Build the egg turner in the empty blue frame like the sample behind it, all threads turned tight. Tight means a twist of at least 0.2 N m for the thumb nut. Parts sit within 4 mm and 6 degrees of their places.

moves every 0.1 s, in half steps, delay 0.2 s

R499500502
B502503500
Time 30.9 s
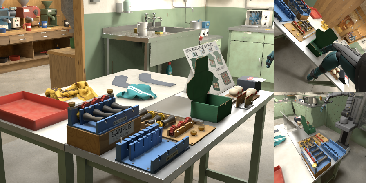C517 R645576598500600500417500555081t513490603i518589604m503590605e681521509

B508511500
B516522500
B524534500
B530543500
B534550501
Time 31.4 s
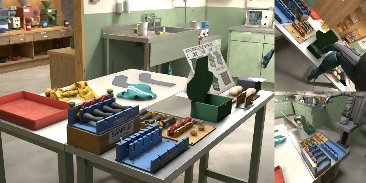C517 R636576595500600500417500555081t513490603i518589604m503590605e672521506

B537553501
B538555500
B538553500
B535549500
B530542500
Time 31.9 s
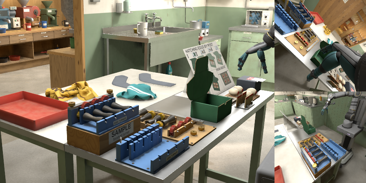C517 R606576582500600500417500555081t513490603i518589604m503590605e642521494

B523533500
B516523500
B508511500
hold
hold
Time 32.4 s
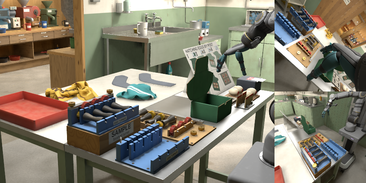C517 R589576575500600500417500555081t513490603i518589604m503590605e626521487

hold
hold
hold
Rm500497500
Ri498500500m500480498
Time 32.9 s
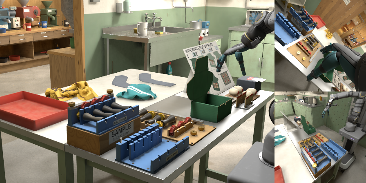C517 R589576576500600500417500555081t513490603i518589604m503590605e625521487

Ri496500500m501457483
Ri496500500m502453463
Ri497500500m501471463
Rm501489477
hold
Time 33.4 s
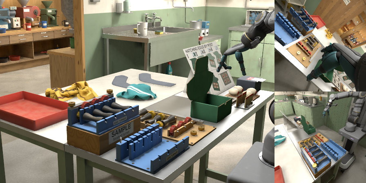C517 R589576576500600500417500555062t513490603i514589604m505539573e625521487

Rm500499495
Rt500501500i500499500
R488508506t500507501i500494501
R474516511t500512501i500488501
R449534521502500504500t500515501i500485501
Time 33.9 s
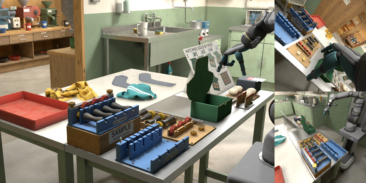C517 R589576576500600500417500555057t513492604i513586604m505537562e625521487

R425548529505502506500t500513500i500487500
R408562535507502510500t500512500i500487500
R397568540509502512500t500513500i500489500
R393572542510502513500
R390574542510504513500t500498500i500499500
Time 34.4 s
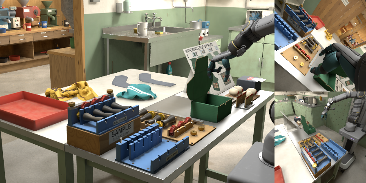C517 R574586581495600503417494556027t513512605i513565605m505537562e617520495

R390576542510504513500t500501500i500498500
R390574542509504514500t500508499i500491499
R390574542509502514500t501524494i502477494m500500498
R390574542510502513500t500501500i500501500m500500501
R400580539509502512500i499508501m500500501
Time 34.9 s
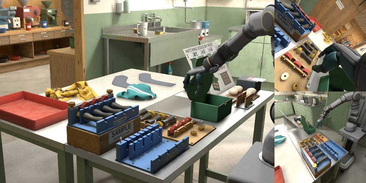C517 R552601590487599509419484557015t513519604i513557605m505537562e601522505

R412584533509502512500
R435592526
R454596518505502506500
R474586511
R488568506
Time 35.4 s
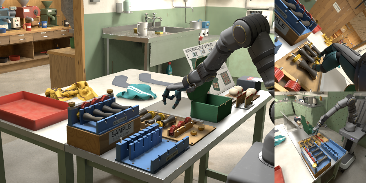C517 R533621597480597514421476557018t513518605i513561605m505537563e582534519

R496540502
hold
hold
hold
R499514502
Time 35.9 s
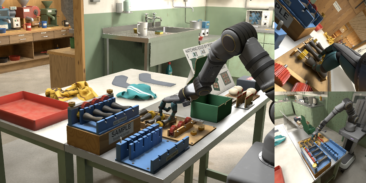C517 R531630598479597515422474557019t513517605i513561605m505537563e578538522

R498528503
R498540503
R500540503
R500526503
hold
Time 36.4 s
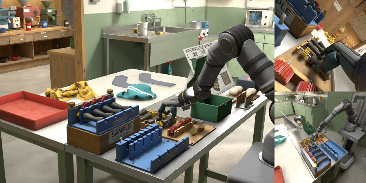C517 R531635598479597515422474557019t513517605i513561605m505537563e575542524

hold
R500500500t500504500i500498500
Rt500506500i500496500
hold
Rt500505500i500496500
Rt500504500i500496500
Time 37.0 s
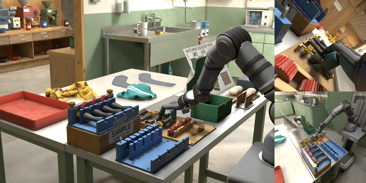C517 R531637598479597515422474557014t513521605i513559605m505537563e575543525

Rt500504500i500496500
Rt500505500i500496500
Rt500502499i500498499
Rt501506498i501494498m500500498
Rt500509497i501491497m500500497
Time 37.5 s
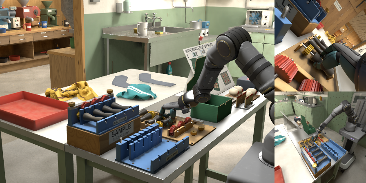C517 R531637598479597515422474557008t513526605i513555605m505537563e575543525

Rt501509497i501492498
Ri501492498m500500497
hold
Rt500509498i501491498m500500497
hold
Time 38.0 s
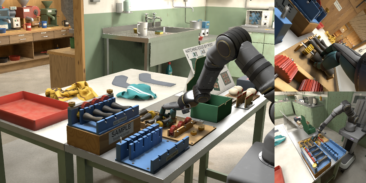C517 R531637598479597515422474557006t513527604i513554605m505537558e575543525

Rm500500497
R500496500t501510497i502490497
R500482500
R500462500m500500498
R500430500
R501404498500502500500
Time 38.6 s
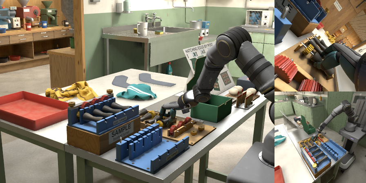C517 R531636598479597515422474557006t513527604i513554605m505537555e576541524

R499400492498516499500
R495410481497530498500
R489434464494540495500
R489452452495546494500
R486470442495548494500
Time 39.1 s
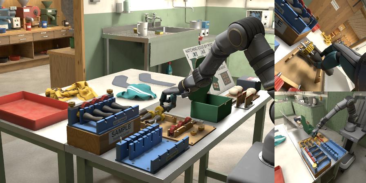C517 R530618596482597516428475565006t513527604i514554605m505537553e584531514

R486482436494548495500e526476459
R484490435492548497500e522484471
R485494433492548497500
R485496433492548497500
R487496432491550496500
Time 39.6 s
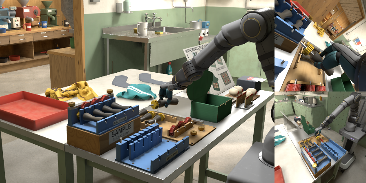C517 R528612584491598516454481587006t513527604i514554605m505537553e589526505

R488496433491550496500
R487494435491550496500
R487494435491548498500
R487494435491548498500
R485494433492548501500
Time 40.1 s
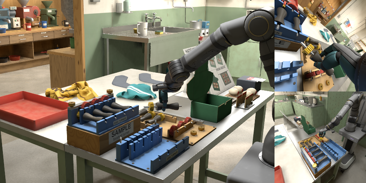C517 R525611569498599512488488599005t513527604i514554605m505537553e587526502

R487494435492548501500
R487494435492548501500
R487496435492548501500
R486504436492548501500
R488516440492548501500
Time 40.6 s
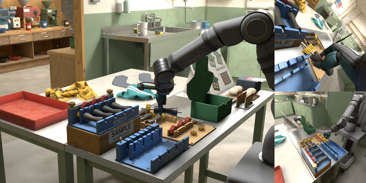C517 R522610555501600506524494597005t513527604i514553605m505537553e582528499

R490534450493548502500
R494550462493544502500
R496556479495530504500
R499550492496516502500
R500534500
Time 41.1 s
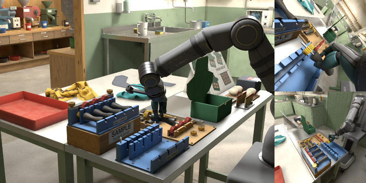C517 R520616543501600501556499583005t513527604i514553605m505537553e573533499

hold
hold
hold
R502498501
hold
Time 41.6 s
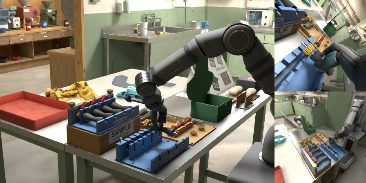C517 R520621542500600500559500581005t513528604i514553605m505537553e571535500

hold
Rt502509497m500501499
R500498503
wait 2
R504506501
R504514501
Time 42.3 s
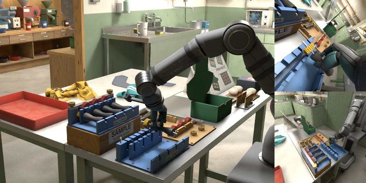C517 R520621543500600500559500581005t514528604i514553605m505538553e571535500

R503526500498500499500
R502534501498500496500
R500540500498502496500
R502544501498502496500
R500544500497502498500
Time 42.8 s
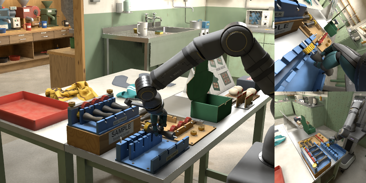C517 R520627543502600499559500581005t514528604i514553605m505538553e569537501

R500542503497500498500
R499534502497500498500
R500524503t500506498i500494498
R502514501
Ri500499500
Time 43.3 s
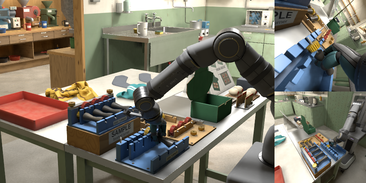C517 R520635543504600497560500580000t515534602i514546603m505538552e565541502

Rt499504499i500499500
hold
Ri500498499
hold
R500502500
R500498500i500499500
Rt499500500i499503501m500499504
R500498500t499491502i499510503m500498508
Rt499485502i499514502m500500507
Rt499485502i499512502m500499506
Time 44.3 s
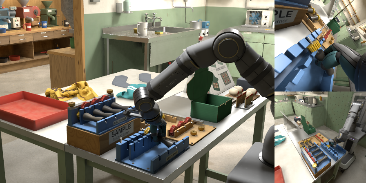C517 R520635542504600497560500580000t514533602i514547603m505538552e565541502

Rt500491501m500500505
Rt500496500m500500505
Ri500501500m500500505
Rm500501506
Rm500501507
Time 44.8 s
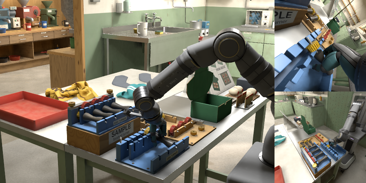C517 R520634542504600497560500580018t513518604i513561606m505536558e565540502

R500504503m500501507
R502496504m499501508
R502486504m499502508
R502478504
R500476503m500502505
R499480502m500501499
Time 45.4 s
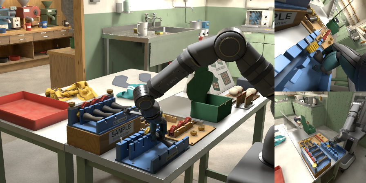C517 R520632542504600497560500580019t513518604i513561606m505537567e566539502

Rm500500495
Rm500499495
R502500501
hold
Rm500500499
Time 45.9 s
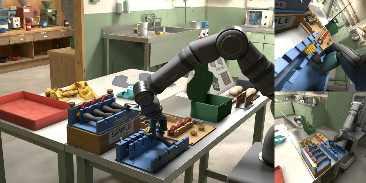C517 R520630542504600497560500580018t513518604i513561606m505537563e567538502

R500500500502498504500
R500500500506498509500t500502500i500496500
R500500500t500504500i500494500
Rt500504500i500494500
Rt500504500i500494499
R499500502t500504500i500493499
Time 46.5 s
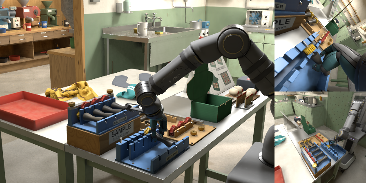C517 R520630542500600500559500581014t513520604i513557606m505537562e568537501

Ri500499499
Rt500503500i500499500
Rt500501500i501496499
Rt500504499i501491498m500500499
Rt501508497i502487496m500500497
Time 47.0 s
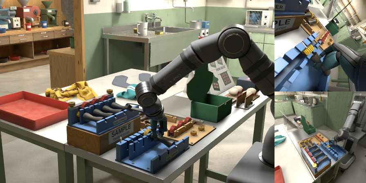C517 R520630542500600500559500581010t513524604i513556606m505537562e568537501

Rt501509497i502487496
Rm500500497
Rm500500497
hold
Rm500500497
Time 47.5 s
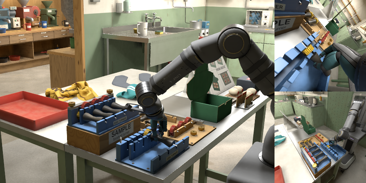C517 R520630543500600500559500581008t513525604i513554605m505537559e568537501

hold
R500498500
R500488500m500500498
R500476500
R499466502
R500460503m500501498
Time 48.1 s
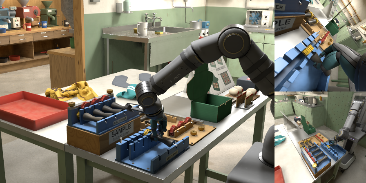C517 R520629542500600500559501581008t513525604i513554605m505537555e569537501

R502460501
R502466501
R502476501
hold
hold
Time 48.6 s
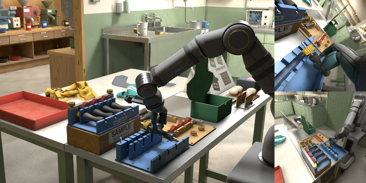C517 R520621542500600500559501581009t513524604i513553605m505538553e572534501

hold
R500500503496500492500
R499500504491500486500
R499500504486500482500
R499500504486502482500
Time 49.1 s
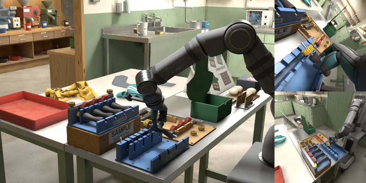C517 R520621543502600499559500581009t513524604i513553605m505538553e571535501

Re482516504
R500500503
R500500503498500499500
hold
R500498503
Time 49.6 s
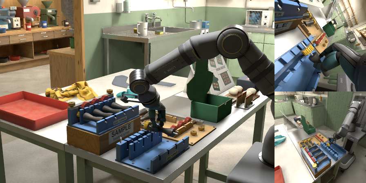C517 R520621543511599492560500580009t513524604i513553605m505538553e568538502

R502500501
R502506501
R502518501500500497500
R502532501500498497500
R502542501
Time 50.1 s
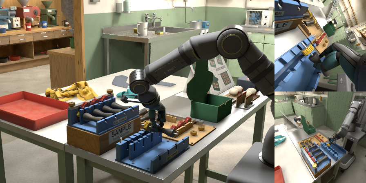C517 R520622543511599491559500580009t513524604i513553605m505538553e567538503

R500550500
R500550500
R500544500
R502532501
R502518501
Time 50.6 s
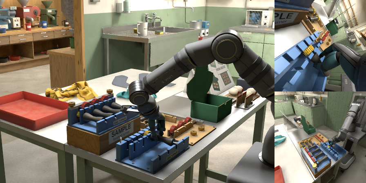C517 R520632543513599491559500581009t513524604i513553605m505538553e564542504

hold
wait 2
Rt501505499i501495499
Rt500501500i500500501
Rt500499500i500501500
Rt500498500i500501500
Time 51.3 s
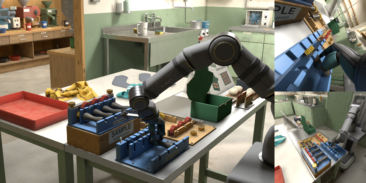C517 R520634543512599491559500581009t513524604i513554605m505538553e563543504

Rt500497500i500502499
Rt500497500i500503500
Rt500497500i500504500
Rt500497500i500504500m500499504
Rm500500505
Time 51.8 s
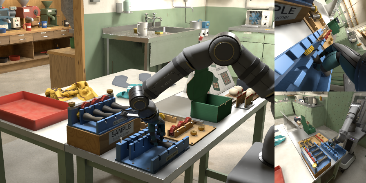C517 R520634543513599491559500581014t513521604i513557605m505538553e563543504

Rm500500505
R500490503m500500505
R500474503m500499504
R502454507502490501500m500499504
R505438516504476501500m500500502
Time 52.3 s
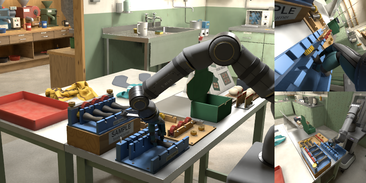C517 R520634543513599491559500581018t513518604i513561605m505537559e563543504

R511438531506464499500
R515448547508456499500
R521466559510452500500
R523480565509452502500
R523490568509452502500e537472498
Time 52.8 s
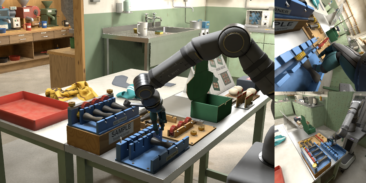C517 R522622549514599498541497591018t513518604i513561605m505537562e572535503

R519494570508452503500
R514494571509450504500
R510494573509450504500
R507494573509450504500
R504496574508452506500
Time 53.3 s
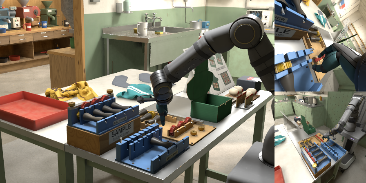C517 R526620564510599508506491599018t513518604i513561605m505537562e579530504

R499496574508452506500
R494496574507452508500
R491496574507452508500
R490494573506450509500
R489494570506454509500
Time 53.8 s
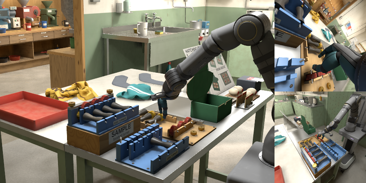C517 R526619579502599516471485594018t513518604i513561605m505537562e582529508

R491498561502458507500e502514540
R492500554502464504500e529512565
R492502554502464504500e560516593
R489502557504462508500e579526611
R488512559503458510500
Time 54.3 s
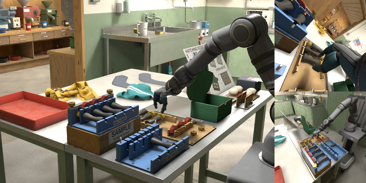C517 R523620593492598518444481580018t513518604i513561605m505537562e585532518

R489528554504456511500
R490540546503460510500
R495544529503472510500
R498538516
R499526504
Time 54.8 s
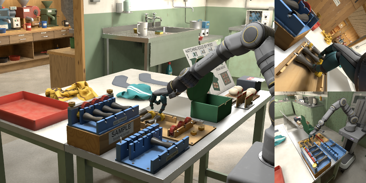C517 R521625603482597516424476560018t513518604i513561605m505537562e601544541

R499512502
hold
hold
hold
hold
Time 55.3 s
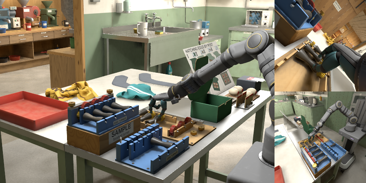C517 R521629605479597515422474557018t513518604i513561605m505537562e604548544

R498500499
R498502499
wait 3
R500512497
R498524496
R500534497
R498532499
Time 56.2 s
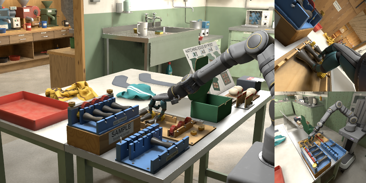C517 R521631604479597515422474557018t513518604i513561605m505537562e604549545

R500522500
hold
R500504500
Rt500502500i500498500
R500500500t500504500i500496500
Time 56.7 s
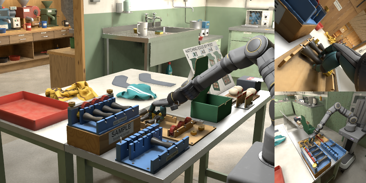C517 R521636604479597515422474557018t513518604i513561605m505537562e605552548

hold
Rt500503500i500496500
Rt500503500i500496500
Ri500496500
Rt500503500i500495500
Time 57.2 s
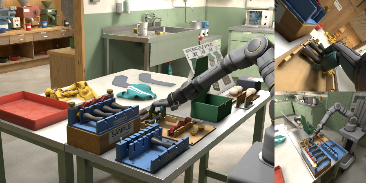C517 R521636604479597515422474557012t513522604i513556605m505537562e605552548

Ri499500500
Rt500499500i500498499
Rt500503499i501494498
Rt500507498i501490497m500500497
Rt500510498i501488497
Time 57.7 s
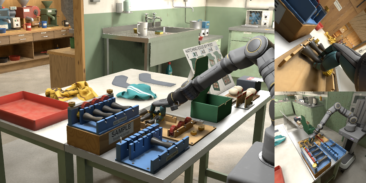C517 R521636604479597515422474557010t513523604i513555605m505537562e605552548

hold
Rm500500497
hold
Rm500500497
hold
Rm500500498
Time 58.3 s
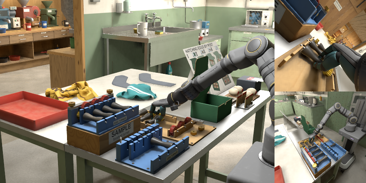C517 R520636604479597515422474557008t513525604i513553605m505537557e605552548

R500496500
R500484500m500500498
R500464500500498500500
R499436494498494499500
R498416483498486499500t501509497m500501498
R492416464498474496500
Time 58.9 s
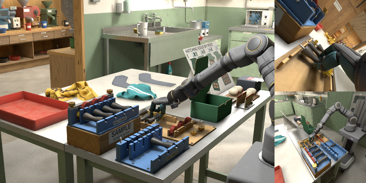C517 R520631604479597515421474556008t513525604i513553605m505537554e604549545

R489432442498462493500
R486454426496456492500
R484472415496452492500
R482482411496452492500
R481486410498452493500e499486484
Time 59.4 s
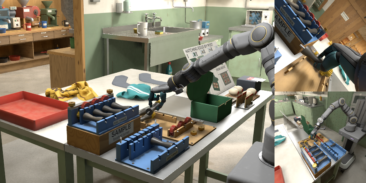C517 R518618592480598508409479535008t513524604i513552605m505538552e605539538

R482486408498452493500
R480486407498452493500
R482486408499452492500
R482486408499452492500
R482486408502452491500
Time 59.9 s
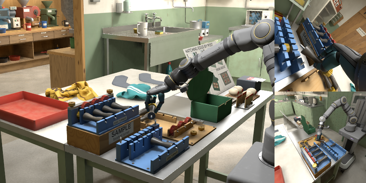C517 R514615572484599500401484501008t513524604i513552605m505538552e604537535

R481486410502452491500
R479486409502452491500
R479486409500452493500
R482486408500452493500
R483486407503452492500
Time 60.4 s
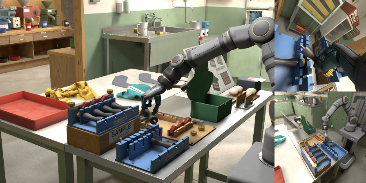C517 R510612552491600497407490466008t513524604i513552605m505538552e601535532

R482486408503454492500
R480486407505454494500
R480492407505452494500
R481500410505452494500
R484526425504458495500
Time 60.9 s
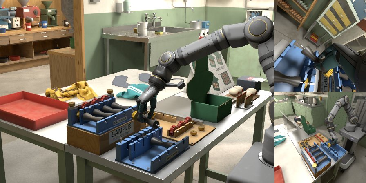C517 R507610534496600498421496438008t513524604i513553605m505538552e596535530

R490550444502466497500
R494560468501478498500
R498552486
R500532497
hold
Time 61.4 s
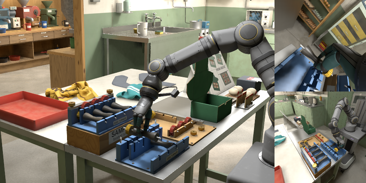C517 R504618520500600500441500419008t513524604i513553605m505538552e588539532

hold
hold
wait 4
R502496501
hold
hold
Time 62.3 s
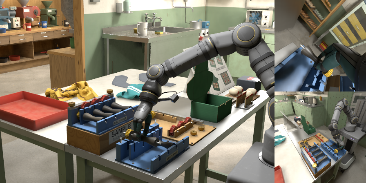C517 R504620520500600500441500419008t513524604i513553605m505538552e587540532

hold
R500506500
R501516498
R501526498
R502532501
R502538501
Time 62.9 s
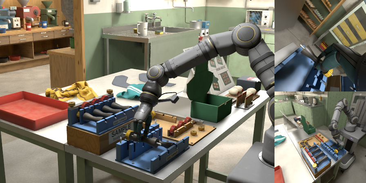C517 R505622520500600500441500419008t513524604i513553605m505538552e587541533

R502542501
R500542500
R500540500
R500532500
R502524501
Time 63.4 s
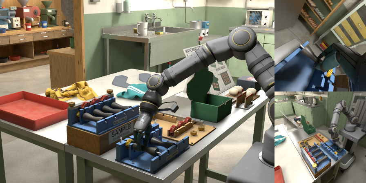C517 R505631520500600500441500419008t513524604i513553605m505538552e585545535

R502512501
hold
R500500500
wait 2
Rt501505499i501495499
Rt500501500i500499500
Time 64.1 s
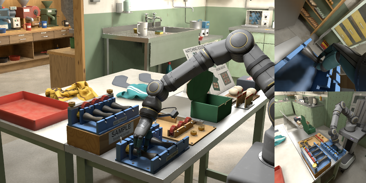C517 R505634520500600500441500419008t513524604i513553605m505538552e584546536

Rt500499500i500501500
Rt500498500i500501500
Rt500498500i500502500
Rt500497500i500503500
Rt500495500i500506500m500499504
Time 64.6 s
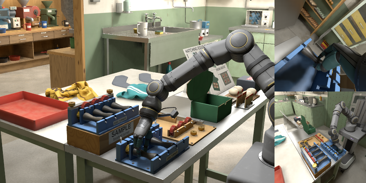C517 R505634520500600500441500419012t513522604i513555606m505538552e584546536

Rt500496500m500499505
Rm500500505
Rm500500505
Rm500500505
Rm500499504
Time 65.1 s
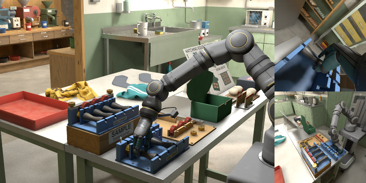C517 R505634520500600500441500419019t513518604i513561606m505537558e584546536

R500492500m500500502
R500474500m500500501
R504450505500502500500
R507424513500510500500
R519420532500522500500
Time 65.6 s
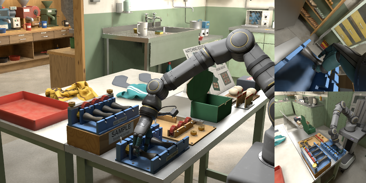C517 R505631520500600500441500420019t513518604i513561606m505537562e585544535

R532432557499534502500
R545456577497542500500
R549476590496546502500
R550488596496548502500
R546494598498550503500
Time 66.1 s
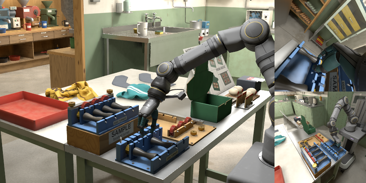C517 R511618532499600499423499436019t513518604i513561606m505537562e596536531

R541494602499550502500
R532494603500550503500
R520494606500548503500
R510494608500548503500
R503496608499548504500
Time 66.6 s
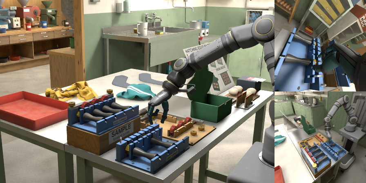C517 R519617553496600499405496468019t513518604i513561606m505537562e604533530

R496496608500550503500
R492496607500550503500
R484494606500550503500
R480494605502548504500
R477496606502548504500
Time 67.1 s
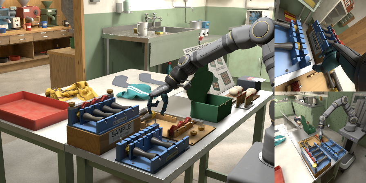C517 R519616576494600500400494503019t513518604i513561606m505537562e602536534

R476496605502550504500
R476496605502550504500
R475500602502550504500
R476510600503548502500
R479534584503542502500
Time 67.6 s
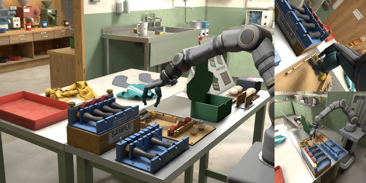C517 R514615599492600503408491539019t513518604i513561606m505537562e592542537

R484562561503532502500
R492576534502522501500
R496570515
R499548504
R500526500
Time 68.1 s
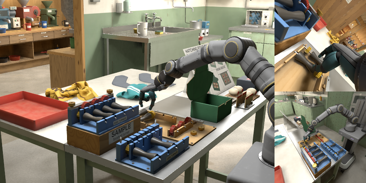C517 R511625611492600505419490558019t513518604i513561606m505537562e584551540

hold
hold
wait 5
R498500499
hold
hold
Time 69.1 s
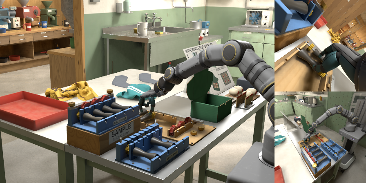C517 R511630612492599506420490559019t513518604i513561606m505537562e583553541

hold
R501510498
R501524498
R501532498
R500532500
R500522500
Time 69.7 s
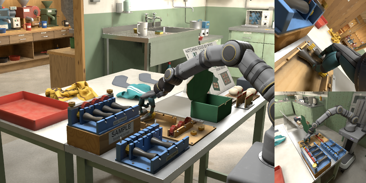C517 R511632611492599506420490559019t513518604i513561606m505537562e583555542

hold
hold
Rt500502500i500495499
Rt500504500i500493499
Rt500504500i500494500
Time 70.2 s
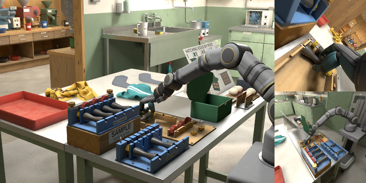C517 R510636611492599506420490558019t513518604i513561606m505537562e583556543

Rt500504500i500496500
Rt500503500i500496500
Rt500503500
Rt500504500i500499500
Rt499500500i500498500
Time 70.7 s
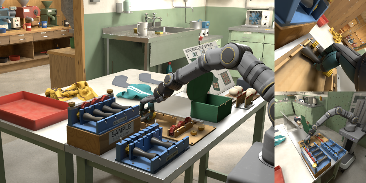C517 R510636611492599506420490559010t513523604i513554606m506537562e583556543

Rt500504499i501494498m500500499
Rt501508498i502489497m500500497
Rt501510497i502488496
Rm500500497
Rm500500497
hold
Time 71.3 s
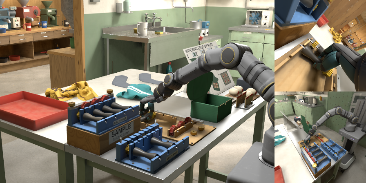C517 R510636611492599506420490559008t513524604i513552605m506537559e583556543

Rm500500497
hold
R501496498
R501482498m500500498
R500462500
R502428501
R501400498500498500500t501510498m500501498
R500382493500494500500
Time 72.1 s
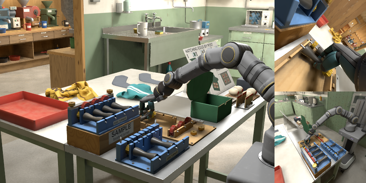C517 R511632611492599506420490559008t513524604i513552605m506537554e583554541

R501382483500484500500
R501404463498472499500
R501430443500460497500
R503460424498454496500
R503480414498452496500
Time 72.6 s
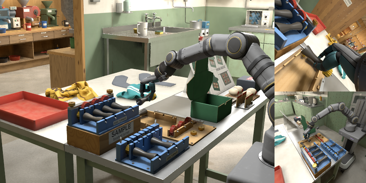C517 R511610607492600505414490550008t513524604i513552605m506538552e588544536

R504492410498452496500
R502496411500450497500
R501496410500450497500
R502496408498450496500
R502496408498452496500
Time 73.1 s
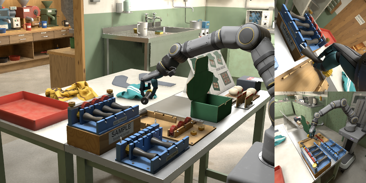C517 R511606589493600502402493517008t513524604i513552605m506538552e595539534

R502496408498452496500
R502496411500452497500
R501494410500450497500
R501494410500450497500
R502494408500450497500
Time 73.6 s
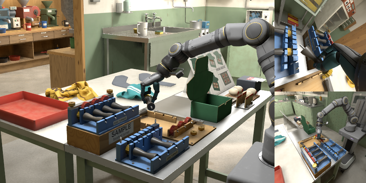C517 R511606569495600500402495481008t513524604i513552605m506538552e597535531

R502496408501452496500
R504496410501452496500
R502496408501452496500
R502498411500452497500
R501510413500452497500
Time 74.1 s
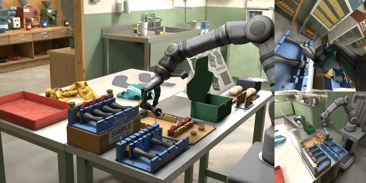C517 R512605550498600499415498447008t513524604i513552605m506538552e597533529

R502526421501452498500
R502554438501460498500
R502574461501472498500
R501576483501484498500
R499560494
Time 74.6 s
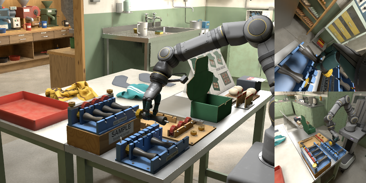C517 R512610533499600500437500422008t513524604i513552605m506538552e594535530

R500534500500498500500
R500514500
hold
hold
hold
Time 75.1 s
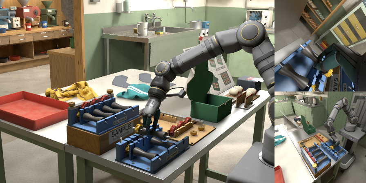C517 R512620532500600500441500419008t513524604i513552605m506538552e592538533

R501506498t502511497i501490497
R501514498
R502526497
R501532498
R501538498
R500542500
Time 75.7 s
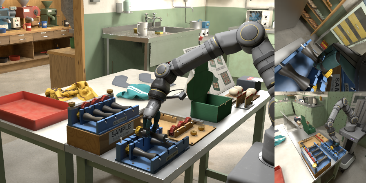C517 R513623531500600500441500419008t514524604i513552605m506538552e591540534

R500542500
R499540502
R502532501
R502524501502502501500
hold
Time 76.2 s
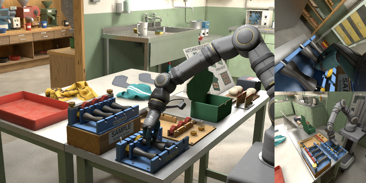C517 R512632531500600500441500419008t514524604i513552605m506538552e589544537

hold
hold
hold
R500500500t501505499i501495499
Rt501500500i500499500
Rt500499500i500501500
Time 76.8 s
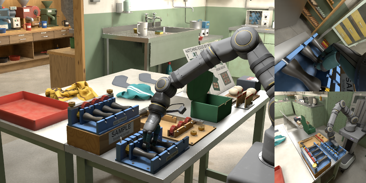C517 R513634531500600501440500420009t513524604i513553605m506538552e589544537

Rt500498500i500501500
Rt500498500i500502500
Rt500497500i500503500
Rt500495500i500506500m500499504
Rt500496500m500498506
Ri500504500m500499507
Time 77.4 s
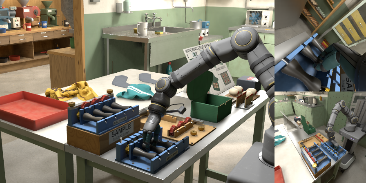C517 R513634531500600501440500420014t513521605i513556605m506538552e589544537

Rm500500505
Rm499500504
hold
R499490502m500500502
R499474502
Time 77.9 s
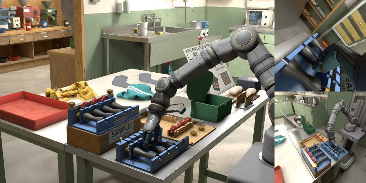C517 R513634531500600501440500420019t513517604i513561605m505536561e589544537

R504450505500502500500
R509428512500508500500
R523422525497518500500
R539436548497532500500
R555458567496540502500
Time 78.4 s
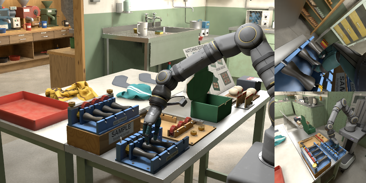C517 R514624533500600501437500422019t513517604i513561605m506536562e593539533

R562480580498546503500
R559492588498546503500
R548498595499548502500
R529500600499548502500
R510500606499548502500
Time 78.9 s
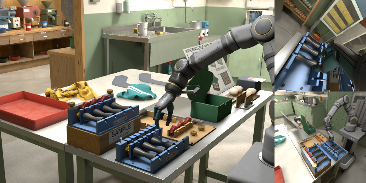C517 R525618549498600499416497446019t513517604i513561605m506536562e604533530

R494500606498548503500
R482500607498548503500
R471500604499548504500
R462498602500548503500
R458498598502548504500
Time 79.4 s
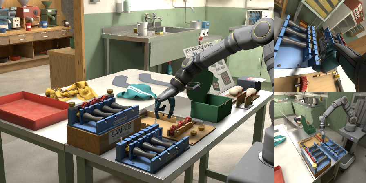C517 R525619571495600498402495479019t513517604i513561605m506536562e604537535

R453498598502548504500
R452500596502548504500
R450498598500548503500
R450498595500548503500
R449498597502548504500
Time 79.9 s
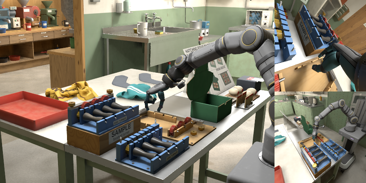C517 R515618593493600500401493514019t513517604i513561605m506536562e595544539

R450502595502548504500
R452506596503548502500
R454520586503546502500
R461542568503540502500
R472558547503530502500
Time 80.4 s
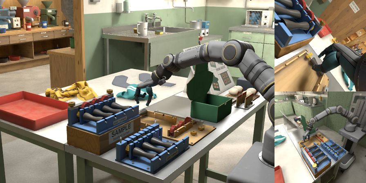C517 R505619613492600503412491547019t513517604i513561605m506536562e581557542

R483558525
R494544511
R500524503502502501500
R500508500
hold
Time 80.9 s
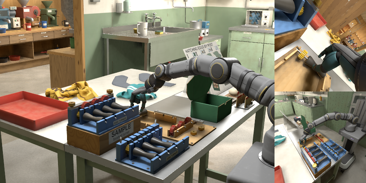C517 R501630619492599506419490558019t513517604i513561605m506536562e575568543

hold
hold
R500512500
R502524501
R503536500
R503534500
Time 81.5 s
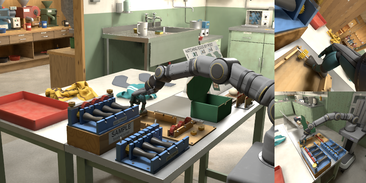C517 R501631619491599506420490558019t513517604i513561605m506536562e575569543

R501524498
hold
R500502500
Rt500503500i500497500
Rt500505500i500495500
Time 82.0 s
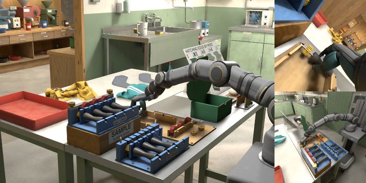C517 R501636619491599506420490558019t513517604i513561605m506536562e575571544

Ri500495500
Rt500505500i500494500
Rt499504500i500494500
Rt499504500i500494500
Rt500502499i500496499
Rt501506498i501493497m500500498
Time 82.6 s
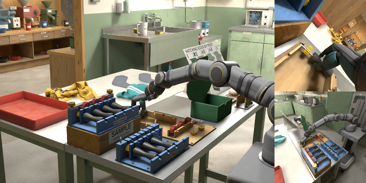C517 R501636619491599506420490558010t513523605i513554606m506536562e575571544

Rt501510497i502489496m500500497
hold
Rt501510498i502489497m500500497
Rm500500497
hold
Rm500500497
hold
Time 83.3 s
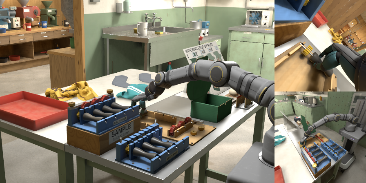C517 R501636619491599506420490558008t513524604i513553605m506537558e575571544

hold
R500480500m500500498
R500460500
R500424500
R500400500t501510497m500501499
R500374500
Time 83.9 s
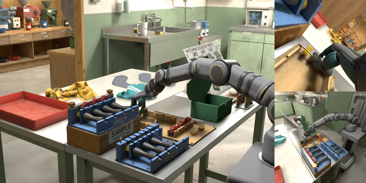C517 R501631619491599506420490559008t513524605i513553605m506537554e575569543

R502366497500504500500
R507378485500514497500
R510400470500528497500
R518436451498540496500
R524466435497546498500
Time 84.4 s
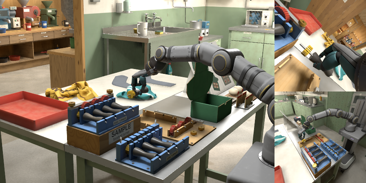C517 R502606617493600506424490564009t513524604i513553605m506538553e576557538

R530490425497548498500
R532502421497550498500
R532506421498550499500
R531508423497550498500
R531508423497550498500
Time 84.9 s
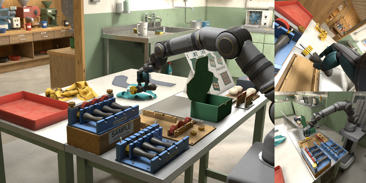C517 R508602602496600507450492586009t513524604i513553605m506538553e574539519

R531510423497550498500
R531510423497550498500
R531510423497550498500
R531508423497550498500
R531508423497550498500e489500432
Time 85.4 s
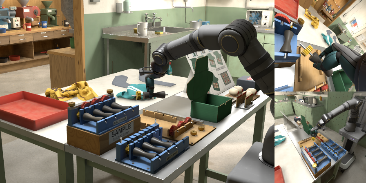C517 R515604586499600505485495599009t513524604i513553605m506538553e571535501

R531510423497548498500
R529510422496548499500
R529510422496550499500
R528510423496550499500
R529516426496550499500
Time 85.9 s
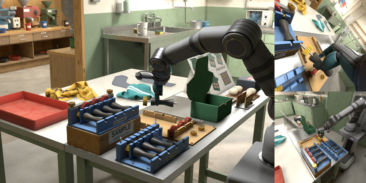C517 R522606569500600503521497598009t513524604i513553605m506538553e570534488

R529526429496548499500
R523546440497546500500
R518562453497540500500
R509566474498528499500
R506556489
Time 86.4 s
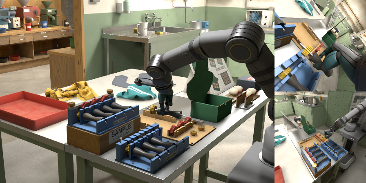C517 R527613555499600501553500585009t513524604i513553605m506538553e569537481

R503534500
hold
hold
hold
hold
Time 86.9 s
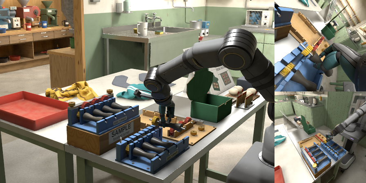C517 R528620553500600500558500581009t513524604i513553605m506538553e565540480

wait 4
R502506504500502500500
R501514506498502499500
R501524506
R501532506497502498500
R500538503
R502542501
R502542501
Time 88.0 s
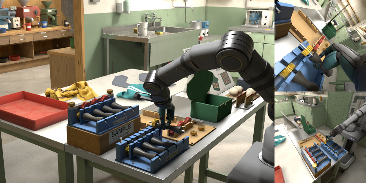C517 R528625554501600499559500581009t513524604i513553605m506538553e562543482

R502540501
R502532501
R502524501
R500514500
hold
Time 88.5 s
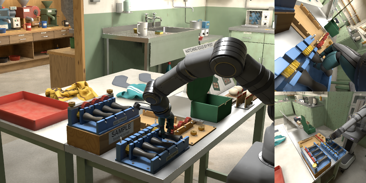C517 R528633554502600499560500580009t513524604i513553605m506538553e559547482

hold
hold
Rt501505499i501495499
Rt500499500i500499500
Ri500501500
Rt500498500i500501500
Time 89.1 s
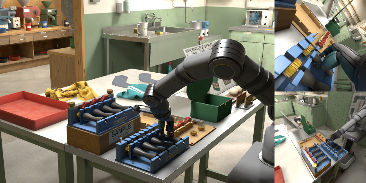C517 R528634554501600499560500580010t513523604i513554606m506538553e559547482

Rt500498500i500502500
Rt500497500i500503500
Rt500495500i500506500m500499503
Rt500497500m500500505
Rm500500505
Rm500500505
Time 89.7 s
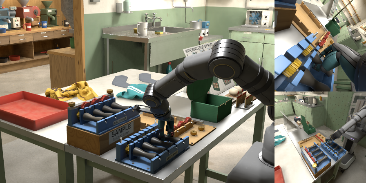C517 R528635554501600499560500580018t513518604i513560606m506537556e559547482

R500492503500498500500m499499504
R500478503500496500500
R502464504500488500500t500501500i500498499m500500502
R502460504500474500500t500505500i500494499m500500501
R504462508500462500500t499502500i499497500
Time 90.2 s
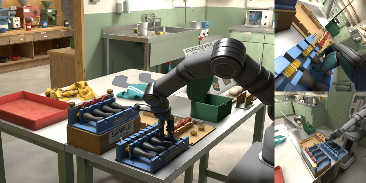C517 R528632554502600499558500582018t513518604i513561606m505536562e560545482

R504466511502454501500t500501500i500499500
R506470515502454501500t500506499i500495499m500500499
R508472516500452500500t500501500i500498500m500500501
R510474520500452500500t500504499i500495499m500500499
R510478523500452500500t500499501i500502501m500500501
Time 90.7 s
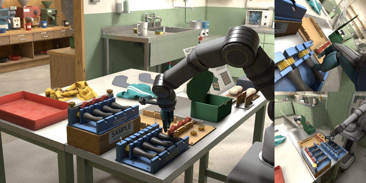C517 R529624556501600500530500595010t513523604i513555605m505536562e568537481

R511482528499454502500
R513486530499454502500
R513488533499452502500t500499500
R514488531502452501500
R511490531502452501500
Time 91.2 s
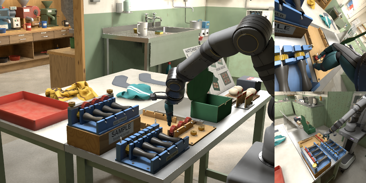C517 R531621562501600500495501600011t513522605i513557606m505536562e577530486

R513490530500454500500
R511492531500452500500
R514494531499452502500
R513496533499452502500
R513498533499454502500
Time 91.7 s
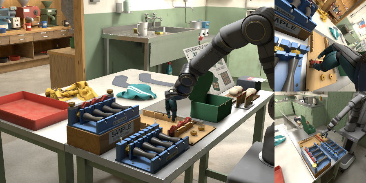C517 R534619568501600500460500592012t513522605i513557606m505536562e586525496

R513504533500454500500
R514512528500452500500e543504566
R510520523500452500500
R508528516500450500500
R503530512500458503500
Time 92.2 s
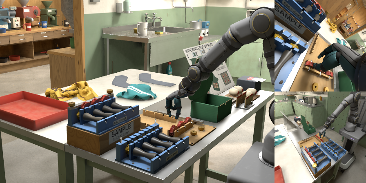C517 R537621574501600500432501573012t513522605i513557606m505536562e596525510

R501532508500470503500
R499528504500482503500
hold
hold
hold
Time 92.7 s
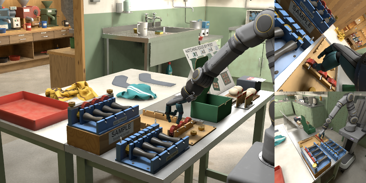C517 R537627576500600500418500557012t513522605i513557606m505536562e602528522

hold
hold
hold
R500502500
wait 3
R503510500500502500500
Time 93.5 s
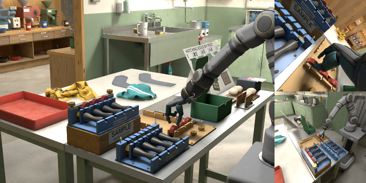C517 R537627575500600500418500557012t513522605i513557606m505536562e602528522

R503518500500506500500
R503526500
R500524500
R500516500
R500508500
hold
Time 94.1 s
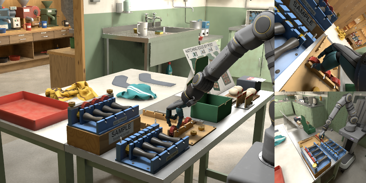C517 R537631575500600500419500559012t513522605i513557606m505536562e602530524

Rt500503500i500496500
Rt500506500i500494500
Ri500493500
Rt500505500i500493500
Rt500501499i500497499
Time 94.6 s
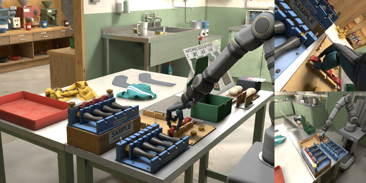C517 R537632575500600500419500559006t513525605i513553606m505536563e602530525

Rt500506498i501493497m500500499
Rt501512496i502489495m500500497
Rt501515495i502487495
Rm500500497
Rm500500497
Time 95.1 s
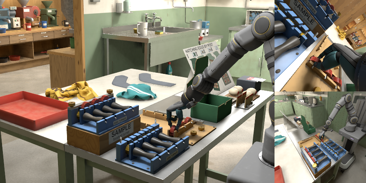C517 R537632575500600500419500559004t513527604i513549605m505536561e602530525

hold
Rm500500497
hold
hold
R500482500m500500498
R498462499
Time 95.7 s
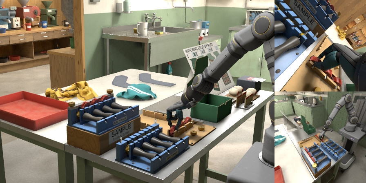C517 R537632575500600500419500559003t513527604i513550605m505537556e602530525

R493438492
R483426482m500501498
R467428465
R448440446
R430456427
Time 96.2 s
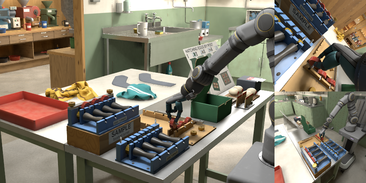C517 R535620573500600500419500559004t513527604i513550605m505537553e601525515

R418464413
R410468404
R405468400
R404468399
R407470401
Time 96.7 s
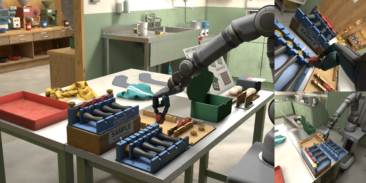C517 R520613557500600500419500559004t513527604i513550605m505538553e596523505

R415478407
R425492420
R443520439
R460544460
R479554479
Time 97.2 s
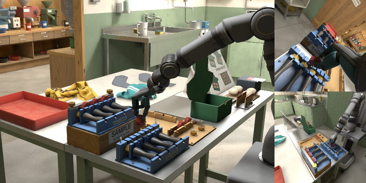C517 R501609536500600501419500559004t513527604i513550605m505538553e588525498

R492550491
R500534497
hold
hold
hold
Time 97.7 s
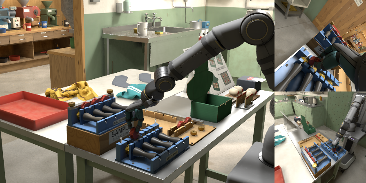C517 R498618533500600500419500559004t513527604i513550605m505538553e582527497

R500498503
hold
R500502503
R500510503
R502520504
R500528503
R502530501
R502526501
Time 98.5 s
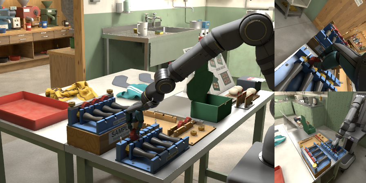C517 R498620533500600500419500559004t513527604i513550605m505538553e580528497

R502518501
hold
hold
hold
Rt502510497i502490497
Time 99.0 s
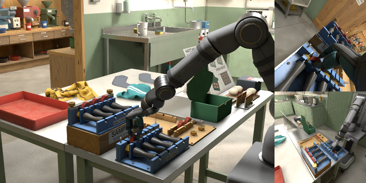C517 R498625533500600500419500559004t513527604i513550605m505538553e578529496

Rt501503499i501497499
Rt500499500i500501500
hold
Rt499498500i499502500
Rt500498500i500502500
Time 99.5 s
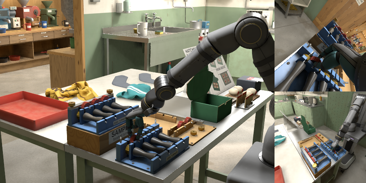C517 R498625533500600500419500559006t513526604i513551605m505538553e578529496

Rt500496500i500503500
Rt500498500i500504500m500500502
Rm500498503
Rm500499506
Rt500499500m500500504
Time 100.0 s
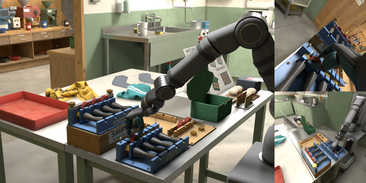C517 R498625533500600500419500559011t513523604i513556605m505537555e578529496

R500484503m500500502
R502466504m500500502
R509444512
R522436524m500501503
R539446545m500500502
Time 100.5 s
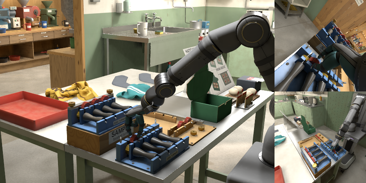C517 R499620534500600500419500559012t513522604i513557605m505536559e581528497

R555466562m500500502
R571488582498498499500
R581498595
R588504602
R591506605
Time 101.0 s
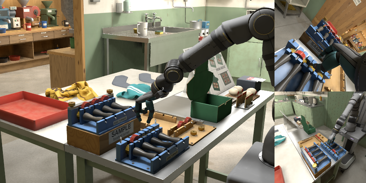C517 R510613547500600500419500558012t513522604i513557605m506536562e591524502

R591506605
R593506606
R593506606500498500500
R591506605
R586510598
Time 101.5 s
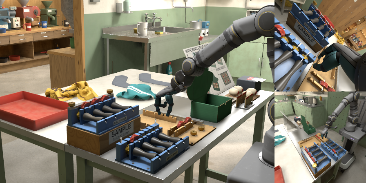C517 R529614569500600500419500558012t513522604i513557605m506536562e600524511

R576518588
R561538569
R542556550
R524560528
R512552514
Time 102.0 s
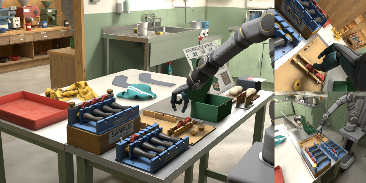C517 R545620586500600499418500557012t513522604i513557605m506536562e606528522

R504532505
hold
hold
hold
hold
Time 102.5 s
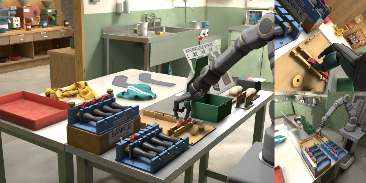C517 R546627588500600500418500557012t513522604i513557605m506536562e607531527

hold
R500510500500502500500
R498520499500504500500
R498528499
R498526499
R500518500
hold
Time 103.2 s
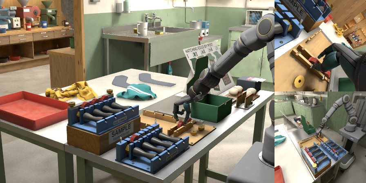C517 R546631587500600499419500559012t513522604i513557605m506536562e607532530

hold
Rt500502500i500497500
Rt500504500i500495500
Rt500504500i500495500
Rt500504500i500494500
Rt500504500i500494500
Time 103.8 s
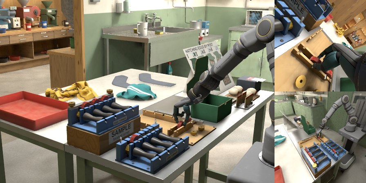C517 R546632587500600500419500559009t513524604i513554606m506536562e607533530

Rt500499500i500498499
Rt500505499i501494498
Rt501510497i502490496m500500497
Rt501514495i502488495
hold
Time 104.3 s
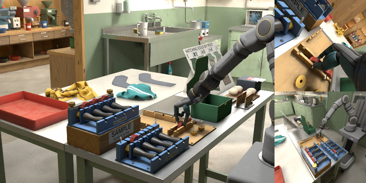C517 R546632587500600500419500559005t513526605i513550605m505536562e607533530

Rt501514496i502487496m500500497
hold
Rm500500497
Rt502513496m500500497
R500498500
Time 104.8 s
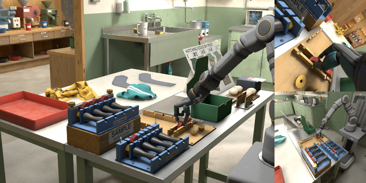C517 R546632587500600500419500559003t512527604i513549606m506537557e607533530

R500482500
R498464499i502487495m500500498
R492440491
R482426481
R464428462
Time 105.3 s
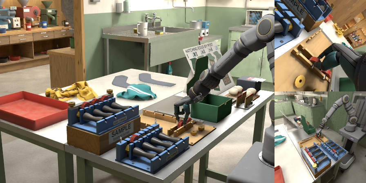C517 R546628587500600500419500559003t513527604i513549606m506537554e606531527

R447440444m500501499
R428454423
R415462410
R410466401
R406468398
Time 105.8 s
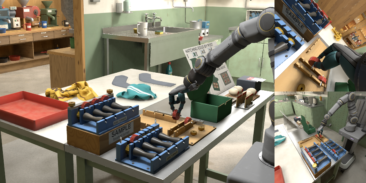C517 R536615577500600500419500559004t513527604i513549606m506538553e601525513

R406468398500500500500
R405470400
R412476408
R423490419
R442518438
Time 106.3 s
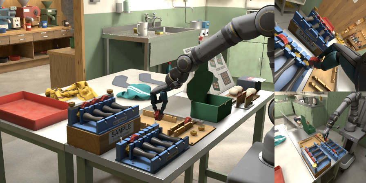C517 R516609556500600500419500559004t513527604i513549606m506538553e595523504

R460544457
R478556476
R491552488
R497532498
R500516500
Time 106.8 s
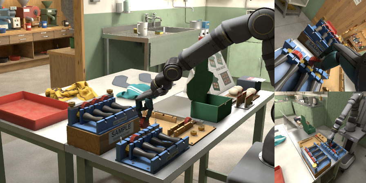C517 R506615544500600500419500559004t513527604i513549606m506538553e588525502

hold
hold
hold
R500506503
R500514503
R502524504500502500500
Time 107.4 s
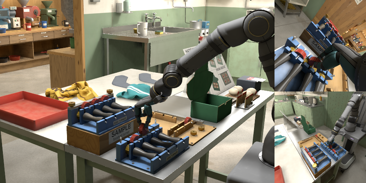C517 R506618544500600500419500559004t513527604i513549606m506538553e586526502

R500528503
R500528503
R500524500
R502514501
hold
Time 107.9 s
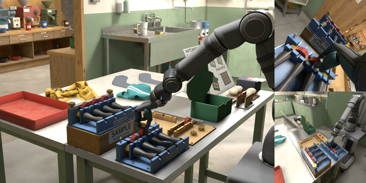C517 R506623545500600500420500559004t513527604i513549606m506538553e583527503

hold
hold
Rt501507498i501493498
Rt501500500i500499500
Rt500499500i500501500
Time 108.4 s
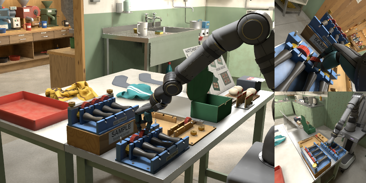C517 R506624544500600500420500559004t513527604i513549606m506538553e582528502

Rt500499500i500502500
Rt500498500
Rt500498500i500503500
Rt500496500i500506500m500499504
Rt500497500i500505500
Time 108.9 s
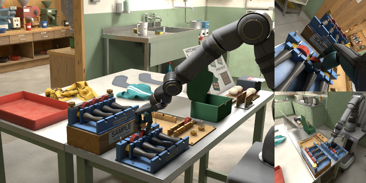C517 R506624544500600500420500559008t513524605i513552606m506538553e582528502

Rt500499500m500499506
Rm500500505
R499492502m499500505
R499476502m500499503
R505454506m500500502
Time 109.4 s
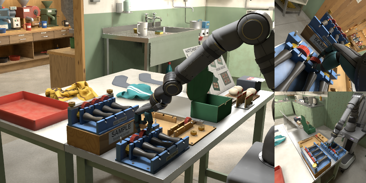C517 R506624544500600500420500559012t513522605i513557606m506536559e583528502

R515438517
R532438537500498500500
R549456558
R566478578
R579494591500498500500
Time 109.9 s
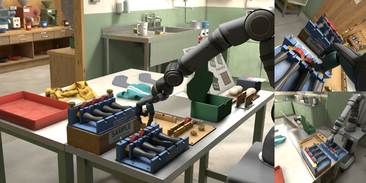C517 R509614548500600500419500559012t513522605i513557606m506536562e591524504

R588504600
R591506605500498500500
R593506606500498500500
R593506606
R593506606500498500500
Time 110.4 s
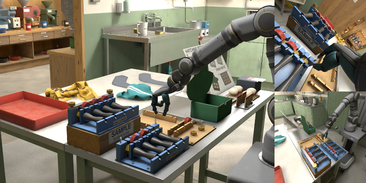C517 R526613567500600500419500558012t513522605i513557606m506536562e600524512

R593508606
R590510604501498498500
R583514596501498498500
R571528579
R552548560500498500500
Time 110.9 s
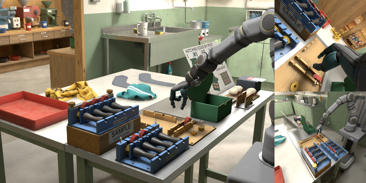C517 R545615589500600500418500557012t513522605i513557606m506536562e608528523

R534560538
R517558521
R507542508
hold
R498508499
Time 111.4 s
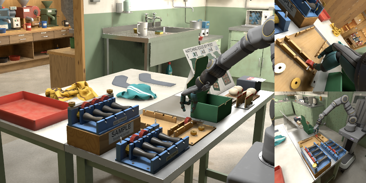C517 R555625600500600500417500556012t513522605i513557606m506536562e612535533

hold
hold
hold
R499510502500502500500
R499520502
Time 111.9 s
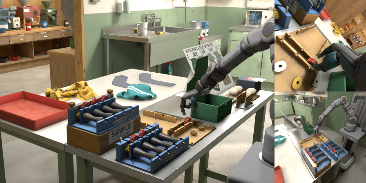C517 R555627600500600500417500556012t513522605i513557606m506536562e612535533

R500528500500502500500
R500528500500502500500
R500520500
hold
hold
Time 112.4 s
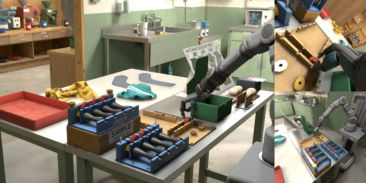C517 R555632600500600500418500557012t513522605i513557606m506536562e612537536

Rt500503500i500495500
Rt500505500i500493500
Rt500505500i500493500
Rt500505500i501492499
Rt500501500
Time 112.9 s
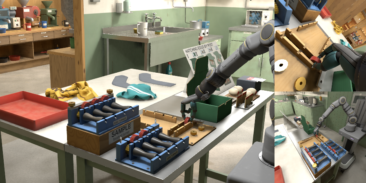C517 R555632600500600500418500557006t513525605i513552606m506536562e612537536

Rt500505498i501493497
Rt501511496i502489496m500500498
Rt501516495i502487495m500500497
hold
Rt501514496m500500497
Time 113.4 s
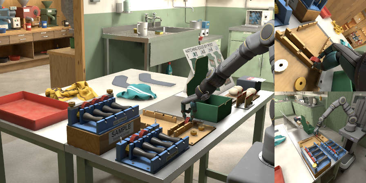C517 R555632600500600500418500557004t513526604i514549605m506537560e612537536

hold
Rm500500497
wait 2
R500484500m500500498
R498468499
R494444495
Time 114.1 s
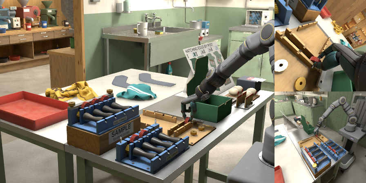C517 R555632600500600500418500557003t513527604i514549606m506537556e612537536

R485430486m500501498
R472430471
R460438454
R443454436
R430464424
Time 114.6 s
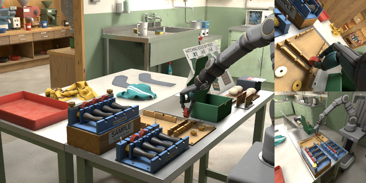C517 R551619596500600500418500557004t513527604i514549606m506538553e609530527

R419470415500502500500
R415472410
R415472407
R415472407
R416472409
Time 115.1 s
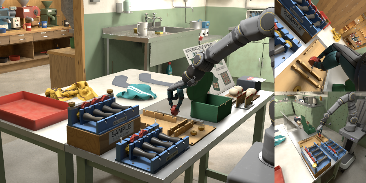C517 R535612578500600500419500558004t513527604i514549606m506538553e602525515

R418474413
R427486421
R437500434t503514495
R454528452499502502500
R469548469
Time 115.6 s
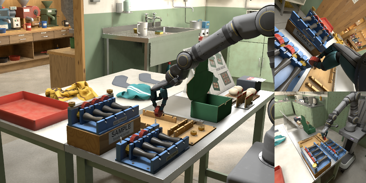C517 R518608560500600500419500558004t513527604i514549606m506538553e597523507

R483556482
R493548492500500500500
R498528499t501513496
hold
hold
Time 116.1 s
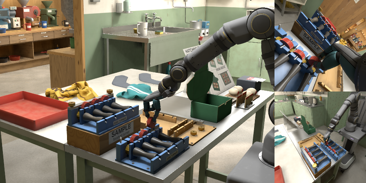C517 R514618555500600500419500559004t514527604i513549606m506538553e591525508

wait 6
R502506501
R503516502
R503526502500498500500
R502530501
R502528501500496500500
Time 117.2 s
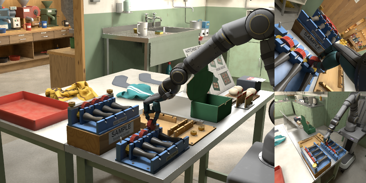C517 R514619556500600500419500559004t514527604i513549606m506538553e590526509

R500524500
hold
hold
hold
hold
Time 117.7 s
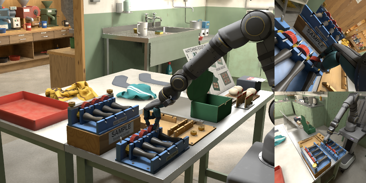C517 R514625556500600500418500557004t514527604i513549606m506538553e588527510

Rt500507498i501493498
Rt500499500i500499500
Ri500501500
Rt500499500i500501500
Rt500499500i500502500
Rt501497500i500503500
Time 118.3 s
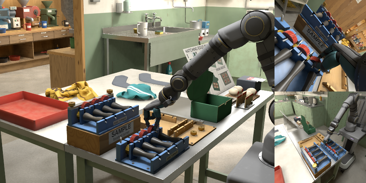C517 R514625556500600500418500557007t514525604i513551606m506538553e588527510

Rt500495500i500506499m500500502
Rt499497500m500498504
Rt499500500i499503500m500499506
Rt499501500m500500505
R500494503m500500505
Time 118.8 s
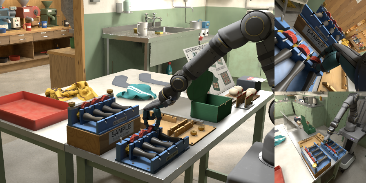C517 R514624556500600500418500557013t513521604i513557605m506536557e588527510

R500482503m500500502
R500470503m499500502
R502460504
R504462505
R507466510m500500501
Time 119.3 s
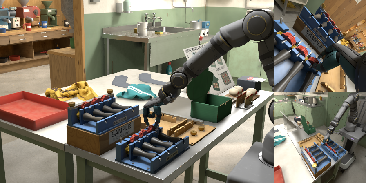C517 R514621556500600500418500557012t513522604i512557606m505536561e589527510

R509476512
R511484516
R511490516
hold
hold
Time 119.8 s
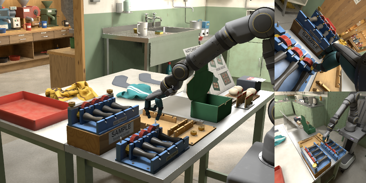C517 R516615558500600500418500557012t513522604i512557606m505536562e594525509

hold
R500500500
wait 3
Rt500497501i500504501m500500504
Rt500487502i501515502m499504518
Rt500476500i504524500m498523536
Rt500472498i506525497m499544537
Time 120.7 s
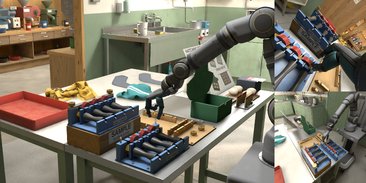C517 R517615559500600500418500557019t513518606i513563607m505536568e594525510

Rt500479497i505518497m501544523
Ri504510498m502533507
Rm502517500
hold
Rm500503500
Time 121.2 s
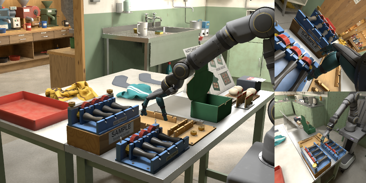C517 R517615559500600500418500557081t513490603i519589604m505587605e594525510

R500498500t500507501i500497501m500497500
R500484500t500512501i500492501m500490500
R500468503500502500500t500515501i500488501m500488500
R505450514500512500500t500512500m500488500
R509442527500524500500t500512500m500488500
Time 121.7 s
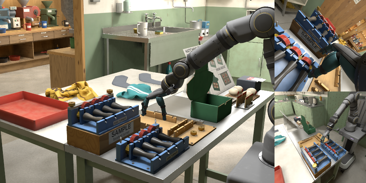C517 R516613559500600500418500557067t513501605i520580607m506581605e595524509

R516454545500534500500t500513500i501495499m500488500
R522474560500542500500t500508500i500492499m500488500
R527498571500544500500t500505500i500491500m500490500
R529512575500546500500t500503500i500489500m500495500
R529518575500546500500t500503500i500495500m500497500
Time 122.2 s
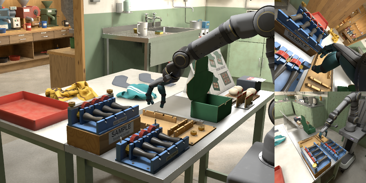C517 R519605566500600500431500573039t513515605i520570605m506565605e596524506

R527520573500546500500t500503500i500494500e472516524
R527518573501546498500t500503499i500498499m500497499e471518525
R527518573501546498500t500501500i500498500m500499500
R527518573500546500500i500499500
R525520572500546500500
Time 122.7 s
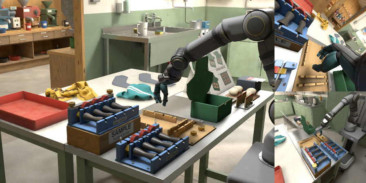C517 R526609584500600500463500593028t513519604i520560605m506559605e589527511

R527520573500546500500
R528520572500546500500
R528518572502546501500
R528518572502546501500
R527518573503546500500
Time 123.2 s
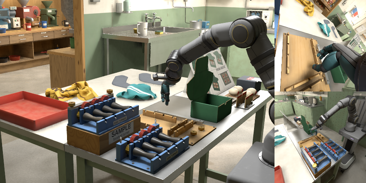C517 R532613599500600499496501600028t513519605i520560605m506560605e581534518

R527520573501546498500
R527520573500546500500
R527520571500546500500
R526526568500546500500
R524536564500546500500
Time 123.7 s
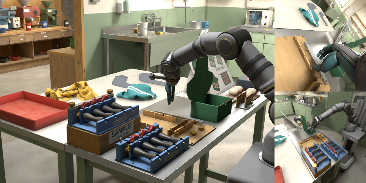C517 R537617613500600500527500596028t513519605i520560605m506560605e575542525

R520552553500542500500
R515562539502538501500
R509560524503526500500
R506550512
R502530504500504500500
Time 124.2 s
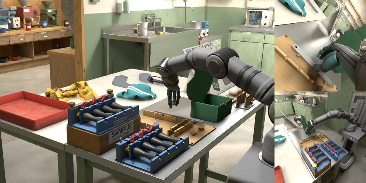C517 R541627625500600499556501583028t513519605i520560605m506560605e571560536

hold
R500502500500500500500
R500500500
hold
R500502500
R498508499
R497518498
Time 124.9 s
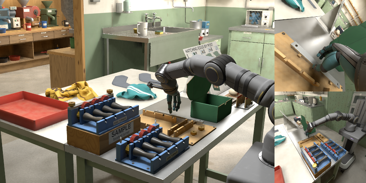C517 R542632625500600500559500581028t513519605i520560605m506560605e570567538

R497526498
R498526499
R500518500
hold
hold
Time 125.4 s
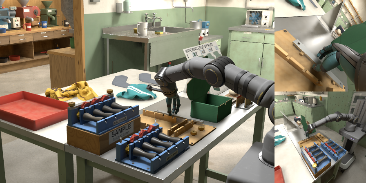C517 R541636625500600500559500581028t513519605i520560605m506560605e569569538

Rt500503500i500497500m500497500
Rt500505500i500495500m500495500
Rt500505500i500495500m500495500
Rt500505500i500494500m500495500
Rt500504500i500494500m500495500
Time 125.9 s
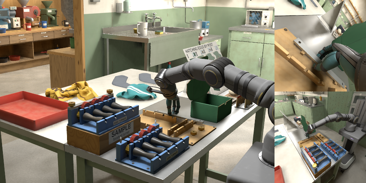C517 R541637625500600500559500581020t513523605i520556606m506556605e569569538

Rt500505500i500494500m500495500
Rt500503499i500498499m500499499
Rt501510497i499496498m500497498
Rt501517494i499493497m499494497
Rt502518494i498492497m499492497
Ri498491497m499491497
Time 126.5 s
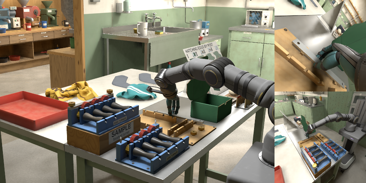C517 R541637625500600500559500581014t513525605i520552605m506552605e569569538

hold
hold
R500482500
R500460500
R501426498
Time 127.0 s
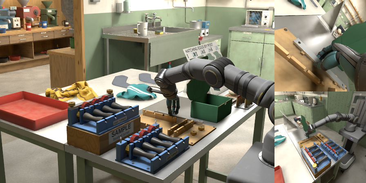C517 R541637625500600500559500581013t513526604i519552605m505552605e569569538

R499404494500496500500
R494394478500486500500
R487404455498472499500
R479432429498460499500
R474458409500454497500t501517494m500492496
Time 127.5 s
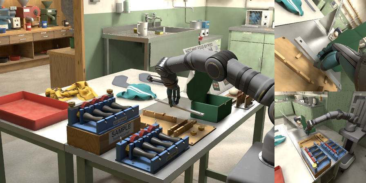C517 R541621623500600500555500583013t513526604i519552605m505552606e571556534

R472476398500452497500e530408427
R472484395500452497500
R470486394497450498500
R469488396497450498500
R463488396497450498500
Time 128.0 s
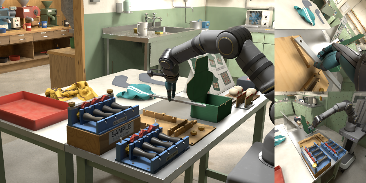C517 R535612604501600501524499597013t513526604i519552605m505552605e577537518

R464488399500452497500
R458486400500452497500
R454486402500452497500
R449486406500452497500
R445486408500450497500
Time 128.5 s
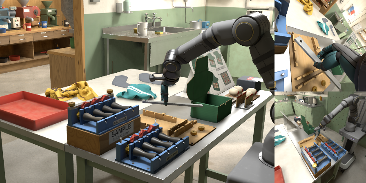C517 R527610582503600501488499599013t513526604i519552605m505552605e585528508

R442486411500450497500
R440486411498450499500
R434486415498452499500
R433486416500452500500
R430488417501452498500
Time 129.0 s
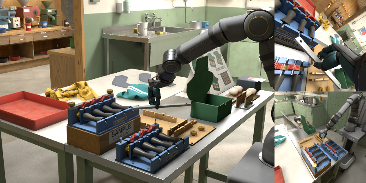C517 R515607562504600502453500588013t513526604i519552605m505552605e588525503

R433494419501452498500
R441516430501456498500
R452538444500462500500
R469552464500474500500
R485552481
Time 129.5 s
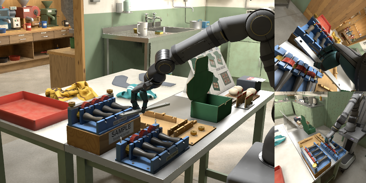C517 R502606547504600505428500569013t513526604i519552605m505552605e587526502

R495538494500494500500t500517494i500491497
R500526500
hold
R502506501
hold
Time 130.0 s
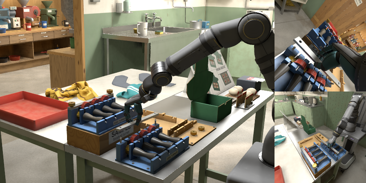C517 R498616542504600505420500560013t512526604i521551605m506552606e582528503

hold
hold
R502500501t502517494m499490495
R502502501500502500500
R502504501501504498500
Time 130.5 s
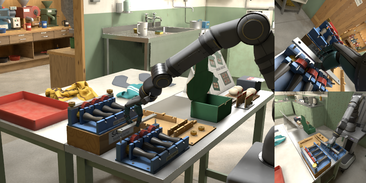C517 R498616542504600505420500560013t512526604i521551605m506552606e582528503

R501504498501506498500
R501504498501506498500
R501504498501506498500
R503504500t503517494
R502502501501504498500
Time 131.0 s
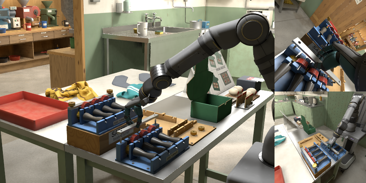C517 R498617541505600506422500563013t512526604i521551605m505552605e581529502

hold
R500500500
hold
hold
hold
R502500501
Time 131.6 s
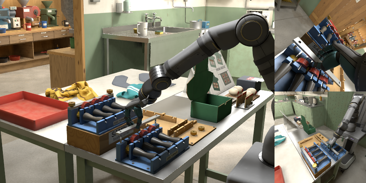C517 R498618541506600506423500564013t513526604i521551605m505552605e580529501

hold
R502502501500498500500
R500504503
hold
R499504502499498502500
R499502502
R500504500500498500500
R502504501500498500500
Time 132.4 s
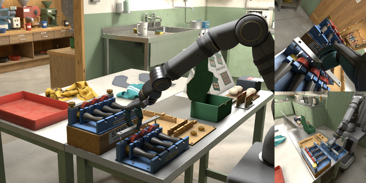C517 R498619541505600506422500563013t513526604i521551605m505552605e580529501

R502506501t503517494i497491497
R500508503
R499508502
R499508502
R502506501
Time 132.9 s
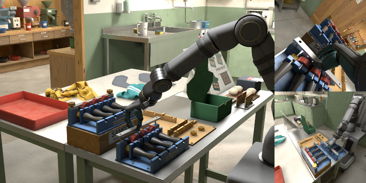C517 R498620541505600506422500562013t514526604i519552605m505551605e579529502

R500498500
R502498501
hold
hold
hold
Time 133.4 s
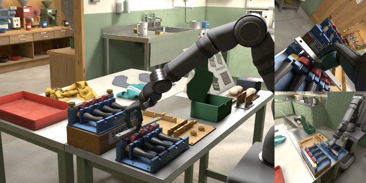C517 R498620541505600506422500562013t514526604i519551605m505551605e579529501

hold
R500496503
R500492503
hold
R500494500t500517494m500492497
hold
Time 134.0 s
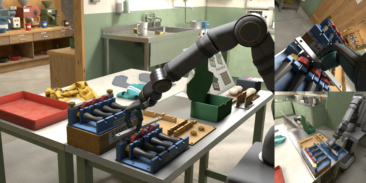C517 R498620541505600506422500562013t514526604i519552605m505551605e580529502

hold
hold
R502498501500498500500
R502498501500496500500
R500496503499494502500
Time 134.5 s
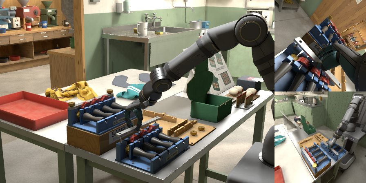C517 R498620541505600506422500562013t513526604i519551605m506552605e580529502

R500496503499492502500
R500496503498490503500
R500496503498490503500
R500496503496492502500
R500496503497494500500
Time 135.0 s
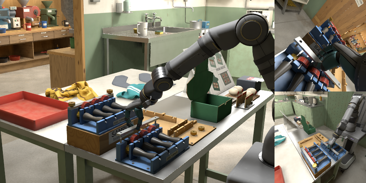C517 R498619541503600505418500557013t513526604i519551605m506552605e581529503

hold
R500498500500498500500
hold
hold
hold
R500500503
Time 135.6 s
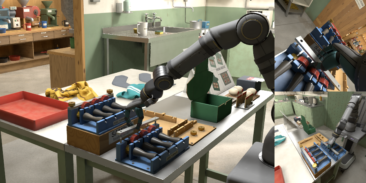C517 R498619541503600504416500555013t513526604i519552605m506551605e582528504

R499502502501500498500
R499504502504500498500
R498506499505500496500
R500506500505500496500i500491497m499492496
R500506500505500496500
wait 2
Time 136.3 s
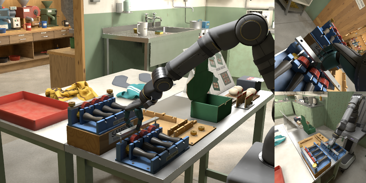C517 R498620541504600506417500555013t513526604i519552605m506551605e581529503

R502500501
R502500501500498500500
hold
R500500500
R500502500
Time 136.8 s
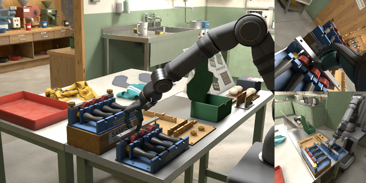C517 R498620541505600508416500555013t513526604i521551605m505551605e580529503

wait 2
R499500502
R498500503500502500500
hold
R498502503
hold
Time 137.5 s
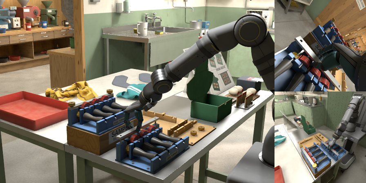C517 R498621541505600508416500555013t514526604i521551605m505551605e580529503

hold
R500502503
R502502501
hold
R502500501501498498500
R500500500502498497500
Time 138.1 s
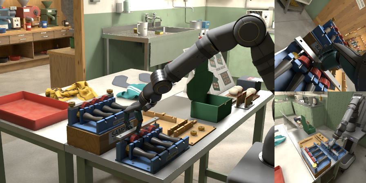C517 R498621542505600508417500555013t513525604i521551605m505551605e579530503

hold
hold
hold
hold
R502502501
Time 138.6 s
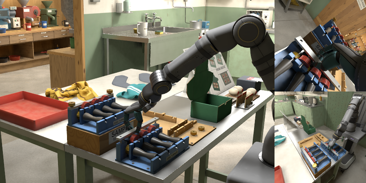C517 R498622541507599509416500555013t513525604i521551605m505551605e579530503

R502506501
R502510501
R500512503t499518494
R499512502
R500510500
R500510500
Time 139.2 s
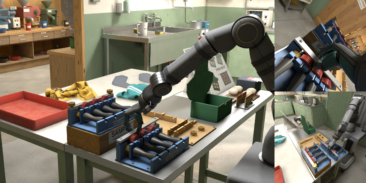C517 R498624542507599509416501555013t513525604i521551605m505551605e578530502

R502510501
hold
hold
hold
hold
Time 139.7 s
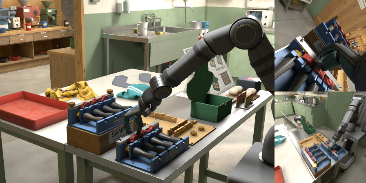C517 R498626542506599509416500555014t513524605i521552605m505551605e577531502

Rt500509498i499496499m500496499
Rt501500500i500499500m500499500
Rt500499500i500501500m500501500
Rt500499500i500502500m500502500
Rt499499500i500502500m500502500
Rt500498500i500503500m500503500
Rt500496500i500503500m500503500
Rt500498500i500503500m500503500
hold
Rm500502500
R500492500t499497500i499505500m500505500
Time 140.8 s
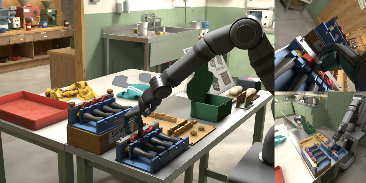C517 R498626541507599509416501555024t513520605i521557605m505556605e577531502

R500476500t499495500i499507500m500507500
R506456505500496500500
R517440513499490502500i500503500
R537442524499482502500
R559460538496476502500
R578484547496472502500
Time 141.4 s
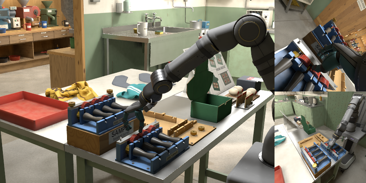C517 R500618542506599509414500552035t513516605i520563605m506563605e584528504

R589502555496468502500
R594510559496466502500e575494550
R600512564496464499500e578502557
R603514566494462501500e584510561
R608514570494460501500
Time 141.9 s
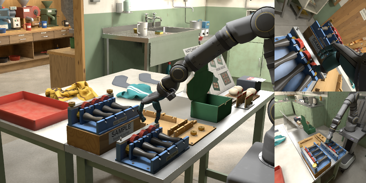C517 R516616552503600507405500532035t512516605i520563605m506564605e599525513

R612512571495458504500
R615512573496456502500
R615514573494458501500
R609520568496460499500
R598528560496464499500
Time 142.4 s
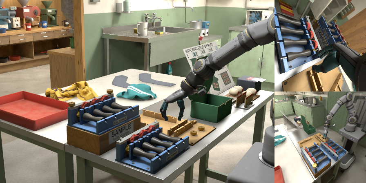C517 R537619565500600504400500506035t512516605i520563605m506564605e615529524

R575544547496468499500
R555560534496474499500
R530562520497482498500
R514554508
R503534502
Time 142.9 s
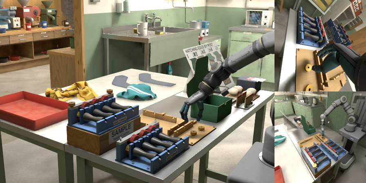C517 R557627577499600500402499478035t512516605i520563605m506564605e627541537

hold
hold
hold
hold
hold
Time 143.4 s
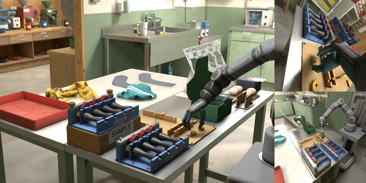C517 R558633577500600500403500476035t512516605i520563605m506564605e627543539

hold
R497500500
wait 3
R497510500
R497520500
R497528500
R499528502
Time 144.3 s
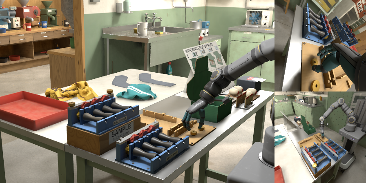C517 R557635577500600500403500476035t512516605i520563605m506564605e627544540

R500520500
hold
hold
Rt500505500i500497500m500497500
Rt500507500i500495500m500495500
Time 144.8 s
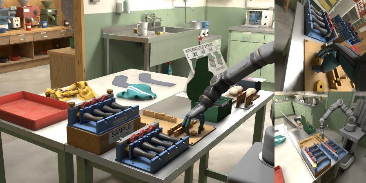C517 R558639577500600500403500476035t512516605i520563605m506564605e627546541

Ri500495500m500495500
Rt500506500i500495500m500495500
Rt500505500i500494500m500495500
Rt500505500i500494500m500495500
Rt500499500i500496500m500500499
Rt500506498i500498499m500498499
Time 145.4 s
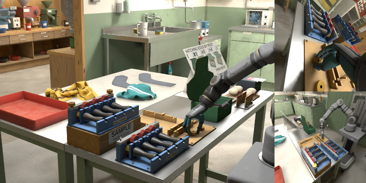C517 R558639577500600500403500476021t513523605i520556606m506557606e627546541

Rt501512496i499497498m500496498
Rt501514496i499497498m500495498
Rt501511497i499495499
Rm499494498
hold
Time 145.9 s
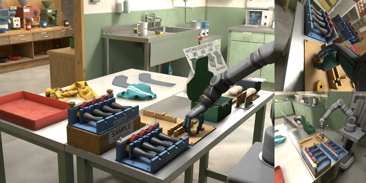C517 R558639577500600500403500476018t513525604i520555605m506557605e627546541

hold
R497482500
R496464499t501511497
R484438491m500494498
R470426477500502500500t501512497i499494498
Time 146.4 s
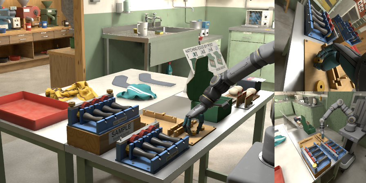C517 R557637578500600500403500476018t513525604i520555605m505556605e627545541

R444428458500504500500
R422440441500506500500
R403454429500508500500
R394462422500508500500
R392466420499508502500
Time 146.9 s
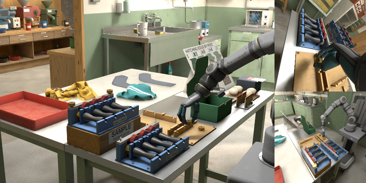C517 R548624570500600500402500478018t513525605i520555605m505556605e621536533

R392466418499506502500
R393466419499508502500
R393466419500508500500
R392466420500508500500
R392464420502506501500
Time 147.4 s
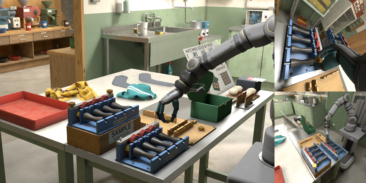C517 R525616553500600500401500484018t513525605i520555605m505556605e608530526

R392464420500506503500
R393464419499506502500t500512496
R395468423499508502500
R403478426500508500500
R419504438
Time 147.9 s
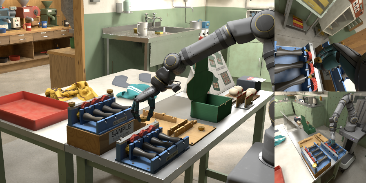C517 R502609536500600500401500489018t513525604i520555605m505556605e594529520

R440528454502504501500
R465546473
R484546488
R495536496
R500524500
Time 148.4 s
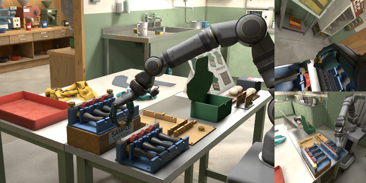C517 R487612525500600501400500493018t512525604i520555605m505556605e583533518

R500512503
R502506501
hold
hold
hold
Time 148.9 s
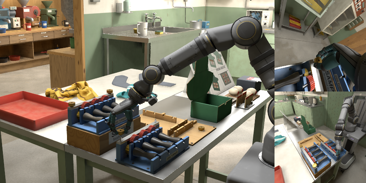C517 R487617525500600501400500493018t512525604i520555605m505556605e582534518

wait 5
R502502501
R503506502
R502510504
R500512503
R499512502
R500512500
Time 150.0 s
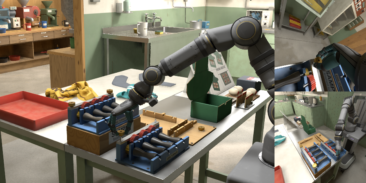C517 R487618525500600501400500493018t512525604i520555605m505556605e582534519

R502512501
R502512501
R502510501
Rt499511497
hold
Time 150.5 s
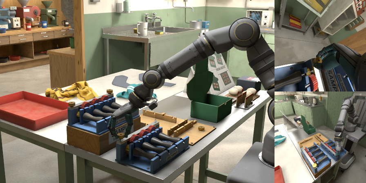C517 R487621525500600501400500493018t513525604i520555605m505556605e581535520

hold
Rt500508498i499495499m501495499
Rt500503500i500498500m500498500
Rt500499500i500501500m500501500
Rt500499500i500501500
Rt500498500i500502500m500502500
Rt500498500i500502500m500502500
Rt500496500i500504500m500504500
hold
Rt500497500i500502500m500501500
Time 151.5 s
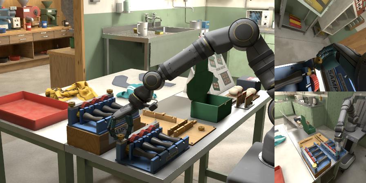C517 R488621525500600501400500493025t512522605i520559606m505560606e581535520

Rt500498500m500499500
R498500499
R487500490
R476500482t501499500
R470498477
R469498481
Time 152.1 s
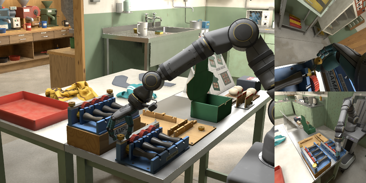C517 R486622524500600501400500493030t512518605i520561606m505561605e579536519

R469498491
R470500503t500505500
R474500518t499506499
R481498528t498507499
R491498536t495507499
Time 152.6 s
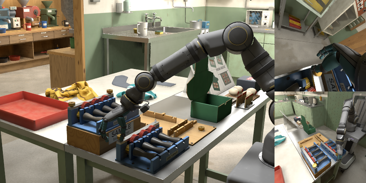C517 R480622521500600500400500493033t517515605i520561606m505561605e575538518

R501498541t492505499
R515500539t490500500
R525502529t490495501
R532504514t493492501
R531502499t496490501
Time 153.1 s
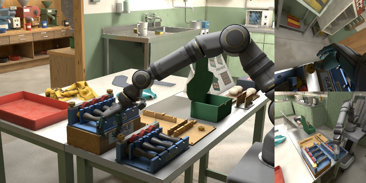C517 R480621528500600501400500493021t511527603i520561606m505561605e575539521

R527500485t500493501
R519498475t503496501
R509500469t505499501
R499498469t505500500
R486500472t506502500
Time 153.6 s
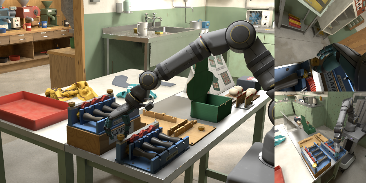C517 R485622525500600501400500493032t508516605i520561606m505561605e579536520

R477500477t506504500
R472500491t505506500
R471500505t502505499
R475500519t500505499
R482498527
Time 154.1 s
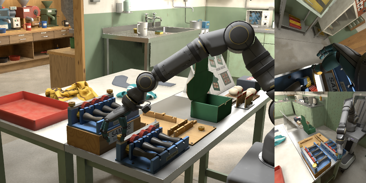C517 R481622521500600501400500493031t516518605i520561606m505561605e575538517

R492498534t496502500
R501498538t493501500
R515500537t491498500
R525502529t490494501
R533504513t492490501
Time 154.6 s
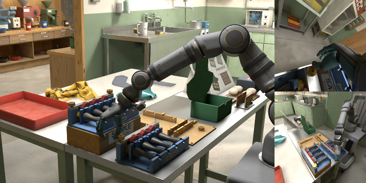C517 R478621527500600501400500493021t517527603i520561606m505561605e574540520

R534504498t495488502
R529502485t498489501
R521500476t500493501
R507500470t502496500
R499498469t504502500
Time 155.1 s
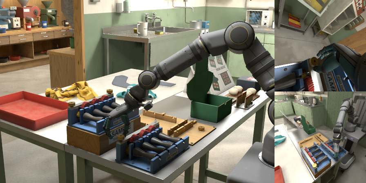C517 R485622527500600501400500493033t508515604i520561606m505561605e578537520

R487498475t504504500
R480498480t503505500
R472500491t503506500
R470500503t502508500
R472500517t501509499
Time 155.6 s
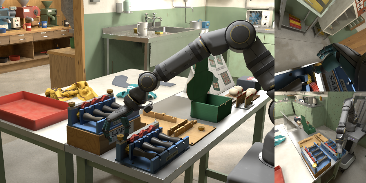C517 R482622521500600501400500493035t513513605i520561606m505561605e576537517

R481500528t499508499
R491500536t496507499
R501500541t494504499
R515502537t492499500
R524502528t491494501
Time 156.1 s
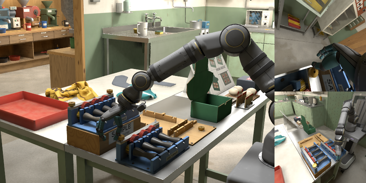C517 R478621525500600501400500493021t518527603i520561606m505561605e574540519

R530502513t493491501
R533502500t496488502
R529502485t499488501
R521500476t501490501
R509500472t503494501
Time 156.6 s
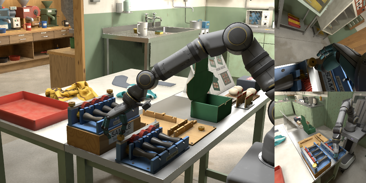C517 R484622528500600501400500493029t508519604i520561606m505561605e578538521

R499498469t504498501
R488500473t503503500
R477500480t503505500
R473500492
R471498505t501506500
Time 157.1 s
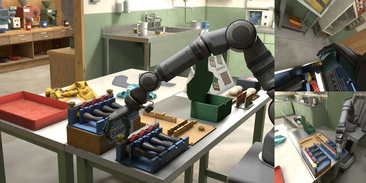C517 R483622521500600501400500493035t512513605i520561606m505561605e577536518

R475500519t499506499
R481498528t498507499
R491500536t495507499
R501500541t492505499
R515502537t490500500
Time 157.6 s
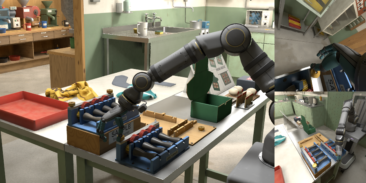C517 R478622523500600501400500493026t520522604i520561606m505561605e574539518

R525502529t490494500
R532502514t493491501
R533502500t496489501
R527500485t499491501
R520500477t502496501
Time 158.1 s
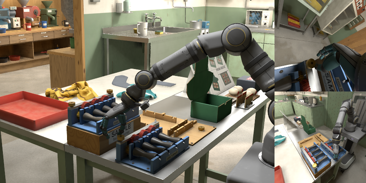C517 R483622528500600501400500493028t508520604i520561606m505561605e577538521

R512500481t504498501
Rt505501501
Rt505502500
Rt504503500
hold
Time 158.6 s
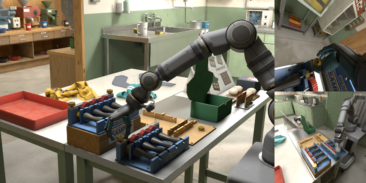C517 R485622525500600501400500493032t513516605i520561606m505561605e579536520

R500500500t502503500
R497498490t501504500
R493498480
R484498475t501504499
R476498479t501505499
R472498491t501506499
R469500504t500507499
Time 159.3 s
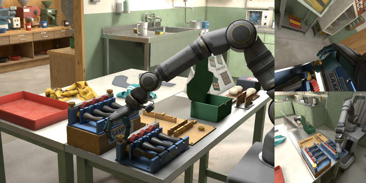C517 R484622522500600501400500493033t513515605i520561606m505561605e577536518

R474500518
R481500528t498506499
R492500537t496504499
R502500540t494501500
R516500535t493497500
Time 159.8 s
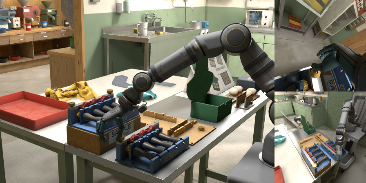C517 R478622523500600500400500493025t518523604i520561606m505561605e574539519

R525502527t492493501
R530502513t494491502
R533502500t497489502
R529502485t500489502
R521500476
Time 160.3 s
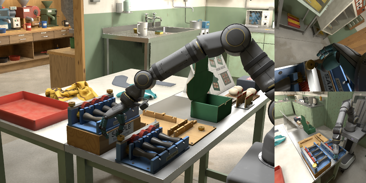C517 R482622529500600501400500493025t509523604i520561606m505561605e577538521

R509500469t503495500
R497498470t503501500
R485498473t504503500
R479500481t503504500
R472500491t502505500
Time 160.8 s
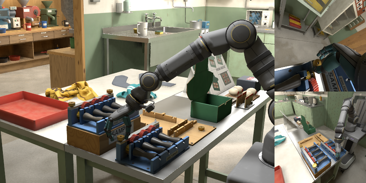C517 R485622523500600501400500493035t511514605i520561606m505561605e578536518

R469500504t502507499
R472500517t500508499
R481500528t499509499
R492500537t496508499
R501500541t493505499
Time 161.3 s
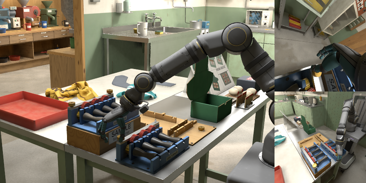C517 R479622522500600500400500493032t518516605i520561606m505561605e574539518

R515500537500500500500t491500500
R524502528t491494501
R532502514t494491501
R532502501t496489502
R528502486t499489502
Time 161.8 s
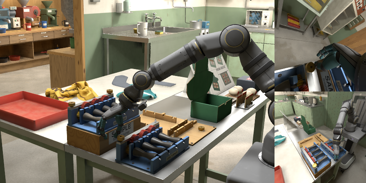C517 R480622528500600501400500493020t512528603i520561606m505561605e575540520

R519500475t501491501
R510500470t503495500
R499498469t504498500
R487498475t504500500
R477500480t504502500
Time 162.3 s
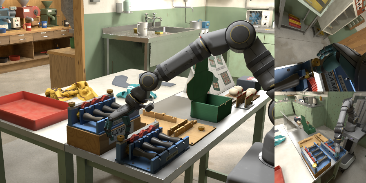C517 R485622524500600501400500493035t509513604i520561606m505561605e578536519

R473500492t503503500
R472500504t502505500
R477500517t500506500
R482500527
R491500536t496507499
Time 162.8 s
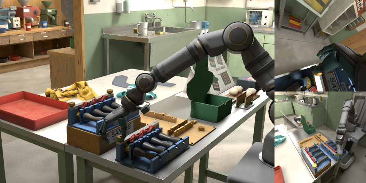C517 R480622521500600500400500493036t516513605i520561606m505561605e574538517

R501500541t492506499
R514500541
R526502532t489497501
R533504515t490492501
R533504500t494490502
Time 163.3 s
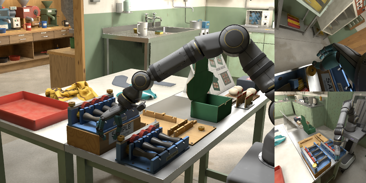C517 R479622527500600501400500494020t515528603i520561606m505561605e575540520

R529502485t497490501
R520498477t501494501
R513500480t503496500
Rt505500500
Rt505502500
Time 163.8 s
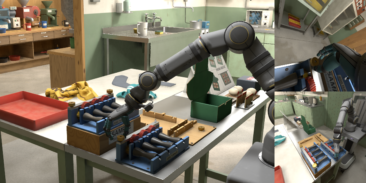C517 R485622526500600501400500493032t507516604i520561606m505561605e578537520

hold
Rt502503500
R502498501t502503500
R506498502
R512498501t501501500i500496500m500497500
R512498501i500494500m500495500
Ri500494500m500495500
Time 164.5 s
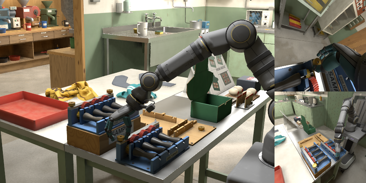C517 R486622525500600500400500493031t513517605i520561606m505561606e579536519

Ri500494500m500494500
R502500501i500499500m500494500
Rt500504499i499497499m500498499
Rt501513497i499493497m500495497
Rt502523494i498488496m500490495
Rt502526490i498485494m500487493
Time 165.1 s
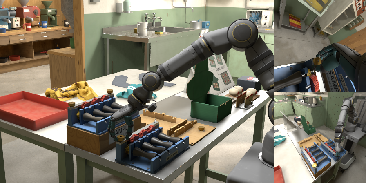C517 R487622525500600501400500493023t513519604i520555606m505555606e580536519

Rt502524491i497485495
Rt503525490i497483494m499486494
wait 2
R503500500500516500500
R501500498500532500500
R501500498500546500500
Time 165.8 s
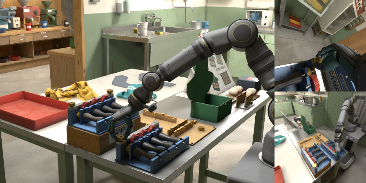C517 R487622525500600500400500493016t513524604i521553605m504553605e580535519

R501500498500550500500
R502500501500550500500
R502500501500550500500
R502500501500550500500
R502500501500550500500
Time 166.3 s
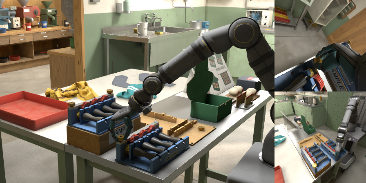C517 R487622525500600500403500525016t512524604i521552605m504554605e576532503

R502500501500552500500
R502500501500552500500
R502500501500552500500
R502500501500550500500
R502500501500550500500
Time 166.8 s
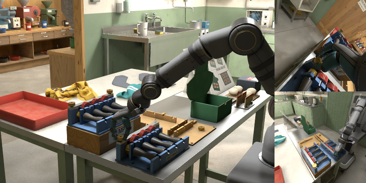C517 R487622525500600500419500558016t512525604i521552605m504554605e571534487

R502500501501550498500
R503500500501550498500
R502500501501550498500t506525490
R502500501502550501500
R502500501500552500500
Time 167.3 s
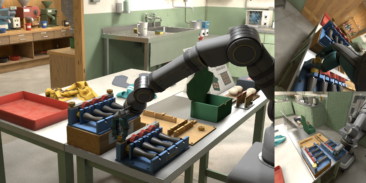C517 R487622525500600500445500583016t511525604i521552605m504554605e567539477

R502500501500552500500
R502500501500550500500
R502500501500550500500
R503500500500548500500
R503500500500540500500
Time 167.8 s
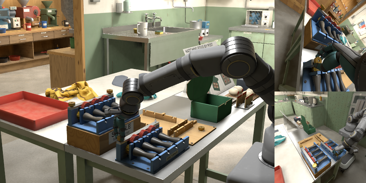C517 R486622525500600500478500598016t511525604i522552605m504554605e562546473

R504500501500530500500t509525490i495484494
R504500501500522500500
R502500501500518500500t511525489i496483493
R502500501498518499500
R502500501498518499500
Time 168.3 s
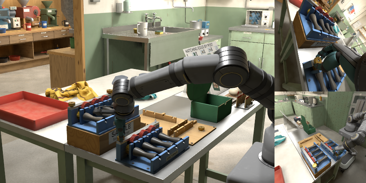C517 R487622525500600501503499600016t509525603i519553606m505554605e559551473

R502500501500518500500
R502500501500516500500
R503500500500516500500t512526489
R502500501500518500500
R502500501500518500500
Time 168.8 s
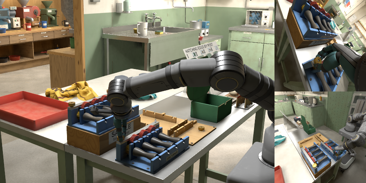C517 R487622525500600501515499599016t509524603i520553605m505554605e557554474

R502500501500518500500t513526489
R502500501497518500500
R502498501500498500500
hold
Rt515526489
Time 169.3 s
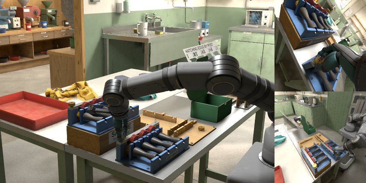C517 R487622525500600500526500596016t509524603i520553605m505554605e555556475

R502500501500500500500
hold
Rt512523491i497485494m500489495
Rt505510497i499493498m500495498
Rt500499500i500501500m500501500
Rt500499500i500501500
Rt501498500i499502500m500502500
Rt501498500i500502500m500502500
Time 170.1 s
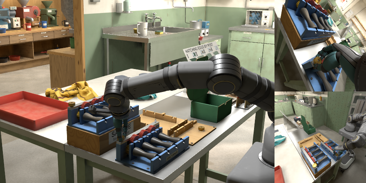C517 R487622525500600501522499598020t509522604i521555606m505555605e556556474

R499498502t501496500i500504500m500504500
Rt502492501i500509500m500508500
Rt502494501i499507500
hold
Rt501499500
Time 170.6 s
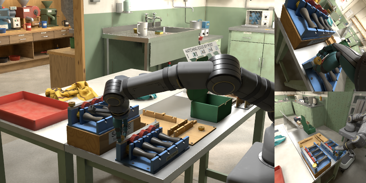C517 R487622525501600501522499597034t512516604i520563606m505562605e555556475

hold
Rm501500500
R502486501
R503470502
R513448510500492500500
R524436521500480500500
R539444535500468500500
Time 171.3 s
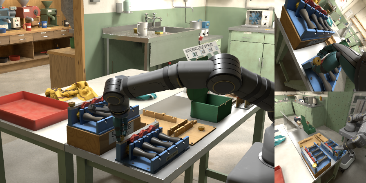C517 R487619525500600501522499597036t512515604i520564606m506564605e557554475

R553466546500460500500
R564488551500456500500
R569502555500454500500
R569508555500452500500
R569510555500452500500
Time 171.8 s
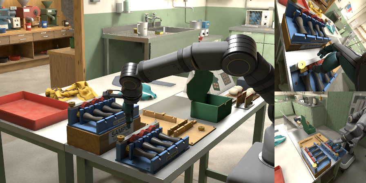C517 R496611533500600501497499600036t512515604i520564606m506564605e569538475

R569510555498452499500
R569510555498454499500
R569510555500454500500
R569510555500454500500
R569510555500452500500
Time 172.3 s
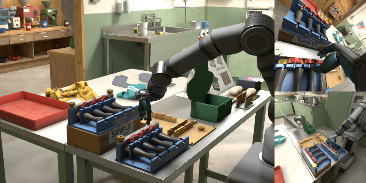C517 R511613545500600500463500593036t512515604i520564606m506564605e581528484

R568510557498452499500
R563508553500456500500
R558506549500460500500
R554506544500462500500
R555506547500462500500
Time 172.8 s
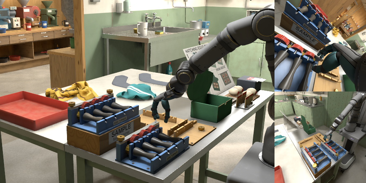C517 R525616556500600500434500575036t512515604i520564606m506564605e594523498

R555506547500462500500e529500537
R558506549500460500500e522502537
R560506550500456500500
R563506556502452501500
R568508557502452501500
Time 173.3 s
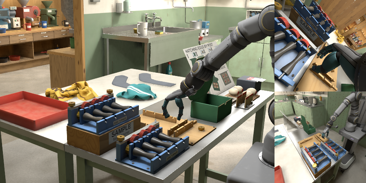C517 R537617565501600500416501554036t512515604i520564606m506564605e600523507

R568510557500452500500
R569510555500452500500
R569510555500452500500
R569510555500452500500
R567514554498452499500
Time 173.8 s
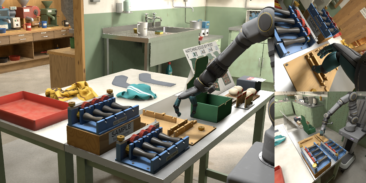C517 R551619577500600500402500521036t512515604i520564606m506564605e602526517

R564520554498454499500
R556538548500456500500
R548556539500460500500
R531564526500472500500
R517558513501484498500
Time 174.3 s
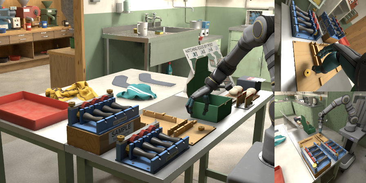C517 R564624588500600500401500487036t512515604i520564606m506564605e603535532

R506538505
hold
hold
R497500500
hold
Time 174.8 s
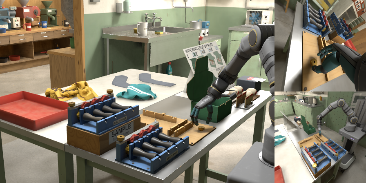C517 R568633590500600500403500477036t512515604i520564606m506564605e603539537

hold
hold
hold
R498500499
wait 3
R500510500
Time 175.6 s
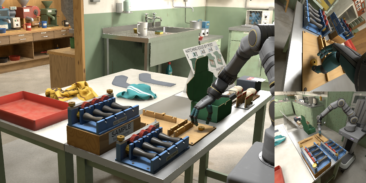C517 R567633590500600500403500477036t512515604i520564606m506564605e603539537

R500520500
R500528500
R500528500
R500520500
hold
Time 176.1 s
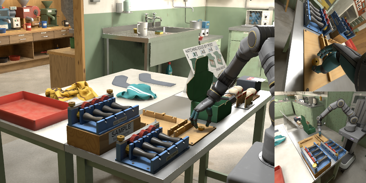C517 R568637590500600500403500477036t512515604i520564606m506564605e603541539

hold
Rt500503500i500496500m500497500
Rt500505500i500494500m500495500
Ri500494500m500495500
Rt500504500i500494500m500495500
Rt500503500i500494500m500495500
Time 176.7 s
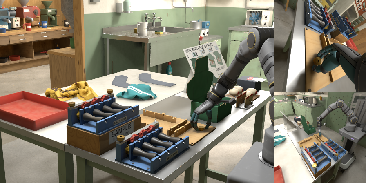C517 R568639590500600500403500477031t512517604i520561606m506561605e603542540

Rt500503500i500494500m500495500
Rt500504500i500493500m500495500
Rt500499500i500499499m500495500
Rt501504499i500497499m500499499
Rt501510498i499496498m499498498
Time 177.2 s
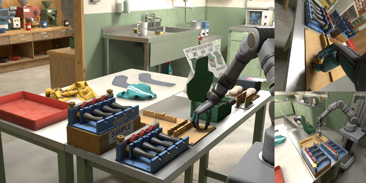C517 R568638590500600500403500477021t512520605i520553606m506554606e603542540

Rt501515497i499494498m499496498
Ri499493498
Ri499492498m500495498
Rm500494498
hold
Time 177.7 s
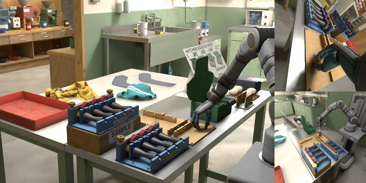C517 R568639590500600500403500477019t512522604i520553606m505554605e603542540

hold
R499484502
R497466500
R488442496
R476426489
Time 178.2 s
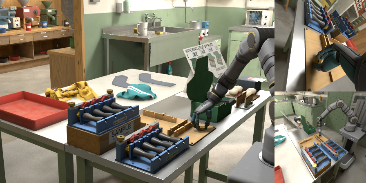C517 R568637590500600500403500477018t512522605i520552606m505553605e603541539

R453424479
R435432470
R412442460
R400446456
R391448452
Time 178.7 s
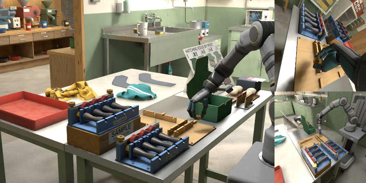C517 R559623586501600500403501477018t512522605i520552606m505553605e601534531

R388450452
R386450451
R388452452
R397458454
R409472461
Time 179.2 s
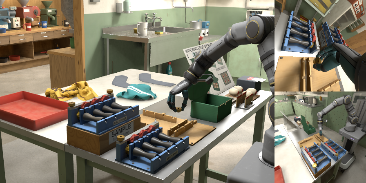C517 R536612576501600500403501477018t512522605i520552606m505553605e595531524

R430500469
R449526478
R470540487
R486542495
R496532499
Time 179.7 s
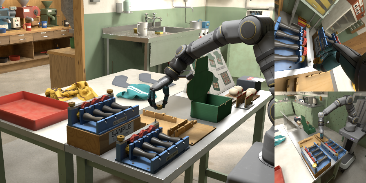C517 R519611569501600500403501477018t512522605i520552606m505553605e590533523

R500524500
R502514501t502513496i498492497m500496498
hold
hold
hold
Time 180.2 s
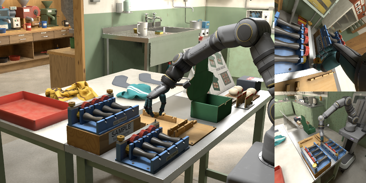C517 R518617568501600500403501477018t512522604i520552606m505553605e589534525

hold
R499502502
R497506500
R497510500
R497512500
R500512500
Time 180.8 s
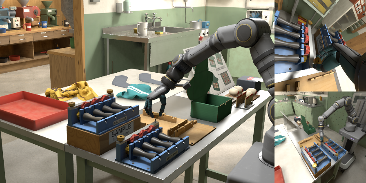C517 R518618569500600500403500477019t512522604i519553605m505553605e588534525

R500512500
R500512500
R500512500
R500510503
hold
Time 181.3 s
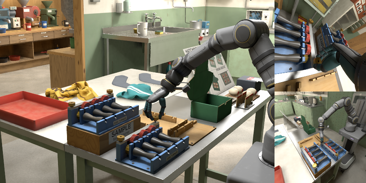C517 R518621569500600500403500477019t512522604i519553605m505553605e588535526

hold
R500500500
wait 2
Rt501506499i500496499m500498500
Rt501500500i500499500m500499500
Rt500499500i500501500m500501500
Rt500499500i499502500m500502500
Rt500498500i500503500m500503500
Rt500498500i500503500m500503500
Rt500496500i500503500m500503500
Rt500498500i500505500m500504500
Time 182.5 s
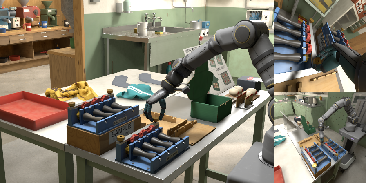C517 R518621569500600500403500477024t512519604i519555606m505556605e588536527

Rt501500500
Rt500501500
R496500495
R491500483t500501500
R482500474
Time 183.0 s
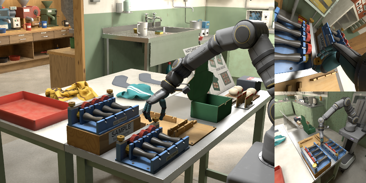C517 R518621569500600500403500477030t513517604i520561606m505560605e588536527

R478500473
R475500481
R470500493t500504500
R469500504t500506499
R472500517t499507499
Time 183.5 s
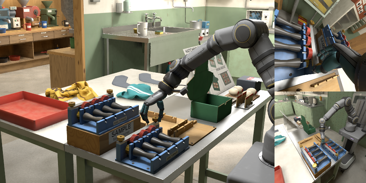C517 R515622564501600500403501477034t513514605i520561606m505560605e586535525

R481500528t497507499
R491500538t494505499
R504500541t492501500
R515502537t491497501
R526502525t493494501
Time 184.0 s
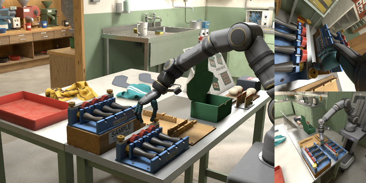C517 R510621567501600500403501477023t517525603i520561606m505560605e583539528

R532502511t496491501
R531500496t499490501
R528500483t501493501
R519500475t502495501
R509500469t504497501
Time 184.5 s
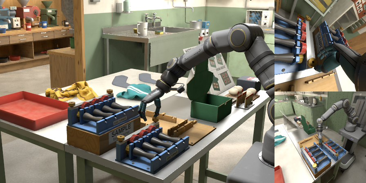C517 R515622571500600500403500477030t507518604i520561606m505560605e586537528

R497500470t505500500
R485500473
R476500482t503504500
R470498493t502505500
R471498505t501506500
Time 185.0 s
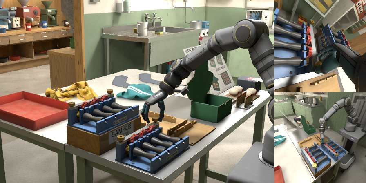C517 R515622565500600500403500477035t513513605i520561606m505560605e587535525

R474500518t499508499
R481500528t497508499
R492500537t494507499
R504502541t492503499
R516502538t491498500
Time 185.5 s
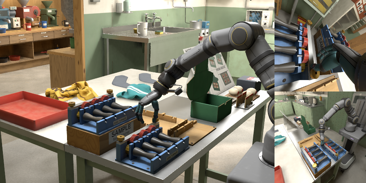C517 R510621566501600500403500477027t519521604i520561606m505560605e584538527

R525502527t492494501
R532502511t495491501
R532502497t498490502
R529502485t501491501
R519500475t502494501
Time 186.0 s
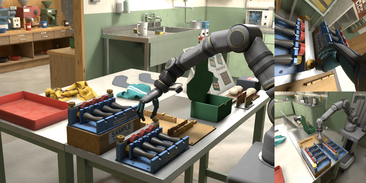C517 R513622571500600500403501477026t508522604i520561606m505560605e586538529

R509500469t504496501
R497498470t504499500
R486498472t505502500
R476500482t504503500
R472500491t503505500
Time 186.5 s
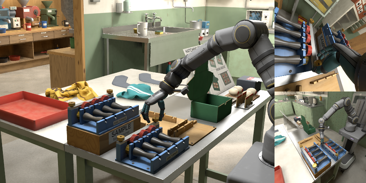C517 R516622566500600500403500477036t511512605i520561606m505560605e588535526

R471500505t501506500
R474500518t499507499
R481500528t497507499
R491500536t494507499
R504502541t492503499e490516513
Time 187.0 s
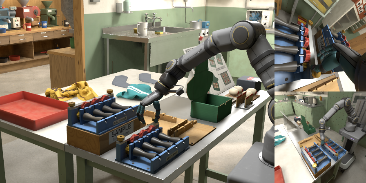C517 R511622565501600500403500477032t519516605i520561606m505560605e584537527

R516502538t491499500
R525502527t492494501
R533502513t494491501
R534502498t497489502
R529502485t500489502
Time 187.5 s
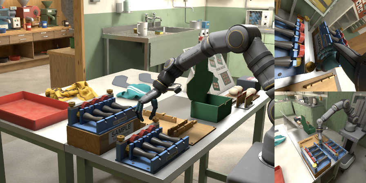C517 R512622571500600500403500477022t510526603i520561606m505560605e584539529

R519500475t502493501
R510500470t504496501
R497500470t504499500
R486500472t505501500
R477500480t504503500
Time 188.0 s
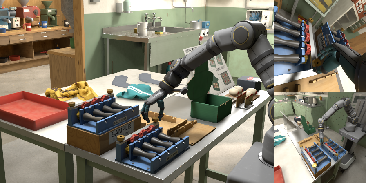C517 R517622567500600500403500477035t509513605i520561606m505560605e587535526

R472498494t503505500
R471498505t501507499
R474500518t499507499
R481500528t497508499
R491500536t494506499
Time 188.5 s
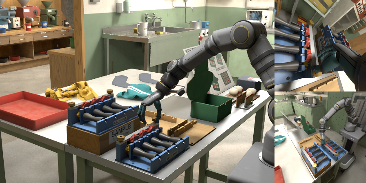C517 R512622564501600500403501477034t517514605i520561606m505560605e585537526

R502502540t492503500
R516502535t491498500
R527504528t492494501
R532502514t494491501
R534502498t497489502
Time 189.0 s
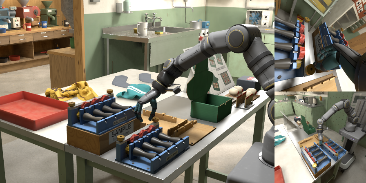C517 R511622570500600500403500477021t513527603i520561606m505560605e584539529

R531500483t500490502
R522500481t502493501
R511500486t504496501
Rt504499500
Rt503503500
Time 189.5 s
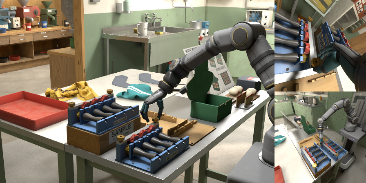C517 R517622569500600500403500477033t509514605i520561606m505560605e587536527

Rt502504499
Rt502505499
R499498494t502505499
R498498483t502505500
R492496474t502506500
R485498473t502506500
R476498482t502507499
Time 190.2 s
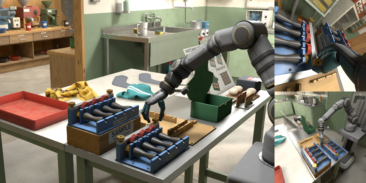C517 R517622567500600500403500477033t512515605i520561606m505560605e587535526

R470498493
R468498506t500507499
R472500517t498506499
R481500528
R492500537t496502499
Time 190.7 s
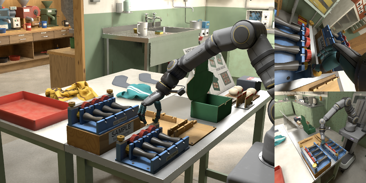C517 R512622564501600500403501477028t517520604i520561606m505560605e585537526

R504502538t494499500
R515502534t494496501
R525502524t494493501
R532502511t496491502
R532502497t498489502
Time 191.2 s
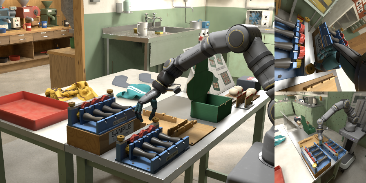C517 R511622570500600500403501477021t512527603i520561606m505560605e584539529

R529500485t501489502
R522500474t503491501
R510500467t505495500
R499500469t504498500
R485500473t504501500
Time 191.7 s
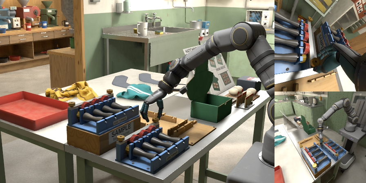C517 R517622569500600500403500477034t509514605i520561606m505560605e587536527

R478500483t502503500
R470498493t501505500
R472500507t500505500
R474500518t499507499
R481500528t497508499
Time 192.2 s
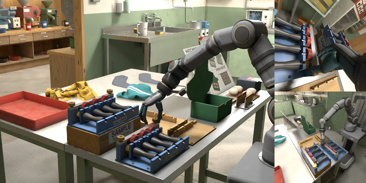C517 R513622564501600500403501477036t515512605i520561606m505560605e586536526

R491500536t494508499
R502502540t491504499
R515502537t490499500
R525502527t491495501
R532502514t494492501
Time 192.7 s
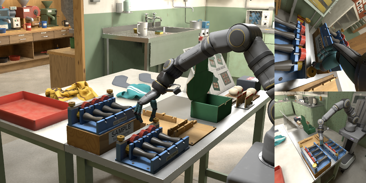C517 R510622569501600500403501477022t516526603i520561606m505560605e584539529

R532502497t497490501
R529500485t500492501
R519500475t502494501
R509498469t504496501
R497500470t504499501
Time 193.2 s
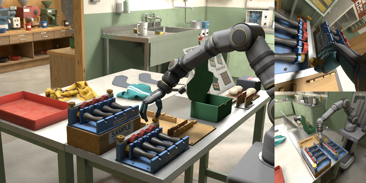C517 R516622570500600500403500477031t507517604i520561606m505560605e587537528

R486500472t505502500
R477500480t504504500
R470498490t504506500
R471498505t502506499
R474500518t500507499
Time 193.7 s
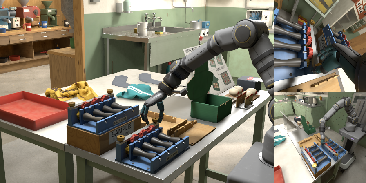C517 R514622564501600500403501477035t513513605i520561606m505560605e586535526

R481500528t497508499
R491500536
R502502540t492503500
R515502537t491499500
R527502528t491495501
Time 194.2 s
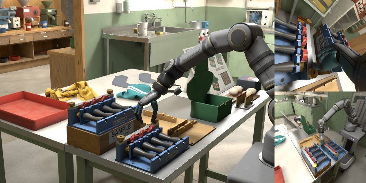C517 R510622567500600500403500477024t519524604i520561606m505560605e584539528

R532502514t494492501
R533502500t497490501
R529502485t500489501
R519500475t502492501
R511500468t504495501
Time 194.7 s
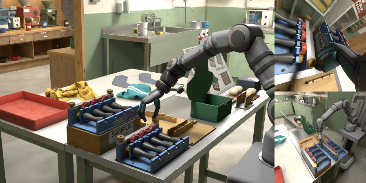C517 R515622571500600500403500477028t507520604i520561606m505560605e586538529

R499500469t505498501
R486498472t505501500
R476500482t504503500
R472498494t503504500
R471500505t501506500
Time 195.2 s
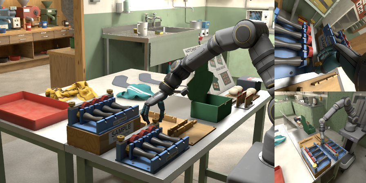C517 R516622565500600500403500477036t512512605i520561606m505560605e587535526

R474500518t500506500
R481500528t497507499
R491500536t494507499
R502502540t492504499
R515502537t490499500
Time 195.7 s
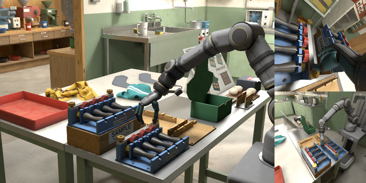C517 R510622566501600500403501477028t520520604i520561606m505560605e584538528

R527504528t489495501
R534504518t489490501
R533502500t494488501
R529500485t498489501e512482484
R520500480t501493501
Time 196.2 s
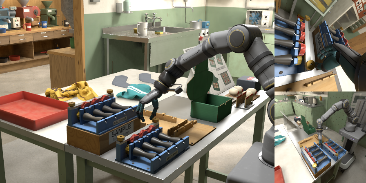C517 R513622571501600500403501477025t508522603i520561606m505560605e586539529

R513500487t504498501
Rt506501501
Rt505503500
Rt503503500
hold
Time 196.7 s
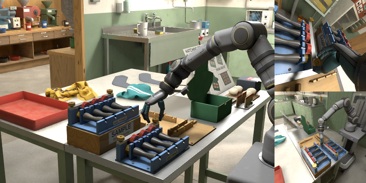C517 R517622569500600500403500477033t511515605i520561606m505560605e587536527

R503498500t501503499
R509498502t501504499
R513498503t501502500i500494500m500495500
Rt501500500
Ri500494499m500495500
Rt500499500i500493499m500495500
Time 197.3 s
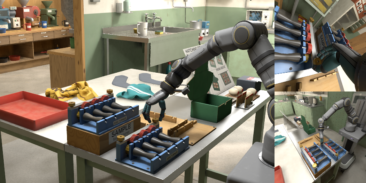C517 R518622569500600500403500477027t513518604i520558606m505558605e588536527

Rt500501500i500498500m500499500
Rt500509499i500496499m500497499
Rt501519496i499491497m500493497
Rt502526491i498486495m499488494
Rt503525491i498486495m499488494
Rt503526490i497483494m499486494
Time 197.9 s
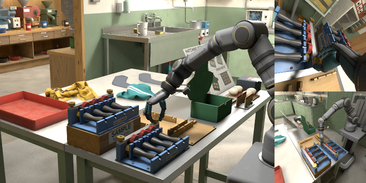C517 R518622569500600500403500477018t513523604i520554605m505554605e588536527

hold
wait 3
R502498501500516500500
R502498501500532500500
R502498501500546500500
R502498501500550500500
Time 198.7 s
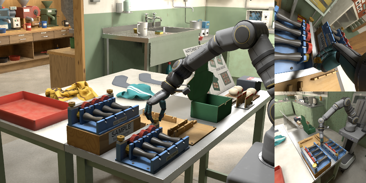C517 R518622569500600500401500484017t511524604i520553605m504552605e588535526

R502500501500550500500
R500500503500550500500
R500498503500550500500t508526489
R500498503500550500500
R502498501500550500500
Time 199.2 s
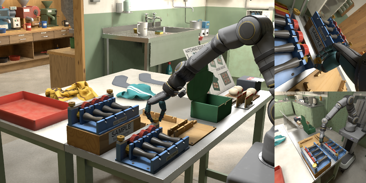C517 R518622569500600500402501520016t509524604i520552605m504553605e589531520

R502498501502548501500
R502498501502540501500
R500498503500530500500t510526490
R500500503500522500500
R502500501500518500500t512526489
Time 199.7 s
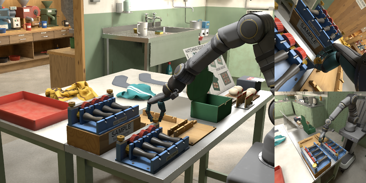C517 R518622569500600500413500549016t507524603i520551605m504553605e587529513

R502500501500518500500
R502500501498518499500
R502500501498518499500t514527489
R502500501500518500500
R502500501500518500500
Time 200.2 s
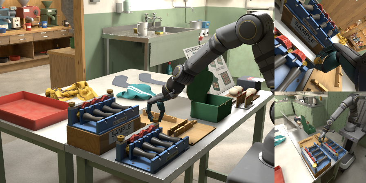C517 R518622569500600500419500559016t507524603i520551605m504553605e585529511

R502500501500518500500
R502500501500518500500
R500500500500496500500t515527489i497485494
hold
Rt516527488
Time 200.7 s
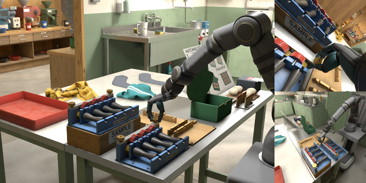C517 R518622569500600500426500568016t508524603i520551605m505553605e582529506

hold
Rt507525489
Rt501515495i498491496m500491496
R506498502t494494503i500501500m500499500
Rt493483506i501504501m500503501
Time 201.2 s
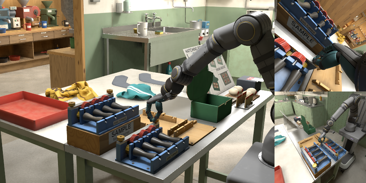C517 R517622569500600500423500564000t525541597i519548604m504551604e583529508

Rt493482506i501504501m500504501
Rt493482505i501504500m500504500
Rt493482505i500504500m500504500
Rt491474505i500509500m500507500
Rt489470505i500509500m501506500
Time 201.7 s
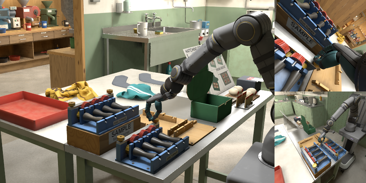C517 R517622569499600500423500564005t525537599i520553605m504556605e583529508

Rt487469504i500507500
Rt491490501m501502500
Rt497503500
Rt500509500
hold
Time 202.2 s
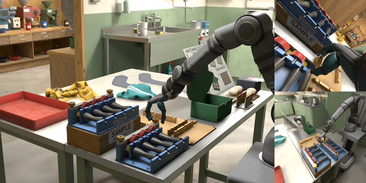C517 R518622569500600500424500564041t511508604i520562605m505562605e583529508

hold
hold
Rt500502500i500498500m500498500
Rt500504500i500496500m500495500
hold
Rt500504500i500496500m500495500
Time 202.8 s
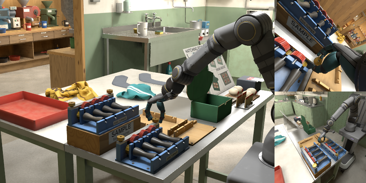C517 R518622569500600500423500564031t513517604i520561605m505560605e583529508

Rt500504500i500496500m500495500
Ri500496500m500495500
Rt500503500i500496500m500495500
R502500501t500504500i500496500m500500499
Rt500499500i500496500m500501499
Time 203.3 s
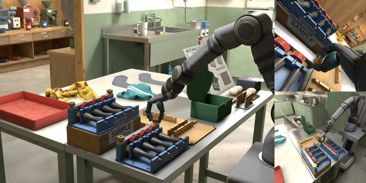C517 R518622569500600500423500564021t513521604i520555605m505555606e583529508

Ri500496500
Rt501512497i499496499m500492498
Rt502523493i498491497m500488496
Rt502521493
Rt502523492i498489496m499488495
hold
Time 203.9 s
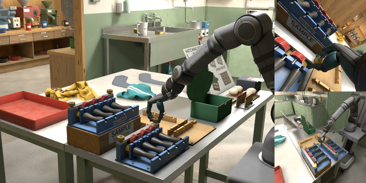C517 R518622569500600500423500564017t513524604i520552605m505554605e583529508

Rt501522492
Ri498490496
hold
R502500501500502500500
R502500501500512500500
R502500501500522500500
R502500501500530500500
R502500501500532500500t502525490i498489496m500486494
R503500502501534498500t504528488i497487495m499484492
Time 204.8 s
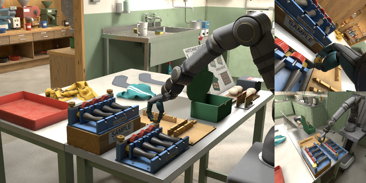C517 R518622569500600499430500572016t512524604i520552605m505554605e581529504

R503500502501534498500t505530486i497486494m499482491
R503500502500534500500t506530486
R502500504500532500500m499481491
R502500504500526500500t509530486
R505500504500520500500
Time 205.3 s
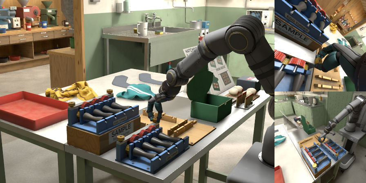C517 R518622568500600500449500586015t508525603i520551604m506555605e573533494

R505500504500516500500
R505500504500514500500
R504500505500512500500
R502500504498512499500t512530486i497487495
R504500505498512499500
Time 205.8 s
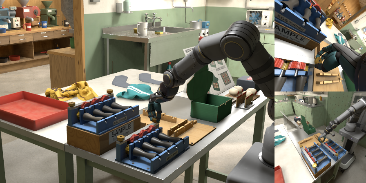C517 R518622568499600500459500591014t507526603i521550604m502554605e569536489

R502500504500512500500
R502500504500512500500
R502500504500512500500
R502500504500512500500t514530486m502482491
R505500504500514500500
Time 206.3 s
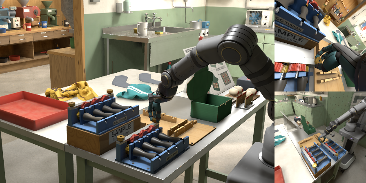C517 R518622569500600500466500594014t507526603i521550604m502554605e567538487

R505500504500514500500
R504500505498514499500
R504500505498512499500t515530486i496487494
R504500505498512499500
R502500501500498500500
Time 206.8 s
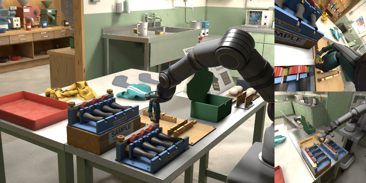C517 R518622569500600500474500596013t507526603i522550604m500553605e564541484

Rt516530485i496486494
hold
hold
hold
Rt511522492i496489496m504486493
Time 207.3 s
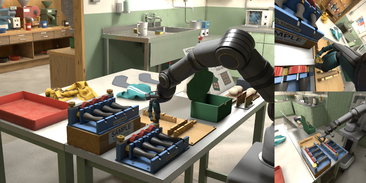C517 R518622568500600500473500596013t509526603i522550604m500553605e564541484

Rt503507499i498497499m502496499
Rt500499500i500501500m499500500
Rt500499500i500501500m499501500
Rt501499500i500502500m499501500
Rt501498500i500502500m499502500
Rt503494500i500508500m500507500
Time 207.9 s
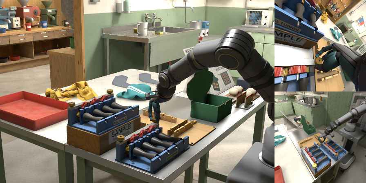C517 R518622568500600500473500596018t508523604i523552605m499555605e564541484

Rt504491500i500511500m503509500
Rt504494501i497511501m503506500
Ri498505501m504502500
Rm503500500
Rt501501500i499499500m503499500
hold
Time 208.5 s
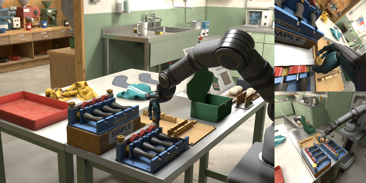C517 R518622569500600500473500596036t512515604i521564605m502563605e564541484

hold
R500484503t500499500m500501500
R500466500m500501500
R493444492500494500500
R486436479500488500500
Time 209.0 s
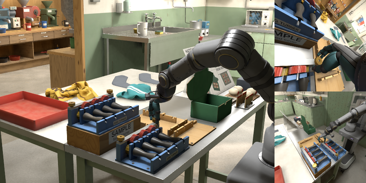C517 R518621569500600500473500596035t513516604i520563605m505563605e565540483

R474440465500480500500
R463454446500476500500
R447470427500472500500
R435482410500468500500
R428488400500466500500
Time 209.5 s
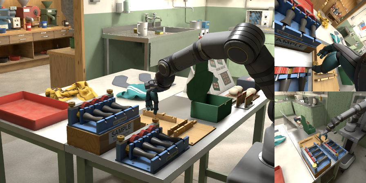C517 R513610562500600500462500593036t513515604i520563605m505563605e571535480

R424488395500464500500
R424488395498464499500
R426490399498466499500
R435498410497468500500
R444508422499472502500
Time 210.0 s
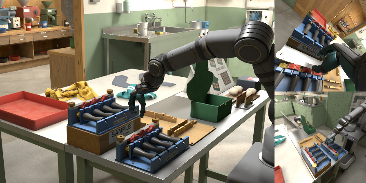C517 R498607540500600500440500580036t513515604i520563605m505563605e574535474

R458528443499476502500
R470546460500480500500
R483554479
R493548492
R498530499499498502500
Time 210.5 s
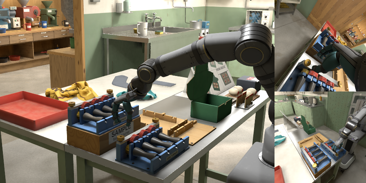C517 R487612526500600500426500568036t513515604i520563605m505563605e571537474

R502514501
hold
hold
hold
hold
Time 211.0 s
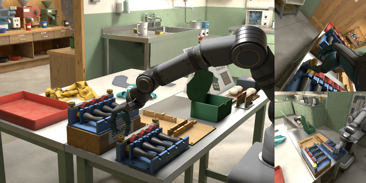C517 R487617525500600500425500566036t513515604i520563605m505563605e570538474

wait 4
R500510503
R500520503
R500528503
R500528503
R500520503
R502510501
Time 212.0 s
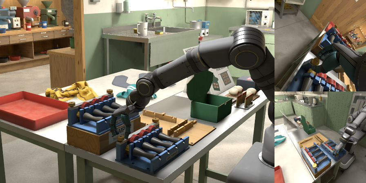C517 R487620525500600500425500566036t513515604i520563605m505563605e569538474

R502502501e498504493
Rt500503500i500497500m500497500
Rt500505500i500495500m500495500
Rt500505500i500495500m500495500
Rt500505500i500494500m500495500
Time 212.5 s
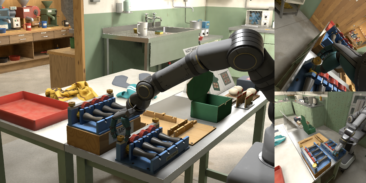C517 R487622525500600500425500566031t513517604i520561605m505561605e568540474

Rt500504500i500494500m500495500
Rt500504500i500494500m500495500
Rt500504500i500499500m500495500
Rt500505499i500496499m500497499
Rt502518494i498489496m500492496
Rt502524491i498486495m500489494
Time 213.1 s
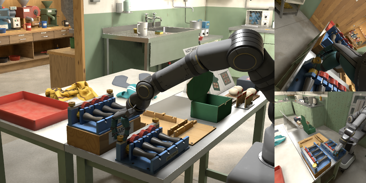C517 R487622525500600500425500566018t513523604i520555606m505554605e568540474

hold
Rt503523491i498485495m499489495
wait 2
R500498500500510500500
R498498499500522500500
R498498499500530500500
R498498499500532500500
R498498499500534500500t505526490i497484495m500488495
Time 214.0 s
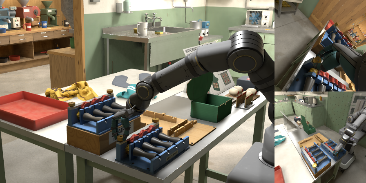C517 R487622525500600500429500570016t512524604i521554605m504553605e568541472

R498498499500534500500t507529487i497483494m500486494
R500498500500534500500t509532485i497482493m500484493
R500500500500534500500
R500498500500534500500t511532485m500483492
R499500502500534500500t512532485
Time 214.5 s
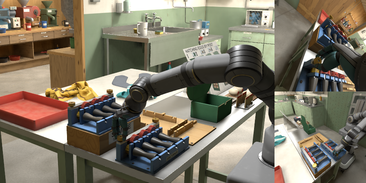C517 R487622525500600500449500586015t507525604i522552605m505554605e564550463

R499500502500534500500
R500498500500532500500t515532485i495484493
R500498500500526500500
R500498500500520500500t518532484m497482491
R500498500498514499500
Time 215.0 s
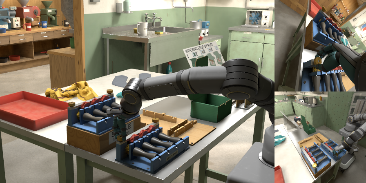C517 R486622525500600500471500596014t504525603i522550605m507554605e561557460

R502498501498514499500t520532484
R502498501498512499500
R502498501500512500500t521533483m498481490
R500498500500512500500
R500498500499514502500t522533483i495483492m496480490
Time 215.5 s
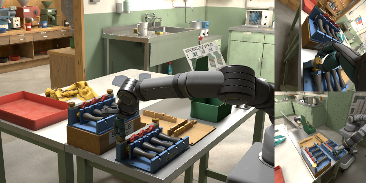C517 R486622525500600500481500598014t505526603i522550605m507554605e560559460

R498498499499514502500
R498498499499512502500
R497498500498512499500
R500500500500500500500
Rt521533482i493482491m496480489
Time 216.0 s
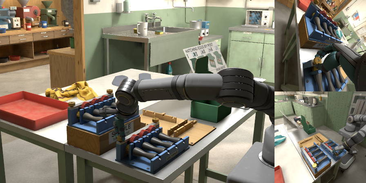C517 R487622525499600500488500599014t506525603i523550605m508554605e559561460

hold
hold
Ri490482490m494479488
R499500502500500500500
hold
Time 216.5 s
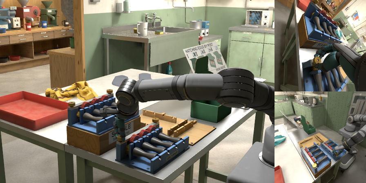C517 R487622525500600501488499599013t507525603i526549604m510554605e559561460

Ri494481491m497481490
hold
Rm499484492
Ri489477488m502493497
Rm503496498
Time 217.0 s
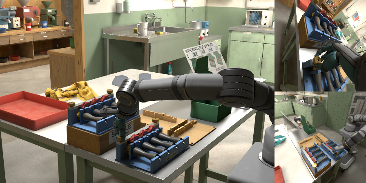C517 R488622525500600501487499599010t510525603i527550605m502546602e560560460

Rt515532484
Rt509516495i495487496m500497499
Rt501500500i503497499m498498499
Rt500499500i503499499m498499499
Rt501499499i502500499m499501499
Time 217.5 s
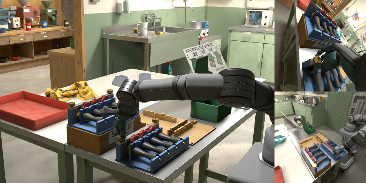C517 R488622525500600501487499599013t510525604i524553606m503548603e560560460

Rt502499500i501502500
Rt503498500i501504500m500504500
Rt504493501i498509500m500512502
Rt504492501i496508500m502516502
Rt502495501m504512502
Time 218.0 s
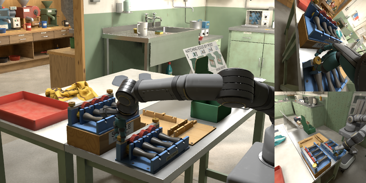C517 R487622525500600501488499599018t510521604i527554605m501550603e559561460

Ri496502500m503504501
Rt500501500i497501500m502499500
Rm501498500
hold
Ri499500500
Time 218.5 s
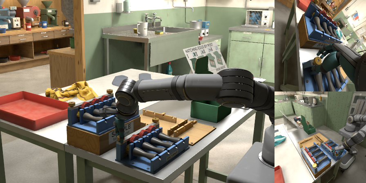C517 R487622525500600501488499599034t513516605i521563605m505563605e559561460

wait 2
R498498499497486500500
R497496498497476500500t500503500i500498500m500498500
R497496498497476500500t500505500i500496500m500496500
R497498500500486500500m500496500
Rt500504500i500496500m500496500
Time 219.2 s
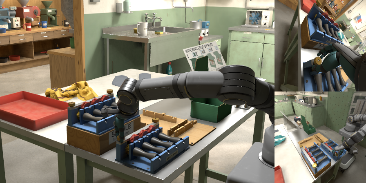C517 R486622525500600500478500598030t513518605i520561605m505561605e561558460

Rt500504500i500496500m500496500
Rt500504500i500496500m500496500
R502498501t499504500i500496500m501500500
Rt499499500i500496500m500501500
Ri500496500
Rt501512497i499495499m500493498
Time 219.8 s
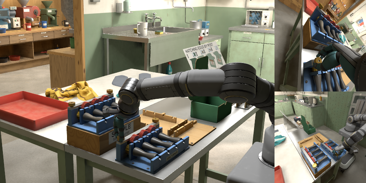C517 R486622525500600500476500597021t513523605i520554605m505558605e561557460

Rt502523492i498491497m500488496
hold
Rt502523491i498489496m499488495
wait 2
R502498504500510500500t502523491
R502498504500522500500
R502500504500532500500
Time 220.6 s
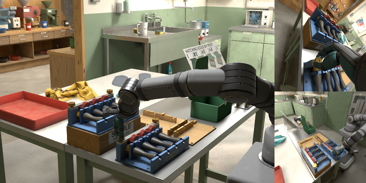C517 R486622525500600500477500597016t513526604i519553605m505556605e561558460

R502500504500534500500t503526488i499487495m500486494
R505498504500534500500t504529486i498486494m499484493
R504498505500534500500t505531485i498486494m499483492
R505498504498534499500t506531485
R505498504498534499500t508531485
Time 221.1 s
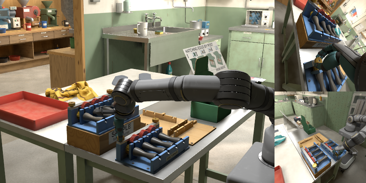C517 R486622525500600500499500600015t509526604i520552604m505556605e557563462

R505498504500534500500i498488496
R505498504500534500500
R505498504500528500500
R506498502500522500500t512531485m498481492
R508498503500516500500
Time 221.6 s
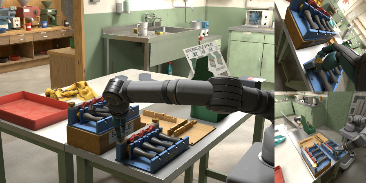C517 R485622525500600500522500598014t506526603i521549604m507557605e554567466

R508498503500514500500t514531484m497481491
R508498503498514499500
R506498502498514499500t515532484m498480491
R505498504500514500500t515531484m501483492
R505498504500514500500i496488494
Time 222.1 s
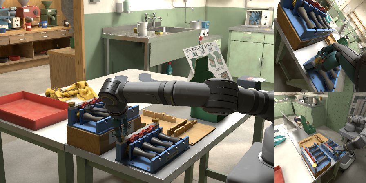C517 R486622525500600500531500595013t507527603i522550605m503556605e552569468

R505498504500514500500
R504498505500512500500
R505498504500512500500t517531484i495488495m500482492
R505498504500514500500
R505498504500522500500
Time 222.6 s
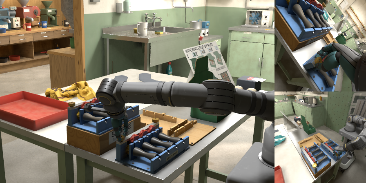C517 R486622525500600500538500592014t507527603i522550604m505557605e551570470

R502498501500498500500t518532483m499481491
hold
hold
Rt519532483i496487494
hold
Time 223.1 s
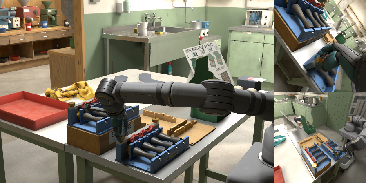C517 R486622525500600500538500592014t508527603i521551604m505557605e551570470

Rt513522491i497491497m499487495
Rt503506499i499498499m500497499
Rt489496500i501502500m501501500
Rt488490502i501504501m501502500
Rt489492501i501504501m501502500
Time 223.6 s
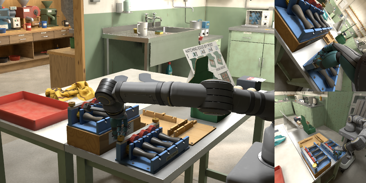C517 R485622526500600501539500592009t520532603i521550604m505558605e551570471

Rt489493501i500504501m500503500
Rt492490500i500508500m500507500
Rt497489500i500510500m500507500
Rt501492500i499509500m500504500
Rt503497500i499504500m500499500
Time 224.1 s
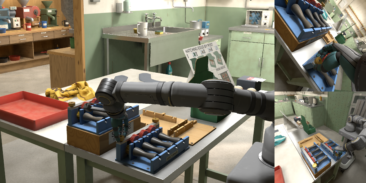C517 R486622525500600500539500592032t508518604i522559605m506565605e551570471

Rt503501500i499500500m500497500
Rt502501501
hold
hold
hold
R502482501
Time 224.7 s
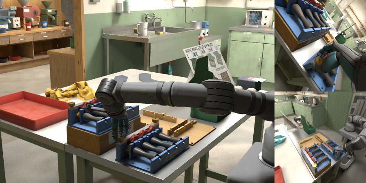C517 R486622525500600500539500592035t512516605i520563605m506563605e551570471

R502464501t501500500
R507440498
R515426494
R528420483
R543422473
R555422461
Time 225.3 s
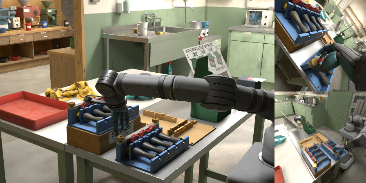C517 R487612524500600500539500592034t513516605i520563605m506563605e553564469

R563424457e554452443
R555436464
R542454472
R524474485
hold
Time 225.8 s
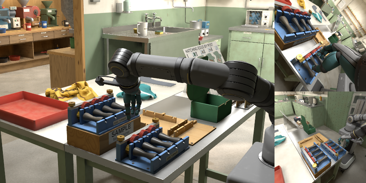C517 R498597516499600500539500592034t513516605i520563605m506563605e563555459

hold
hold
hold
hold
hold
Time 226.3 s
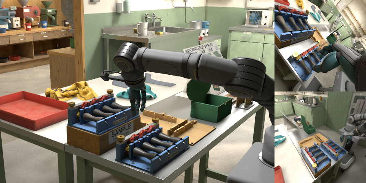C517 R500595515500600500539500592034t513516605i520563605m506563605e565554458

hold
hold
hold
hold
hold
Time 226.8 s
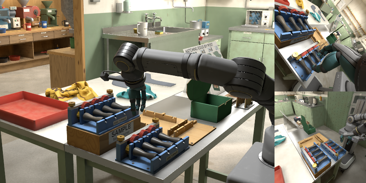C517 R500595515500600500539500592034t513516605i520563605m506563605e564554458

done
